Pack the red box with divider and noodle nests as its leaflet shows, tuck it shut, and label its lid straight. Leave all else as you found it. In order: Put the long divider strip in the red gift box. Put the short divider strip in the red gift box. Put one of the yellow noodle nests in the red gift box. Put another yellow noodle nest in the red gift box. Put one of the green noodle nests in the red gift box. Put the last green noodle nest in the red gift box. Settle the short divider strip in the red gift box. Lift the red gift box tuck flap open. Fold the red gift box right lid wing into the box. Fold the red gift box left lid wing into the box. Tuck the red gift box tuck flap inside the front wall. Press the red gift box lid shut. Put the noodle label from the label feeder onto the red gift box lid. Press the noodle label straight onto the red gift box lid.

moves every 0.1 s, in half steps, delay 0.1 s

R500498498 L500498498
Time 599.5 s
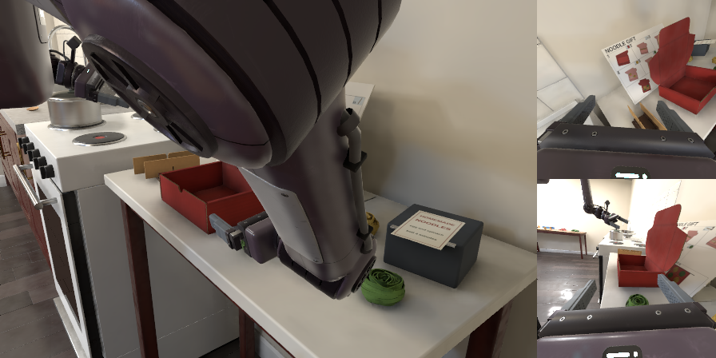C520 R493563398450507586584481550110e498497288 L414536517595529513502535406110e349444485

B496503504
B486509514
B473517526
B463524536
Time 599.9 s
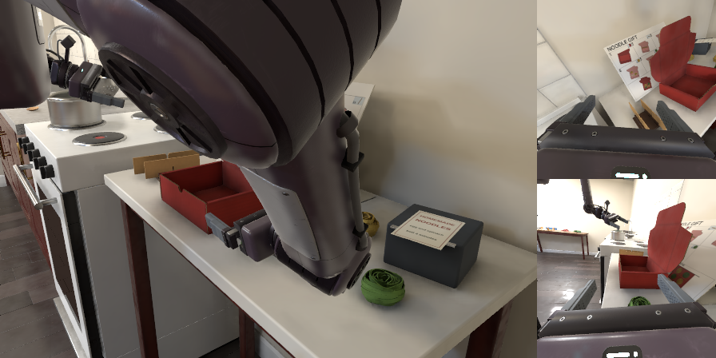C520 R487564402446506584582481554110e495497293 L404535517594530517506535407110e337444484

R484494501 B456529542
B454529543
B458526539
B467521532
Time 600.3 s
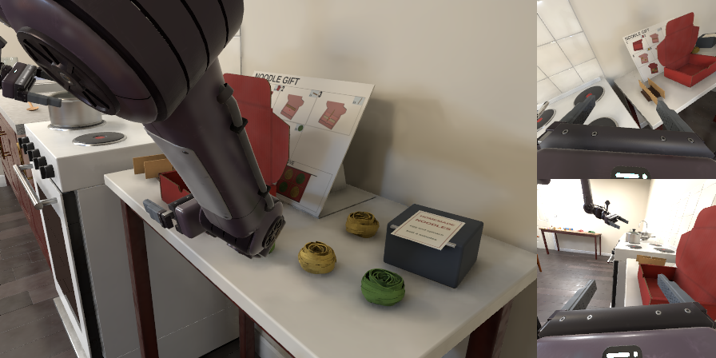C520 R459563414437507577575481563110e484497305 L363536520592529528517535408110e309444479

B478514522
hold
hold
L508500500
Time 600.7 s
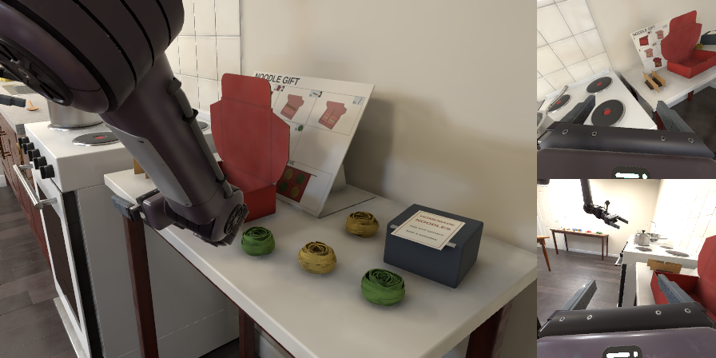C520 R448563418433507574572481567110e476497312 L346535518590529533522535409110e290443474

hold
hold
hold
hold
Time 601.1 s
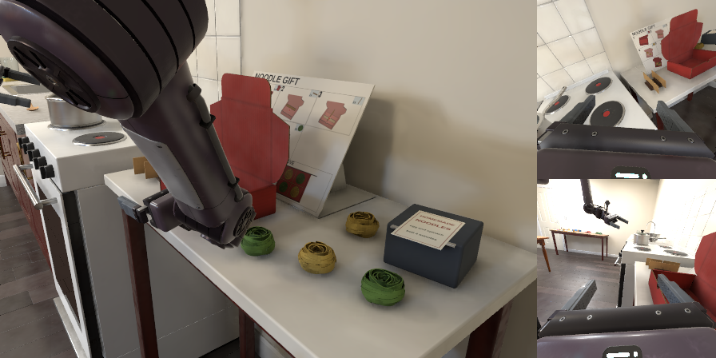C520 R449563418433507574572481567110e477497312 L348536518590529532521535409110e290444474

hold
hold
hold
R518498500490508502464 L516500499488496500460
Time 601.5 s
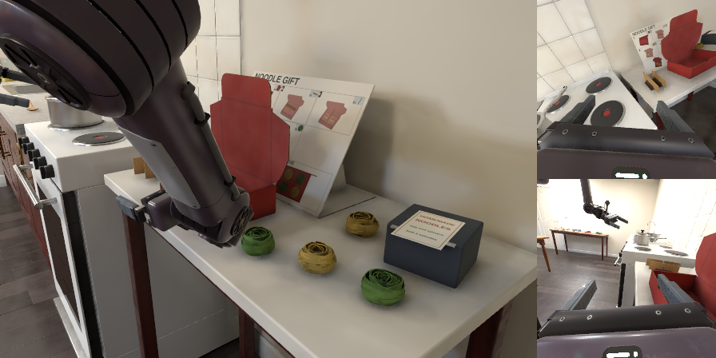C520 R449563418433507574572481567110e477497312 L348536518590529532521535409110e290444474

R540498504478516503500 L535502499473492499460
R567498507466526505500 L559510498457488501460
R586498509457534507500 L583522497446486503500
R594498509452536506500 L598534492444488507500
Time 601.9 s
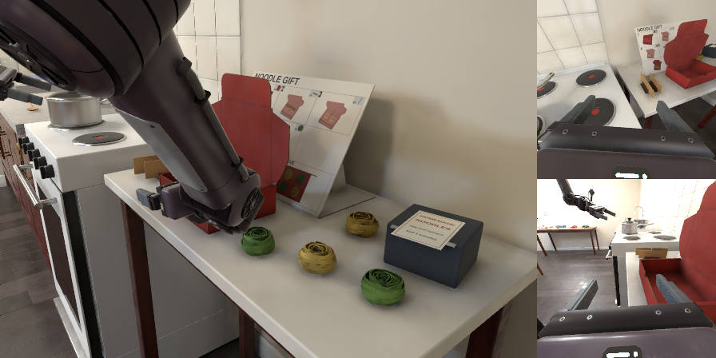C520 R463563420447524582584499554090e476492307 L361539519587539529529506405101e292440474

R592498510452536506500 L605540486446492513460
R591500508452538506500 L607542482449496519460
R591498506454538505500 L606540480453498522460
R593496503456540505500 L606538478461500529460
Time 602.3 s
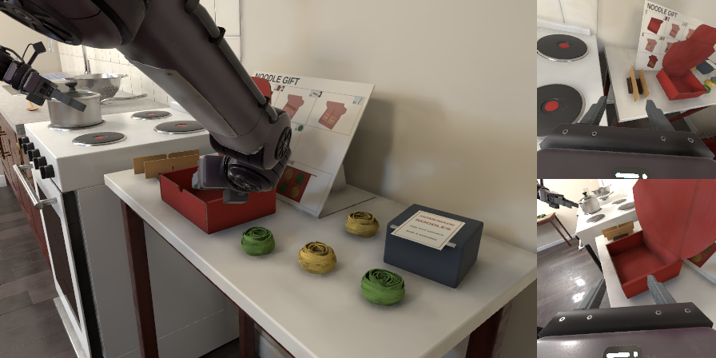C520 R481563422466549581594517529074e477487306 L382547516582556516534476409070e294443477

R591496504460542504500 L603534476470502533460
R578496504468538503500 L586524482482504532500
R564496503476534501500 L567516488492504532500
R555496501480530500500 L557512490496502531500
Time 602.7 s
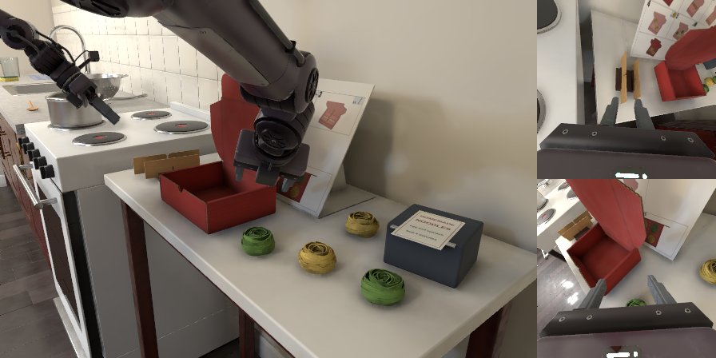C520 R500563423487569571597524495074e479483309 L404554512567574502539467414028e296459487

R557494500482532500500e514486530 L556510494501500533500e558668533
R564494501481536498500 L559504500510498537500e607660535
R570494502481540496500 L564496501519502541500
R580496502479546496500 L554492503522502536500
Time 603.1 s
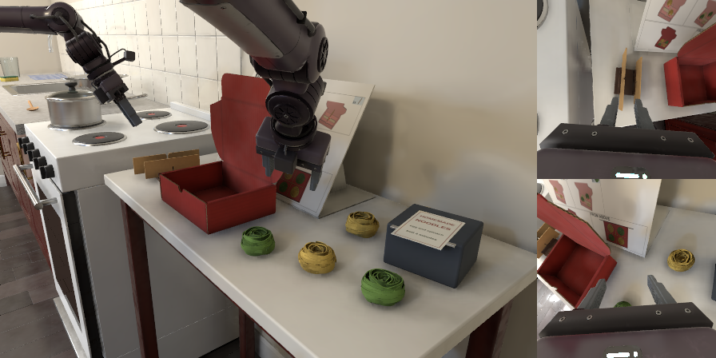C520 R514562424505579561592520466074e482481315 L417556512546589505547481414028e309491494

R588494500477552497500 L540486506522500528500e609518522
R587490498474556495500 L517490505515498515500
R585488499476554495500 L500494502
R567490500481544496500 L494500499500500502500
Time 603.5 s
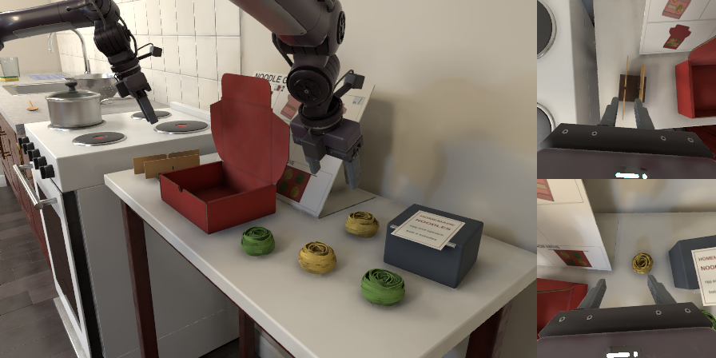C520 R534561424528588539571509430074e485479328 L425554514530594517549500413028e331498498

R549492498485534495500
R526496497491518496500
R507498496
L499496496
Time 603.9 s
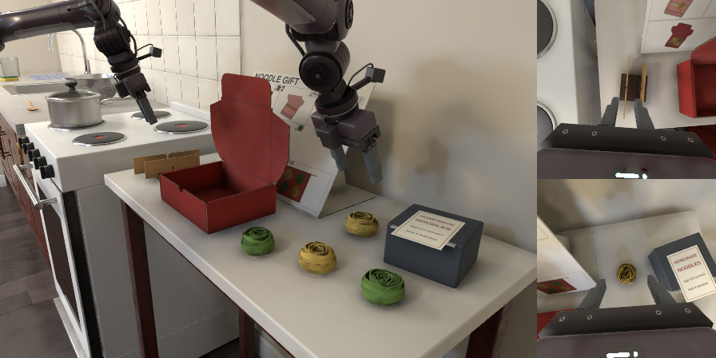C520 R543560424537590524555500417074e486478341 L424554514530594516549500413028e331498499

R497498496500500500500
hold
hold
hold
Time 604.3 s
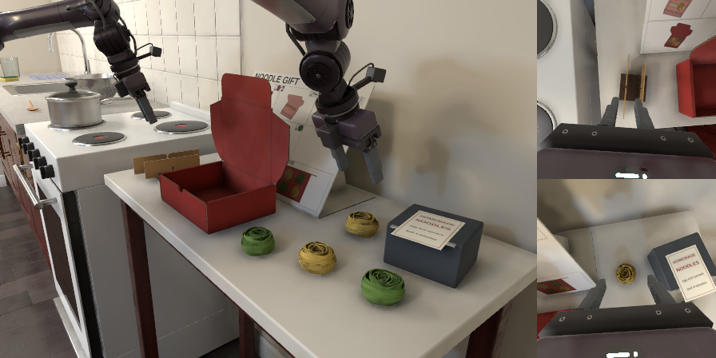C520 R543559424537590524555500417074e486478342 L424554514530594516549500413028e331498499

L497498496
R495498497
hold
hold
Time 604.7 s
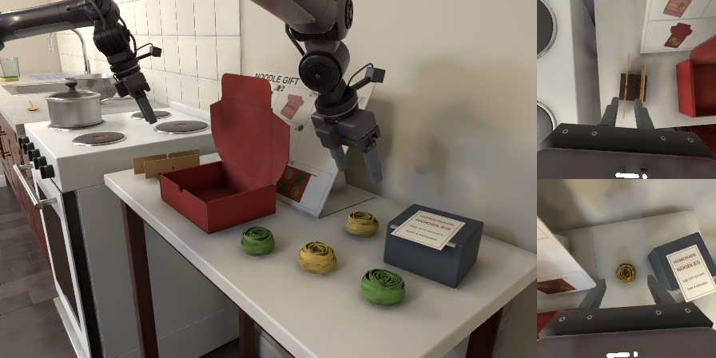C520 R543560424537590524555500417074e486478341 L424554514530594516549500413028e331498499

hold
L498500498
R498508498e500510510 L498508498e504510501
R498524498e500526510 L498522498e504526501
R500538498e500540508 L498536498e506540501
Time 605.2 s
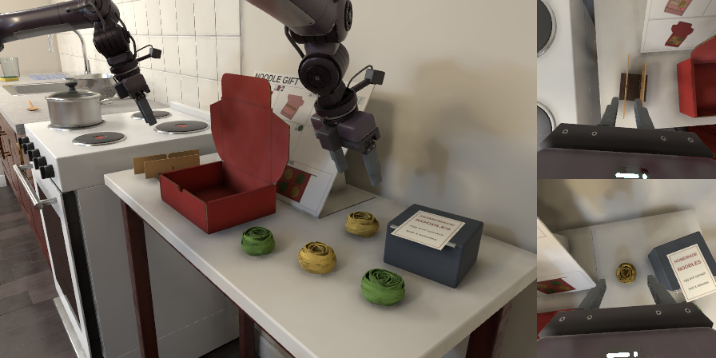C520 R543561424537590524555500417074e486478342 L424556514530594516549500413028e331499499

R500540498e500546508 L500540498e506546501
R498536498e500542508 L500536498e506542501
R498524498e500530508 L500524498e506530501
L498508498
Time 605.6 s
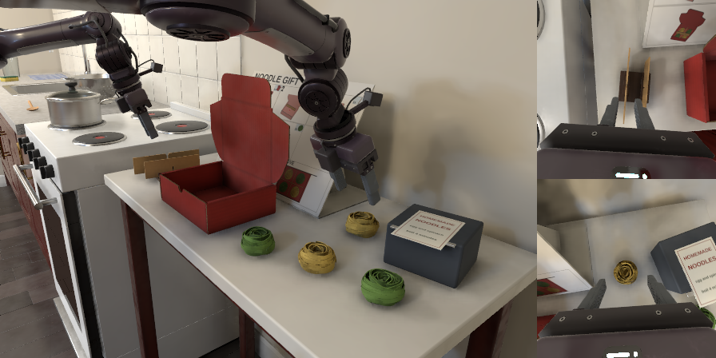C520 R543571424537590524555500417074e486489342 L424565514530594516549500413028e331509499

hold
hold
hold
hold
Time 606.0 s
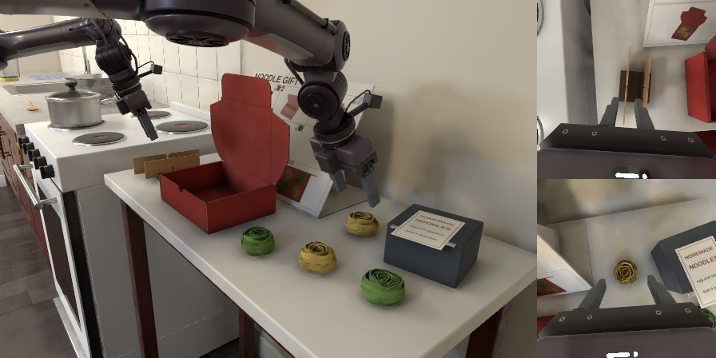C520 R543570424537590524555500417074e486489342 L424565514530594516549500413028e331509499

L500514498e502498502
L498528500e498492502
L498542502e498492502
L500554502e502500500
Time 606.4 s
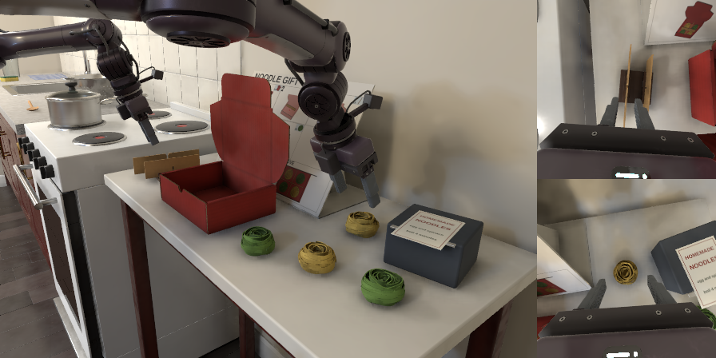C520 R543571424537590524555500417074e486489342 L424569514530594517549500413028e330508499

L505552503
L509544504
L509534502
L506522501
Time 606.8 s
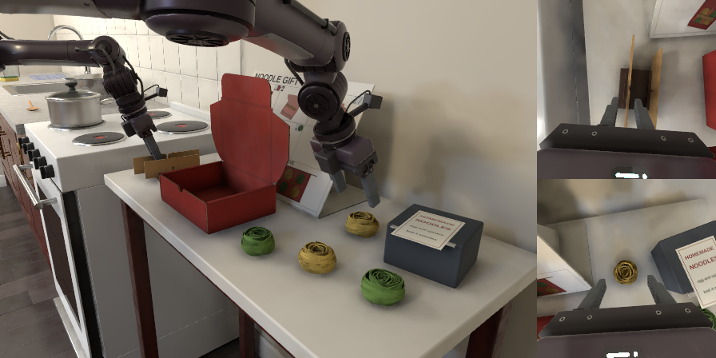C520 R543571424537590524555500417074e486489342 L426581515530594516549500413028e331510498

L502508500
hold
hold
hold
L500500498502500500472
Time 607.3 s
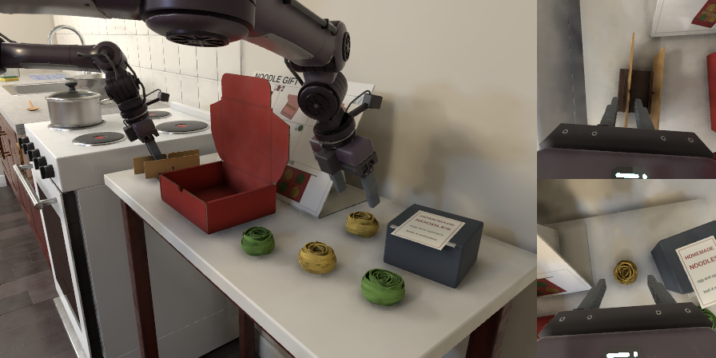C520 R543571424537590524555500417074e486489342 L426583515530594516549500413028e332511498

hold
L498498498
hold
hold
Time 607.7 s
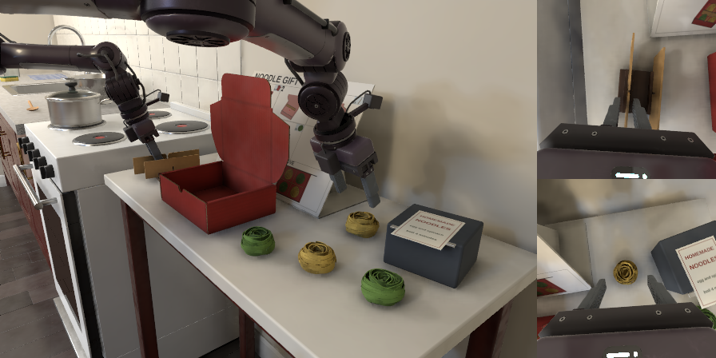C520 R543571424537590524555500417074e486489342 L427583516530594517549500413015e331511498

hold
L500496498
L500486498
L500468498
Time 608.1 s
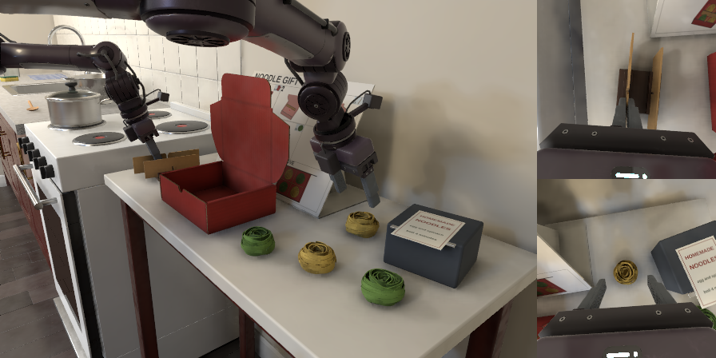C520 R543571424537590524555500417074e486489342 L427582516530594517549500413003e332510498

L500434498
L500408492498504498500e511466512
L511412465492520493500e503454514
L523434434487538488500e494464509
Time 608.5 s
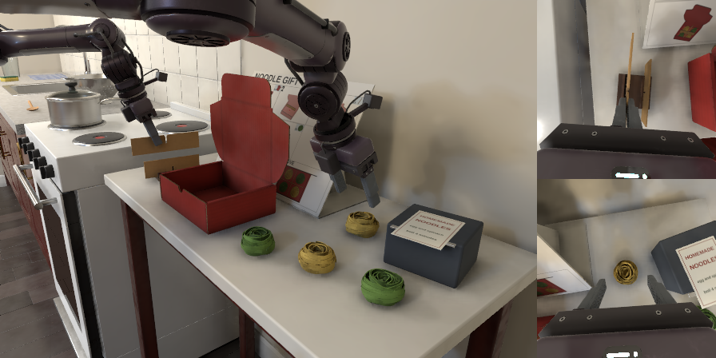C520 R543571424537590524555500417074e486488342 L427567514532594515546499411003e332506500

L531464414484550483500e495486503
L535490405481556479500
L539500402482558481500
L543500403487560484500
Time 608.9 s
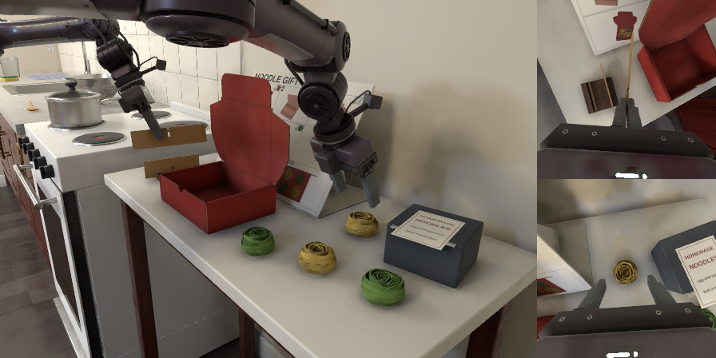C520 R543571424537590524555500417074e486489342 L434561495544589489508484402003e330502501

L552502407493562487500
L560502416500562492500
L570502424512560498500e618496496
L578504433520558500500e635464492
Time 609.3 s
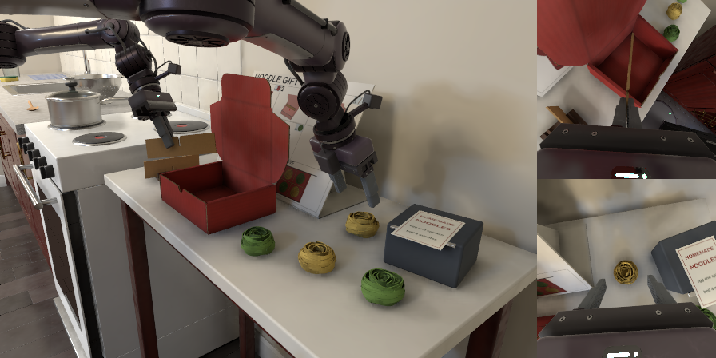C520 R543571424537590524555500417074e486489342 L447562476540585466461482410003e342506501

L582504442527556503500e643438480
L580502451529552502500e642428466
L566500464525542501500e612438458
L544500477518530500500e580462461
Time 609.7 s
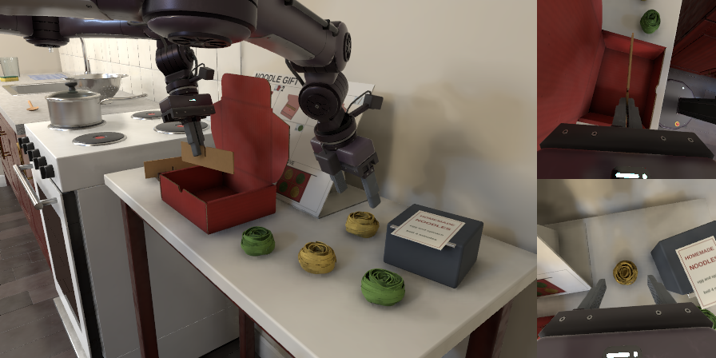C520 R543571424537590524555500417074e486489342 L465563464524592469427496431003e372494497

L520498488510516500500
hold
hold
hold
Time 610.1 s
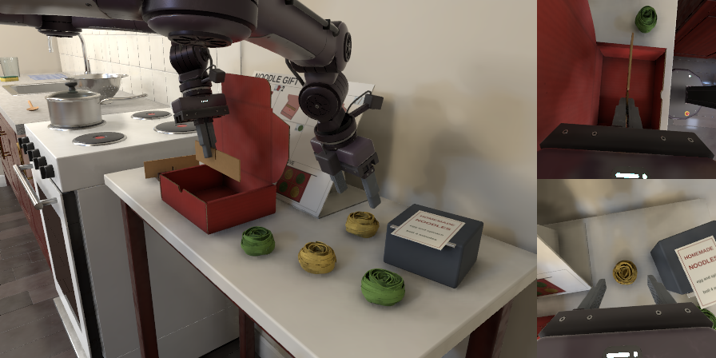C520 R543571424537590524555500417074e486488341 L470563462521594473421500439003e382489492

hold
hold
L498512498
L498526500
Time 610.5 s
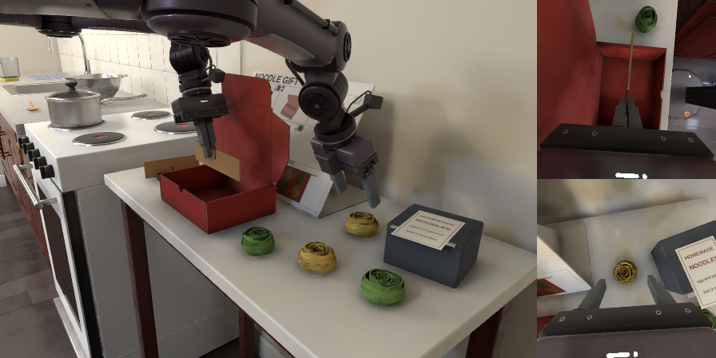C520 R543571424537590524555500417074e486488342 L470564462521594473421500439003e382489492

L496542503
L496552503
L496560501
L498558500
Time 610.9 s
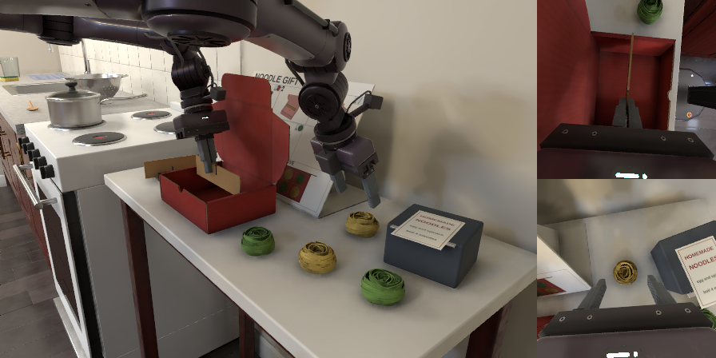C520 R543571424537590524555500417074e486488342 L470573462521594473421500439003e383493491

L498544498
L496532499
L496518501
L496510501
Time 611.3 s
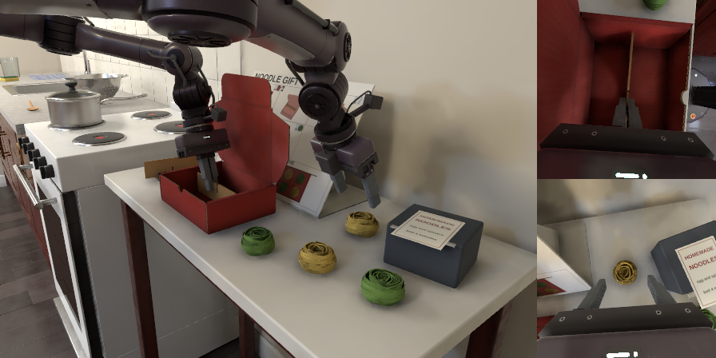C520 R543571424537590524555500417074e486488342 L470583462521594473421500439003e384498489

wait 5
L496500501
hold
hold
L496498501500500500526
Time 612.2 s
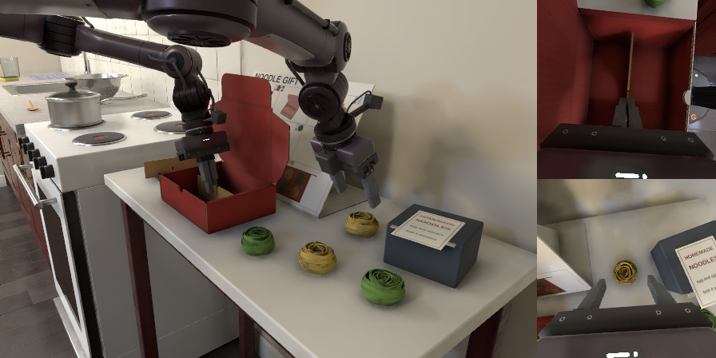C520 R543571424537590524555500417074e486488342 L470584462521594473421500439003e383499489

hold
hold
hold
hold
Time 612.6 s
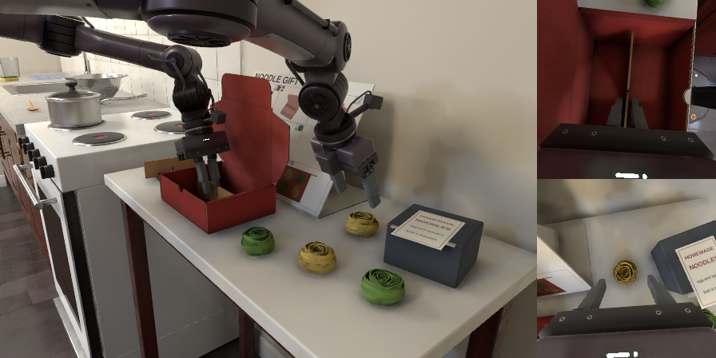C520 R543571424537590524555500417074e486488342 L470584463521594473421500439029e383499489

hold
L496492499
L496478499
L496452501
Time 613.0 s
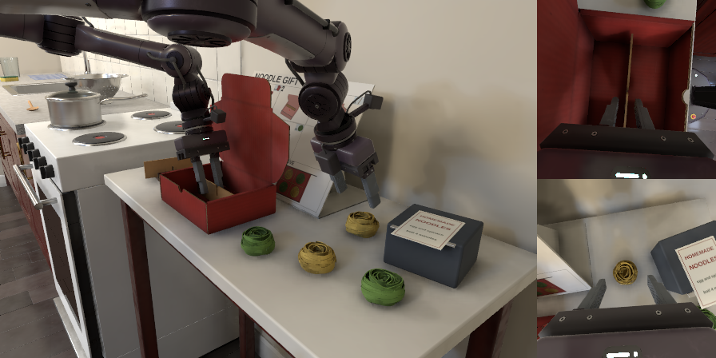C520 R543571424537590524555500417074e486488342 L470582463521594473421500439029e383498490

L496426499
L488418509500490502500
L471428527501472504500
L454452544503456505500
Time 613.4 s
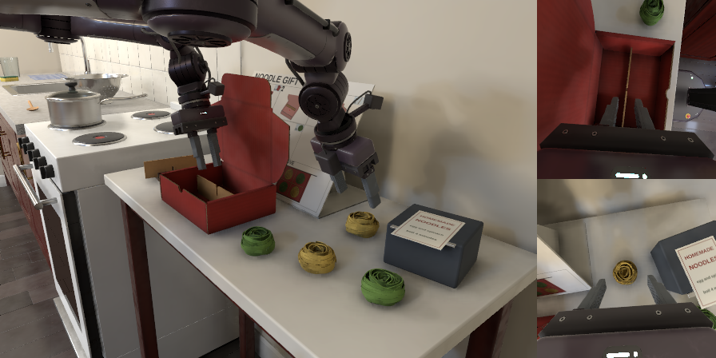C520 R543571424537590524555500417074e486488341 L467566465522594475427500431029e378491494

L444478555503446505500
L438498558503442505500
L438504558503442504500
L440502557502442502500
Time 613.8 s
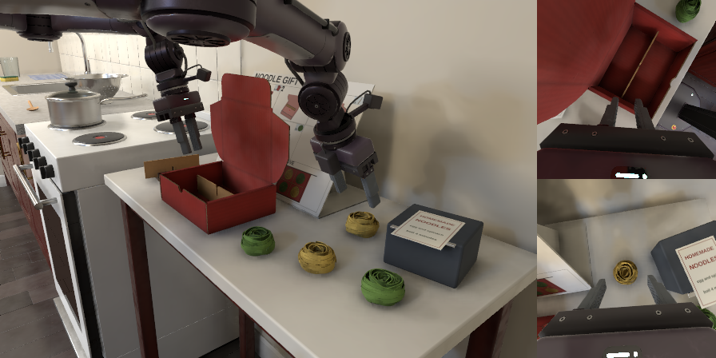C520 R543571424537590524555500417074e486488342 L456564476526596487458500409029e368491499

L440504557502442502500
L440502557502442500500
L440502557501440496500
L440502557501440496500
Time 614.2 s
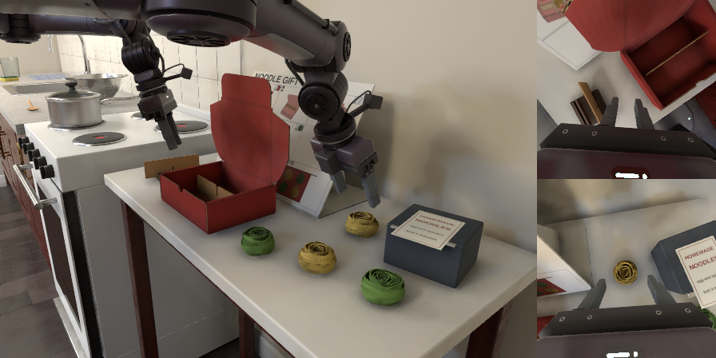C520 R543571424537590524555500417074e486488342 L443564489529596501502501400029e353492502

L440502557501442494500
L445502550501448494500
L457500538501460496500
L474500524502476498500
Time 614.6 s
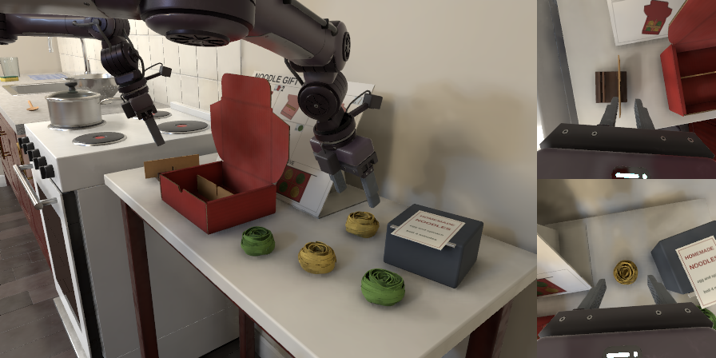C520 R543570424537590524555500417074e486488342 L430565502530594515545500411029e337493503

L489500508500490500500
hold
hold
hold
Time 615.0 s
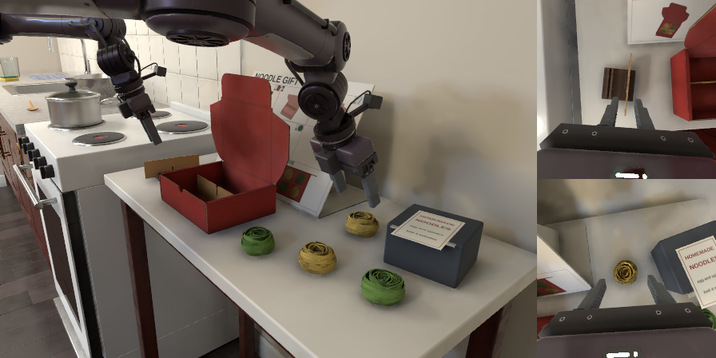C520 R543571424537590524555500417074e486488342 L429565503530594517549500413029e336493503

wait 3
L499498496
hold
L500498498
hold
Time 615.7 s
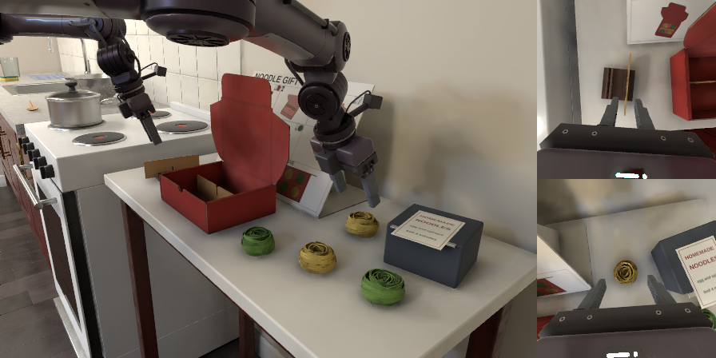C520 R543571424537590524555500417074e486488342 L429565503530594517549500413029e336493503

hold
L500512498
L502528500500502500500
L504544501
L505554503500502500500e512514500
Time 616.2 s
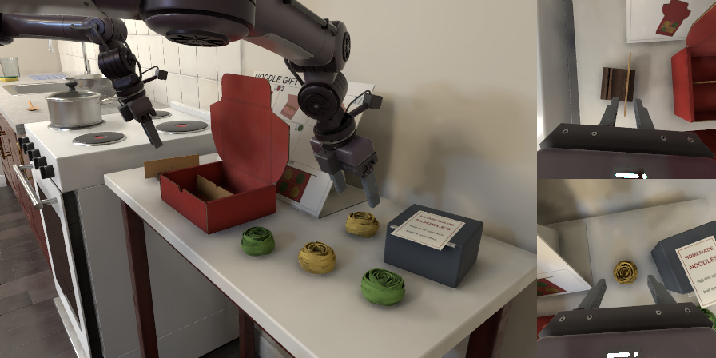C520 R543571424537590524555500417074e486488342 L430568503530594516548500413029e336494503

L507552505
L509542506
L509532502
L506522501
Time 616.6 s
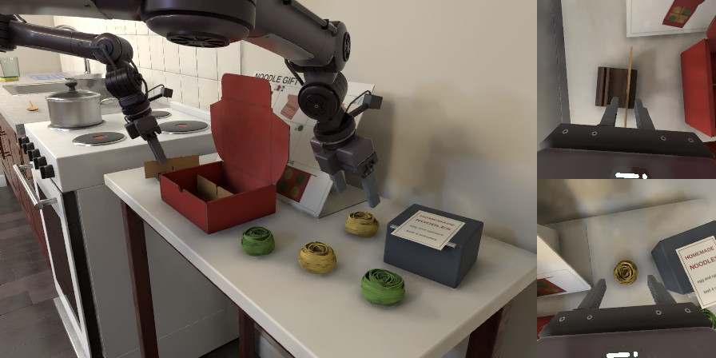C520 R543571424537590524555500417074e486489342 L432579505530594516548500412029e339497503

L502510500
hold
hold
L498498498502500498472
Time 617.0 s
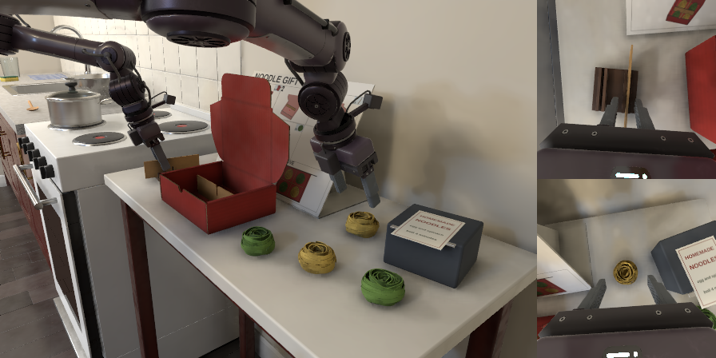C520 R543571424537590524555500417074e486489342 L433583505530594516548500412029e340498502

hold
L498498500500500500500
hold
L500498498
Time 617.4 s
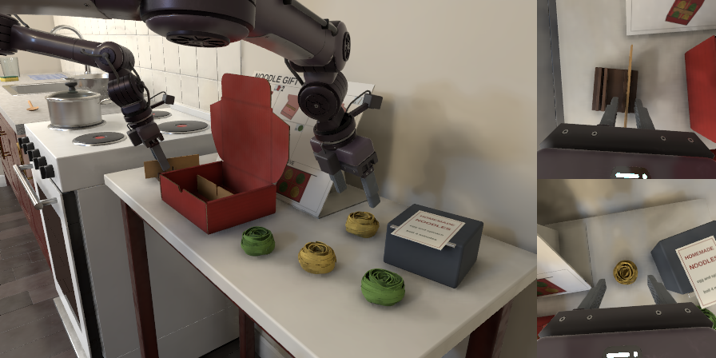C520 R543571424537590524555500417074e486489342 L433583505530594517548500412024e339499502

hold
L498496498
L498486498
L498470498
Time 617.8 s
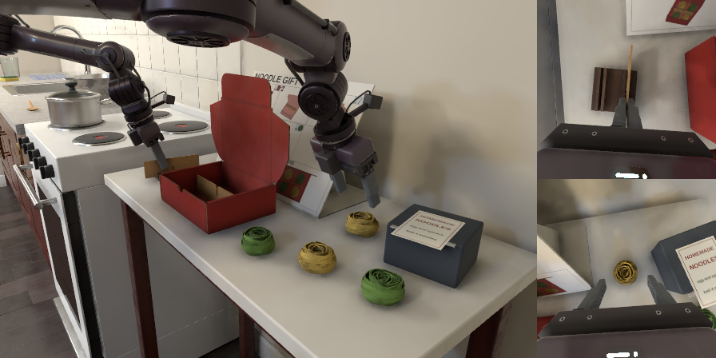C520 R543571424537590524555500417074e486489342 L433582505530594516548500412003e339498502

L498440498
L499416494
L506414470
L514428438500496500500e539474502
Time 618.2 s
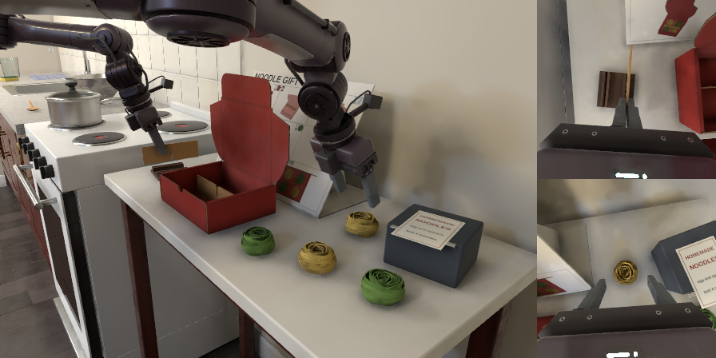C520 R543571424537590524555500417074e486489342 L433570505531594517548500412003e338495503

L522460412500494500500e558466502
L529490394500492502500e584454499
Re500502510 L537502392500492502500e602446489
L548502398500492500500e616444476
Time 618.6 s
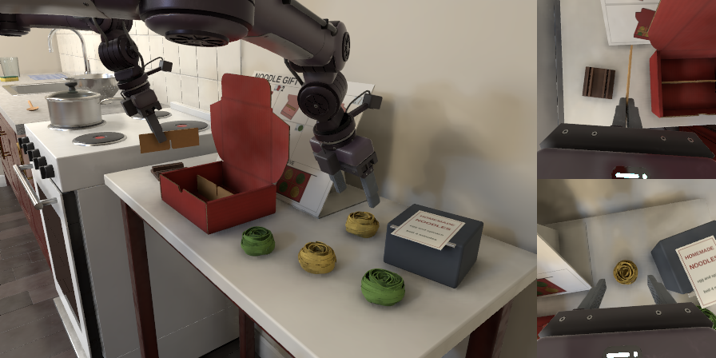C520 R543571424537590524555500417074e486488342 L437561487530594518551500414003e350487503

L560502406498492500500e621454461
L575502417500492500500e618464449
L583502430500492500500e614488440
L589500437500492498500e601500436
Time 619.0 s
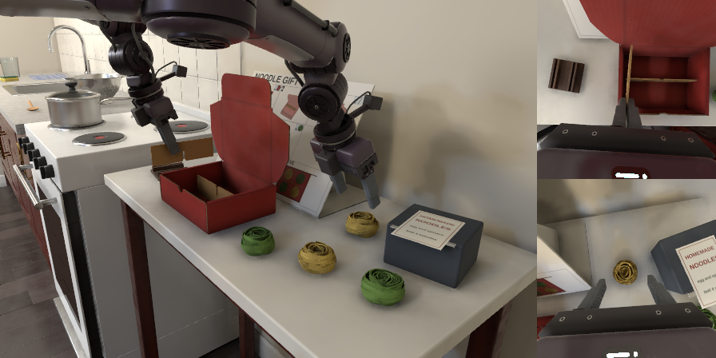C520 R543571424537590524555500417074e486489342 L451562467528594520557501418003e375476495

L571502450500494498500
L548500466500496498500e550498457
L523500483e529498473
L503498495e509500492
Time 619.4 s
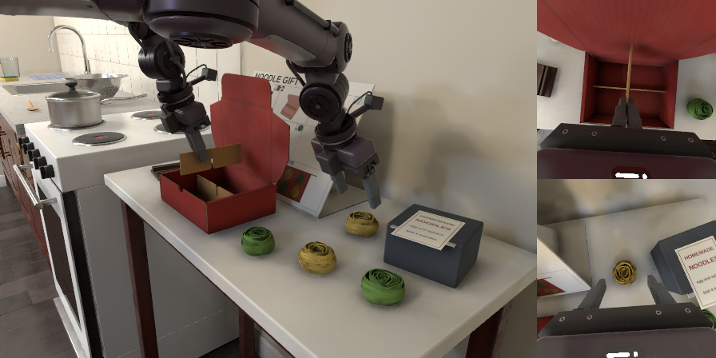C520 R543571424537590524555500417074e486489342 L468563455527594521561500420003e392476483

L496498501
hold
hold
hold
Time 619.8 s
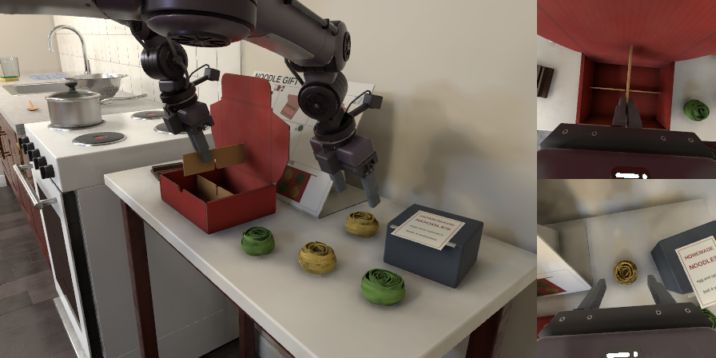C520 R543571424537590524555500417074e486488342 L469563455528594521561500421003e393475483

L498498498
hold
hold
hold
L496498503
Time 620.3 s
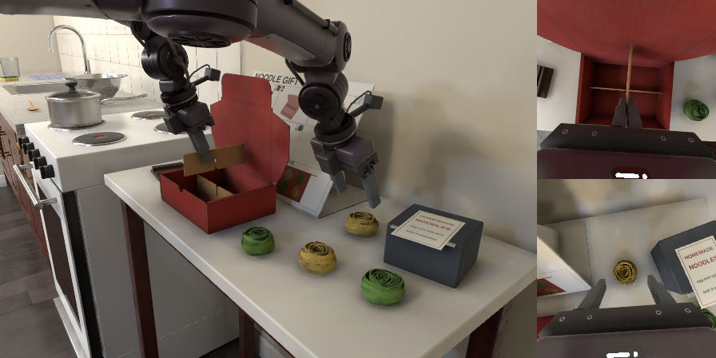C520 R543571424537590524555500417074e486489342 L469563455528594521561500420003e393475482

L495498503
hold
hold
hold
L498510500
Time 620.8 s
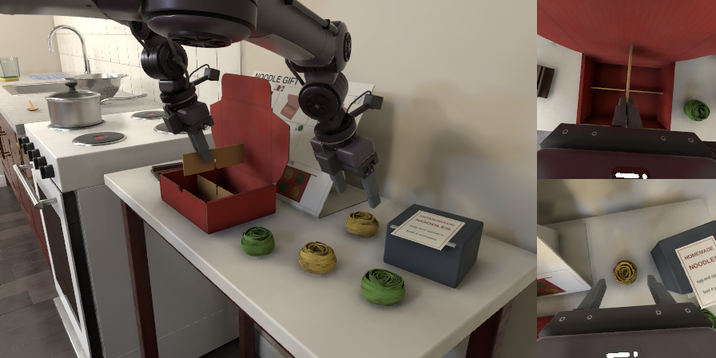C520 R543571424537590524555500417074e486489342 L468563455528594521561500421003e393475483

L498524500
L496536503
L497540505
L496532503
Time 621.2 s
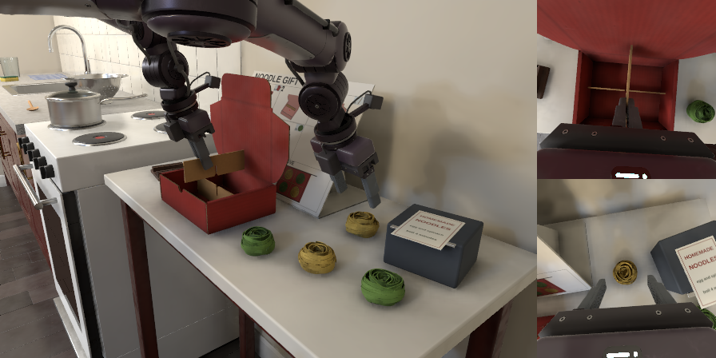C520 R543571424537590524555500417074e486489342 L469568455527594521561500421003e394478483

L496524499
L496522499
L496524501
L498528500
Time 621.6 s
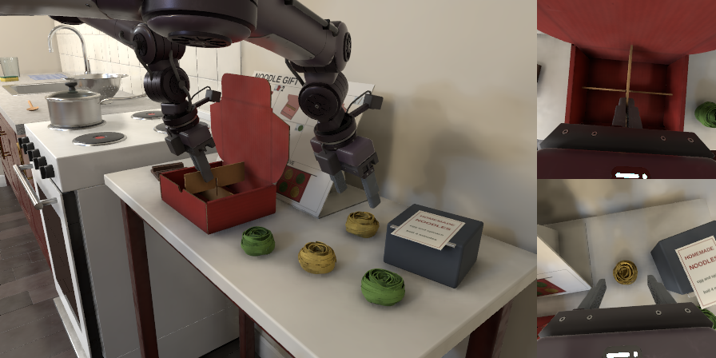C520 R543571424537590524555500417074e486488342 L469574456528594521561500420003e394482482

L498532500
L498528500
L498518500
L498512498
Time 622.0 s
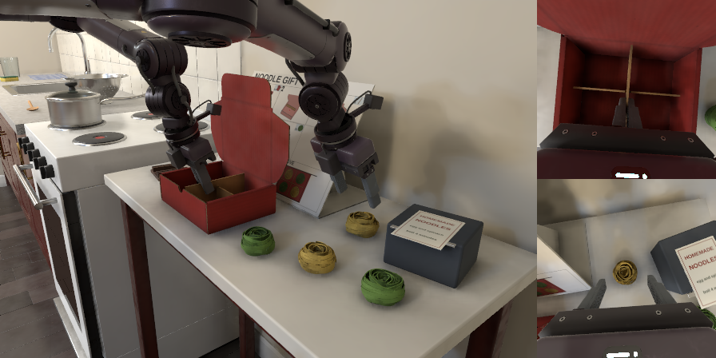C520 R543571424537590524555500417074e486489342 L469581456528594521561500420003e395485482

L498510500
L500506500
L498504500
hold
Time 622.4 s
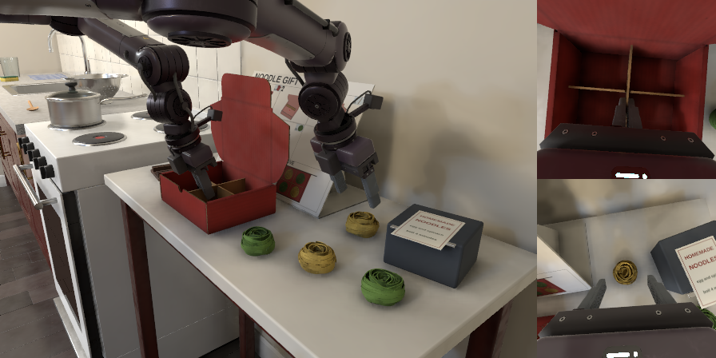C520 R543571424537590524555500417074e486488342 L469584456528594521561500420003e396487481

hold
L498500500500500500532
hold
hold
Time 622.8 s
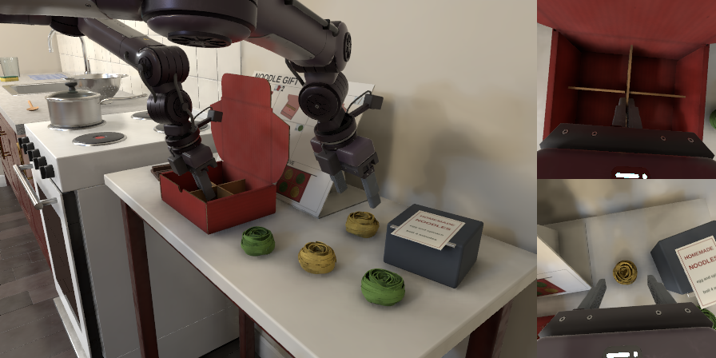C520 R543571424537590524555500417074e486488342 L469584456528594521561500421003e396487481

hold
hold
hold
R496500499 L496494501
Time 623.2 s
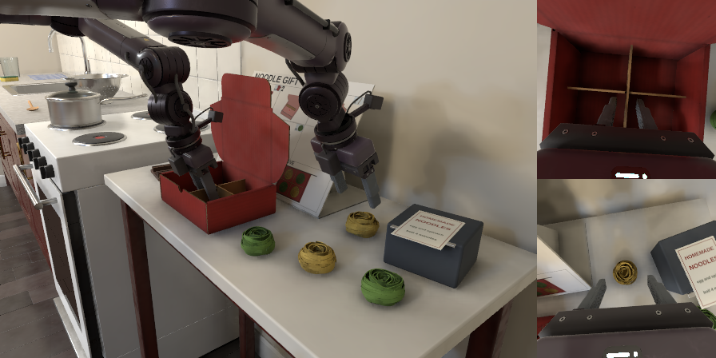C520 R543571424537590524555500417074e486489342 L469584456527594521561500420035e396487481

R498512502 L496482501
R501526504 L496464501
R504540507 L498434500
R506548511500500500500 L496410503496498499500e491452508
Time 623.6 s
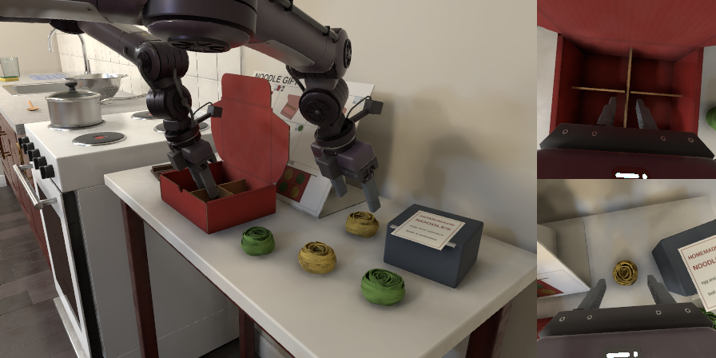C520 R544575425537590524555500417074e486491344 L469578456528594521561500420035e394483482

R508548511 L492402518483486495500
R510540510 L483412536466472493500
R508530509 L480430549455464491500
R504518507 L480446553451460490500
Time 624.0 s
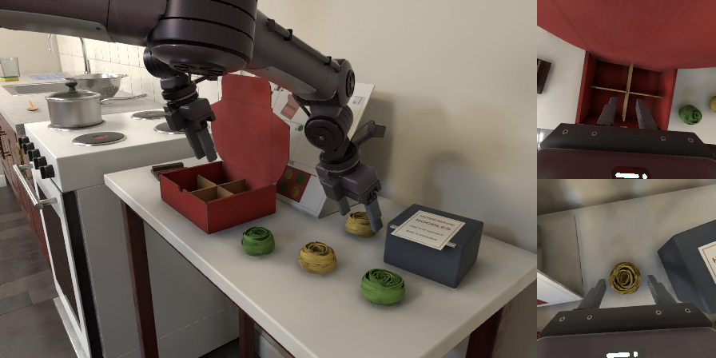C520 R546585427536590524555500417074e485495349 L468560459529595511569488428035e386476489

R501508504 L480454551451460490500
L482454551451460492500
L482452551450460494500
L482450553448462496500
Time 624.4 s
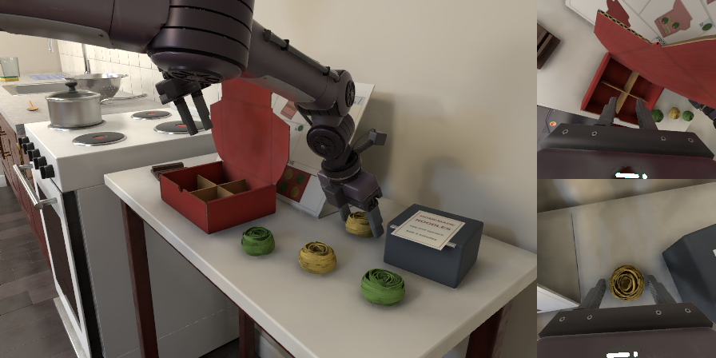C520 R547588428536590524555500417074e484497351 L464548473538591483585459467035e363481501

L482452553449464500500
R498498498 L482450553447464503500
L480450553446466507500
L480450553445470511500
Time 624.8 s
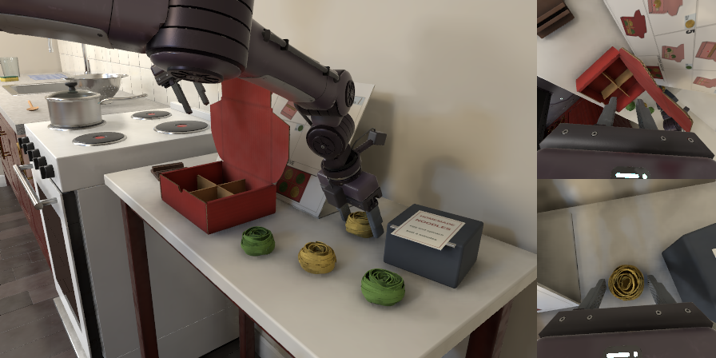C520 R547588428536590524555500417074e484497351 L460537485545580460589455511035e353484503

L482450551444472514500
L482450549444472514500e513486495
L483448548444474514500e520472498
L482448549448474513500e522470496
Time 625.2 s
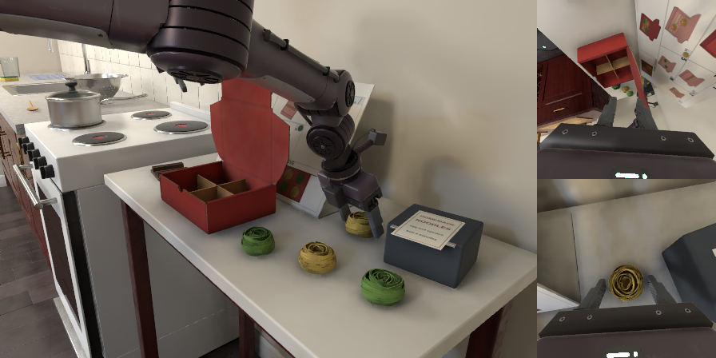C520 R547588428536590524555500417074e484497351 L457528495549565442587473542035e353483503

Re499502513 L486456540457480511500e523474493
L487472527469486508500
L494484511485492505500
hold
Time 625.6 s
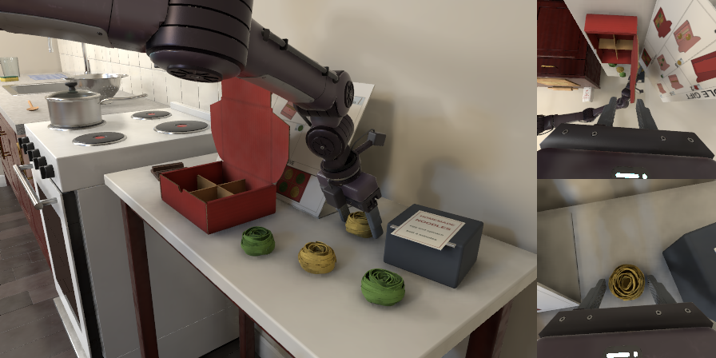C520 R547588428536590524555500417074e484497351 L453519505554548431580498560035e355478502

L499500494
L497500495
hold
hold
L499500494
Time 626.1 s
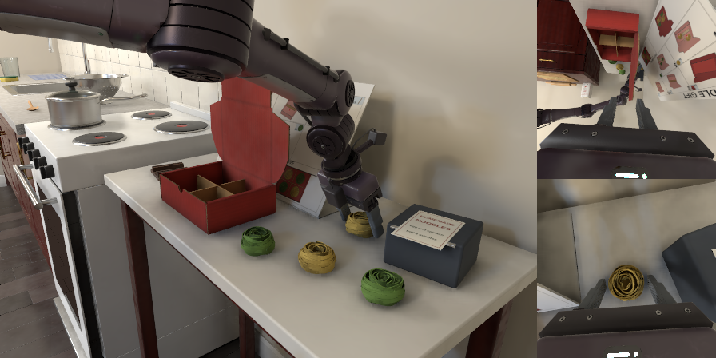C520 R547587428536590524555500417074e484497351 L454518506554547430579499561035e355478502

L498502490
L498500490
hold
hold
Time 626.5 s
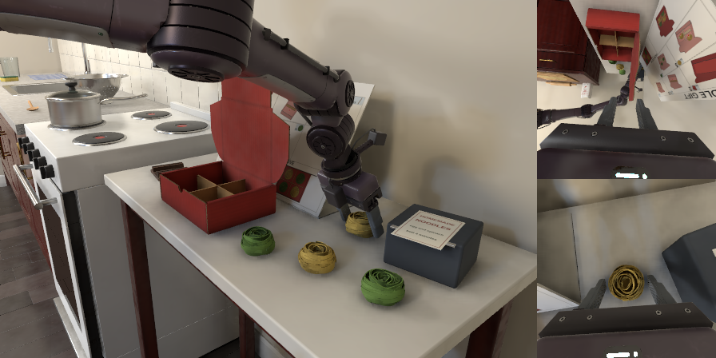C520 R547588428536590524555500417074e484497351 L454518505554547430579499561035e355478502

hold
R498498498500500500494
hold
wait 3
R497498496500500500494
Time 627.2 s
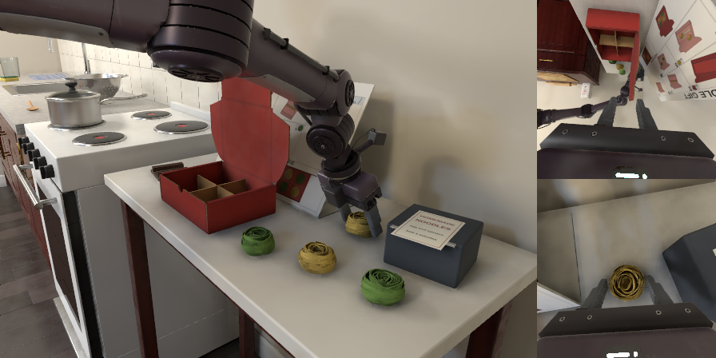C520 R547588428536590524555500417068e484497352 L454518505554547430579499561035e355478502

hold
R499498496500500500494
hold
R498498498500500500494
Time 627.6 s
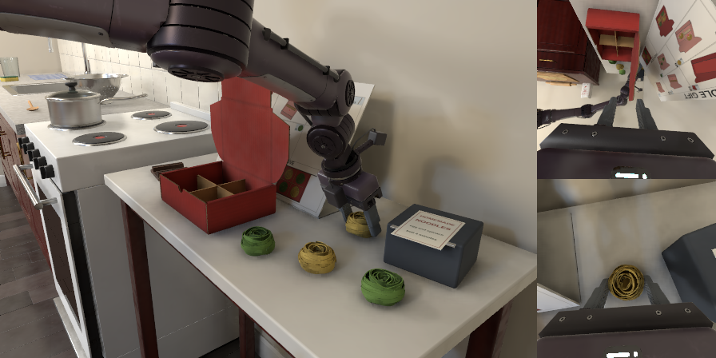C520 R547588428536590524555500417061e484497352 L454518505554547430579499561035e355478502

R498484498
R498460498
R483436495
R458418492
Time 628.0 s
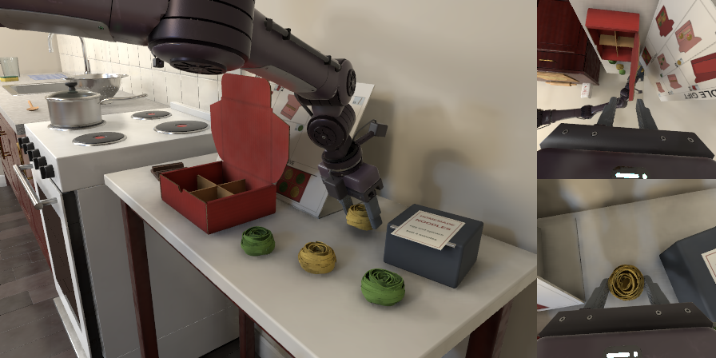C520 R547582428536590524555500417061e485495350 L454518505554547430579499561035e355478502

R430424488500498500500
R403450485
R388470484500498500500
R383474486
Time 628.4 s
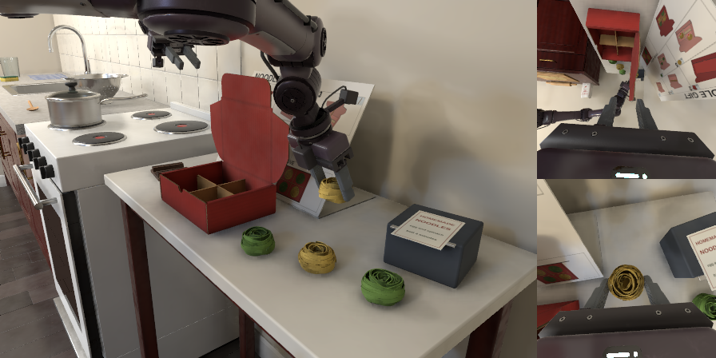C520 R530568426537590525556500417061e486488339 L453518505554547430579499561035e355478502

R382476492498498502500 L499500496
R382478500498496502500
R388484519e505492532
R395492544500498500500e500496567
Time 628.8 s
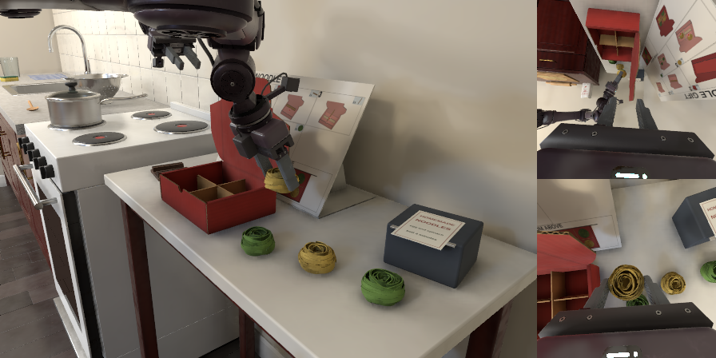C520 R501563426536590526558500419061e486486336 L454518505554547430579499561035e355478502

R411500572e500500596
R427506591500498500500e489500613
R439510600498496500500e478492621
R444510604e468492619
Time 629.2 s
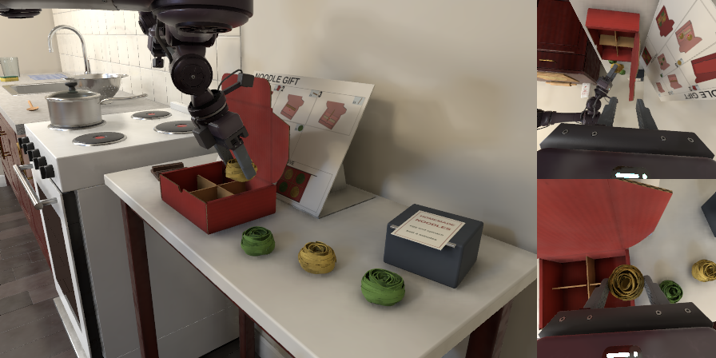C520 R486564442535590526559500419061e485486352 L454518505554547430579499561035e355478502

R445510601502498500500e462500610
R445512599
R453510587502498500500
R465504569
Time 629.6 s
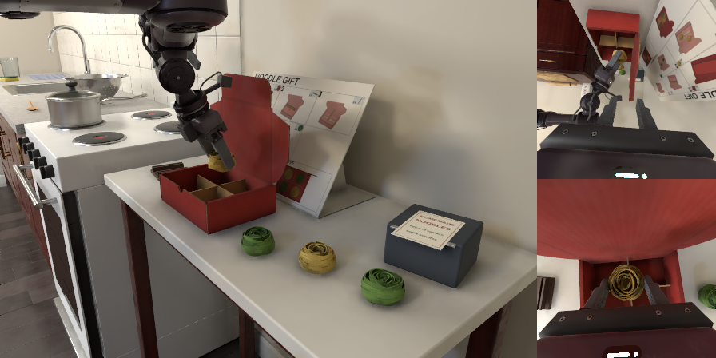C520 R473567468535590526561499420061e473486382 L453518505554547430579499561035e355479502

R478504539
R490500512
hold
R501498496
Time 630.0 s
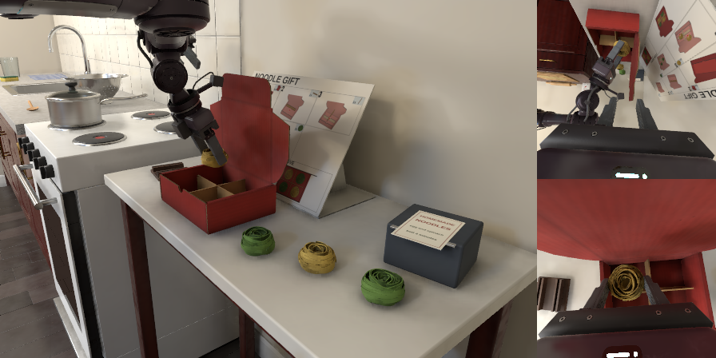C520 R470567473535590527561500421061e470487387 L454518505554547430579499561035e355479502

hold
hold
hold
hold
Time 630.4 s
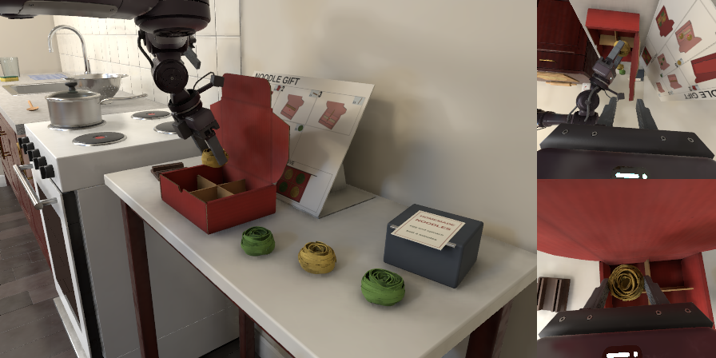C520 R470568473535590527561500421061e470487387 L454518505554547430579499561035e355479502

hold
R503496493
hold
hold
hold
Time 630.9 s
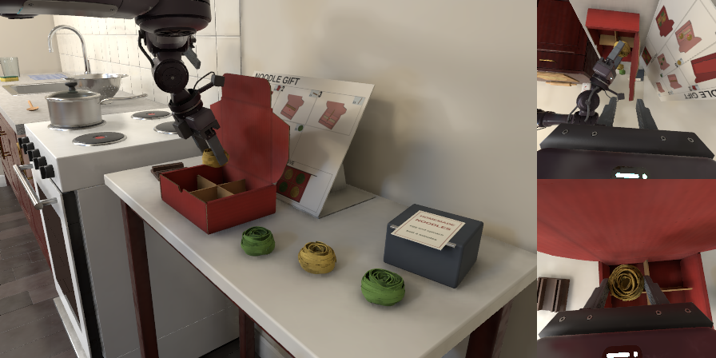C520 R471567473535590527561500421061e470487386 L454518505554547430579499561035e355479502

R504512499
R510526500
R510546500
R508560500
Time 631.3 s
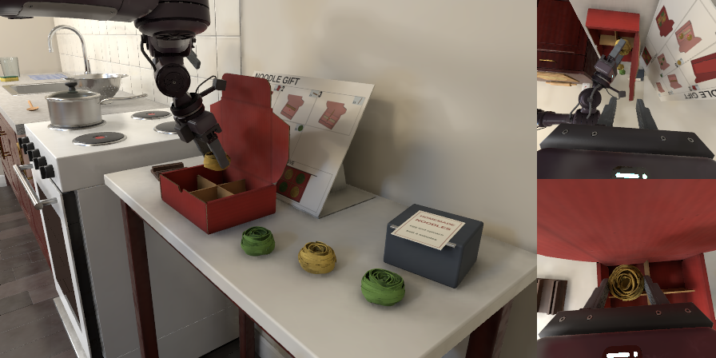C520 R472570473535590526561500421061e470488387 L453518505554547430579499561035e355479502

R504562499
R502554498
R499536496
R497518496
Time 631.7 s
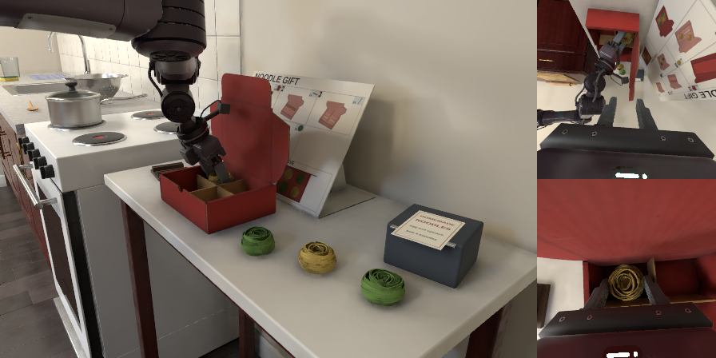C520 R473584474535590526561500421061e468495388 L454518505554547430579499561035e355479502

hold
R499500496
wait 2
R499498496500500500510
R499498496500500500503
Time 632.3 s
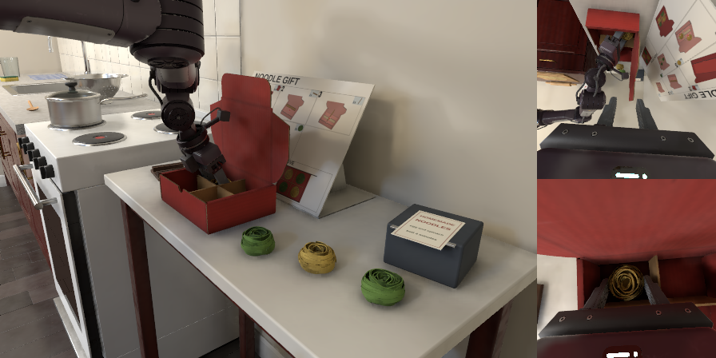C520 R473586474535590527561500421061e468497388 L454518505554547430579499561035e355479502

R499492496
R499484496
R500468498
R500446498
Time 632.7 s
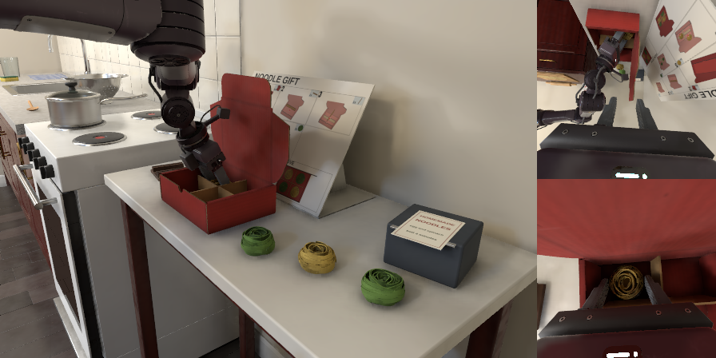C520 R473583474535590527561500421064e468495387 L454518505554547430579499561035e355479502

R496426491
R492410481
R505422454
R532460418500504500500e546474435
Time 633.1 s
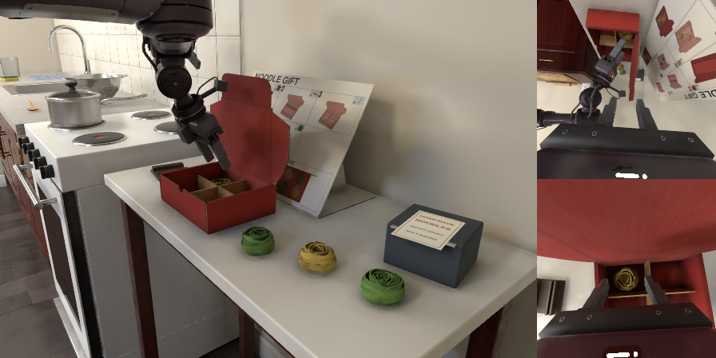C520 R472567472535590527561500421064e471489385 L454518505554547430579499561035e355479502

R556492394500506500500
R565504389498506500500
R563510389498506502500
R559510392500506502500
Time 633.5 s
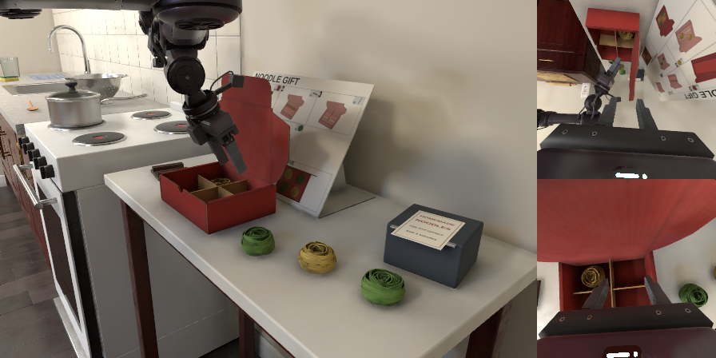C520 R486566446536590525557500418064e483485360 L454518505554547430579499561035e355479502

R559508390500506500500
R561508389498506500500e513496395
R561508391500506500500
R561508391500506500500
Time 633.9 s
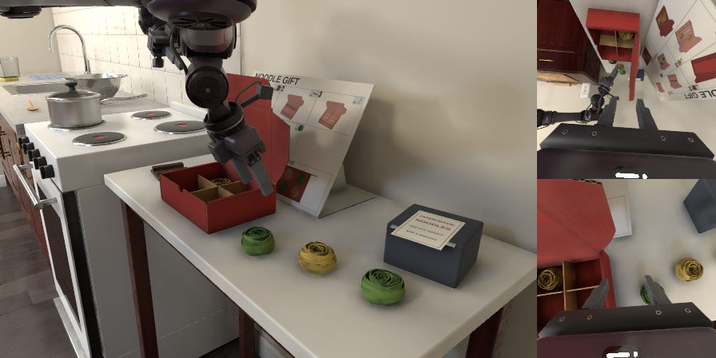C520 R500568423537590524554500416064e486485335 L454518505554547430579499561035e355478502

R563508389500506500500
R561508391500506500500
R551508404
R540504426500504500500
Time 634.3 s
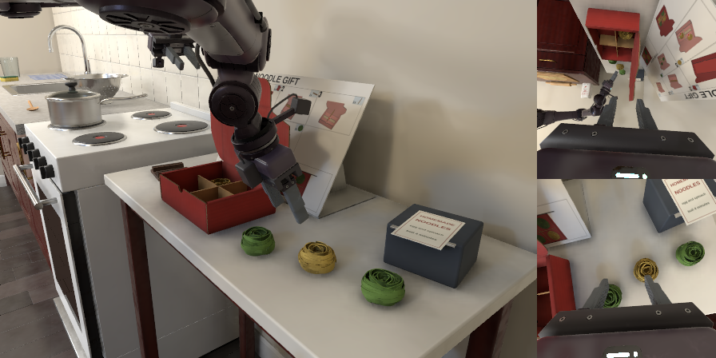C520 R512570402537590522550500414064e483486317 L454518505554547430579499561035e355478502

R525502454
R511500483
hold
hold
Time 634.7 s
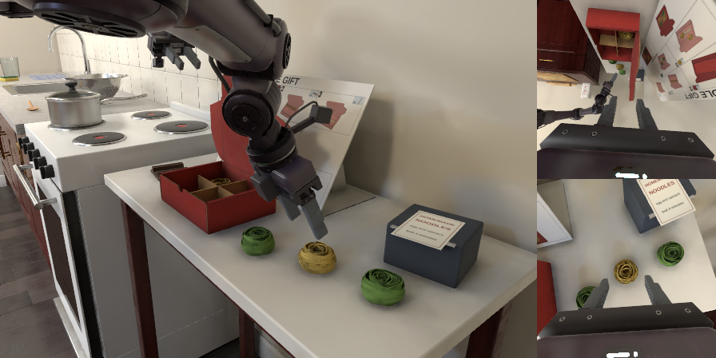C520 R517570394538590522549500413064e479486308 L454518505554547430579499561035e355478502

hold
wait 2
R498498498
R496498501
hold
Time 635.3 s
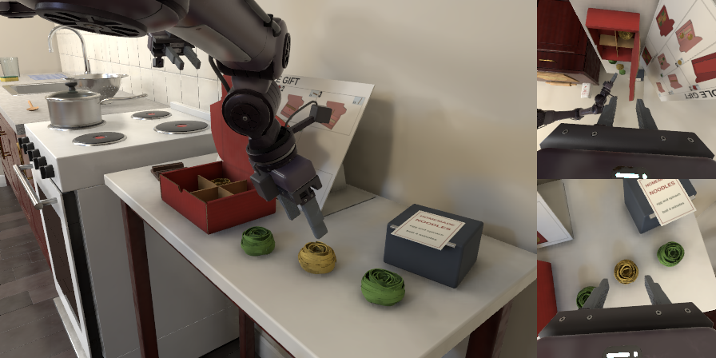C520 R517570394538590522549500413064e479486308 L454518505554547430579499561035e355478502

hold
hold
R500512502500500498510e507500513
R505528503e510500518
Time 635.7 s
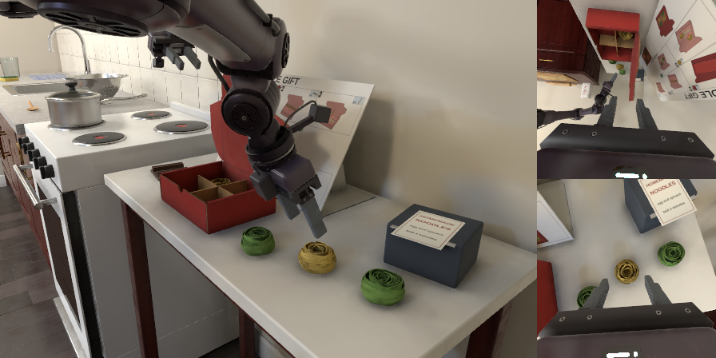C520 R516570394538590522549500413064e479486308 L454518505554547430579499561035e355478502

R509542506e511508522
R512550508
R514548507
R513540505
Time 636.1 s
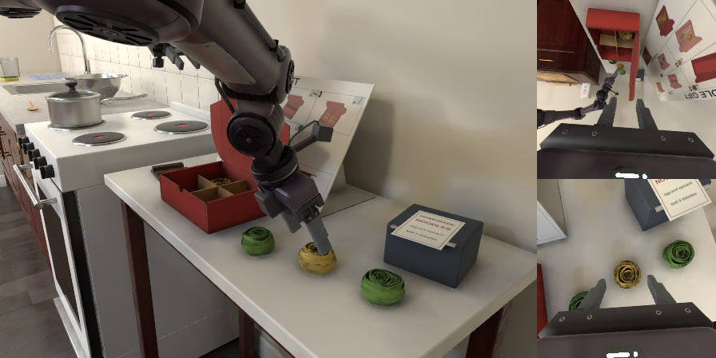C520 R519581396538590521549500413074e481489313 L454518505554547430579499561035e355478502

R509530506
R507522503
R502510502
hold
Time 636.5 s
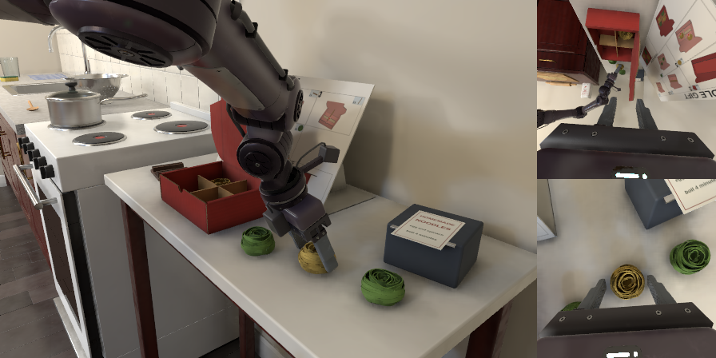C520 R522587397538590521549500413074e482491316 L454518505554547430579499561035e355478502

R500498498
hold
hold
hold
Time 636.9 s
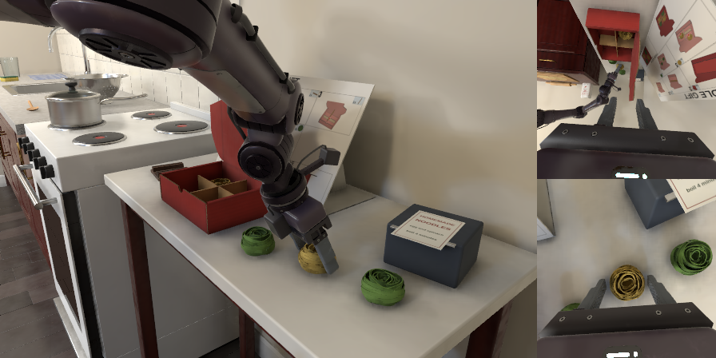C520 R522587397538590521549500413074e482491316 L454518505554547430579499561035e355478502

R498498498500500500494
hold
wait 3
R500498498500500500494
hold
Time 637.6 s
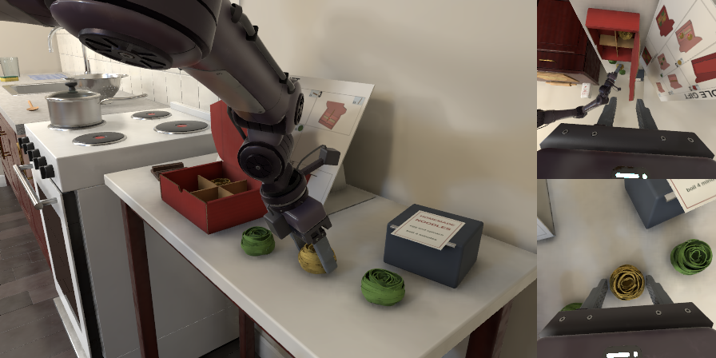C520 R522587397538590521549500413062e482491316 L454518505554547430579499561035e355478502

R498498500500500500494
R498498500
hold
R498484498500500500504
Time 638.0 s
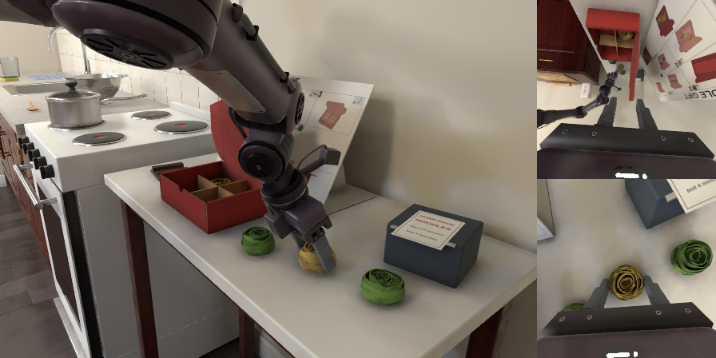C520 R522587398538590521549500413061e482491316 L454518505554547430579499561035e355478502

R498460498
R488434509
R469416527500498500500
R447418548500496500500
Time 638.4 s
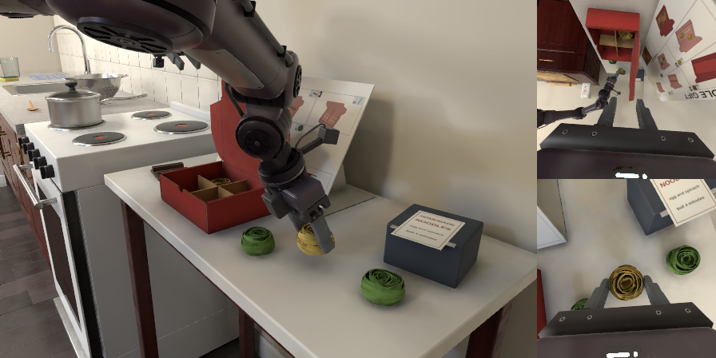C520 R519574400538590522550500413061e482487314 L454518505554547430579499561035e355478502

R426440566500494500500e518476556
R416460579498492500500e523482579
R413472581498492500500e516492589
R409482582500492500500e514496595
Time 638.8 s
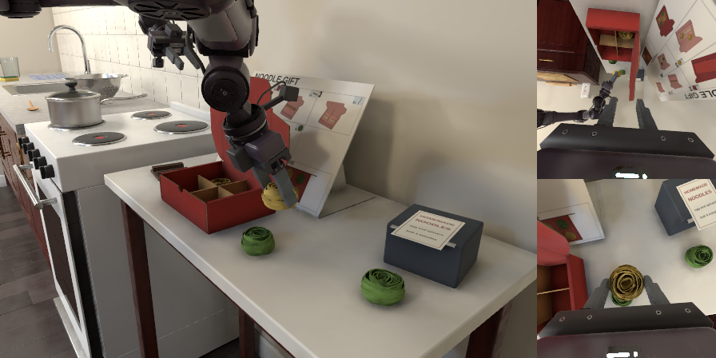C520 R504565414537590523554500416061e484484324 L454518505554547430579499561035e355478502

R409492582500492500500e507500603
R410504580500492500500e502504608
R410516580500494500500
R421518572502494500500e486504599
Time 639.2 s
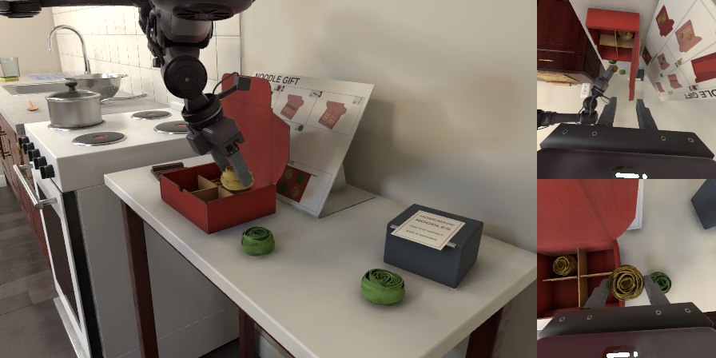C520 R484565433536590525558499419061e486483345 L454518505554547430579499561035e355478502

R440512553502494500500e483488577
R463506530e488490550
R483502508e494498520
hold
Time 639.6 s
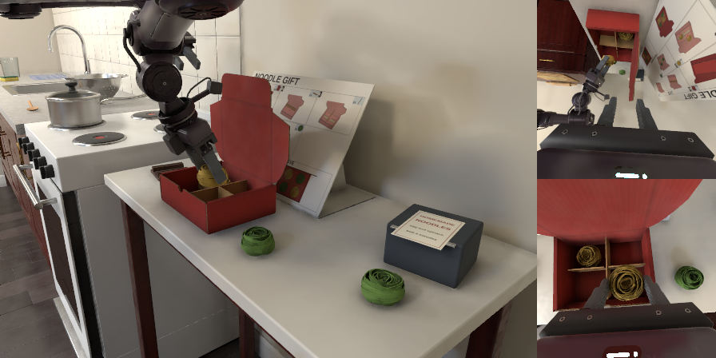C520 R473567443535590527561500421061e482482363 L453518505554547430579499561035e355479502

hold
hold
hold
hold
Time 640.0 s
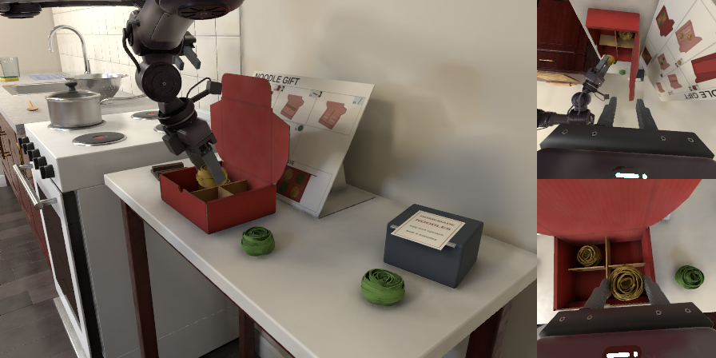C520 R473567443535590527561500421061e482482363 L454518505554547430579499561035e355478502

R501512496
R505528495
R505548493
R503562493500498500500
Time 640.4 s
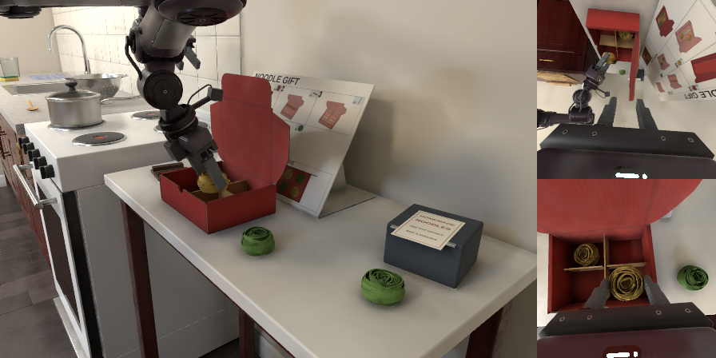C520 R473572443535590527561500421061e483484363 L453518505554547430579499561035e355478502

R499560496
R500552498
R497536496
R499518496
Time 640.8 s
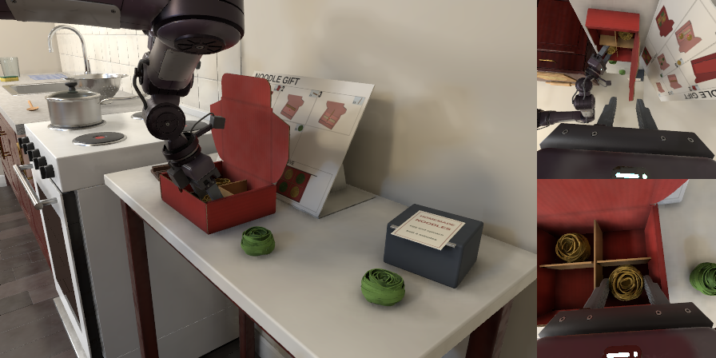C520 R474585443535590526562499421061e482491364 L454518505554547430579499561035e355478502

hold
R499500496
hold
hold
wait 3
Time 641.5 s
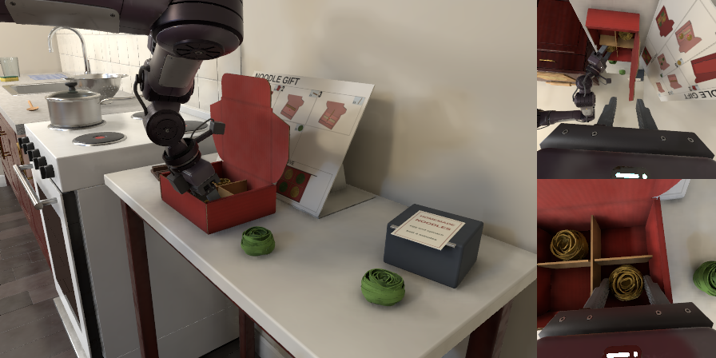C520 R474586442535590527562500421061e482492364 L454518505554547430579499561035e355478502

hold
R501498496
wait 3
R498498498500500500510
R498498498500500500504
R500494498
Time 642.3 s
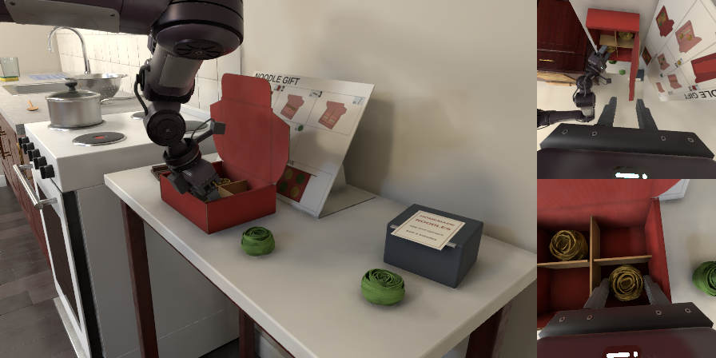C520 R474586442535590527562500421061e482492363 L454518505554547430579499561035e355478502

R501484496
R499466496
R500446498
R503426495e505462493
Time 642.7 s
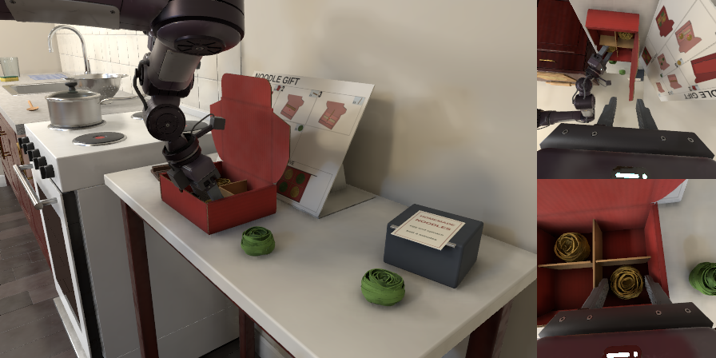C520 R474581442535590527562500421065e482489363 L454518505554547430579499561035e355478502

R508408488500502500500e505450487
R528424466500506500500
R560464432500510502500
R581494410500512502500
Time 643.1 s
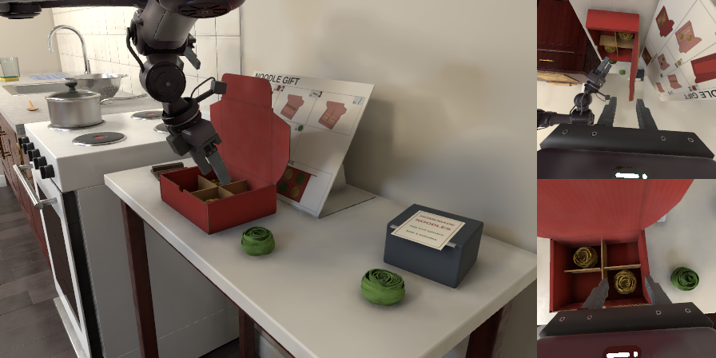C520 R477566439535590526560500420065e484481358 L453518505554547430579499561035e355479502

R588506402500512500500
R586508402498512500500e500502404
R582508405498512500500e493500409
R583506407500512500500e488502411
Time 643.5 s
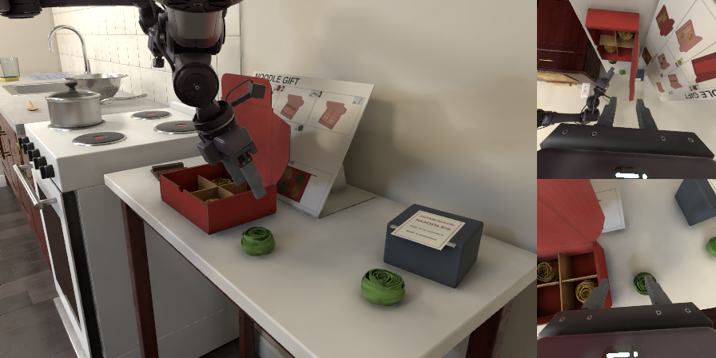C520 R495566419537590523553500415065e486481334 L454518505554547430579499561035e355479502

R582508405500512500500e482506416
R584508405500512500500e480510424
R584510405500512498500e478508435
R582508405500514498500e474508444
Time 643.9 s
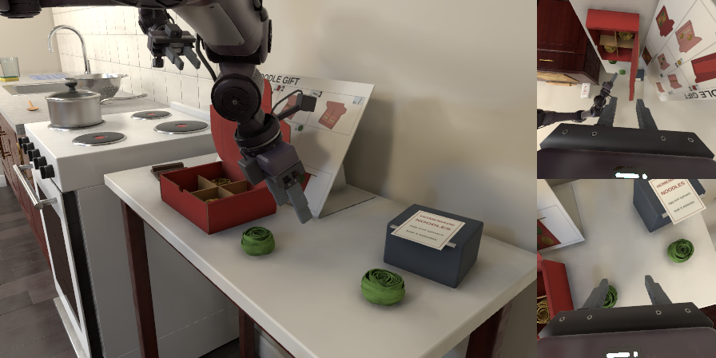C520 R517568396539590519543500410065e480483311 L454518505554547430579499561035e355478502

R583506407502514500500e478502453
R573506417502510500500e484502464
R556502437500508498500
R533500461500506498500
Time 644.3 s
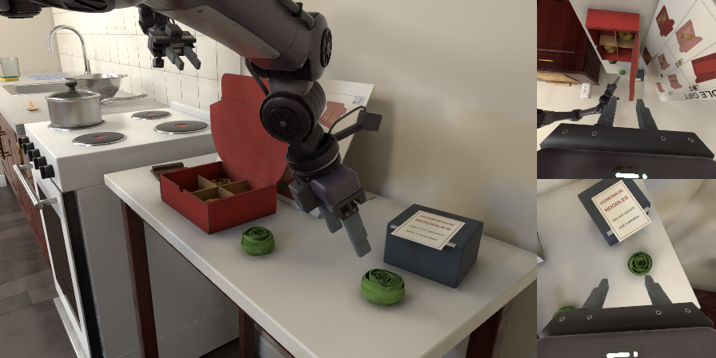C520 R533570379540590516536500407065e476483302 L454518505554547430579499561035e355479502

R513498485
hold
R496498501
hold
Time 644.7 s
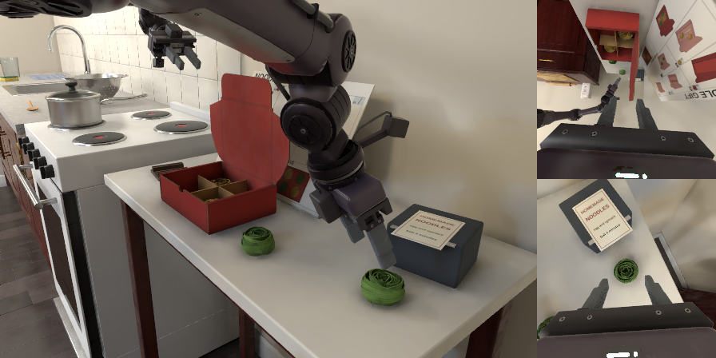C520 R538570374541590515534500406065e475484300 L454518505554547430579499561035e355478502

hold
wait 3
R496498501
hold
hold
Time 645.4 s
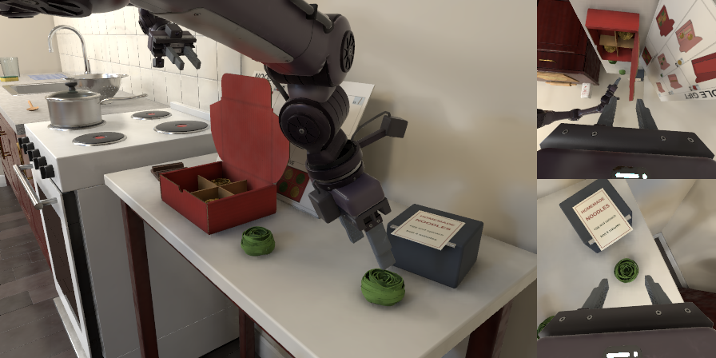C520 R537570374541590515534500406065e475484301 L454518505554547430579499561035e355478502

hold
R502512502500500500509
R507528503
R511542506
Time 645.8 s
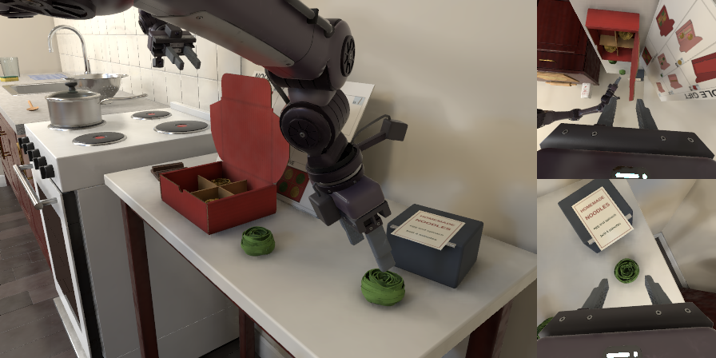C520 R538573374541590515533500406065e476484302 L454518505554547430579499561035e355478502

R514550507
R515548505
R515540505
R511530504
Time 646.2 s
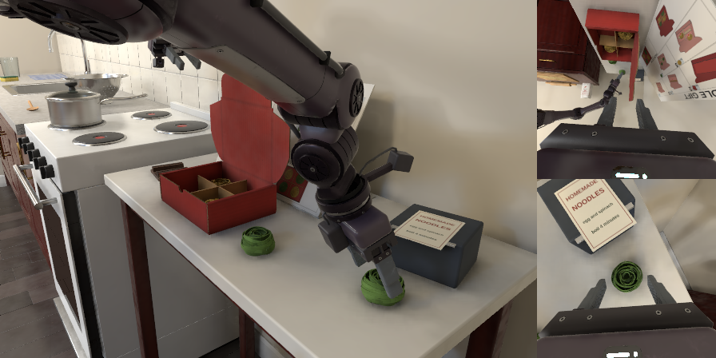C520 R541583376541590514533500406074e478487306 L454518505554547430579499561035e355478502

R507520503
R502508502
hold
hold
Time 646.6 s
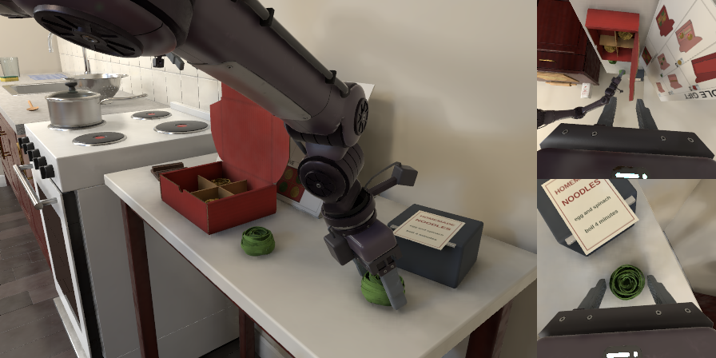C520 R543587377541590515534500406074e480488309 L454518505554547430579499561035e355478502

R498498498500500500494
hold
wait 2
R498498500500500500494
hold
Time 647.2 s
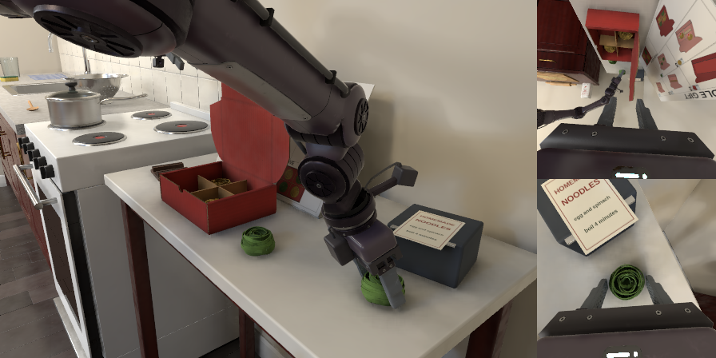C520 R543587377541590515534500406062e480488309 L454518505554547430579499561035e355478502

R498498498500500500494
hold
R498494498500500500494
R498472498
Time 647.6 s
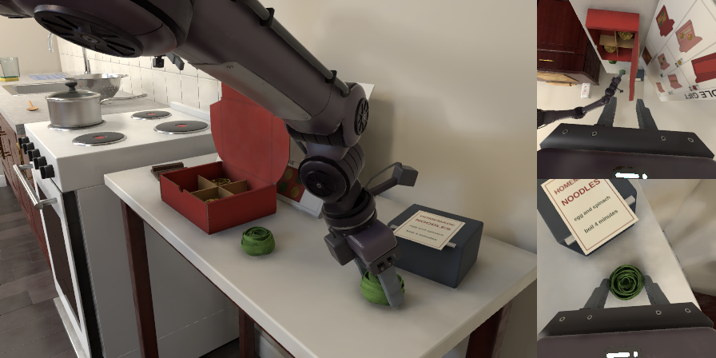C520 R543587377541590515534500406061e480488309 L454518505554547430579499561035e355478502

R495448503
R479430525500498500500
R459428549500494500500
R444450573500490500500e517480533
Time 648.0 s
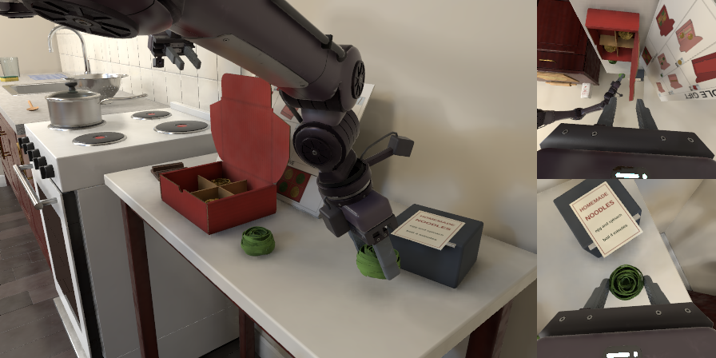C520 R540575380541590516535500406061e479486307 L454518505554547430579499561035e355478502

R433480590498488500500
R428492595498488500500
R426494595500488500500
R425492593500488500500
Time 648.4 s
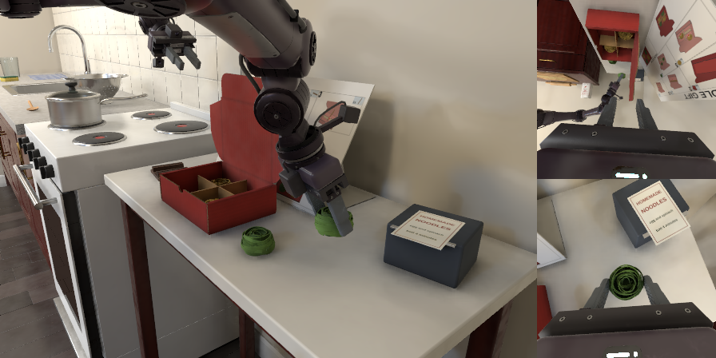C520 R526571400539590518543499410061e482483316 L454518505554547430579500561035e355479502

R425492593500488500500e517498582
R424492595500488500500e512498589
R426492595502488500500e509498590
R428492595502488500500e503500591
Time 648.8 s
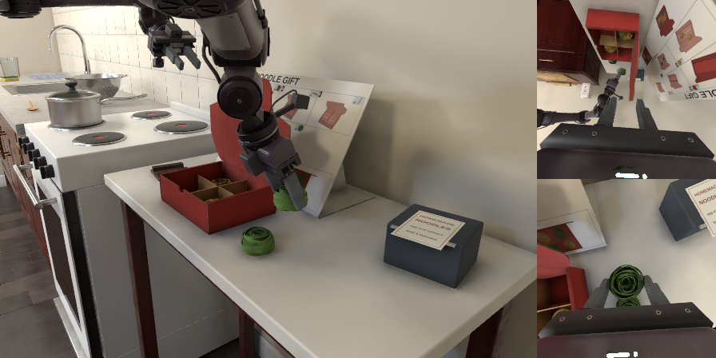C520 R509570421537590522551500414061e486483333 L454518505554547430579499561035e355479502

R427492593500488500500e498502598
R425492593500488500500e488500599
R428492588502488500500
R442492573502490500500
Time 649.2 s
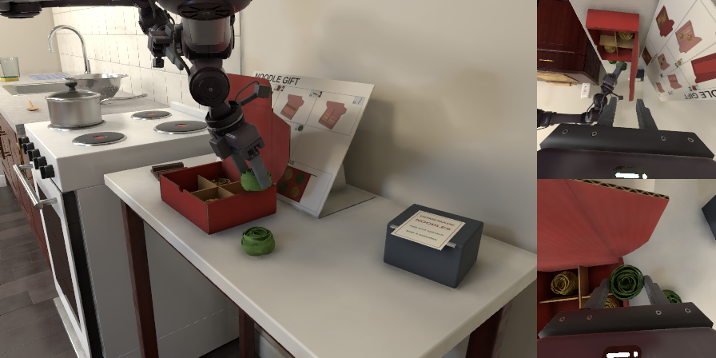C520 R491568445535590526560500420061e484482358 L454518505554547430579499561035e355478502

R459496549500494500500
R480498523
R495498503
hold
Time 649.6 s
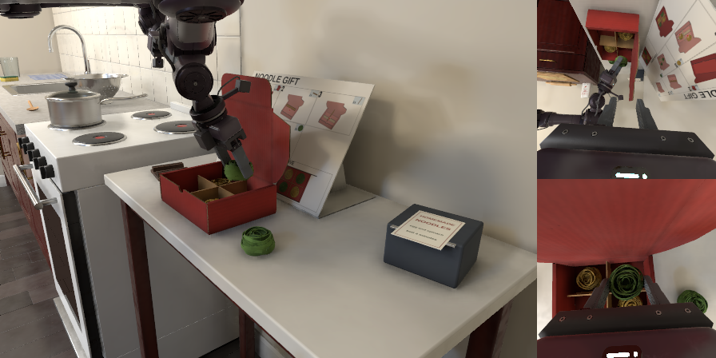C520 R486568452535590526562499421061e482483365 L453518505554547430579499561035e355478502

hold
hold
R498498498
R500500498
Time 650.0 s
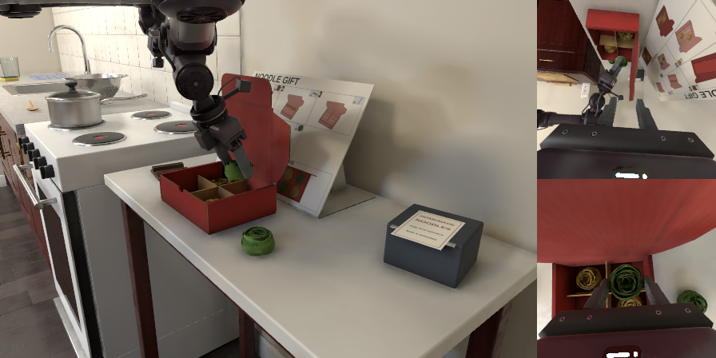C520 R486568452534590527562500421061e482483365 L454518505554547430579499561035e355478502

R506510501
R513524505
R514544507
R511558504502500500500
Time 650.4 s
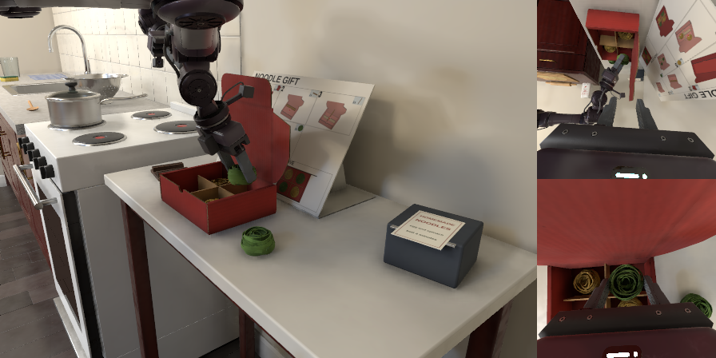C520 R488573454534590526562500421061e481486367 L454518505554547430579499561035e355478502

R504562501
R500556498
R499538496
R499518496
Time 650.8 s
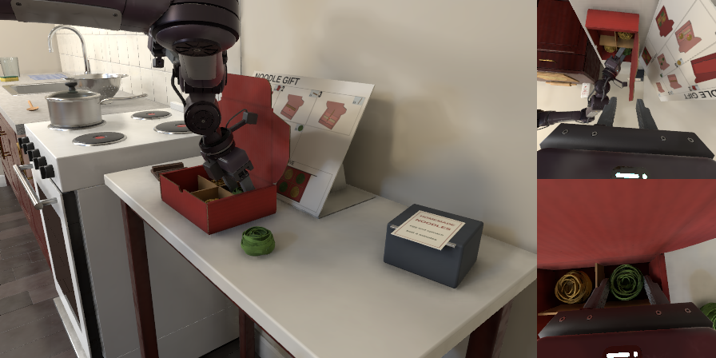C520 R489585454535590527562500421061e480491368 L454518505554547430579499561035e355478502

hold
R499500496
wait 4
R501498494
hold
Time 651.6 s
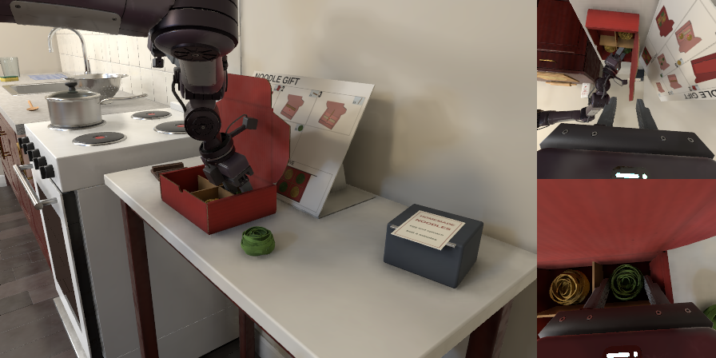C520 R489586454534590527562500421061e480493368 L454518505554547430579499561035e355478502

hold
hold
R500498498500500500510
R500498498500500500504
R498494498
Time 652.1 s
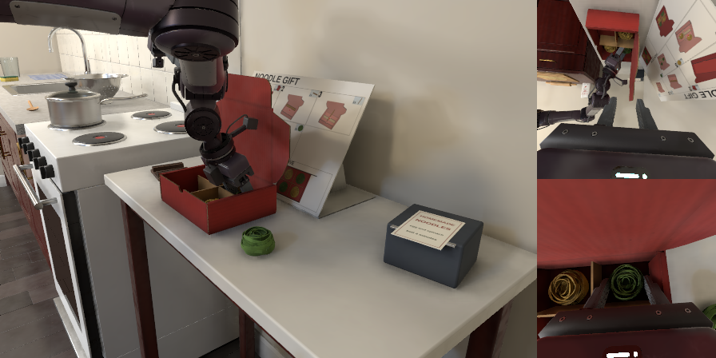C520 R489586454534590527562500421061e480493367 L454518505554547430579499561035e355478502

R499484496
R499466496
R499444496
R497424495e505458497
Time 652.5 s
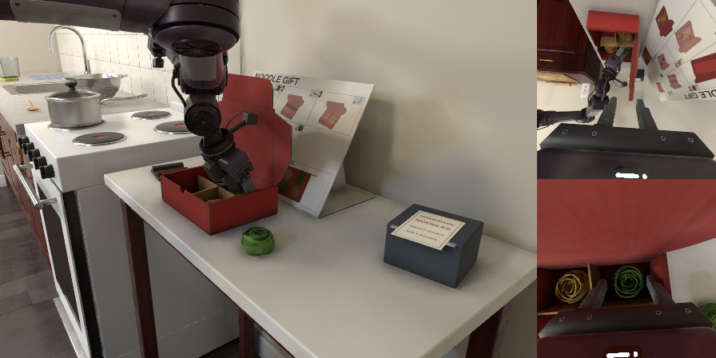C520 R489581454534590527562500421071e481489366 L454518505554547430579499561035e355478502

R490410490
R490424463
R498456423
R506488391500498500500
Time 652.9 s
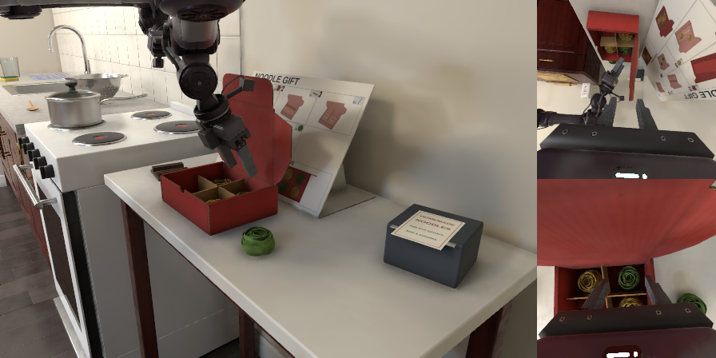C520 R487565448535590527562500421065e484481357 L453518506554547430579499561035e355479502

R511510377
R512522373500498500500
R513526375498498500500
R510522392498498500500
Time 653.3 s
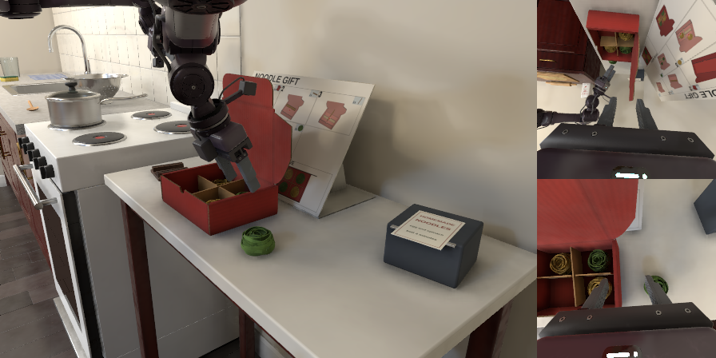C520 R490566425535590528563500422065e486482337 L454518505554547430579499561035e355479502

R507516417e482506416
R504510448e487502449
R501504477e494500483
Re500502500
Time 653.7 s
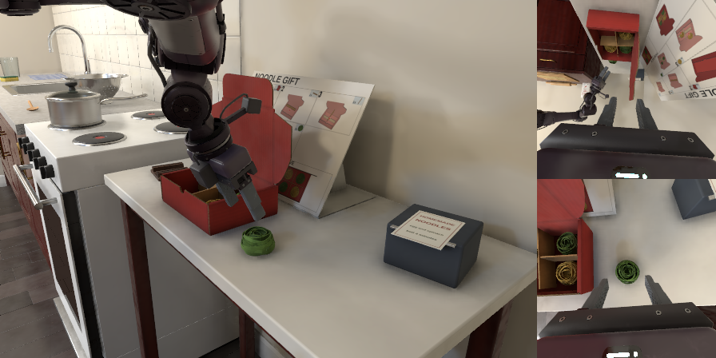C520 R492570406534590528564500423065e483484317 L454518505554547430579499561035e355478502

hold
hold
hold
hold
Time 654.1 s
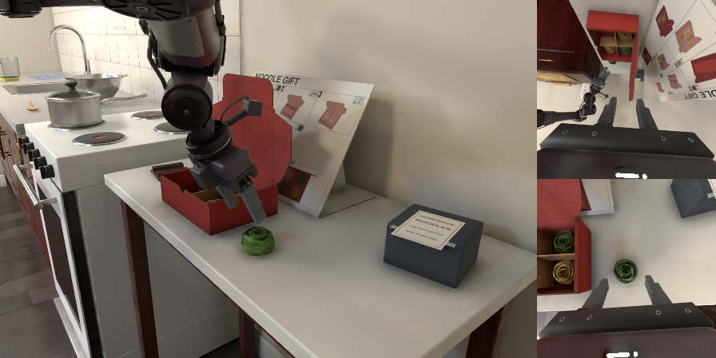C520 R492570406534590528564500423065e483484317 L454518505554547430579499561035e355478502

R500512502500498500509
R506528507
R508542511
R511550512
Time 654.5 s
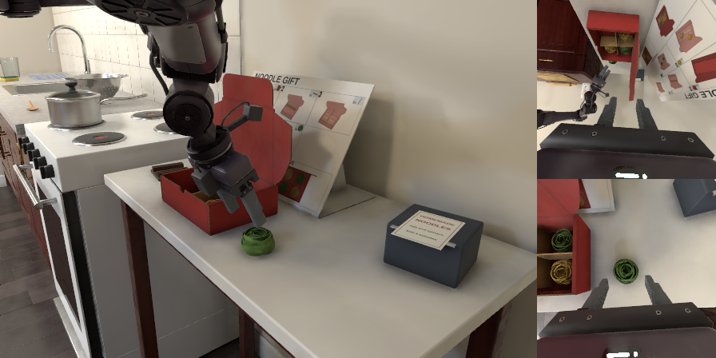C520 R493573407534590528564500423065e483485318 L454518505554547430579499561035e355478502

R512550510
R512542510
R510530508502500500500
R507520505
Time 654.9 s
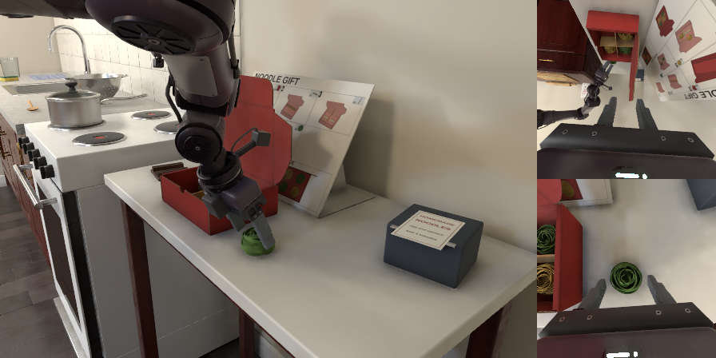C520 R496585410534590528564500423074e484490323 L454518505554547430579499561035e355478502

R502510502e502502512
Re502496512
hold
hold
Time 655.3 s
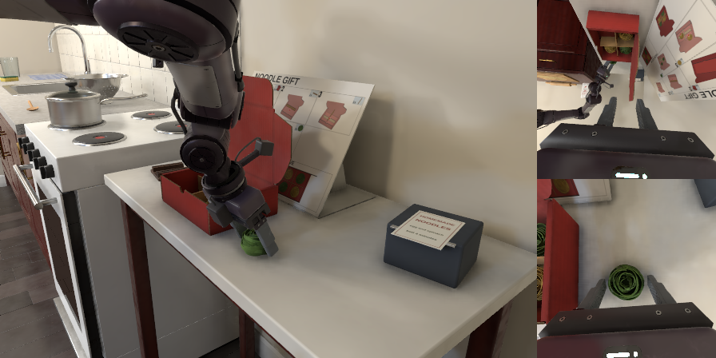C520 R497587411534590528564500423074e484490324 L454518505554547430579499561035e355479502

hold
hold
R500498498500500500494
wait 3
R498500498500500500494
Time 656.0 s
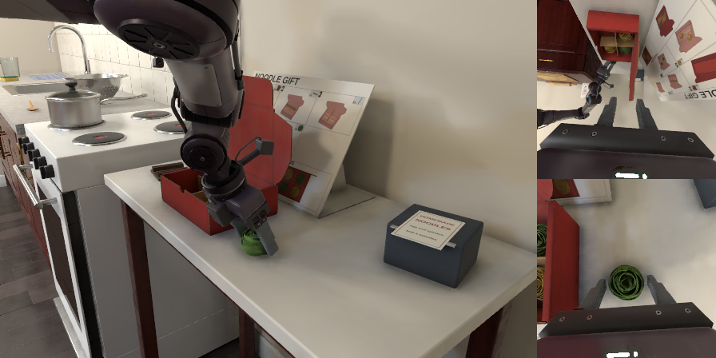C520 R497587411534590528564500423068e484490324 L454518505554547430579499561035e355479502

hold
R500498498500500500494
R500498498
hold
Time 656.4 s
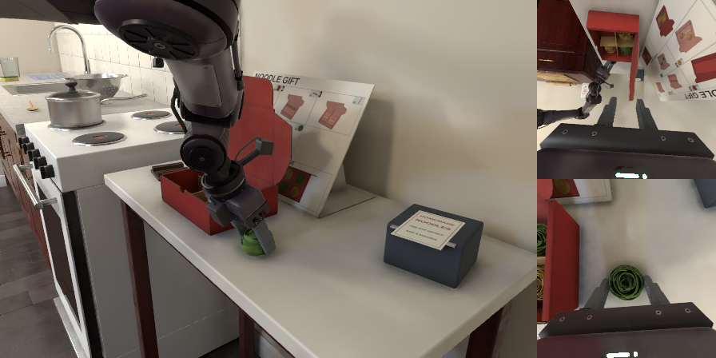C520 R497587411534590528564500423060e484490324 L454518505554547430579499561035e355479502

hold
R498486498500500500494
R498460498
R491434508
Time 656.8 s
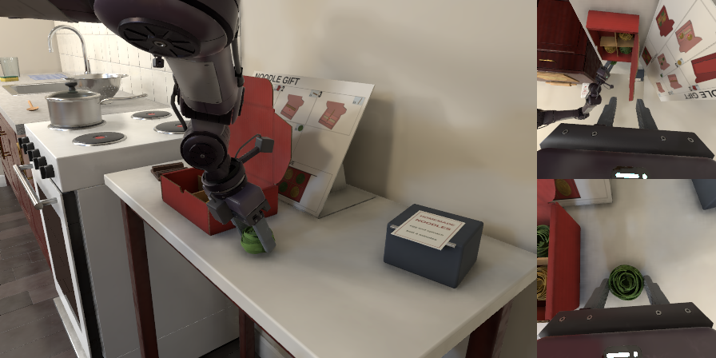C520 R497585411534590528564500423060e484489324 L454518505554547430579499561035e355479502

R479416527
R462420551500502500500
R444438573e513474593
R434458587e508478617
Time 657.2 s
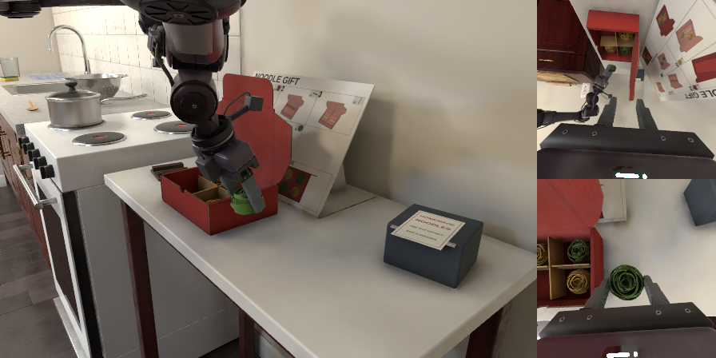C520 R489567421534590528564500423060e486482334 L454518505554547430579499561035e355478502

R431470592500502500500
R429482592
R427492591500502500500e474488628
R427504589e461482627
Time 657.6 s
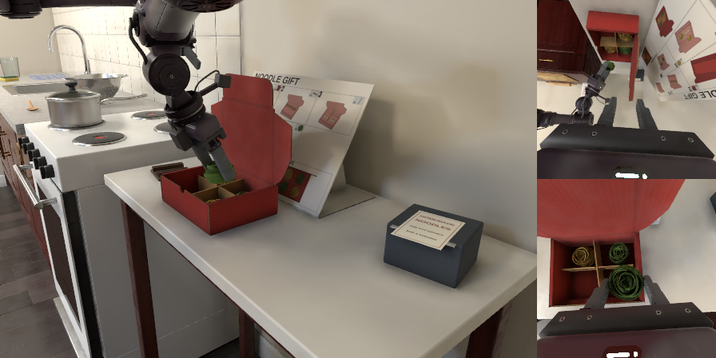C520 R475564440534590527563500422060e485481354 L454518505554547430579499561035e355478502

R430512588e454496614
R439516578
R453514559502502500500
R472508534
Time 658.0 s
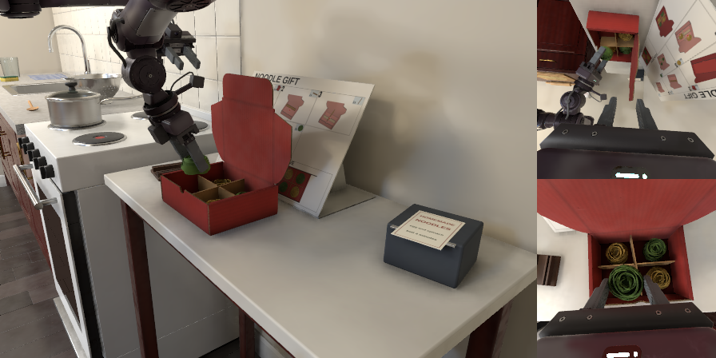C520 R461567458534590527562500422060e475479378 L453518505554547430579499561035e355478502

R488502511
hold
hold
hold
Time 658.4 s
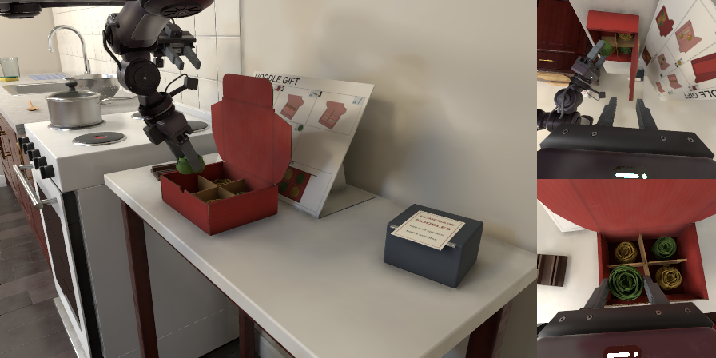C520 R459567461535590527561500421060e472481384 L454518505554547430579499561035e355478502

hold
R500512498
R500528498
R499546496
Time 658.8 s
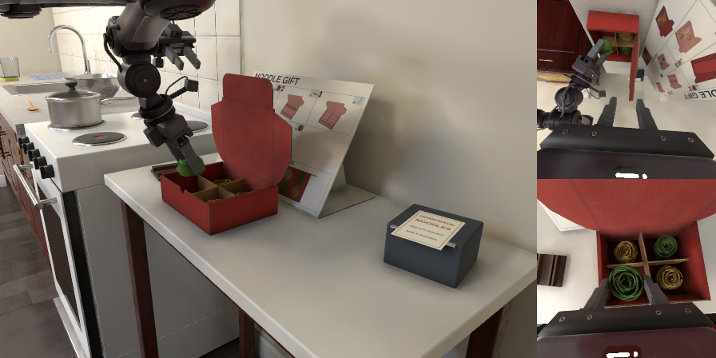C520 R459571461535590527561500421060e472483384 L453518505554547430579499561035e355478502

R499560496
R499562496500498500500
R500552498
R500534498
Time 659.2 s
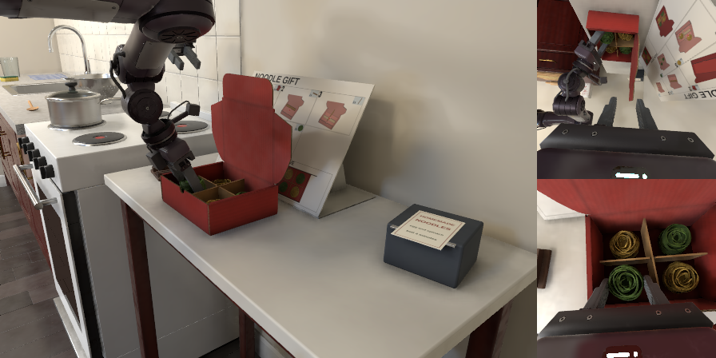C520 R459582461534590527562500422060e471488385 L454518505554547430579499561035e355478502

R499518496
hold
hold
hold
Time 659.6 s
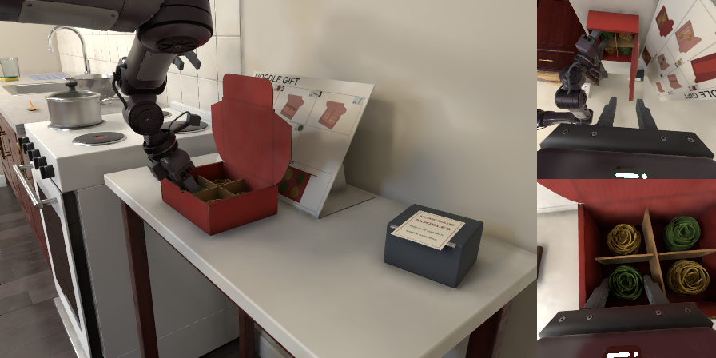C520 R459586461534590527562500422060e470491385 L454518505554547430579499561035e355478502

R500498498500500500510
R500498498500500500504
R497494496
R499486496
R500470498
R499456496
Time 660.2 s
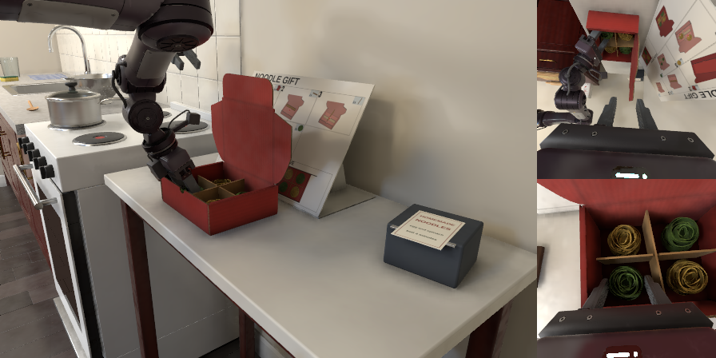C520 R459585462534590527562500422067e471491385 L454518505554547430579499561035e355478502

R501452494
R501456496
R507472482e510482490
R517490462e519486474
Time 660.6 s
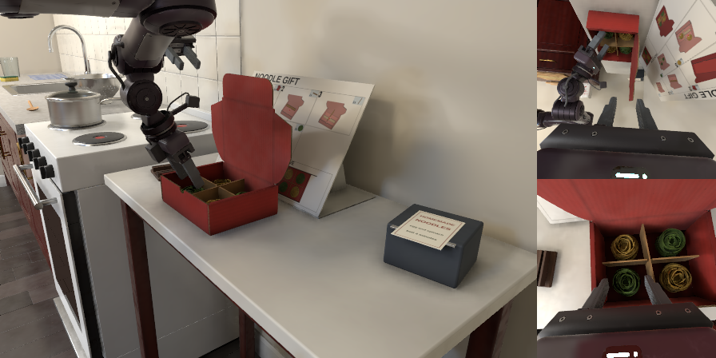C520 R459576461534590527562500422064e472486384 L454518505554547430579499561035e355478502

R517506456
R510514469
R503520485
R499518496
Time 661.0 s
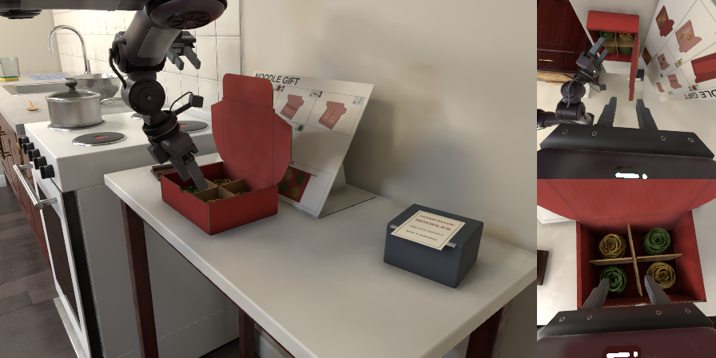C520 R462576454534590527562500422064e476484378 L454518505554547430579499561035e355479502

R496512503
R493506506
R491500506
R491498506
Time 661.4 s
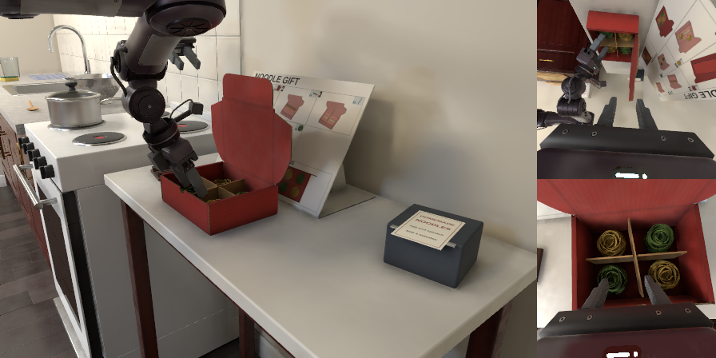C520 R461579455534590527562500422064e475486379 L454518505554547430579499561035e355479502

R493498506
hold
hold
hold
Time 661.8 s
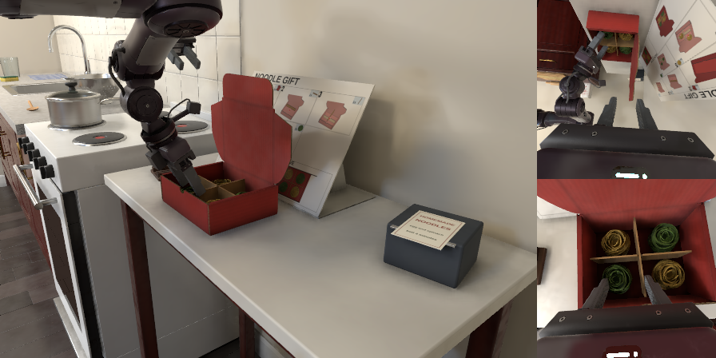C520 R460579456534590527562500422064e474487381 L454518505554547430579499561035e355479502

R517498474500500500494
R531500455
R523500465
hold
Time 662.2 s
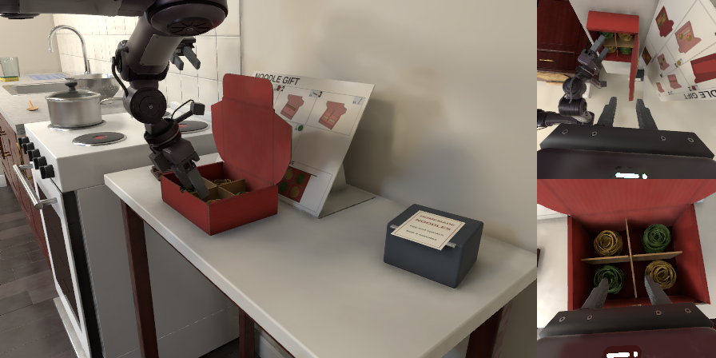C520 R464579451534590527562500422064e478486375 L454518505554547430579499561035e355479502

R500498498
R498498500500500500494
hold
R499498496502502500494
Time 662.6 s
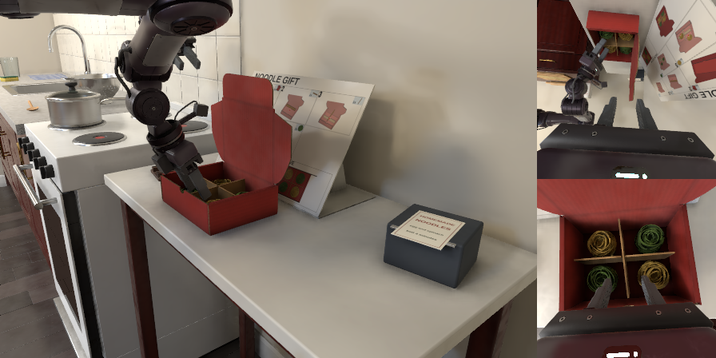C520 R464579451534590527562500422052e477486375 L453518505554547430579499561035e355479502

hold
R499500496500500500494
hold
R500498498500500500494
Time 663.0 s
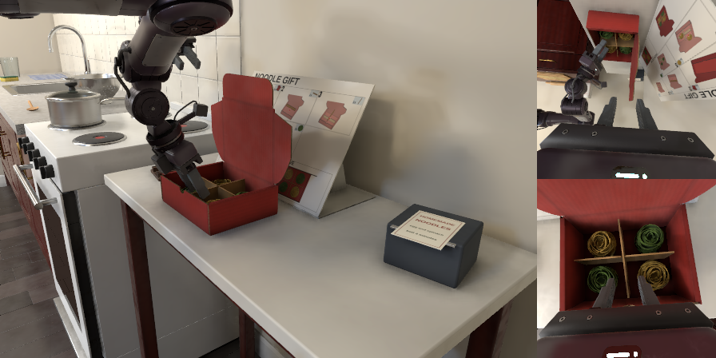C520 R464579451534590527562500421040e477486375 L454518505554547430579499561035e355479502

hold
R499498496500500500494
hold
R500498498500500500494
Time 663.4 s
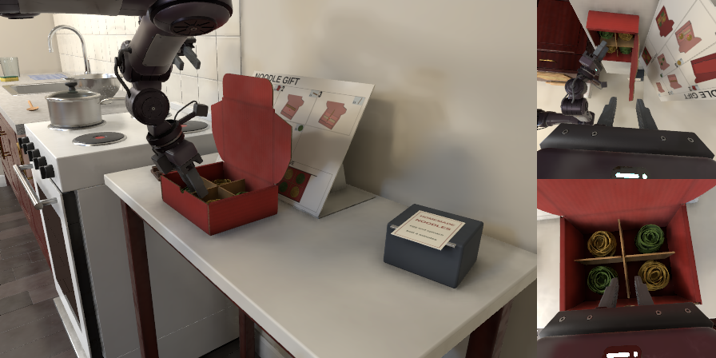C520 R464579451534590527562500421028e477486375 L454518505554547430579499561035e355479502

R500498498
R500498498500500500494
hold
R499500496502500500494
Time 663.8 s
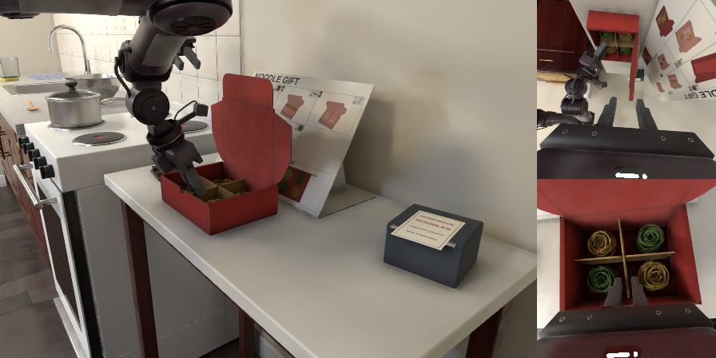C520 R464579451534590527562500421016e477486375 L454518505554547430579499561035e355479502

hold
R499498496500500500497
hold
R500498498500500500497
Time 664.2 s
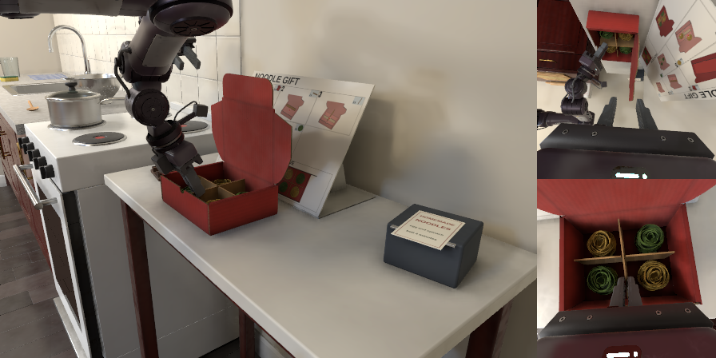C520 R464579451534590527562500421005e478486375 L454518505554547430579499561035e355479502

hold
R501500496
hold
hold
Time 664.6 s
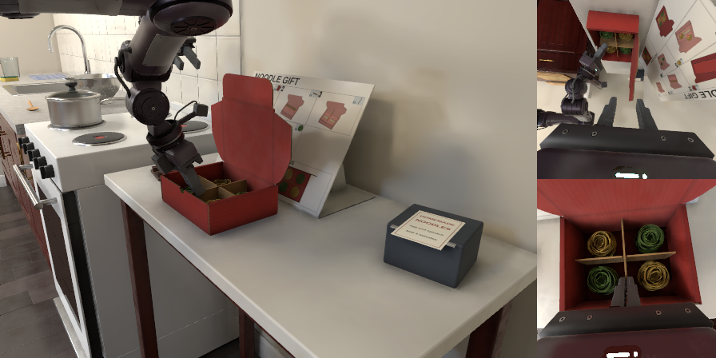C520 R465579451534590527562500421002e478486375 L454518505554547430579499561035e355479502

R501500496500500500504
hold
hold
hold
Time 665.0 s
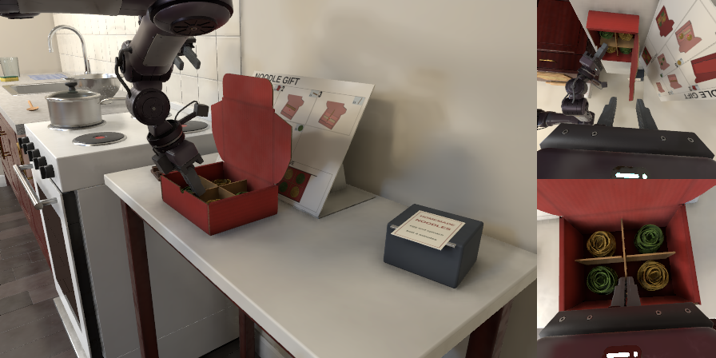C520 R465579450534590527562500421002e478486374 L454518505554547430579499561035e355479502

hold
R499500496500500500532
hold
hold
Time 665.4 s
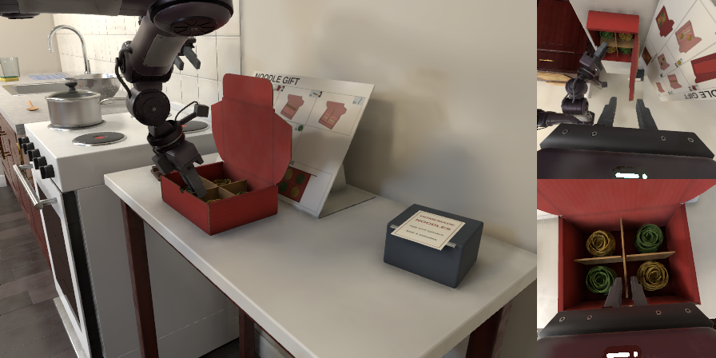C520 R465579450534590527562500421030e478486374 L454518505554547430579499561035e355479502

hold
R500496498 L499498494
R500486498 L513500483
R500472498 L532504469498500500500
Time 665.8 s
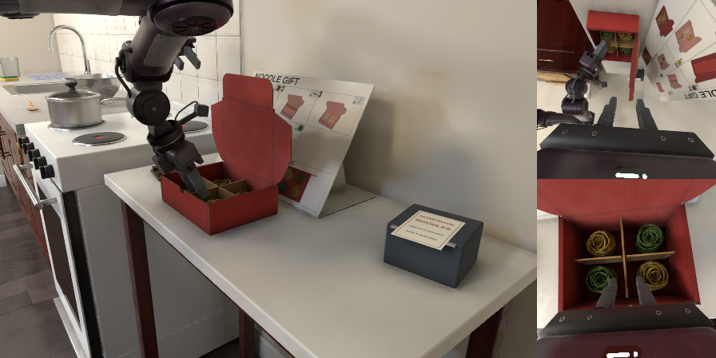C520 R465579450534590527562500421034e478486374 L454518505554547431579499561035e355479502

R504442497500498500500 L555506450
R509410494498492500500 L571508436
R526400488492476502500e514442458 L565508439
R548404484489456504500e518440437 L548506453
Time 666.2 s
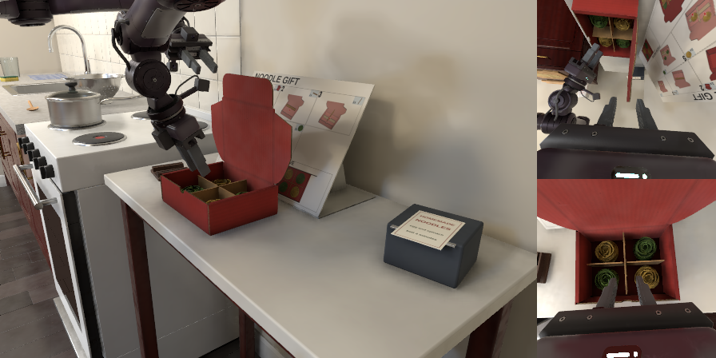C520 R468562449531591528569498427034e480476369 L469520493554547430579500561035e363483500

R562416483487444505500 L525502474
R566428482489438504500 L508500488
R564438483491438504500
R566446482493438504500 L498498498500498500500
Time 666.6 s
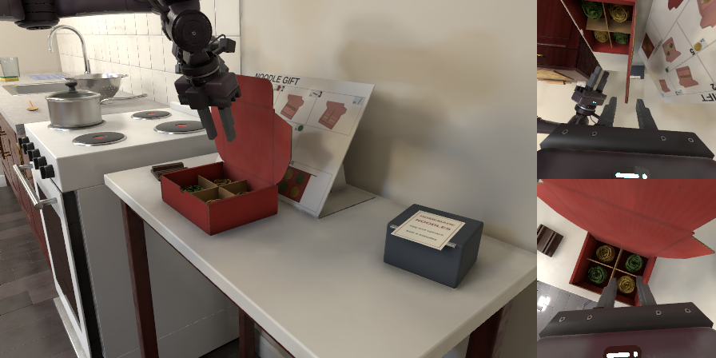C520 R482545446515594530593496465034e483467353 L472521490554547430579500561035e366484500

R566454482495438503500
R565460480496438503500 L497498496
R565464480499436504500
R567470478499436504500
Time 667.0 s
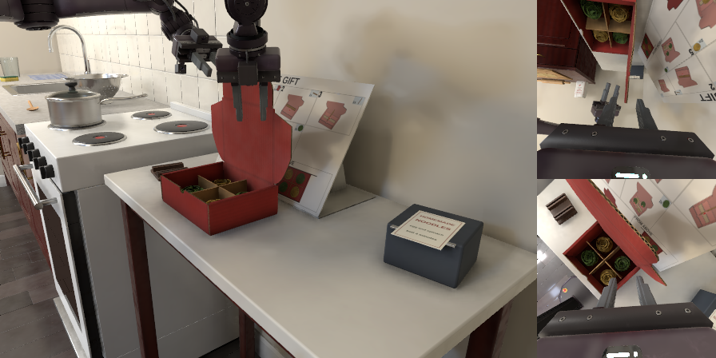C520 R495537443500595530600498506034e483464348 L472521490555547430579500562035e365485500

R565480480500438502500
R561490481505438503500
R552498483505448503500
R538500488504462501500
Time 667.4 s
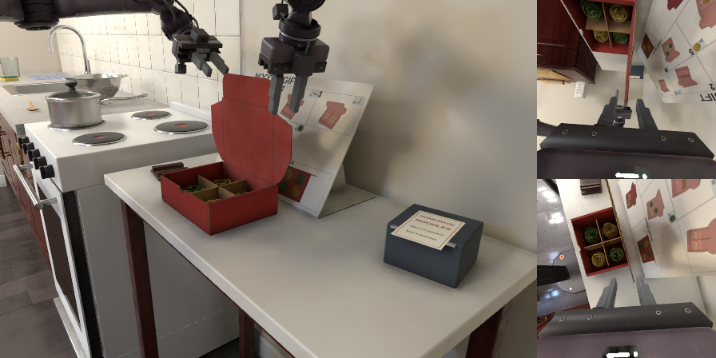C520 R510534439483594528586501550034e481461353 L472521490555547430579500562035e365485500

R519500492504478499500
R503498495502492500500
hold
R497500496
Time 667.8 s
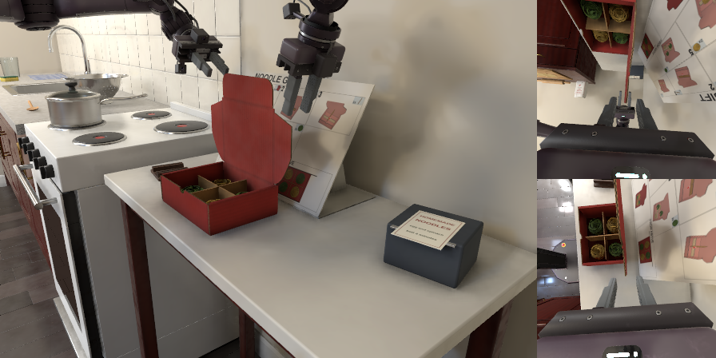C520 R514534438478594527578500562034e480461359 L472521490555547430579500562035e365485500

hold
hold
hold
hold
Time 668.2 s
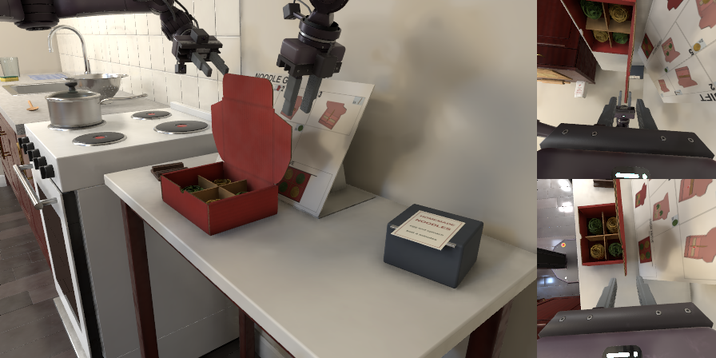C520 R514534438479594527579500562034e480461359 L472521490555547430579500562035e365485500

hold
R493500495
L497498496
hold
L497498496
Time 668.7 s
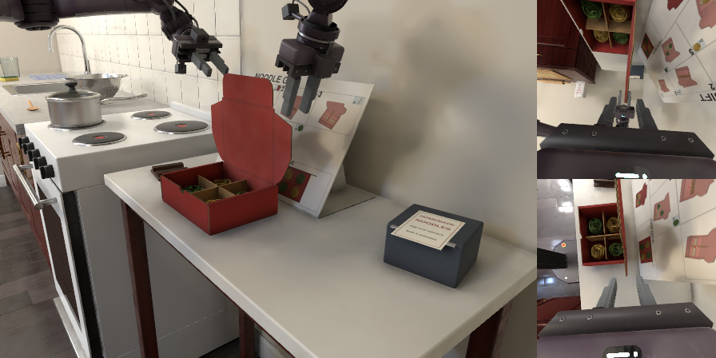C520 R513534438479594527579500562034e480461359 L472521490555547430579500562035e365485500

hold
R496504499 L500500492
R493516504 L507506484
R489532506 L513514475
R488548511 L520520467
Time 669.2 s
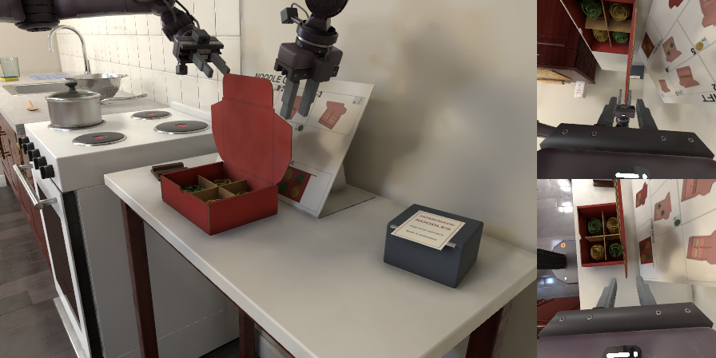C520 R513537439479594527579500562034e480462359 L474521489554547430579500562035e365485500

R486552511 L523520465
R488540509 L519514472
R491524504 L510508480
R494510501
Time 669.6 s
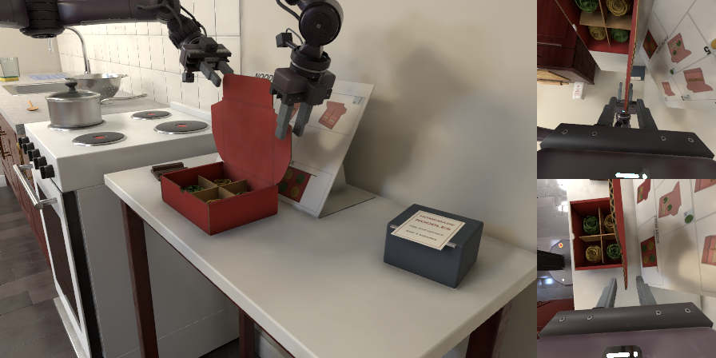C520 R511546442478594527579500562034e481467360 L479525483554547430579500562035e368489499

L497500495
hold
hold
hold
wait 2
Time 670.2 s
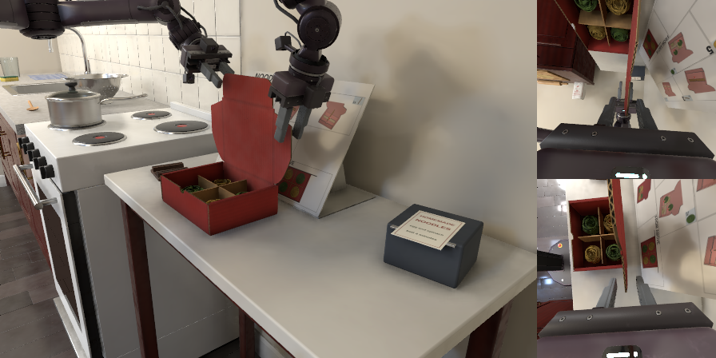C520 R510547442479594527579500562034e481468361 L479526482555547430579500562035e368489499

hold
R497498496500500500466 L497498496500500500466
hold
hold
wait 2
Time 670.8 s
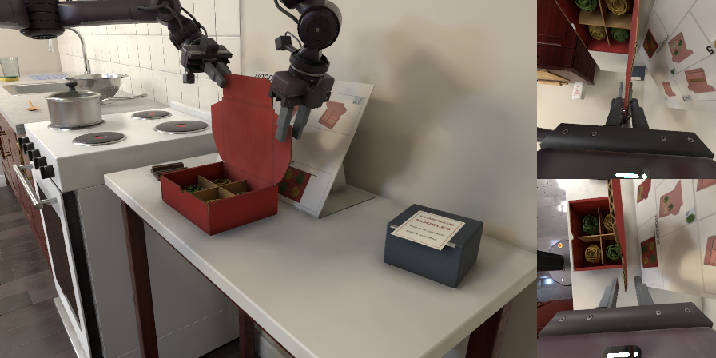C520 R510547442479594527579500562014e481468361 L479526482554547430579500562003e369489499

hold
hold
hold
L495500495505500495500
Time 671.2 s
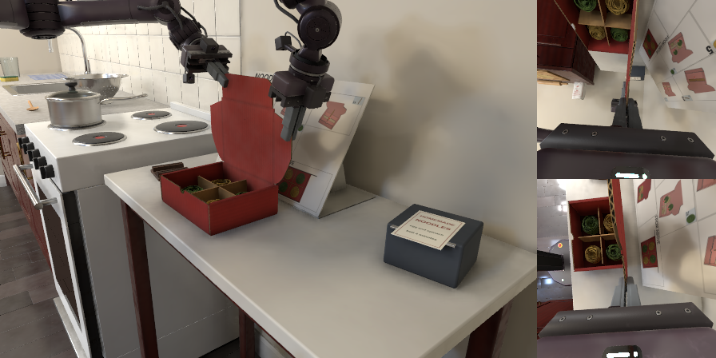C520 R510547442479594527579500562002e481468361 L479526482555547430579500562003e368489499

L491500494515500483500
L486504491528502466500
L483506487540502449500
L481508486549500439500e411534512
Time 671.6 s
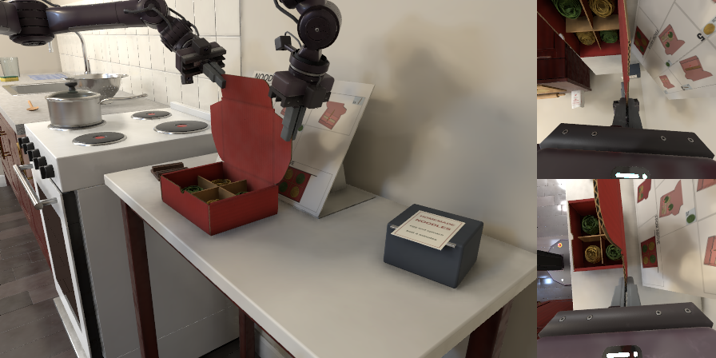C520 R510547442479594527578500562002e481468361 L477526481563546438576476560003e361493501

L481512486550500435500
L483516487552502434500
L485518489552502434500
L488520490552502434500
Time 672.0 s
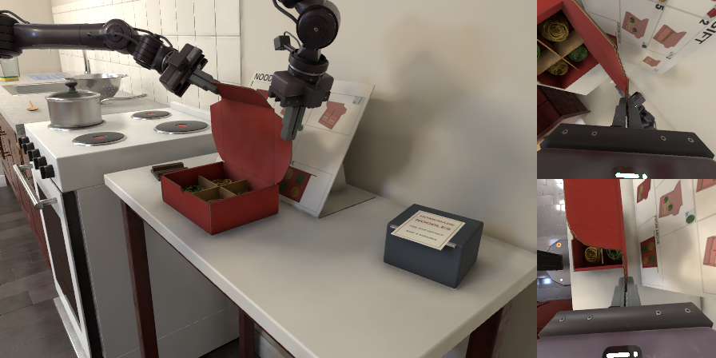C520 R510547442479594527579499562002e481468360 L474529478583531453551424540003e341500502

L490522492551502432500
L494524493551502432500
L497524496552502434500
L500522498552500434500e530544486
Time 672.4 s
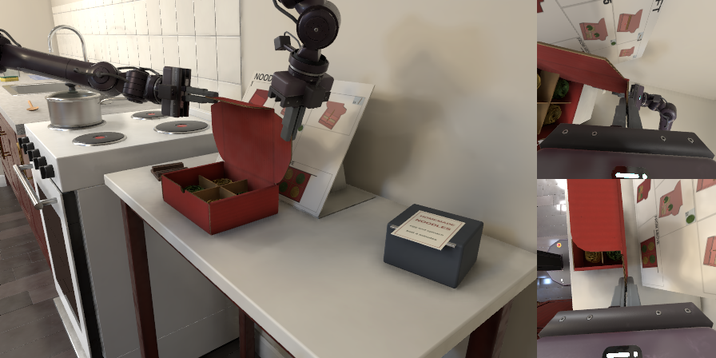C520 R510547442479594527579499562002e481468361 L472534477591499459499400499003e334511498

L502522500552500434500
L504520501549500439500
L504514501539500451500
L502506498521498473500
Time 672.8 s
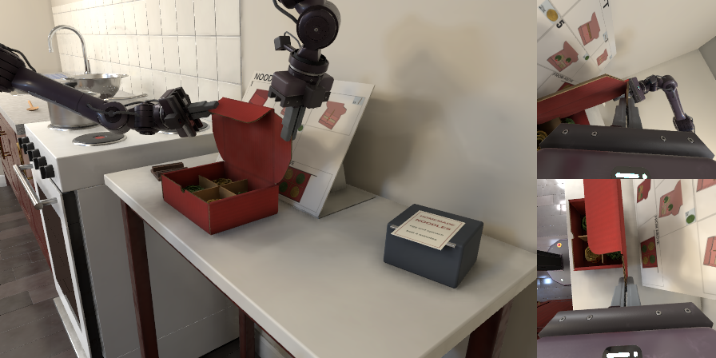C520 R510547442479594527579500562002e481468361 L473539478585474454457416466002e343521494

L497496495495498507500
L495486495472500534500
L493478495455502556500
L493472495445502571500
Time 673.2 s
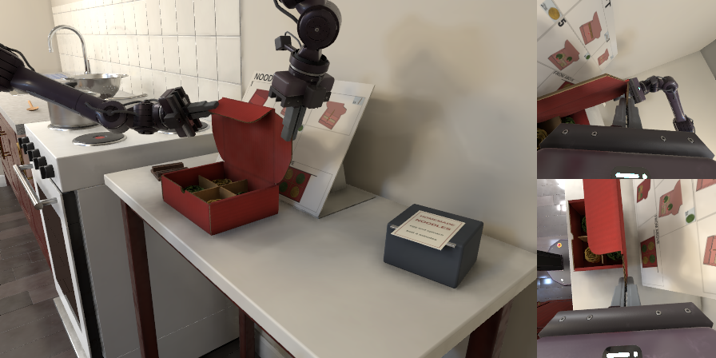C520 R510547442479594527579500562002e481468360 L473537477590487458477404482002e337516497

L497470496442500575500
L500474498445500569500
L502480500458500554500e511466512
L502486500473500536500e516474509
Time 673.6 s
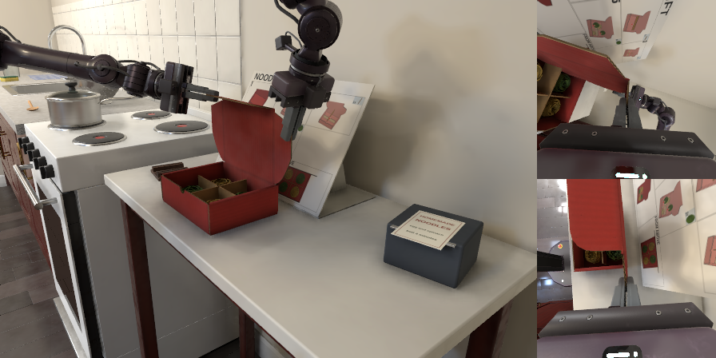C520 R510547442478594528579500562002e481468360 L472532477590514458524405518002e334507500

L500494498487500517500
hold
hold
L497500496500500500528
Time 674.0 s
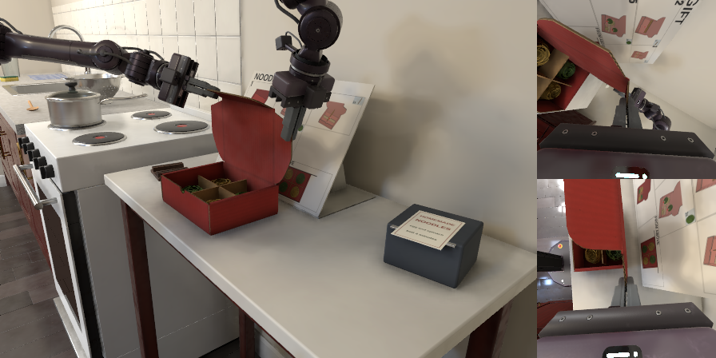C520 R510547442478594528579500562002e481468360 L473531478588521457534410526002e335504501

hold
hold
hold
hold
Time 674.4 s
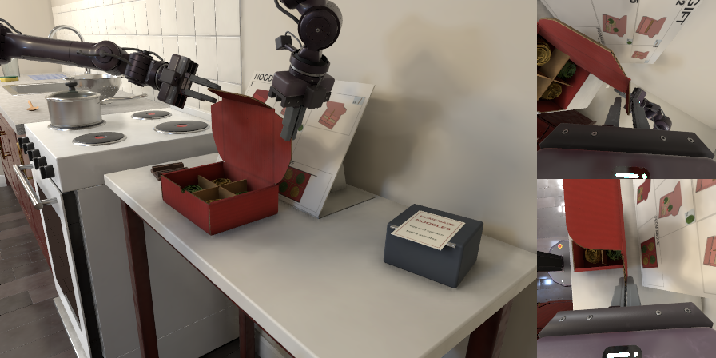C520 R510547442478594528579500562002e481468360 L473531477588521457534410527030e335504501

hold
L490494502
L470490512
L454488524508504498500
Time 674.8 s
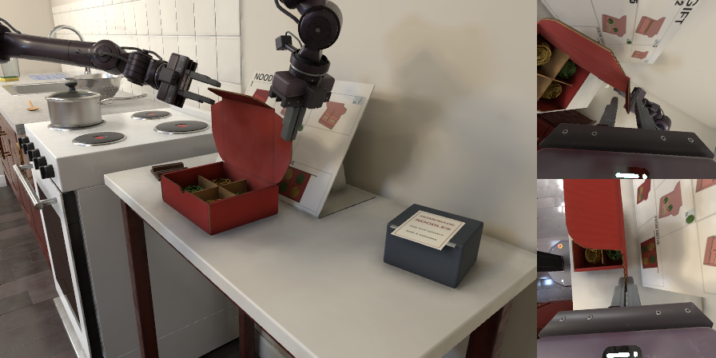C520 R510547442478594528579500562002e481468360 L471530478588521457534410527030e334504501

L454490526526516497500
L466494525544524497500
L484500520553528497500
L495502513554530497500
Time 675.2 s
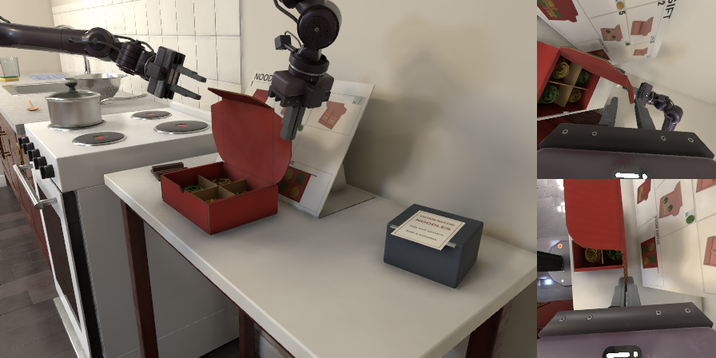C520 R510547442478594527579500562002e481468361 L463529484582530452534406500030e329498501

L500504510554532495500
L500504510554532495500
L500504512554532495500
L502504512554534495500
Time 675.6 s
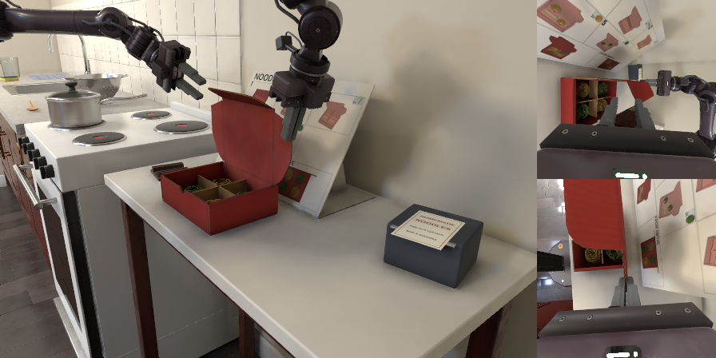C520 R510547442478594528579500562002e481468360 L463531488570550450523417449030e338489503

L502504512552538495500
L500502512550540496500
L500502512548542496500
L500504512546544495500e557448490
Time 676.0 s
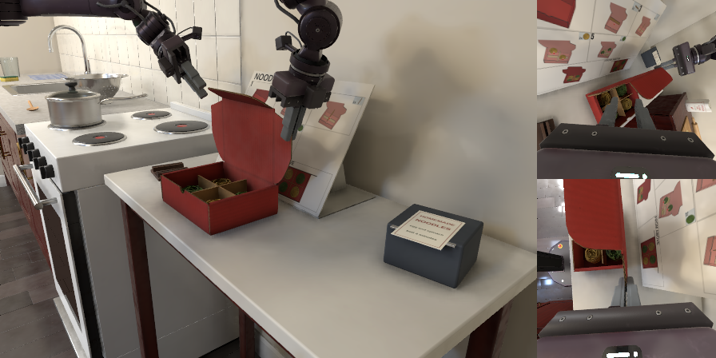C520 R510547442478594528579500562002e481468360 L463532491557567453500442418030e348480503

L500504512542546495500
L501502514540548498500
L501502514539550500500
L500502512535548501500
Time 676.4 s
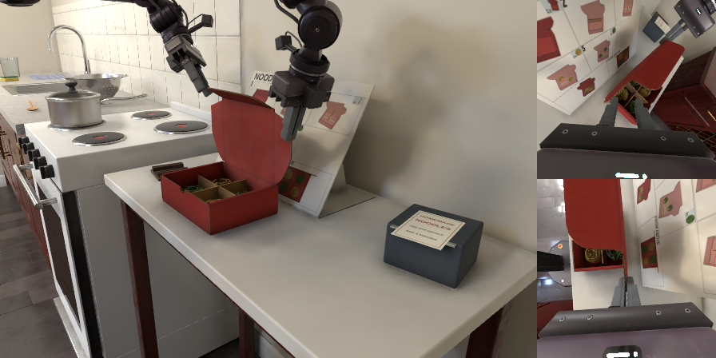C520 R510547442478594527579500562002e481468360 L464533495542580457466470411030e360469500

L500502510531542500500
L498502509526536499500
L497502507522532499500
L497502507521530502500
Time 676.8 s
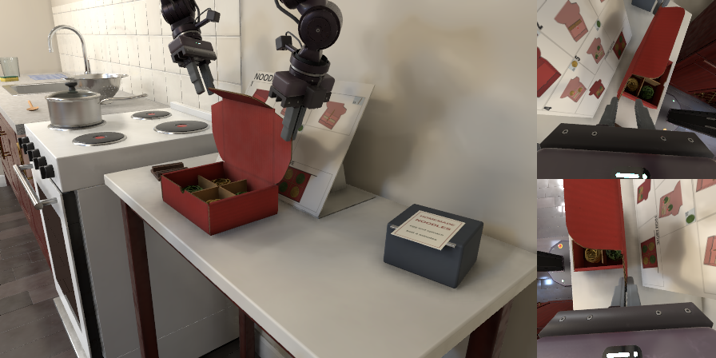C520 R510547442478594527579500562002e481468360 L464533497532587463444486419030e368463496

L499504506521530502500
L501508506520530500500
L503518504518528500500
L504530499515522501500
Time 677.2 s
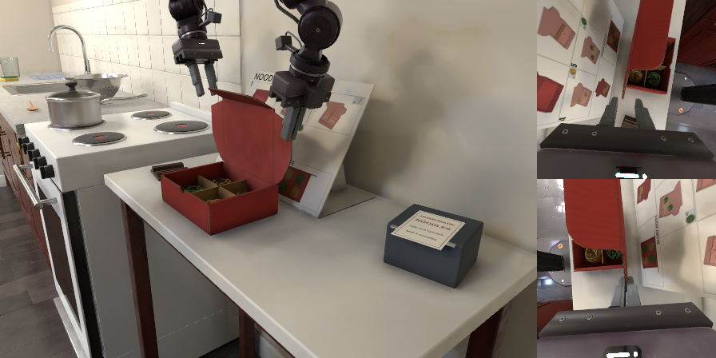C520 R510547442478594527579500562002e481468360 L465536499522593471424498435030e376457490

L508544488
L509550484502502500500
L505542487
L504526489
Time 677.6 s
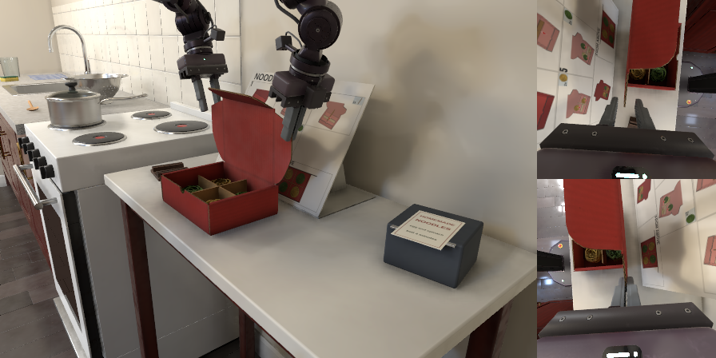C520 R510547442478594527579500562002e481468360 L467545497521594473421500438030e379460489

L500512492
hold
hold
hold
hold
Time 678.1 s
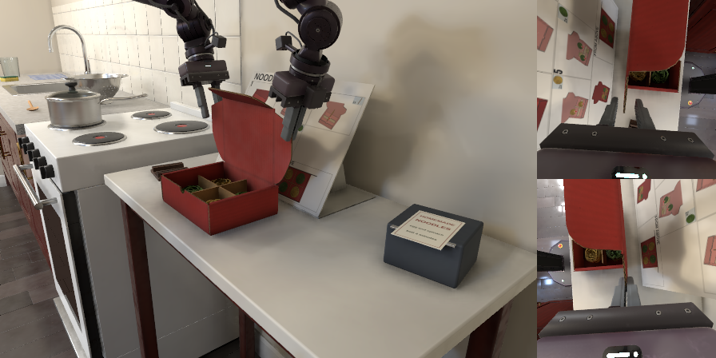C520 R510547442478594527579500562002e481468360 L468547496521594473421500438030e380462489

L496498501
hold
hold
hold
L498500498500500500470
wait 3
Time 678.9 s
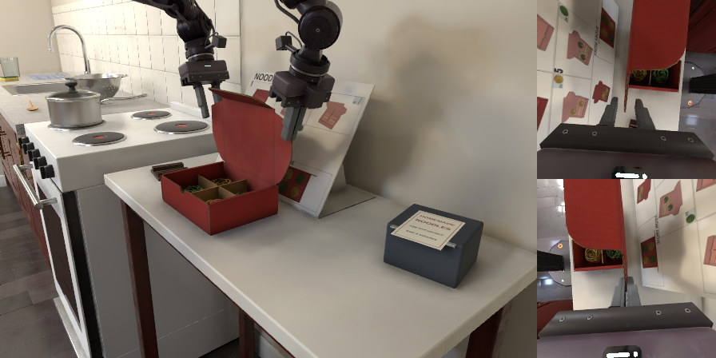C520 R510547442478594527579500562002e481468360 L468547497521594473421500438030e380463489

hold
hold
hold
hold
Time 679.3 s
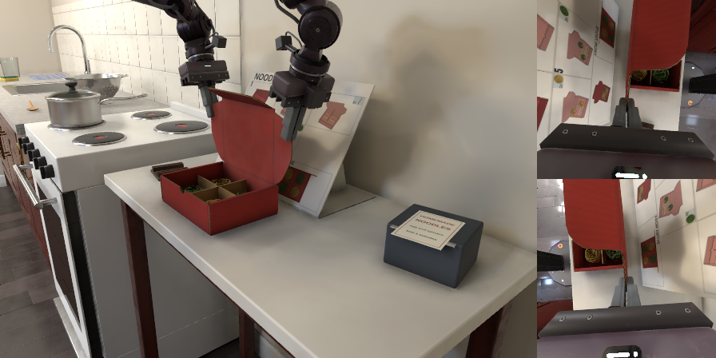C520 R510547442478594527579500562002e481468360 L468547497521594473422500438003e380463489

R497500496500502498500 L495498497500498500500
R495500495500510498500 L493498495500490500500
R491500494498520498500 L491498494500482500500
R488500492498528500500 L490498492500472500500
R486500491500534500500 L489498488500466500500
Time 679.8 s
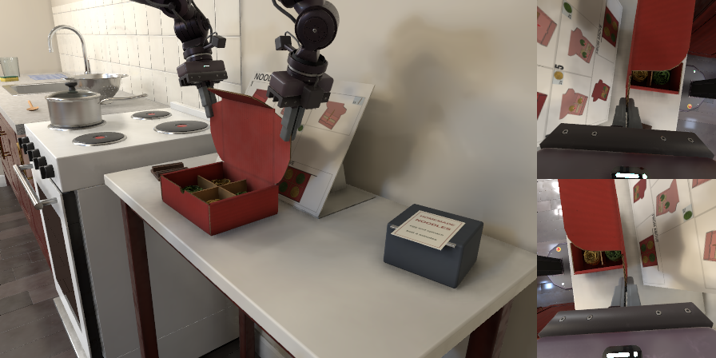C520 R510547441482594529585500553002e483469355 L467547496524594476428500430003e376463492

R484500491500536500500 L489498488500464500500
R484500493500536500500 L489498488500464500500
R485498495500536500500 L491498488498464498500
R485498497500536500500 L493498487498464498500
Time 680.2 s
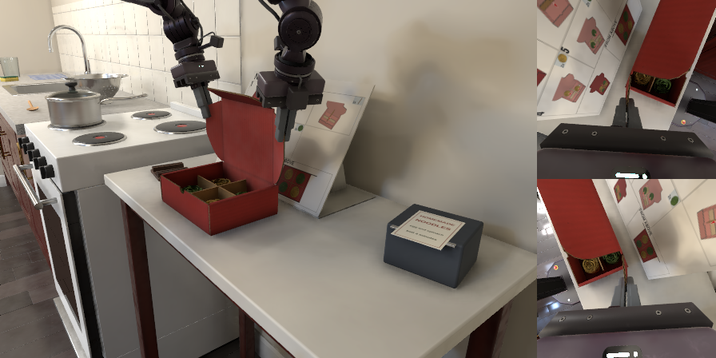C520 R507547440490594533595499531002e484470348 L465547494529594483447501415003e371464495

R485500497500536502500 L493498485498464500500
R485500497500534502500 L493498485500464500500
R485500499500534500500 L495498485500464500500
R484500499500536500500e499498506 L497498484498464500500
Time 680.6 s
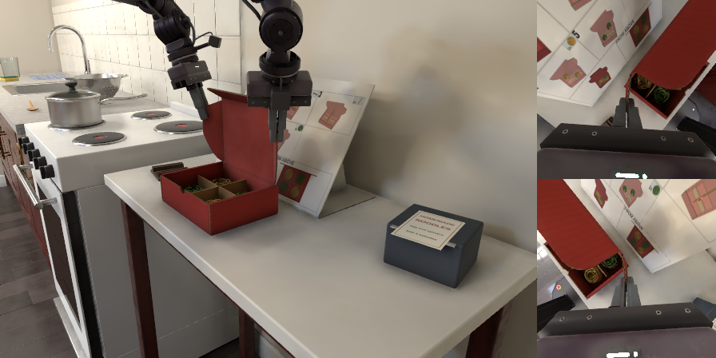C520 R505547440499594535600500505002e485472344 L464547491533594491472501404003e367465497

R484500499498536500500 L497498484498464500500
R484500501498536500500 L497498484500466500500
R486500501500536500500 L499498486500466500500
R486500503500534500500 L499498486500464500500
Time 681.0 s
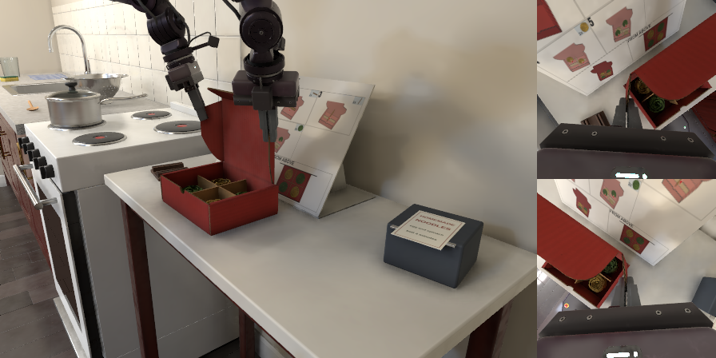C520 R502547440508594534597500477002e485472343 L463547488534594500499500400003e367466497

R486500503500534500500 L501498484500464500500
R487500505500536500500 L501498485500464500500
R487500505498536500500 L501500485500464500500
R487500507498536500500 L503500487498466500500
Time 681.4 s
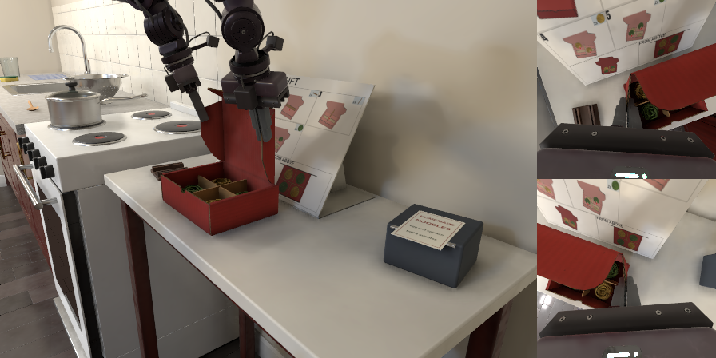C520 R499547441517594531587500451002e485472346 L464547485533594510527501404003e370467496

R487500507500536500500 L503498487500466500500e531494483
R487500507500534500500 L503498487500464500500
R489500508500534500500 L505498487500464500500
R489500508500532500500e490488539 L506498489500468500500
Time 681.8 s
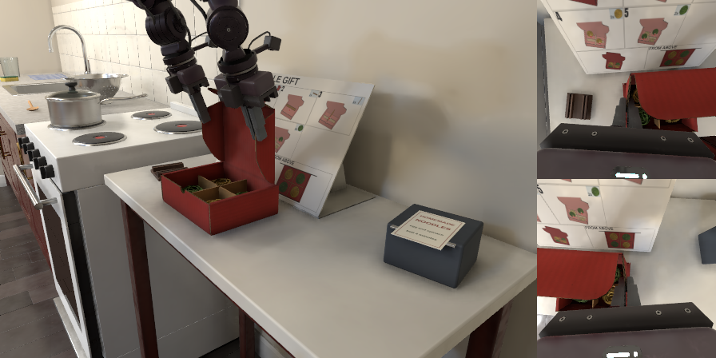C520 R497547443525594525571500429002e484472353 L465547483529594518552500415003e376466493

R491500506500526500500e488480533 L504498491500474500500
R492500502502518498500e492486520 L498500492502484498500
R491504496505508493500 L492502491505492493500
R485508489510502488500 L485506489509498486500
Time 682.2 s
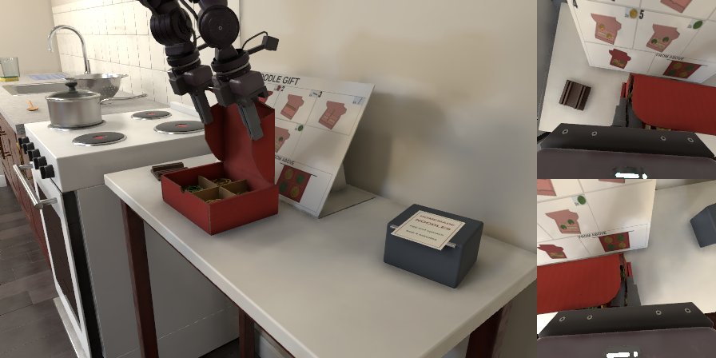C520 R495547444531593520555500416002e482469358 L466548481527593525568500427003e381466490

R480512484516500480500 L478512484516500480500
R476516481519500476500 L474516481519500476500
R475518479519500474500 L474518481521500473500
R477520480519500474500 L476520483519500474500
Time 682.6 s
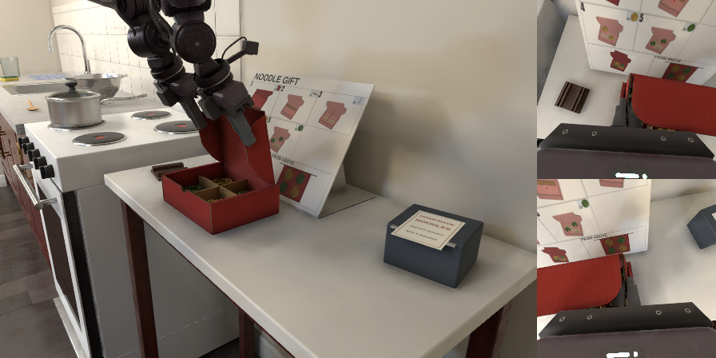C520 R491550441545583532555502417002e484472352 L462551478541583536568498427003e376468493

R480524482519500476500 L478522482519500476500
R480524484521500475500e508534498 L480524484521498473500
R480526484521500473500e505538503 L480524484521498473500
R483526485519500476500e502532512 L481526486519500476500
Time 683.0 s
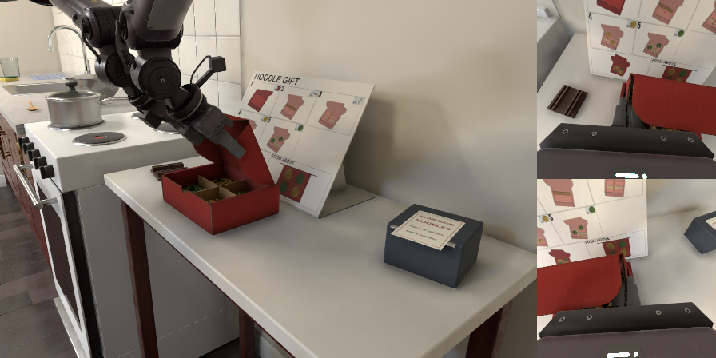C520 R487555438559569543556504417002e485476351 L458555475555569547568496426003e378472493

R483528487519502476500e498528521 L483528487519500476500
R483526489519502476500e498520529 L483526489519500476500
R488520490515500483500e494502528 L488520490514500481500e513560493
R492514493510500488500 L491514494509500486500e498554500
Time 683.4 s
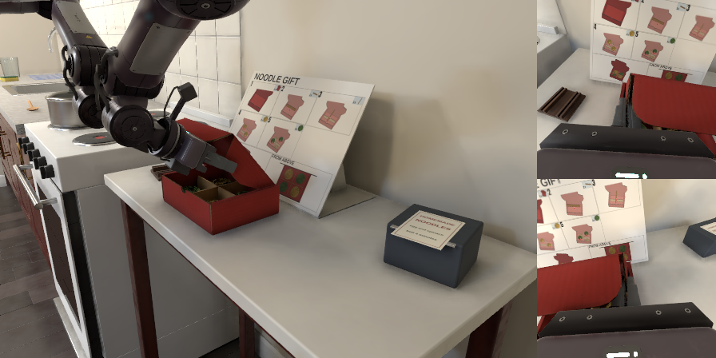C520 R484560435570548552557506418002e485482354 L455561472567549556566495425003e385481490

R495506497 Le498524498
Re499494506 Le505500497
L497498496
hold
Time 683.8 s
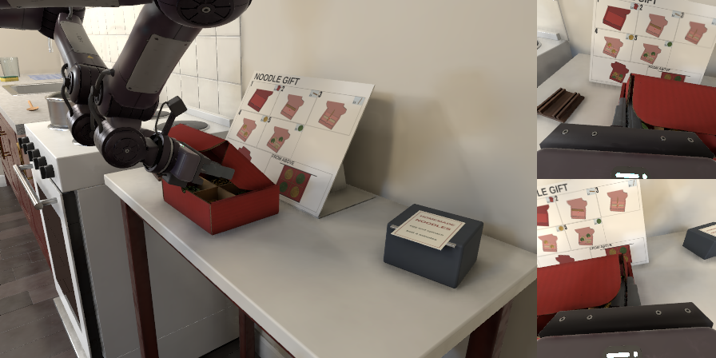C520 R483563434573542554557506418002e484483357 L454563471570542558566494425003e385489490

hold
L497498496500498500540
L497498496500498500540
L497498496498500500540
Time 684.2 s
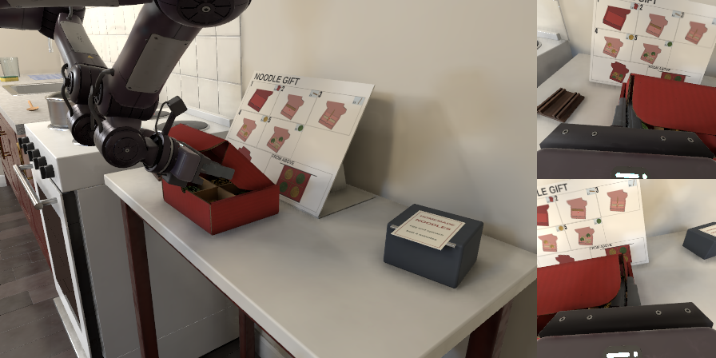C520 R483563434573542554557506418002e484483357 L454563471569542558566495425003e384491490

L497498496498500500540
L499496496500500498540
L497498496
hold
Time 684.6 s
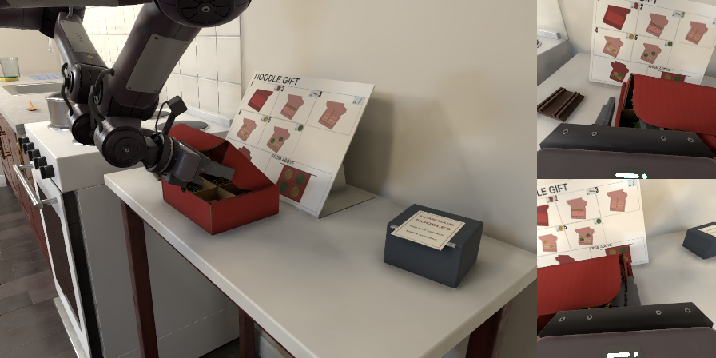C520 R483563434573542554557506418002e484483357 L454563472570542558566494425044e385489490

hold
hold
Le482504510
Le467508519
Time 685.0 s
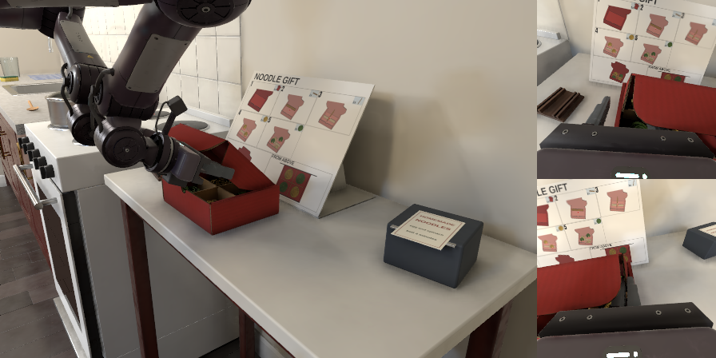C520 R483563434573542554557506418002e484483357 L454563471570542558566494425058e383490491

Le471504516
L497498495500500500500e478498513
Le482494510
Le484490510
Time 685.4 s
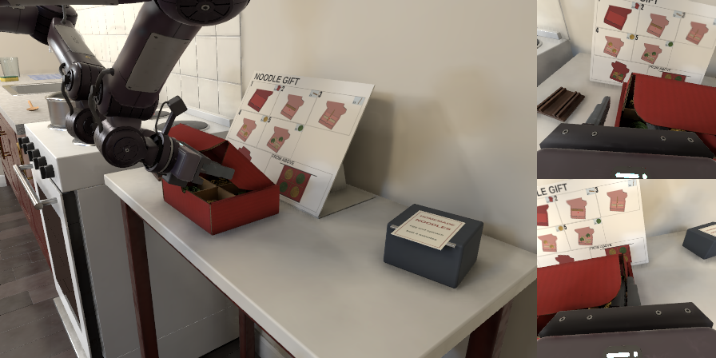C520 R483563434573542554557506418002e484482358 L454563471569542559567494426058e376493495

Le484490510
L492496493
L480496484
L467498470
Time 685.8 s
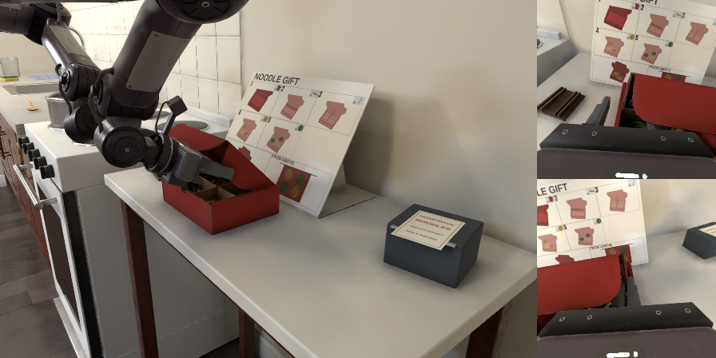C520 R483563434573542554557506418002e484482358 L453563471569542559567494426058e373493497

L453498461
L448500474493498497500
L453502508481496496500
L459504529472494494500
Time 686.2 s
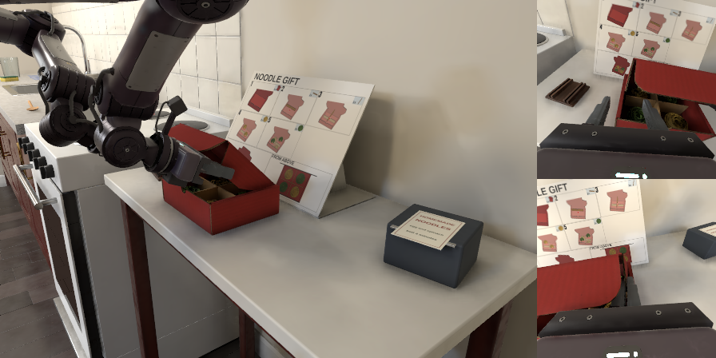C520 R483563434573542554557506418002e484482358 L443563465569544557567490427058e365496499

L460504535470492494500
L467488529460484496500e468424511
L477468515448476496500e405498524
L484456503442472496500e402534520
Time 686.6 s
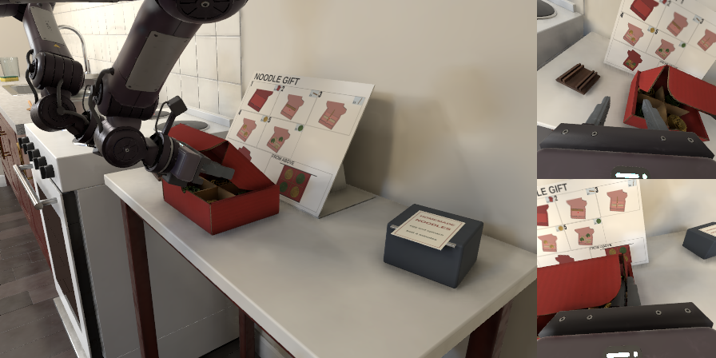C520 R483563434573542554557506418002e484482358 L435561471567556549572467439058e356482502

L488450500440470496500e437514509
L497446495442470498500e464478503
L501444487442470498500e468464503
L510448481441468500500
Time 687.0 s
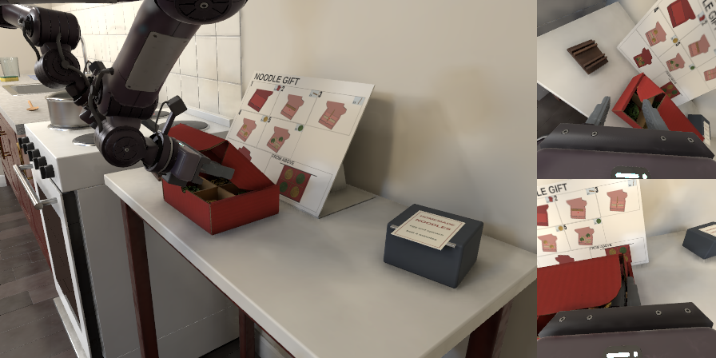C520 R483563435573542554557506418002e484483357 L433552472560571536580447472058e346482503

L519454476441468500500
L540464465441468502500
L562476452444470506500
L587488439445470509500
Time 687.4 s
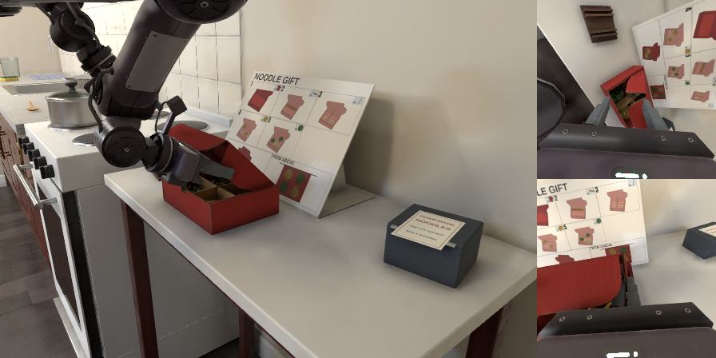C520 R483563435573542554557506418002e484482358 L438542467554583515581444518058e345477503

L602496432447470511500e604502480
L588512441459476509500e588520480
L561528459473482506500
L528534480484490501500
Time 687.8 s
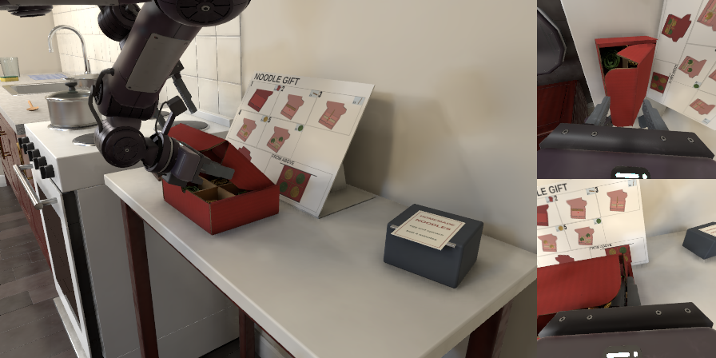C520 R483563434573542554557506418002e484483357 L458542454546588493577464553058e365479500

L507530492
L498518500
hold
hold
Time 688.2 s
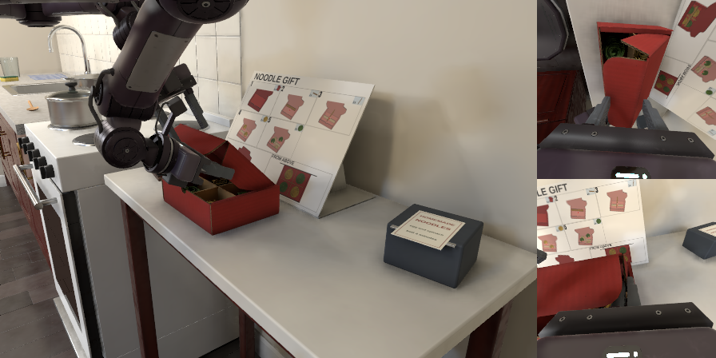C520 R483563434573542554557506418002e484482358 L462548451546588488575469559058e368483499

R498498498500500500540
R498498498500500500540
R498498498500500502540 L498500498
R498498498500500502540
R498498498500500500540
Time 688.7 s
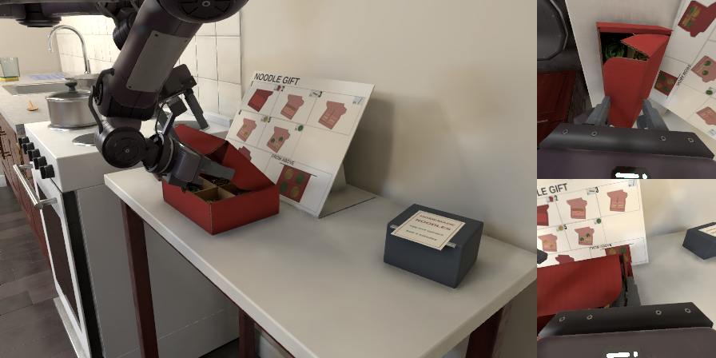C520 R483563434573542554557506418004e484482358 L462548451546588488575469559058e368484499

R498496500500500500540
R498498500500502500534
hold
hold
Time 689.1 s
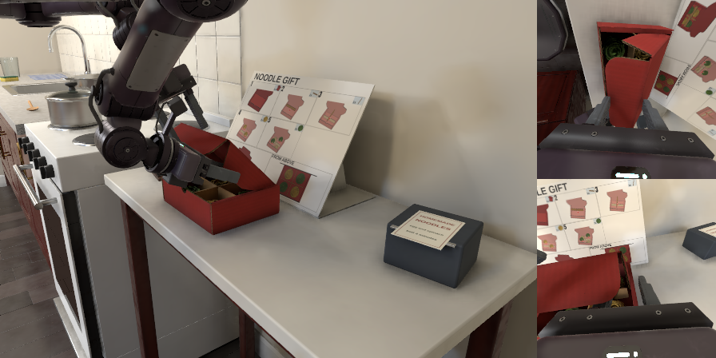C520 R483563434573542554557506418042e484483357 L462548451546588488575469559058e368483499

hold
hold
hold
hold
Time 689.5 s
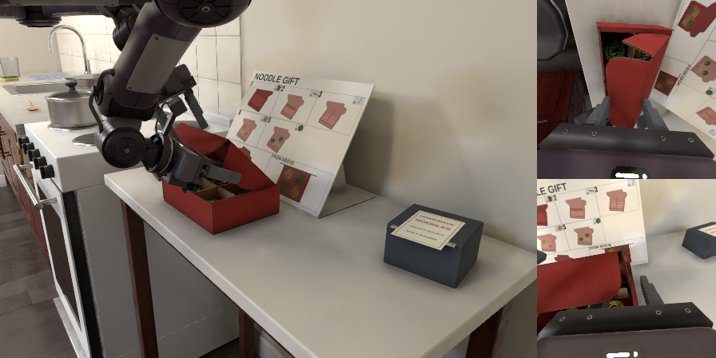C520 R483563434573542554557506418056e484483357 L462548451546588488575469559058e368483499

hold
R496498499
R488498492
R476498483
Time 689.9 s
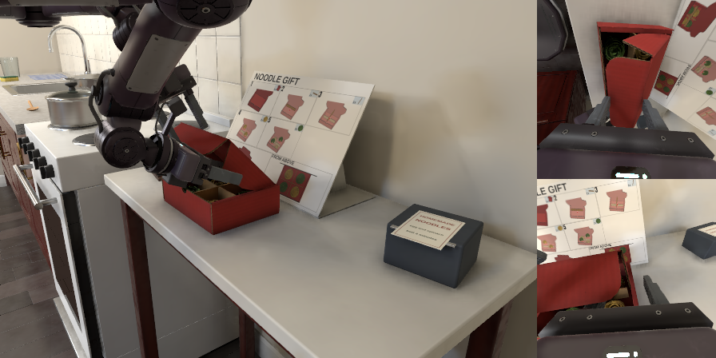C520 R482563434573542554557506418060e484485356 L462548451546588488575469559058e368484499

R461500469498500502500
R454500456498502502500
R474496444493506506500
R503492438486510509500
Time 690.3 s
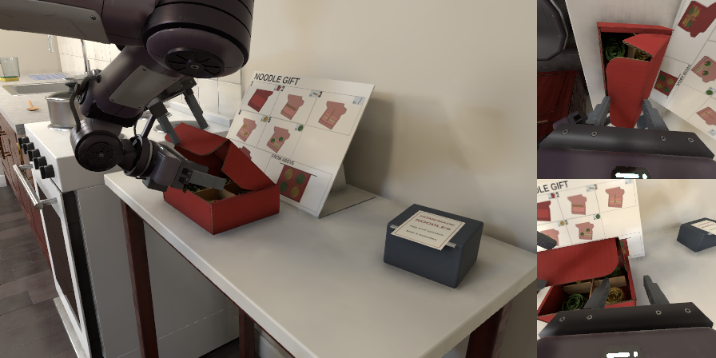C520 R475563427573544552556506417060e485495348 L462548451546588488575469559058e368484499

R519492435484510511500e479544378
R529492441484508513500e470528377
R554490476489500517500e470506406
R579490514494492520500e487486448
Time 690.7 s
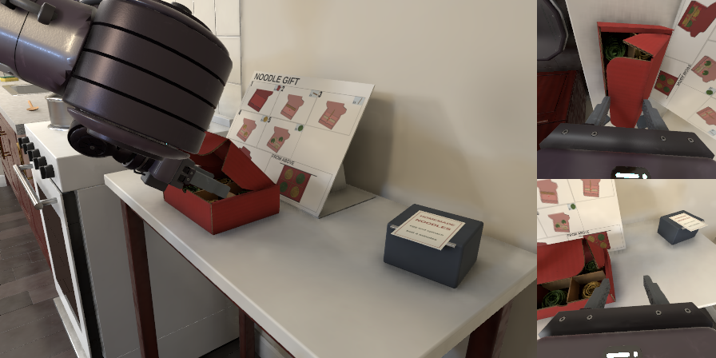C520 R481562414571557541550500413060e480507321 L462548451546588488575469559058e368484499

R587490553502482520500e500468480
R586494578508476521500
R586492588510476520500
R574494591509476523500
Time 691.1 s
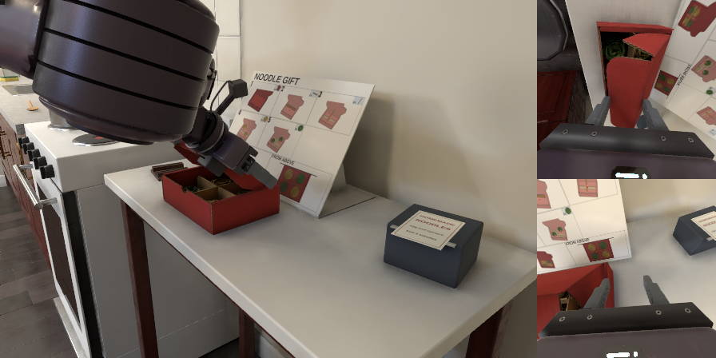C520 R503560429553567552561512422060e480502316 L462548451546588488575469559058e368484499

R546502603502478528500
R511512612491480535500
R473520616481484539500 L496500501500500500500
R449520609475488538500
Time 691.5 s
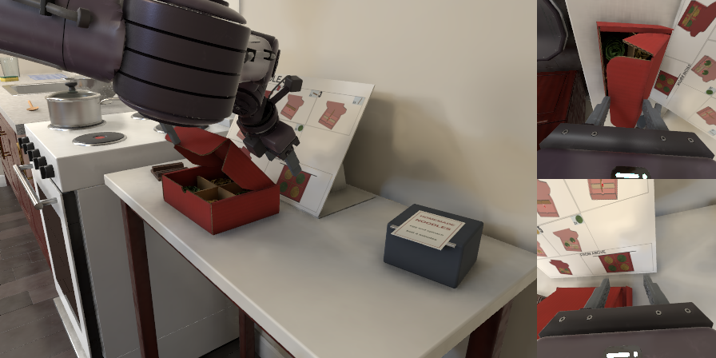C520 R509563449529578555567524430060e483503331 L462548451546588489575469559058e368484499

R444518593476492532500
R449514580477494529500
R456524564483494524500
R465542546489496515500
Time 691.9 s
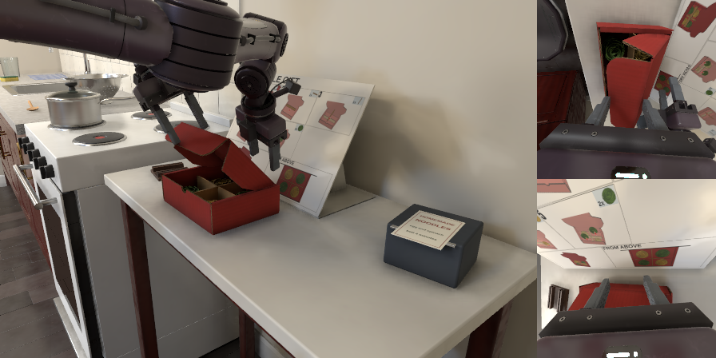C520 R498567470505591542565529430060e480501365 L462548451546588488575469559058e368484499

R475556526493498508500
R480554510
R484540499
R486520491
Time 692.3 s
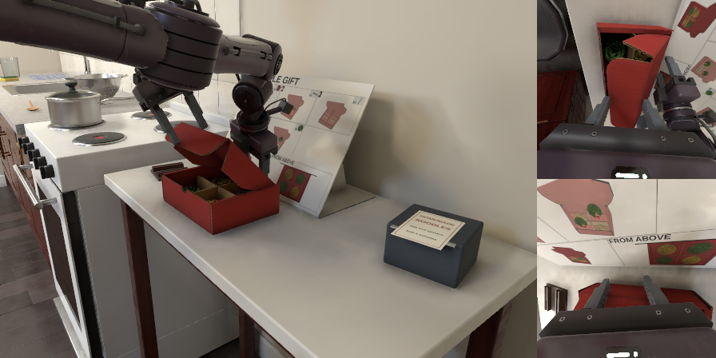C520 R492579476499593537565529430060e473503379 L462548452546588488575469559058e368484499

R490502490
R492500491
hold
hold
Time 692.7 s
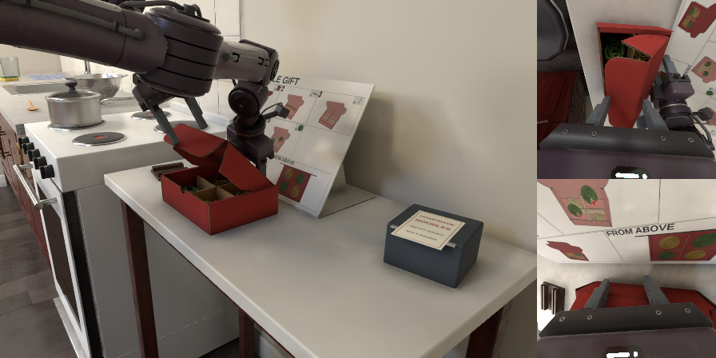C520 R491580475499593537565529430060e473504377 L462549451546588488575469559058e368484499

hold
L502508498
L502520500
L502534500
L502544500
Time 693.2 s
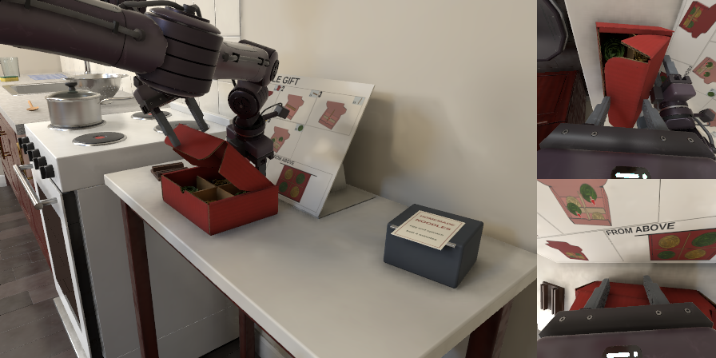C520 R490580475499593537565529430060e473505377 L462551452546588488575469559058e368486499

L502546502
L505544505
L505542505
L503540504
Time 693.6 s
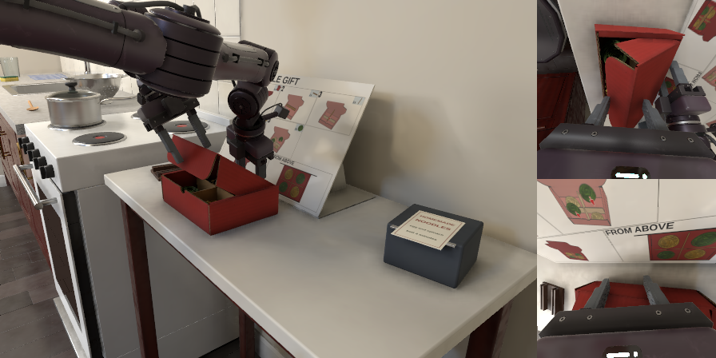C520 R491580475499593538565529430060e473505377 L463560452546588488575469559058e368489499

L498536500
L493530495
R497500496 L492526493
L492518493e505502497
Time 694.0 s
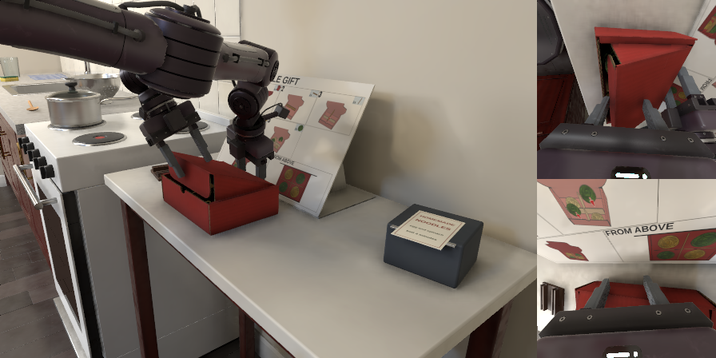C520 R491580475499593538565529430060e473505377 L463567452546588489575468559059e368493498

hold
hold
hold
R497472496500500500464 L495506497498500502513
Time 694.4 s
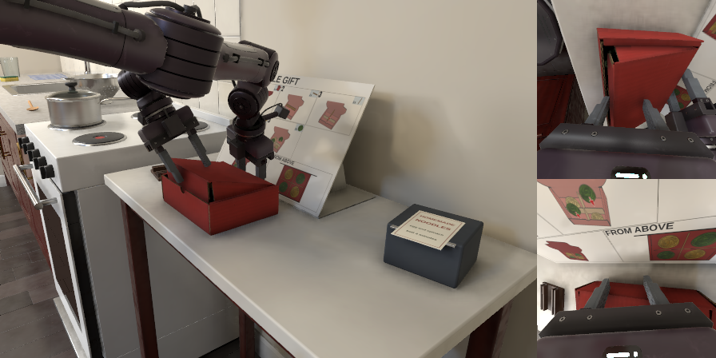C520 R491580475499593538565529430060e473505377 L463569452547588489574468559059e368493498

R500444492502502500500 L495504497
R520432467510510500500 L493496495
R540440435517520505500 L490486490500500502500
R552462407522526508500 L480480473
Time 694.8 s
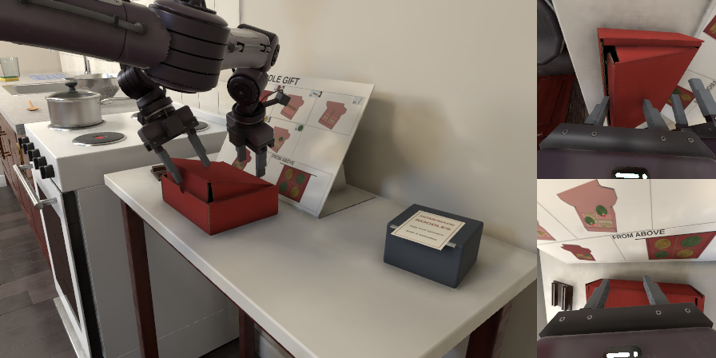C520 R492571472501591540563531428060e477502371 L462569452546588488574468559060e368493498

R562486393526530509500 L471482461
R565496389528532508500e507522349 L472498463
R565496390530532508500 L478516474
R564496393530532508500 L485530487
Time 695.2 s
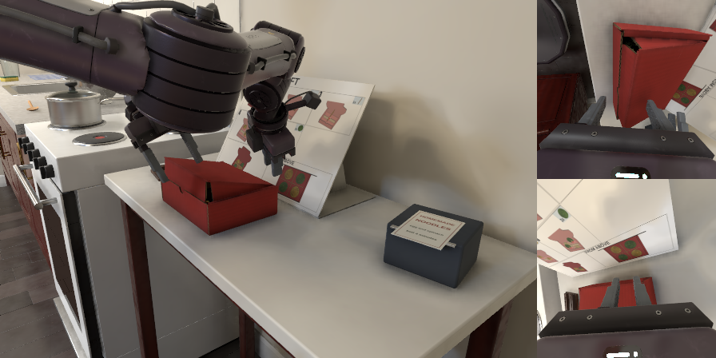C520 R505566450507583556544548424024e483507338 L457566445546588489574468559072e367493499

R564498393528532508500 L489536494
R564496393529530510500 L491540496
R564494393531526512500 L493536497
R563494391533524512500 L496528499
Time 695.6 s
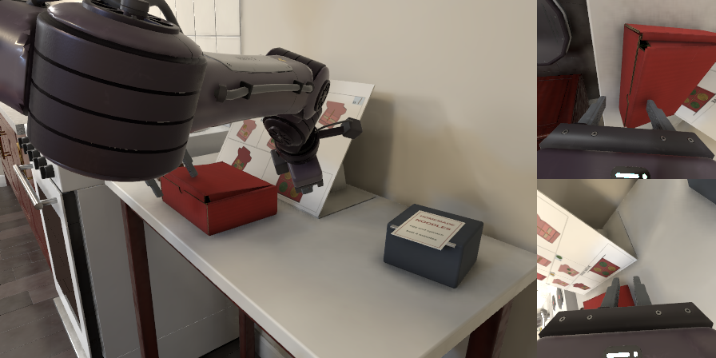C520 R520565426517569570521567429024e476507309 L455574443546588489574468559073e367497498

R563494391533524513500 L496520499
R563494391534522515500 L496510499
R564494393534522515500
R564496393534522515500
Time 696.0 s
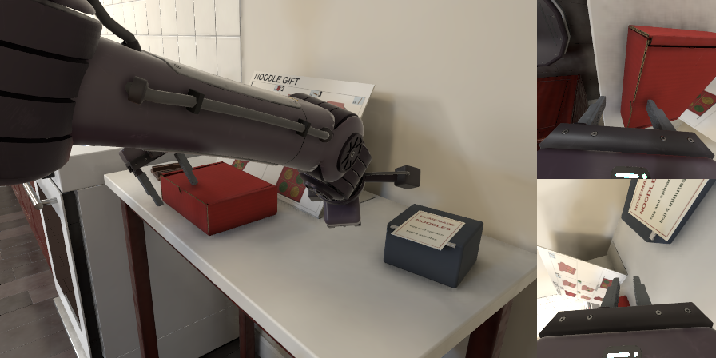C520 R535564402524552582501584446024e468501293 L455577443547588489574467559073e367499498

R564496395534522515500
R559506410531520514500
R550516436525516511500
R532524475514508507500
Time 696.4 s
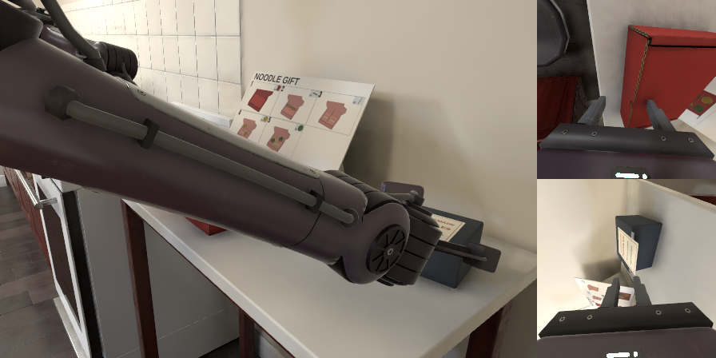C520 R549564379533534588484594470024e464500289 L455577443547588490574467559073e366499498

R516524507504504501500
R503514514
R499504506
hold
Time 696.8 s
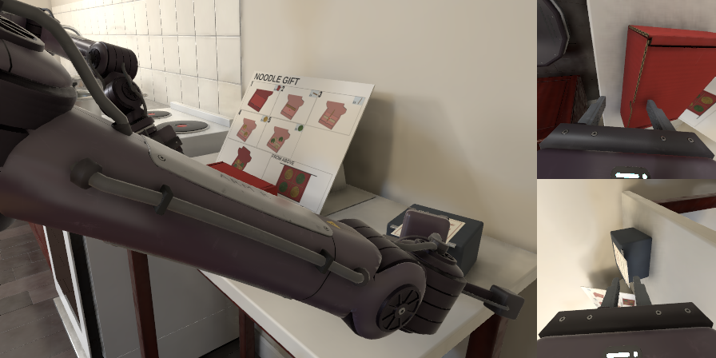C520 R554569377535529589480595476024e465507292 L455577443547587490574467559073e366499498

hold
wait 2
R496496503
hold
hold
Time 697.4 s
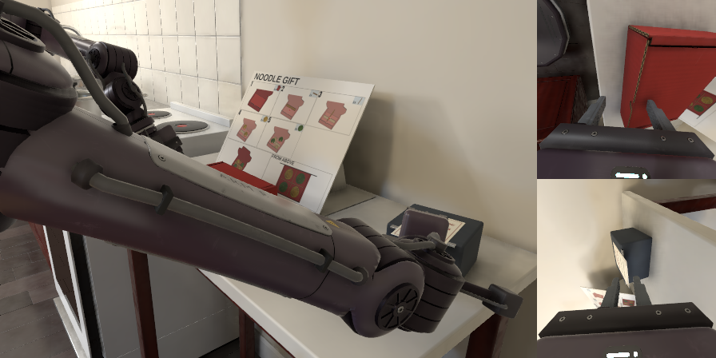C520 R554569377535530589480595476024e465507292 L455577443547587490574467559073e366499498

hold
R502502512e509506514 L496484501499502504460e508484500
R507506523e513512524 L499462504501508504460e511470504
R509506533 L510450518511526502460
R509510535500500500500 L517456531521542502500
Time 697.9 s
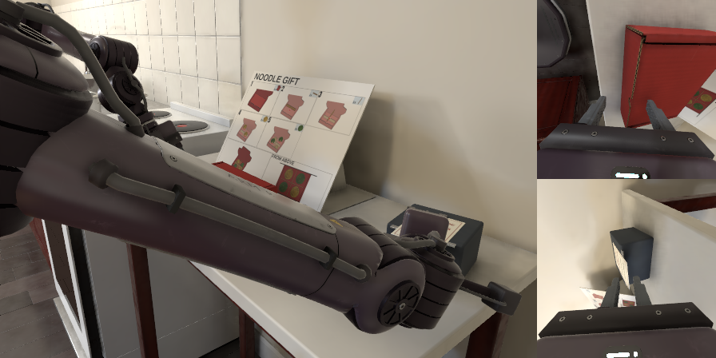C520 R555570380535529589480595476024e466507294 L455574443546588489576468556072e367496498

R508508531 L522462536526550499460
R504504522 L522470536526554499460
R500500510 L520472537527554501462
L520472537527552501500
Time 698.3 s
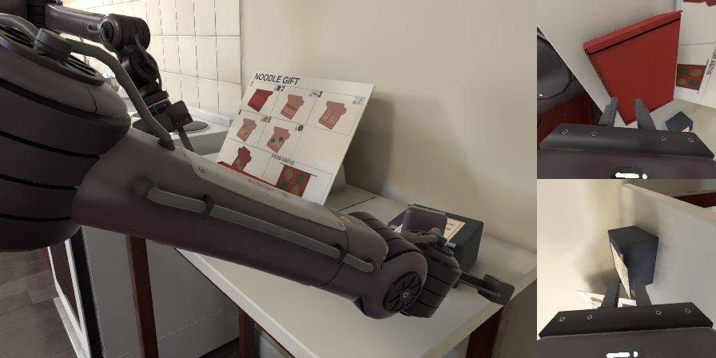C520 R558572387535529589480595477024e468511299 L461565452541591489591461513017e371486498

L522472538525552501500
L522474538525554501500e524460487
L520474539525554501500
R496498501 L520472537523554501500
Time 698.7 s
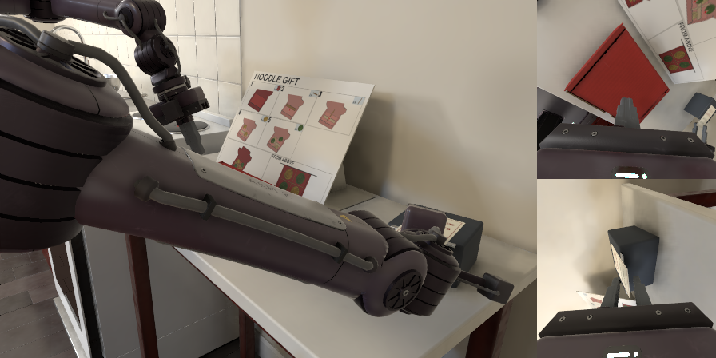C520 R558572387535529589480595476024e468511299 L465560459536593491589463474000e374479496

L520472539523554501500
L520474537520552500500
L516478529516542501500
L510484520513530501500
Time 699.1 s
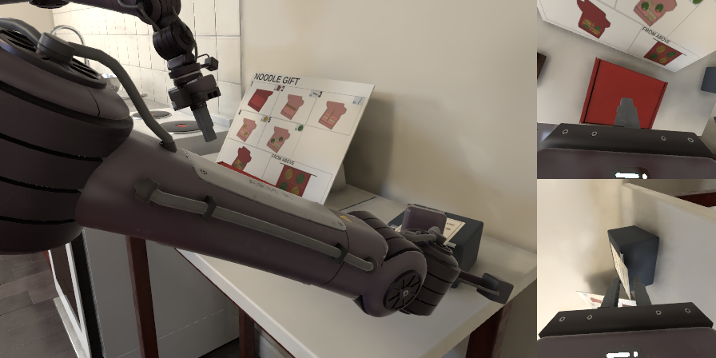C520 R558572387535529589480595476024e468511299 L471553468531595493568472432000e379471492

L504490511508516500500
hold
hold
hold
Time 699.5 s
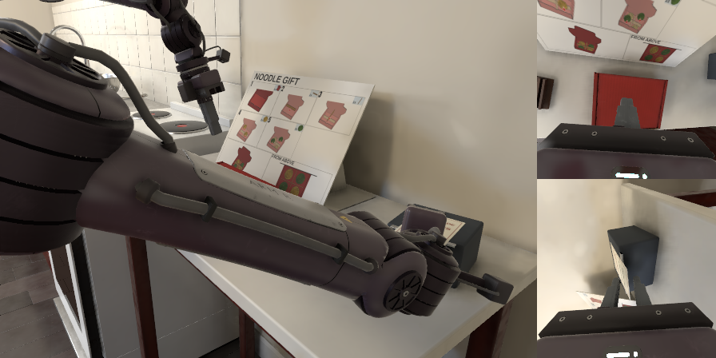C520 R558572387535529589480595477024e468511299 L473552470530595494560476424000e380470491

hold
hold
R498498498 L496500501
hold
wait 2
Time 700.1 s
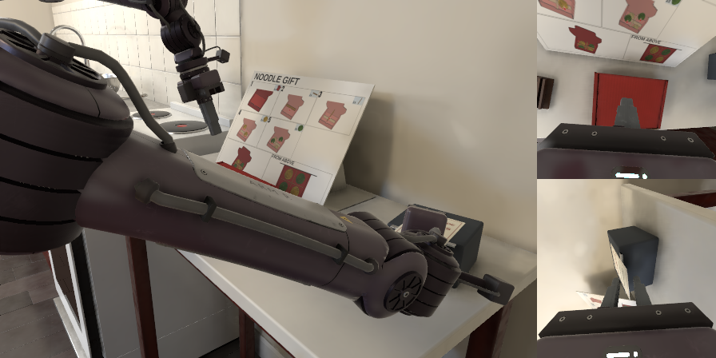C520 R558572387535529589480595476024e468512299 L472552470530595494560476424000e380470492

R496498501500500500476
hold
hold
hold
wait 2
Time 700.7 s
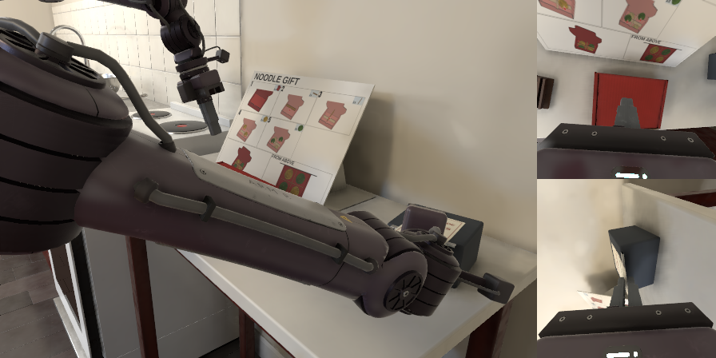C520 R558570387536528589481596478001e468511299 L472552470530595494560476424000e380470492

R496498499502500498500
R496470499512500489500
R476446513517500484500
R440440535517502484500
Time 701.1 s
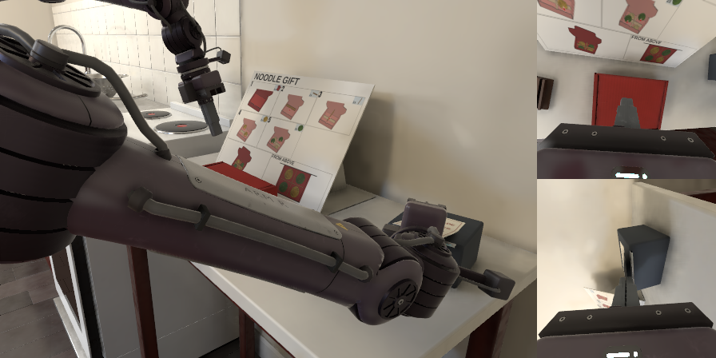C520 R558566387537520591486598484000e467512298 L473553471530595494560476424000e380470491

R411458553514506487500
R399482566509506492500
R398498570505506495500
R398504570503506495500
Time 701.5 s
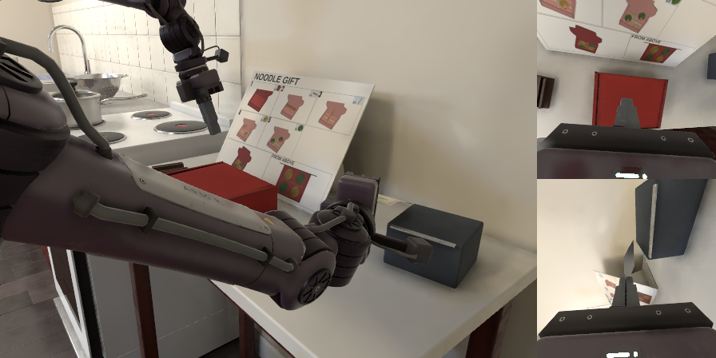C520 R539560399542510590493600493000e463510292 L472552470530595494560476424000e380470492

R396504571504506497500
R396502571504506497500e495532515
R396502569504506497500
R396500571504506497500
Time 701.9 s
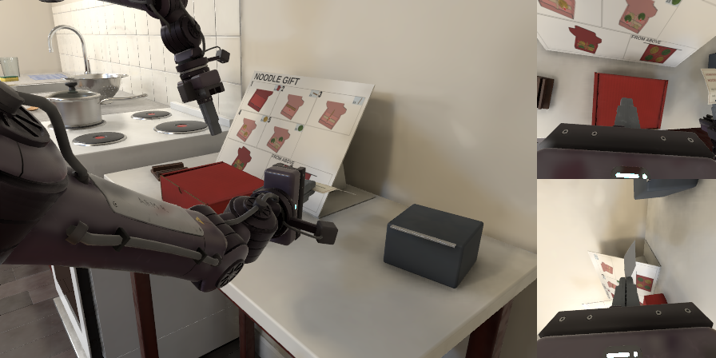C520 R516561415547507588495600495000e461515293 L472552470530595494560476424000e380470491

R396504571504506497500
R396502571503506495500
R396502569501506496500
R396502569502506498500
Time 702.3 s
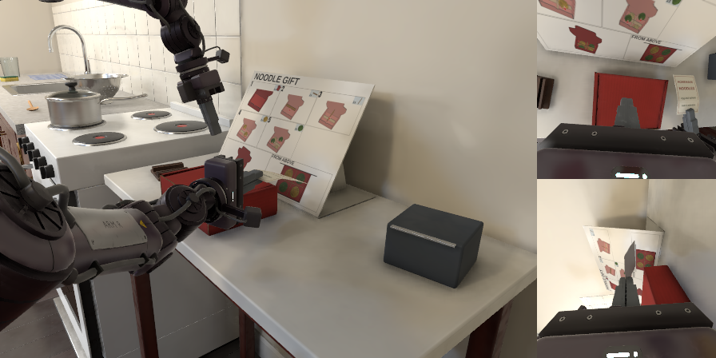C520 R494562430551504586498600497000e457528300 L472552470530595494560476424000e380470491

R396502569504506497500
R396504569504508497500e453574577
R409502562504506497500
R428500548502504498500
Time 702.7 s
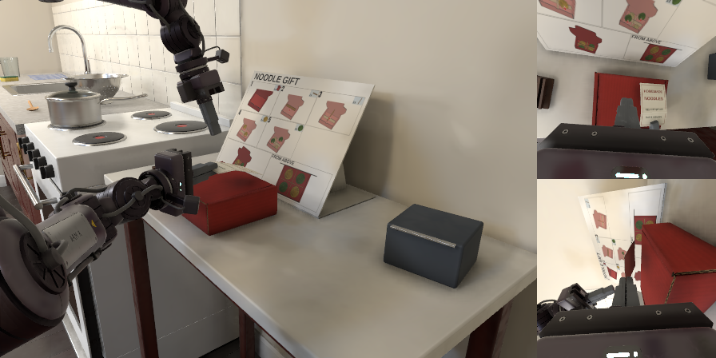C520 R469562447556500583500600500000e445548317 L472552471530595494560476424000e380470491

R455500528
R482500510
hold
hold
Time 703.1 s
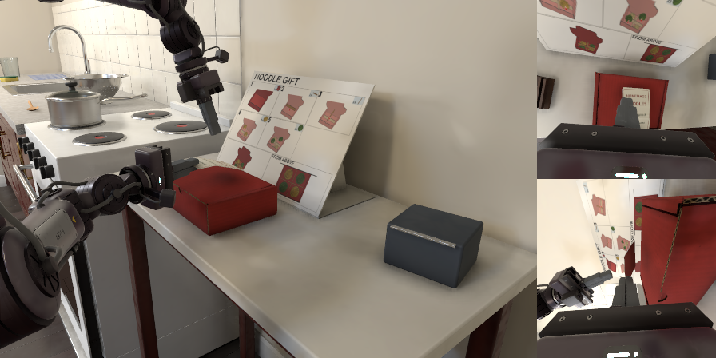C520 R463563451557500582500600500000e441551322 L472552471530595494560476424000e380470491

hold
hold
R502506502498502502500 L504516481500502500500
R505514503495502507500 L511538463
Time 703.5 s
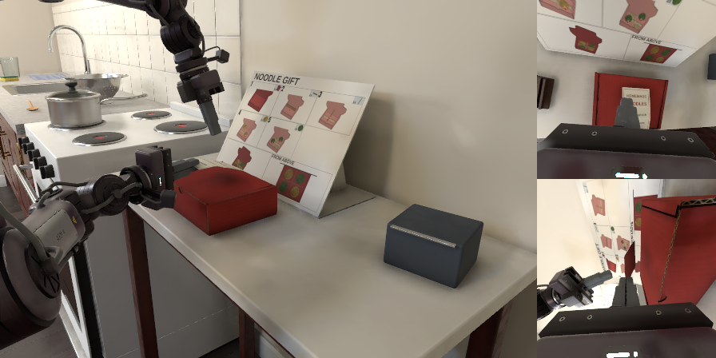C520 R464563451557501582500600500000e441551322 L472552470530595494560476424000e380470491

R504522501492500512500 L516558450500502500500
R504526499489500515500 L518568447
R502522498490500512500 L512564467500502498500
R498514498494500509500 L502550489
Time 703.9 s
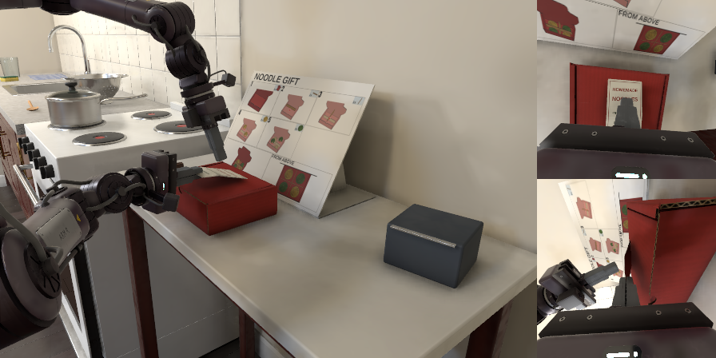C520 R465568451557511582491599493000e441551322 L476566460530595493559476423000e387476488

R496508501 L496534501e509514494
R496502501498500500500 L496522501
L498514500500500500500
L498516498
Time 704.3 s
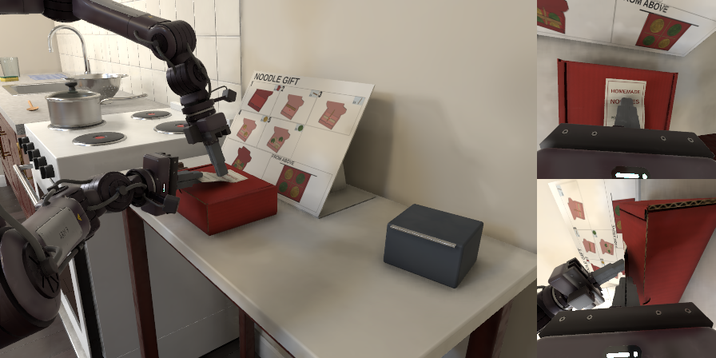C520 R465570452556515581488599490000e441551322 L476573460531595493558475423000e389480487

hold
hold
R500492500502500500512
hold
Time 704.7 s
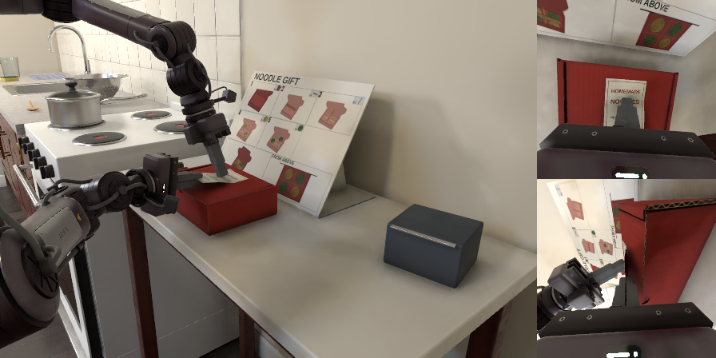C520 R465570451556516581487599490000e441551322 L476573460531595493559475423000e389480487

hold
hold
R500498498502500498500
hold
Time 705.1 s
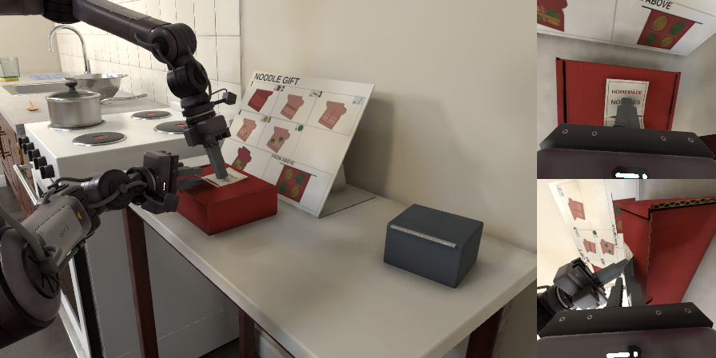C520 R465569452556515581487599491012e441551322 L476574460530595493559476423000e389481487

R497502496
R495498495
R492498489
R488498482 L500508500
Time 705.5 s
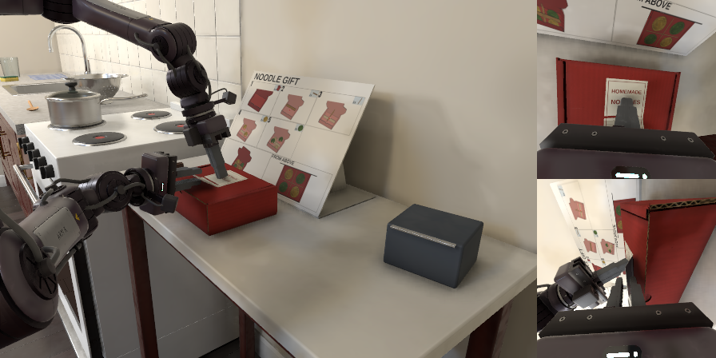C520 R464569451556515581488599491012e441551322 L476574460530595493559476423000e389481487

R483496477
R473494477
R461496481
R454500485
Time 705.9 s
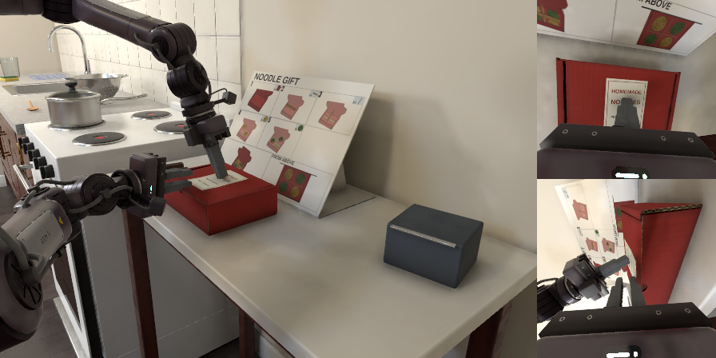C520 R458569446556515581488599491012e439551318 L476574460530595493559476423000e389481487

R454506487
R474520495
R498534502
R510526508
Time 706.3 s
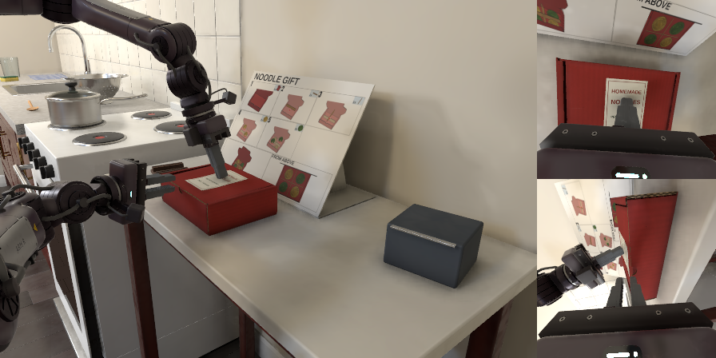C520 R452572444556515581488599491012e435552317 L476574460530595493559476423000e389481487

R512510508
hold
hold
hold
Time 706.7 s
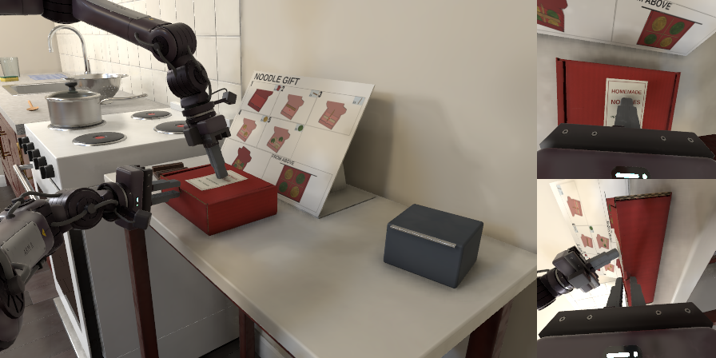C520 R454574446556515581488599491012e435553318 L476574460530595493559476423000e389481487

hold
hold
R502500500
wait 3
L502496502
L509484506
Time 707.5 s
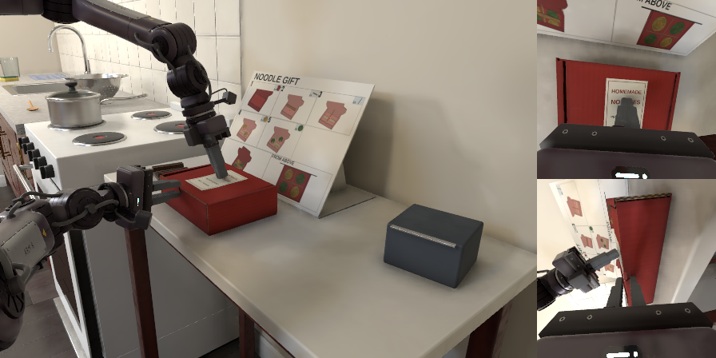C520 R454574446556515581488599491012e435552318 L476574460530595493559476423000e389481487

L531482522
L543488532
L534504526
L515514511
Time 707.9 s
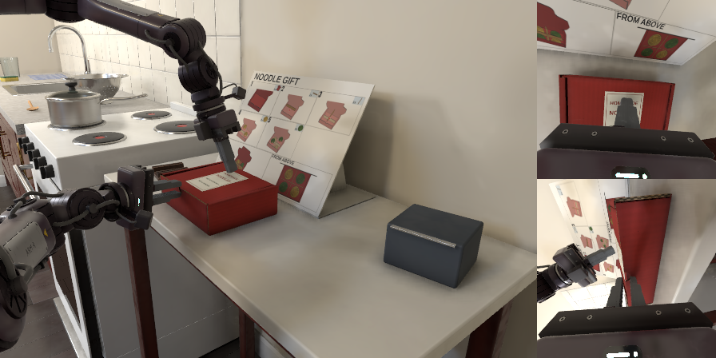C520 R454574446556515581488599491012e435553318 L483571464530595493559476423000e392480484

L503514504
L498508500
L494508499
L489508496
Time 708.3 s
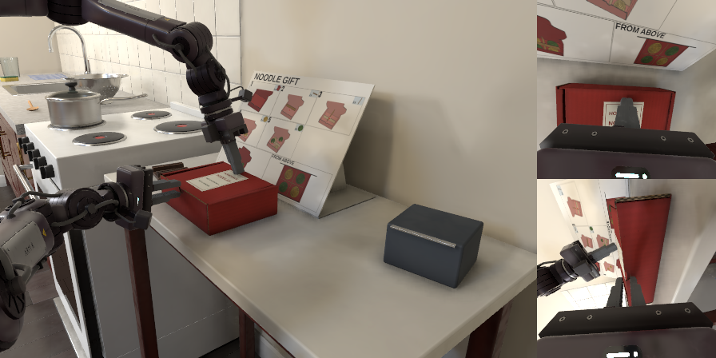C520 R454574445556515581488599491012e435552318 L485573466531595493558475423000e394482482

L474508485
L459508472
L450510464
L448510464
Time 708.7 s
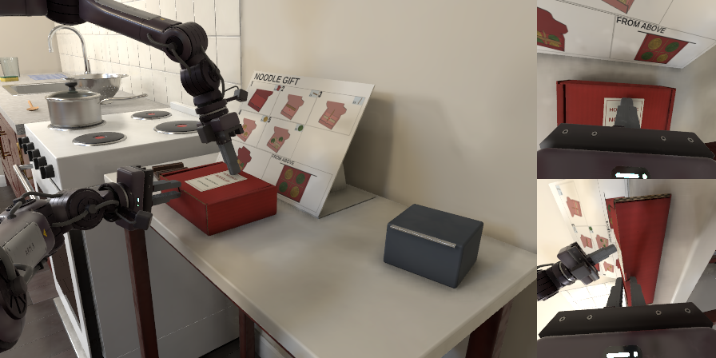C520 R454575445556515581487599491012e435552318 L481573463532595494558475423000e390481486

L450510464
L450510464
L450510464
L451510463e488496509
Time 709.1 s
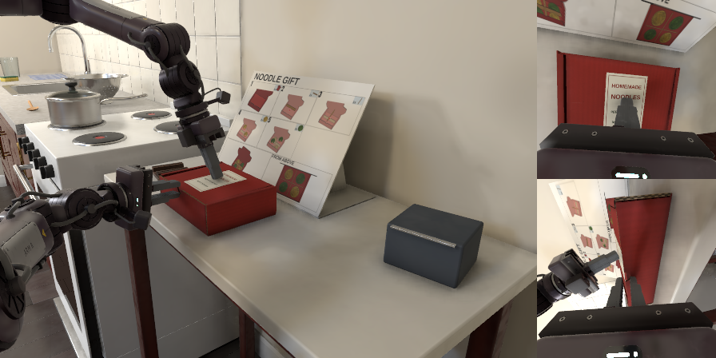C520 R454575445556515581487599491012e435552318 L473573457532595494558475423000e387481489

L459510468e491496506
L466502476e496502503
L478470484
R498498498 L491438494
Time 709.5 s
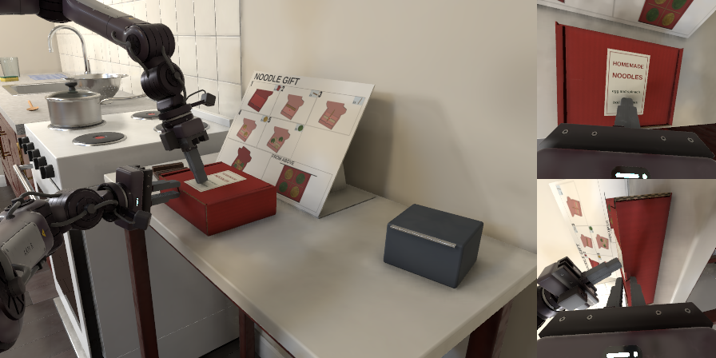C520 R454574445556515581488599491012e435552318 L465574451531595494558476423000e384480491

R476494483 L498448498
R459490470e492498483 L498480498
R469492478
L498498498
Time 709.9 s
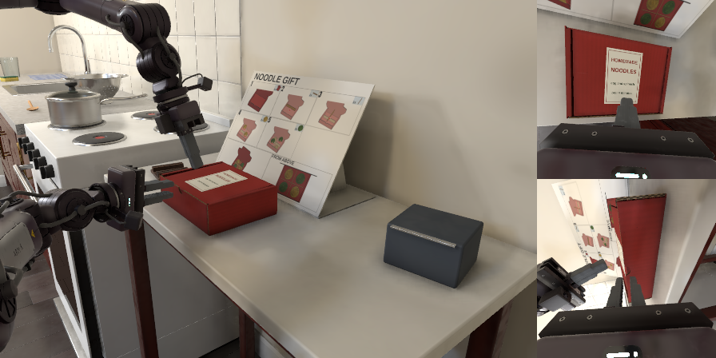C520 R450573442556515581487599491012e434552316 L464565451530595493559476423000e382476491

hold
hold
R498498498
hold
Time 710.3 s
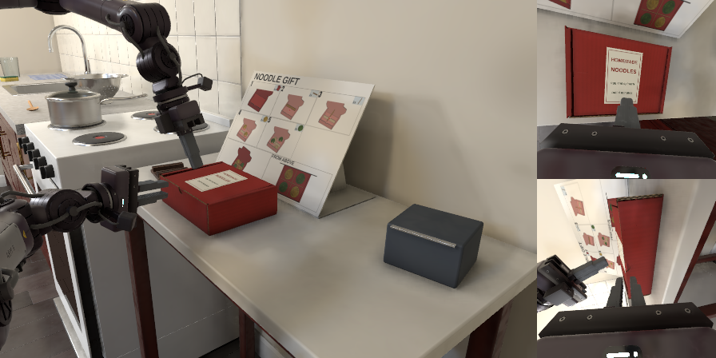C520 R449573441556515581488599491012e434552316 L464565451530595493559476423000e382476491

hold
L500498498
L500498498
hold
hold
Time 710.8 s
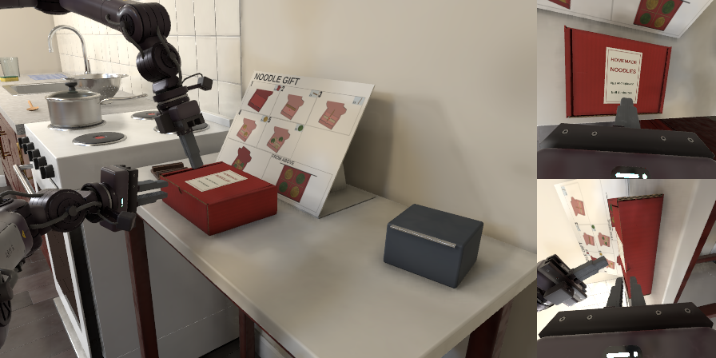C520 R449573441556515581488599491012e434552316 L465565450530595493559476423000e383476491

R503488477500500500540 L484490520500500500540
R510472451500500500540 L468480543500500500540
R522456428500500500540 L453470567500500500540
R535444413500500500540 L442466584500500500540e421478533
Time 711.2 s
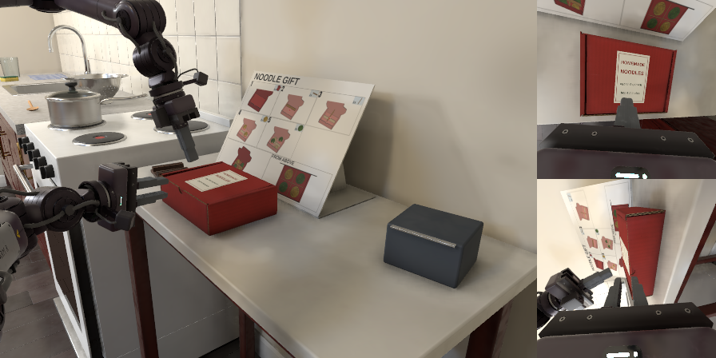C520 R451569434556515581487599490024e436549311 L460562457530595493558476423000e378475494

R544438407502500500528 L438462593500500500540
R545440413 L439464588500500500540
R537450431 L450470572500500500530
R526464450500500498500 L464480552
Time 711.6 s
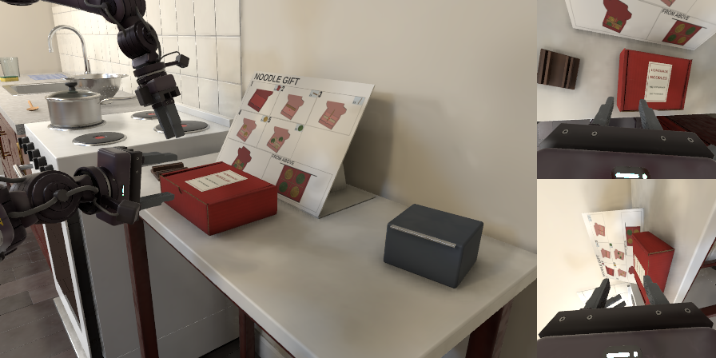C520 R460556415556515581487599491060e446531292 L447554477531595493559475423052e358471501

R515482472 L481490528
L493496508
hold
R500498498
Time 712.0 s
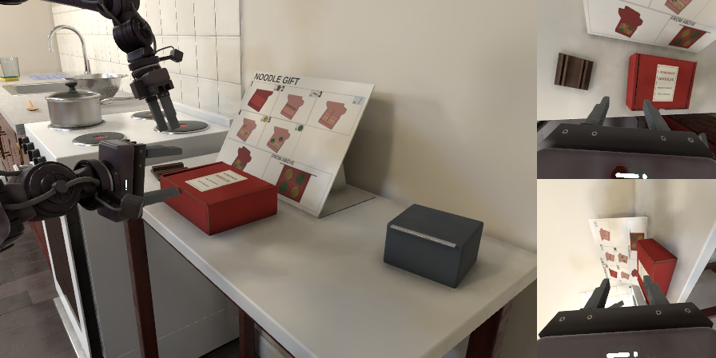C520 R463553410556515581488599490060e450522287 L444552482530595493559475423061e351471502

R498498498
hold
hold
hold
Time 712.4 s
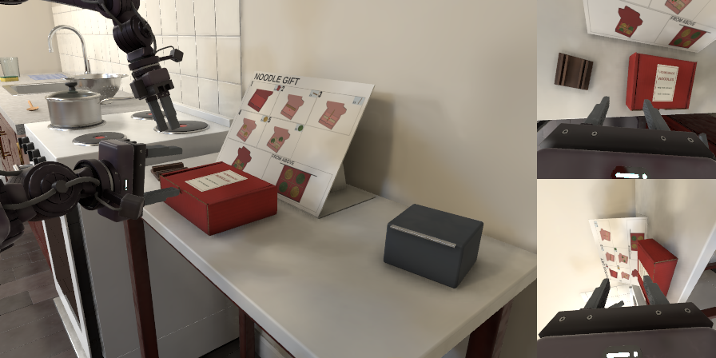C520 R463553410556515581488599490060e450522287 L444552482530595493559476423061e351471502

R498500498
hold
hold
hold
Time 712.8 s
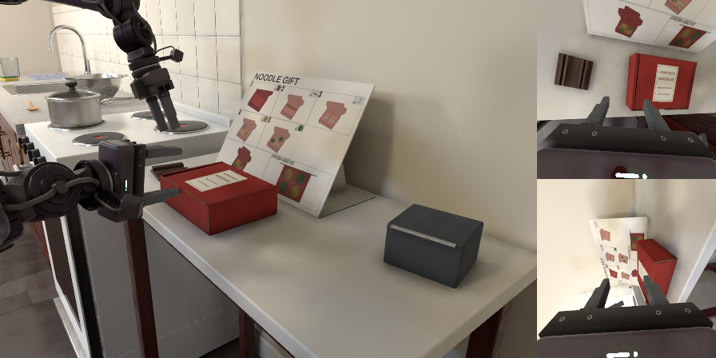C520 R463553410556515581488599490060e450522287 L444552482530595493559476423061e351471502

hold
hold
hold
hold
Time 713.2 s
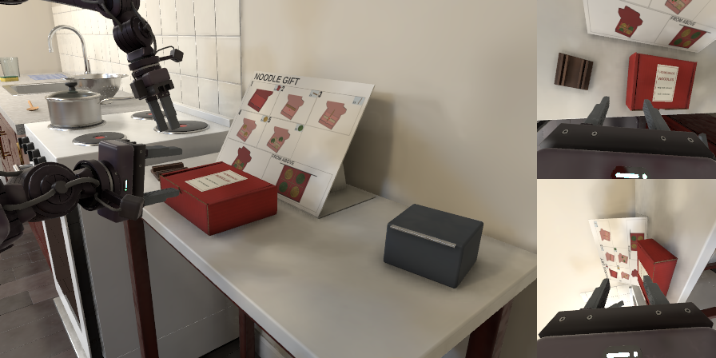C520 R463553410556515581488599490060e450522287 L444552482530595493559476423061e351471502

done
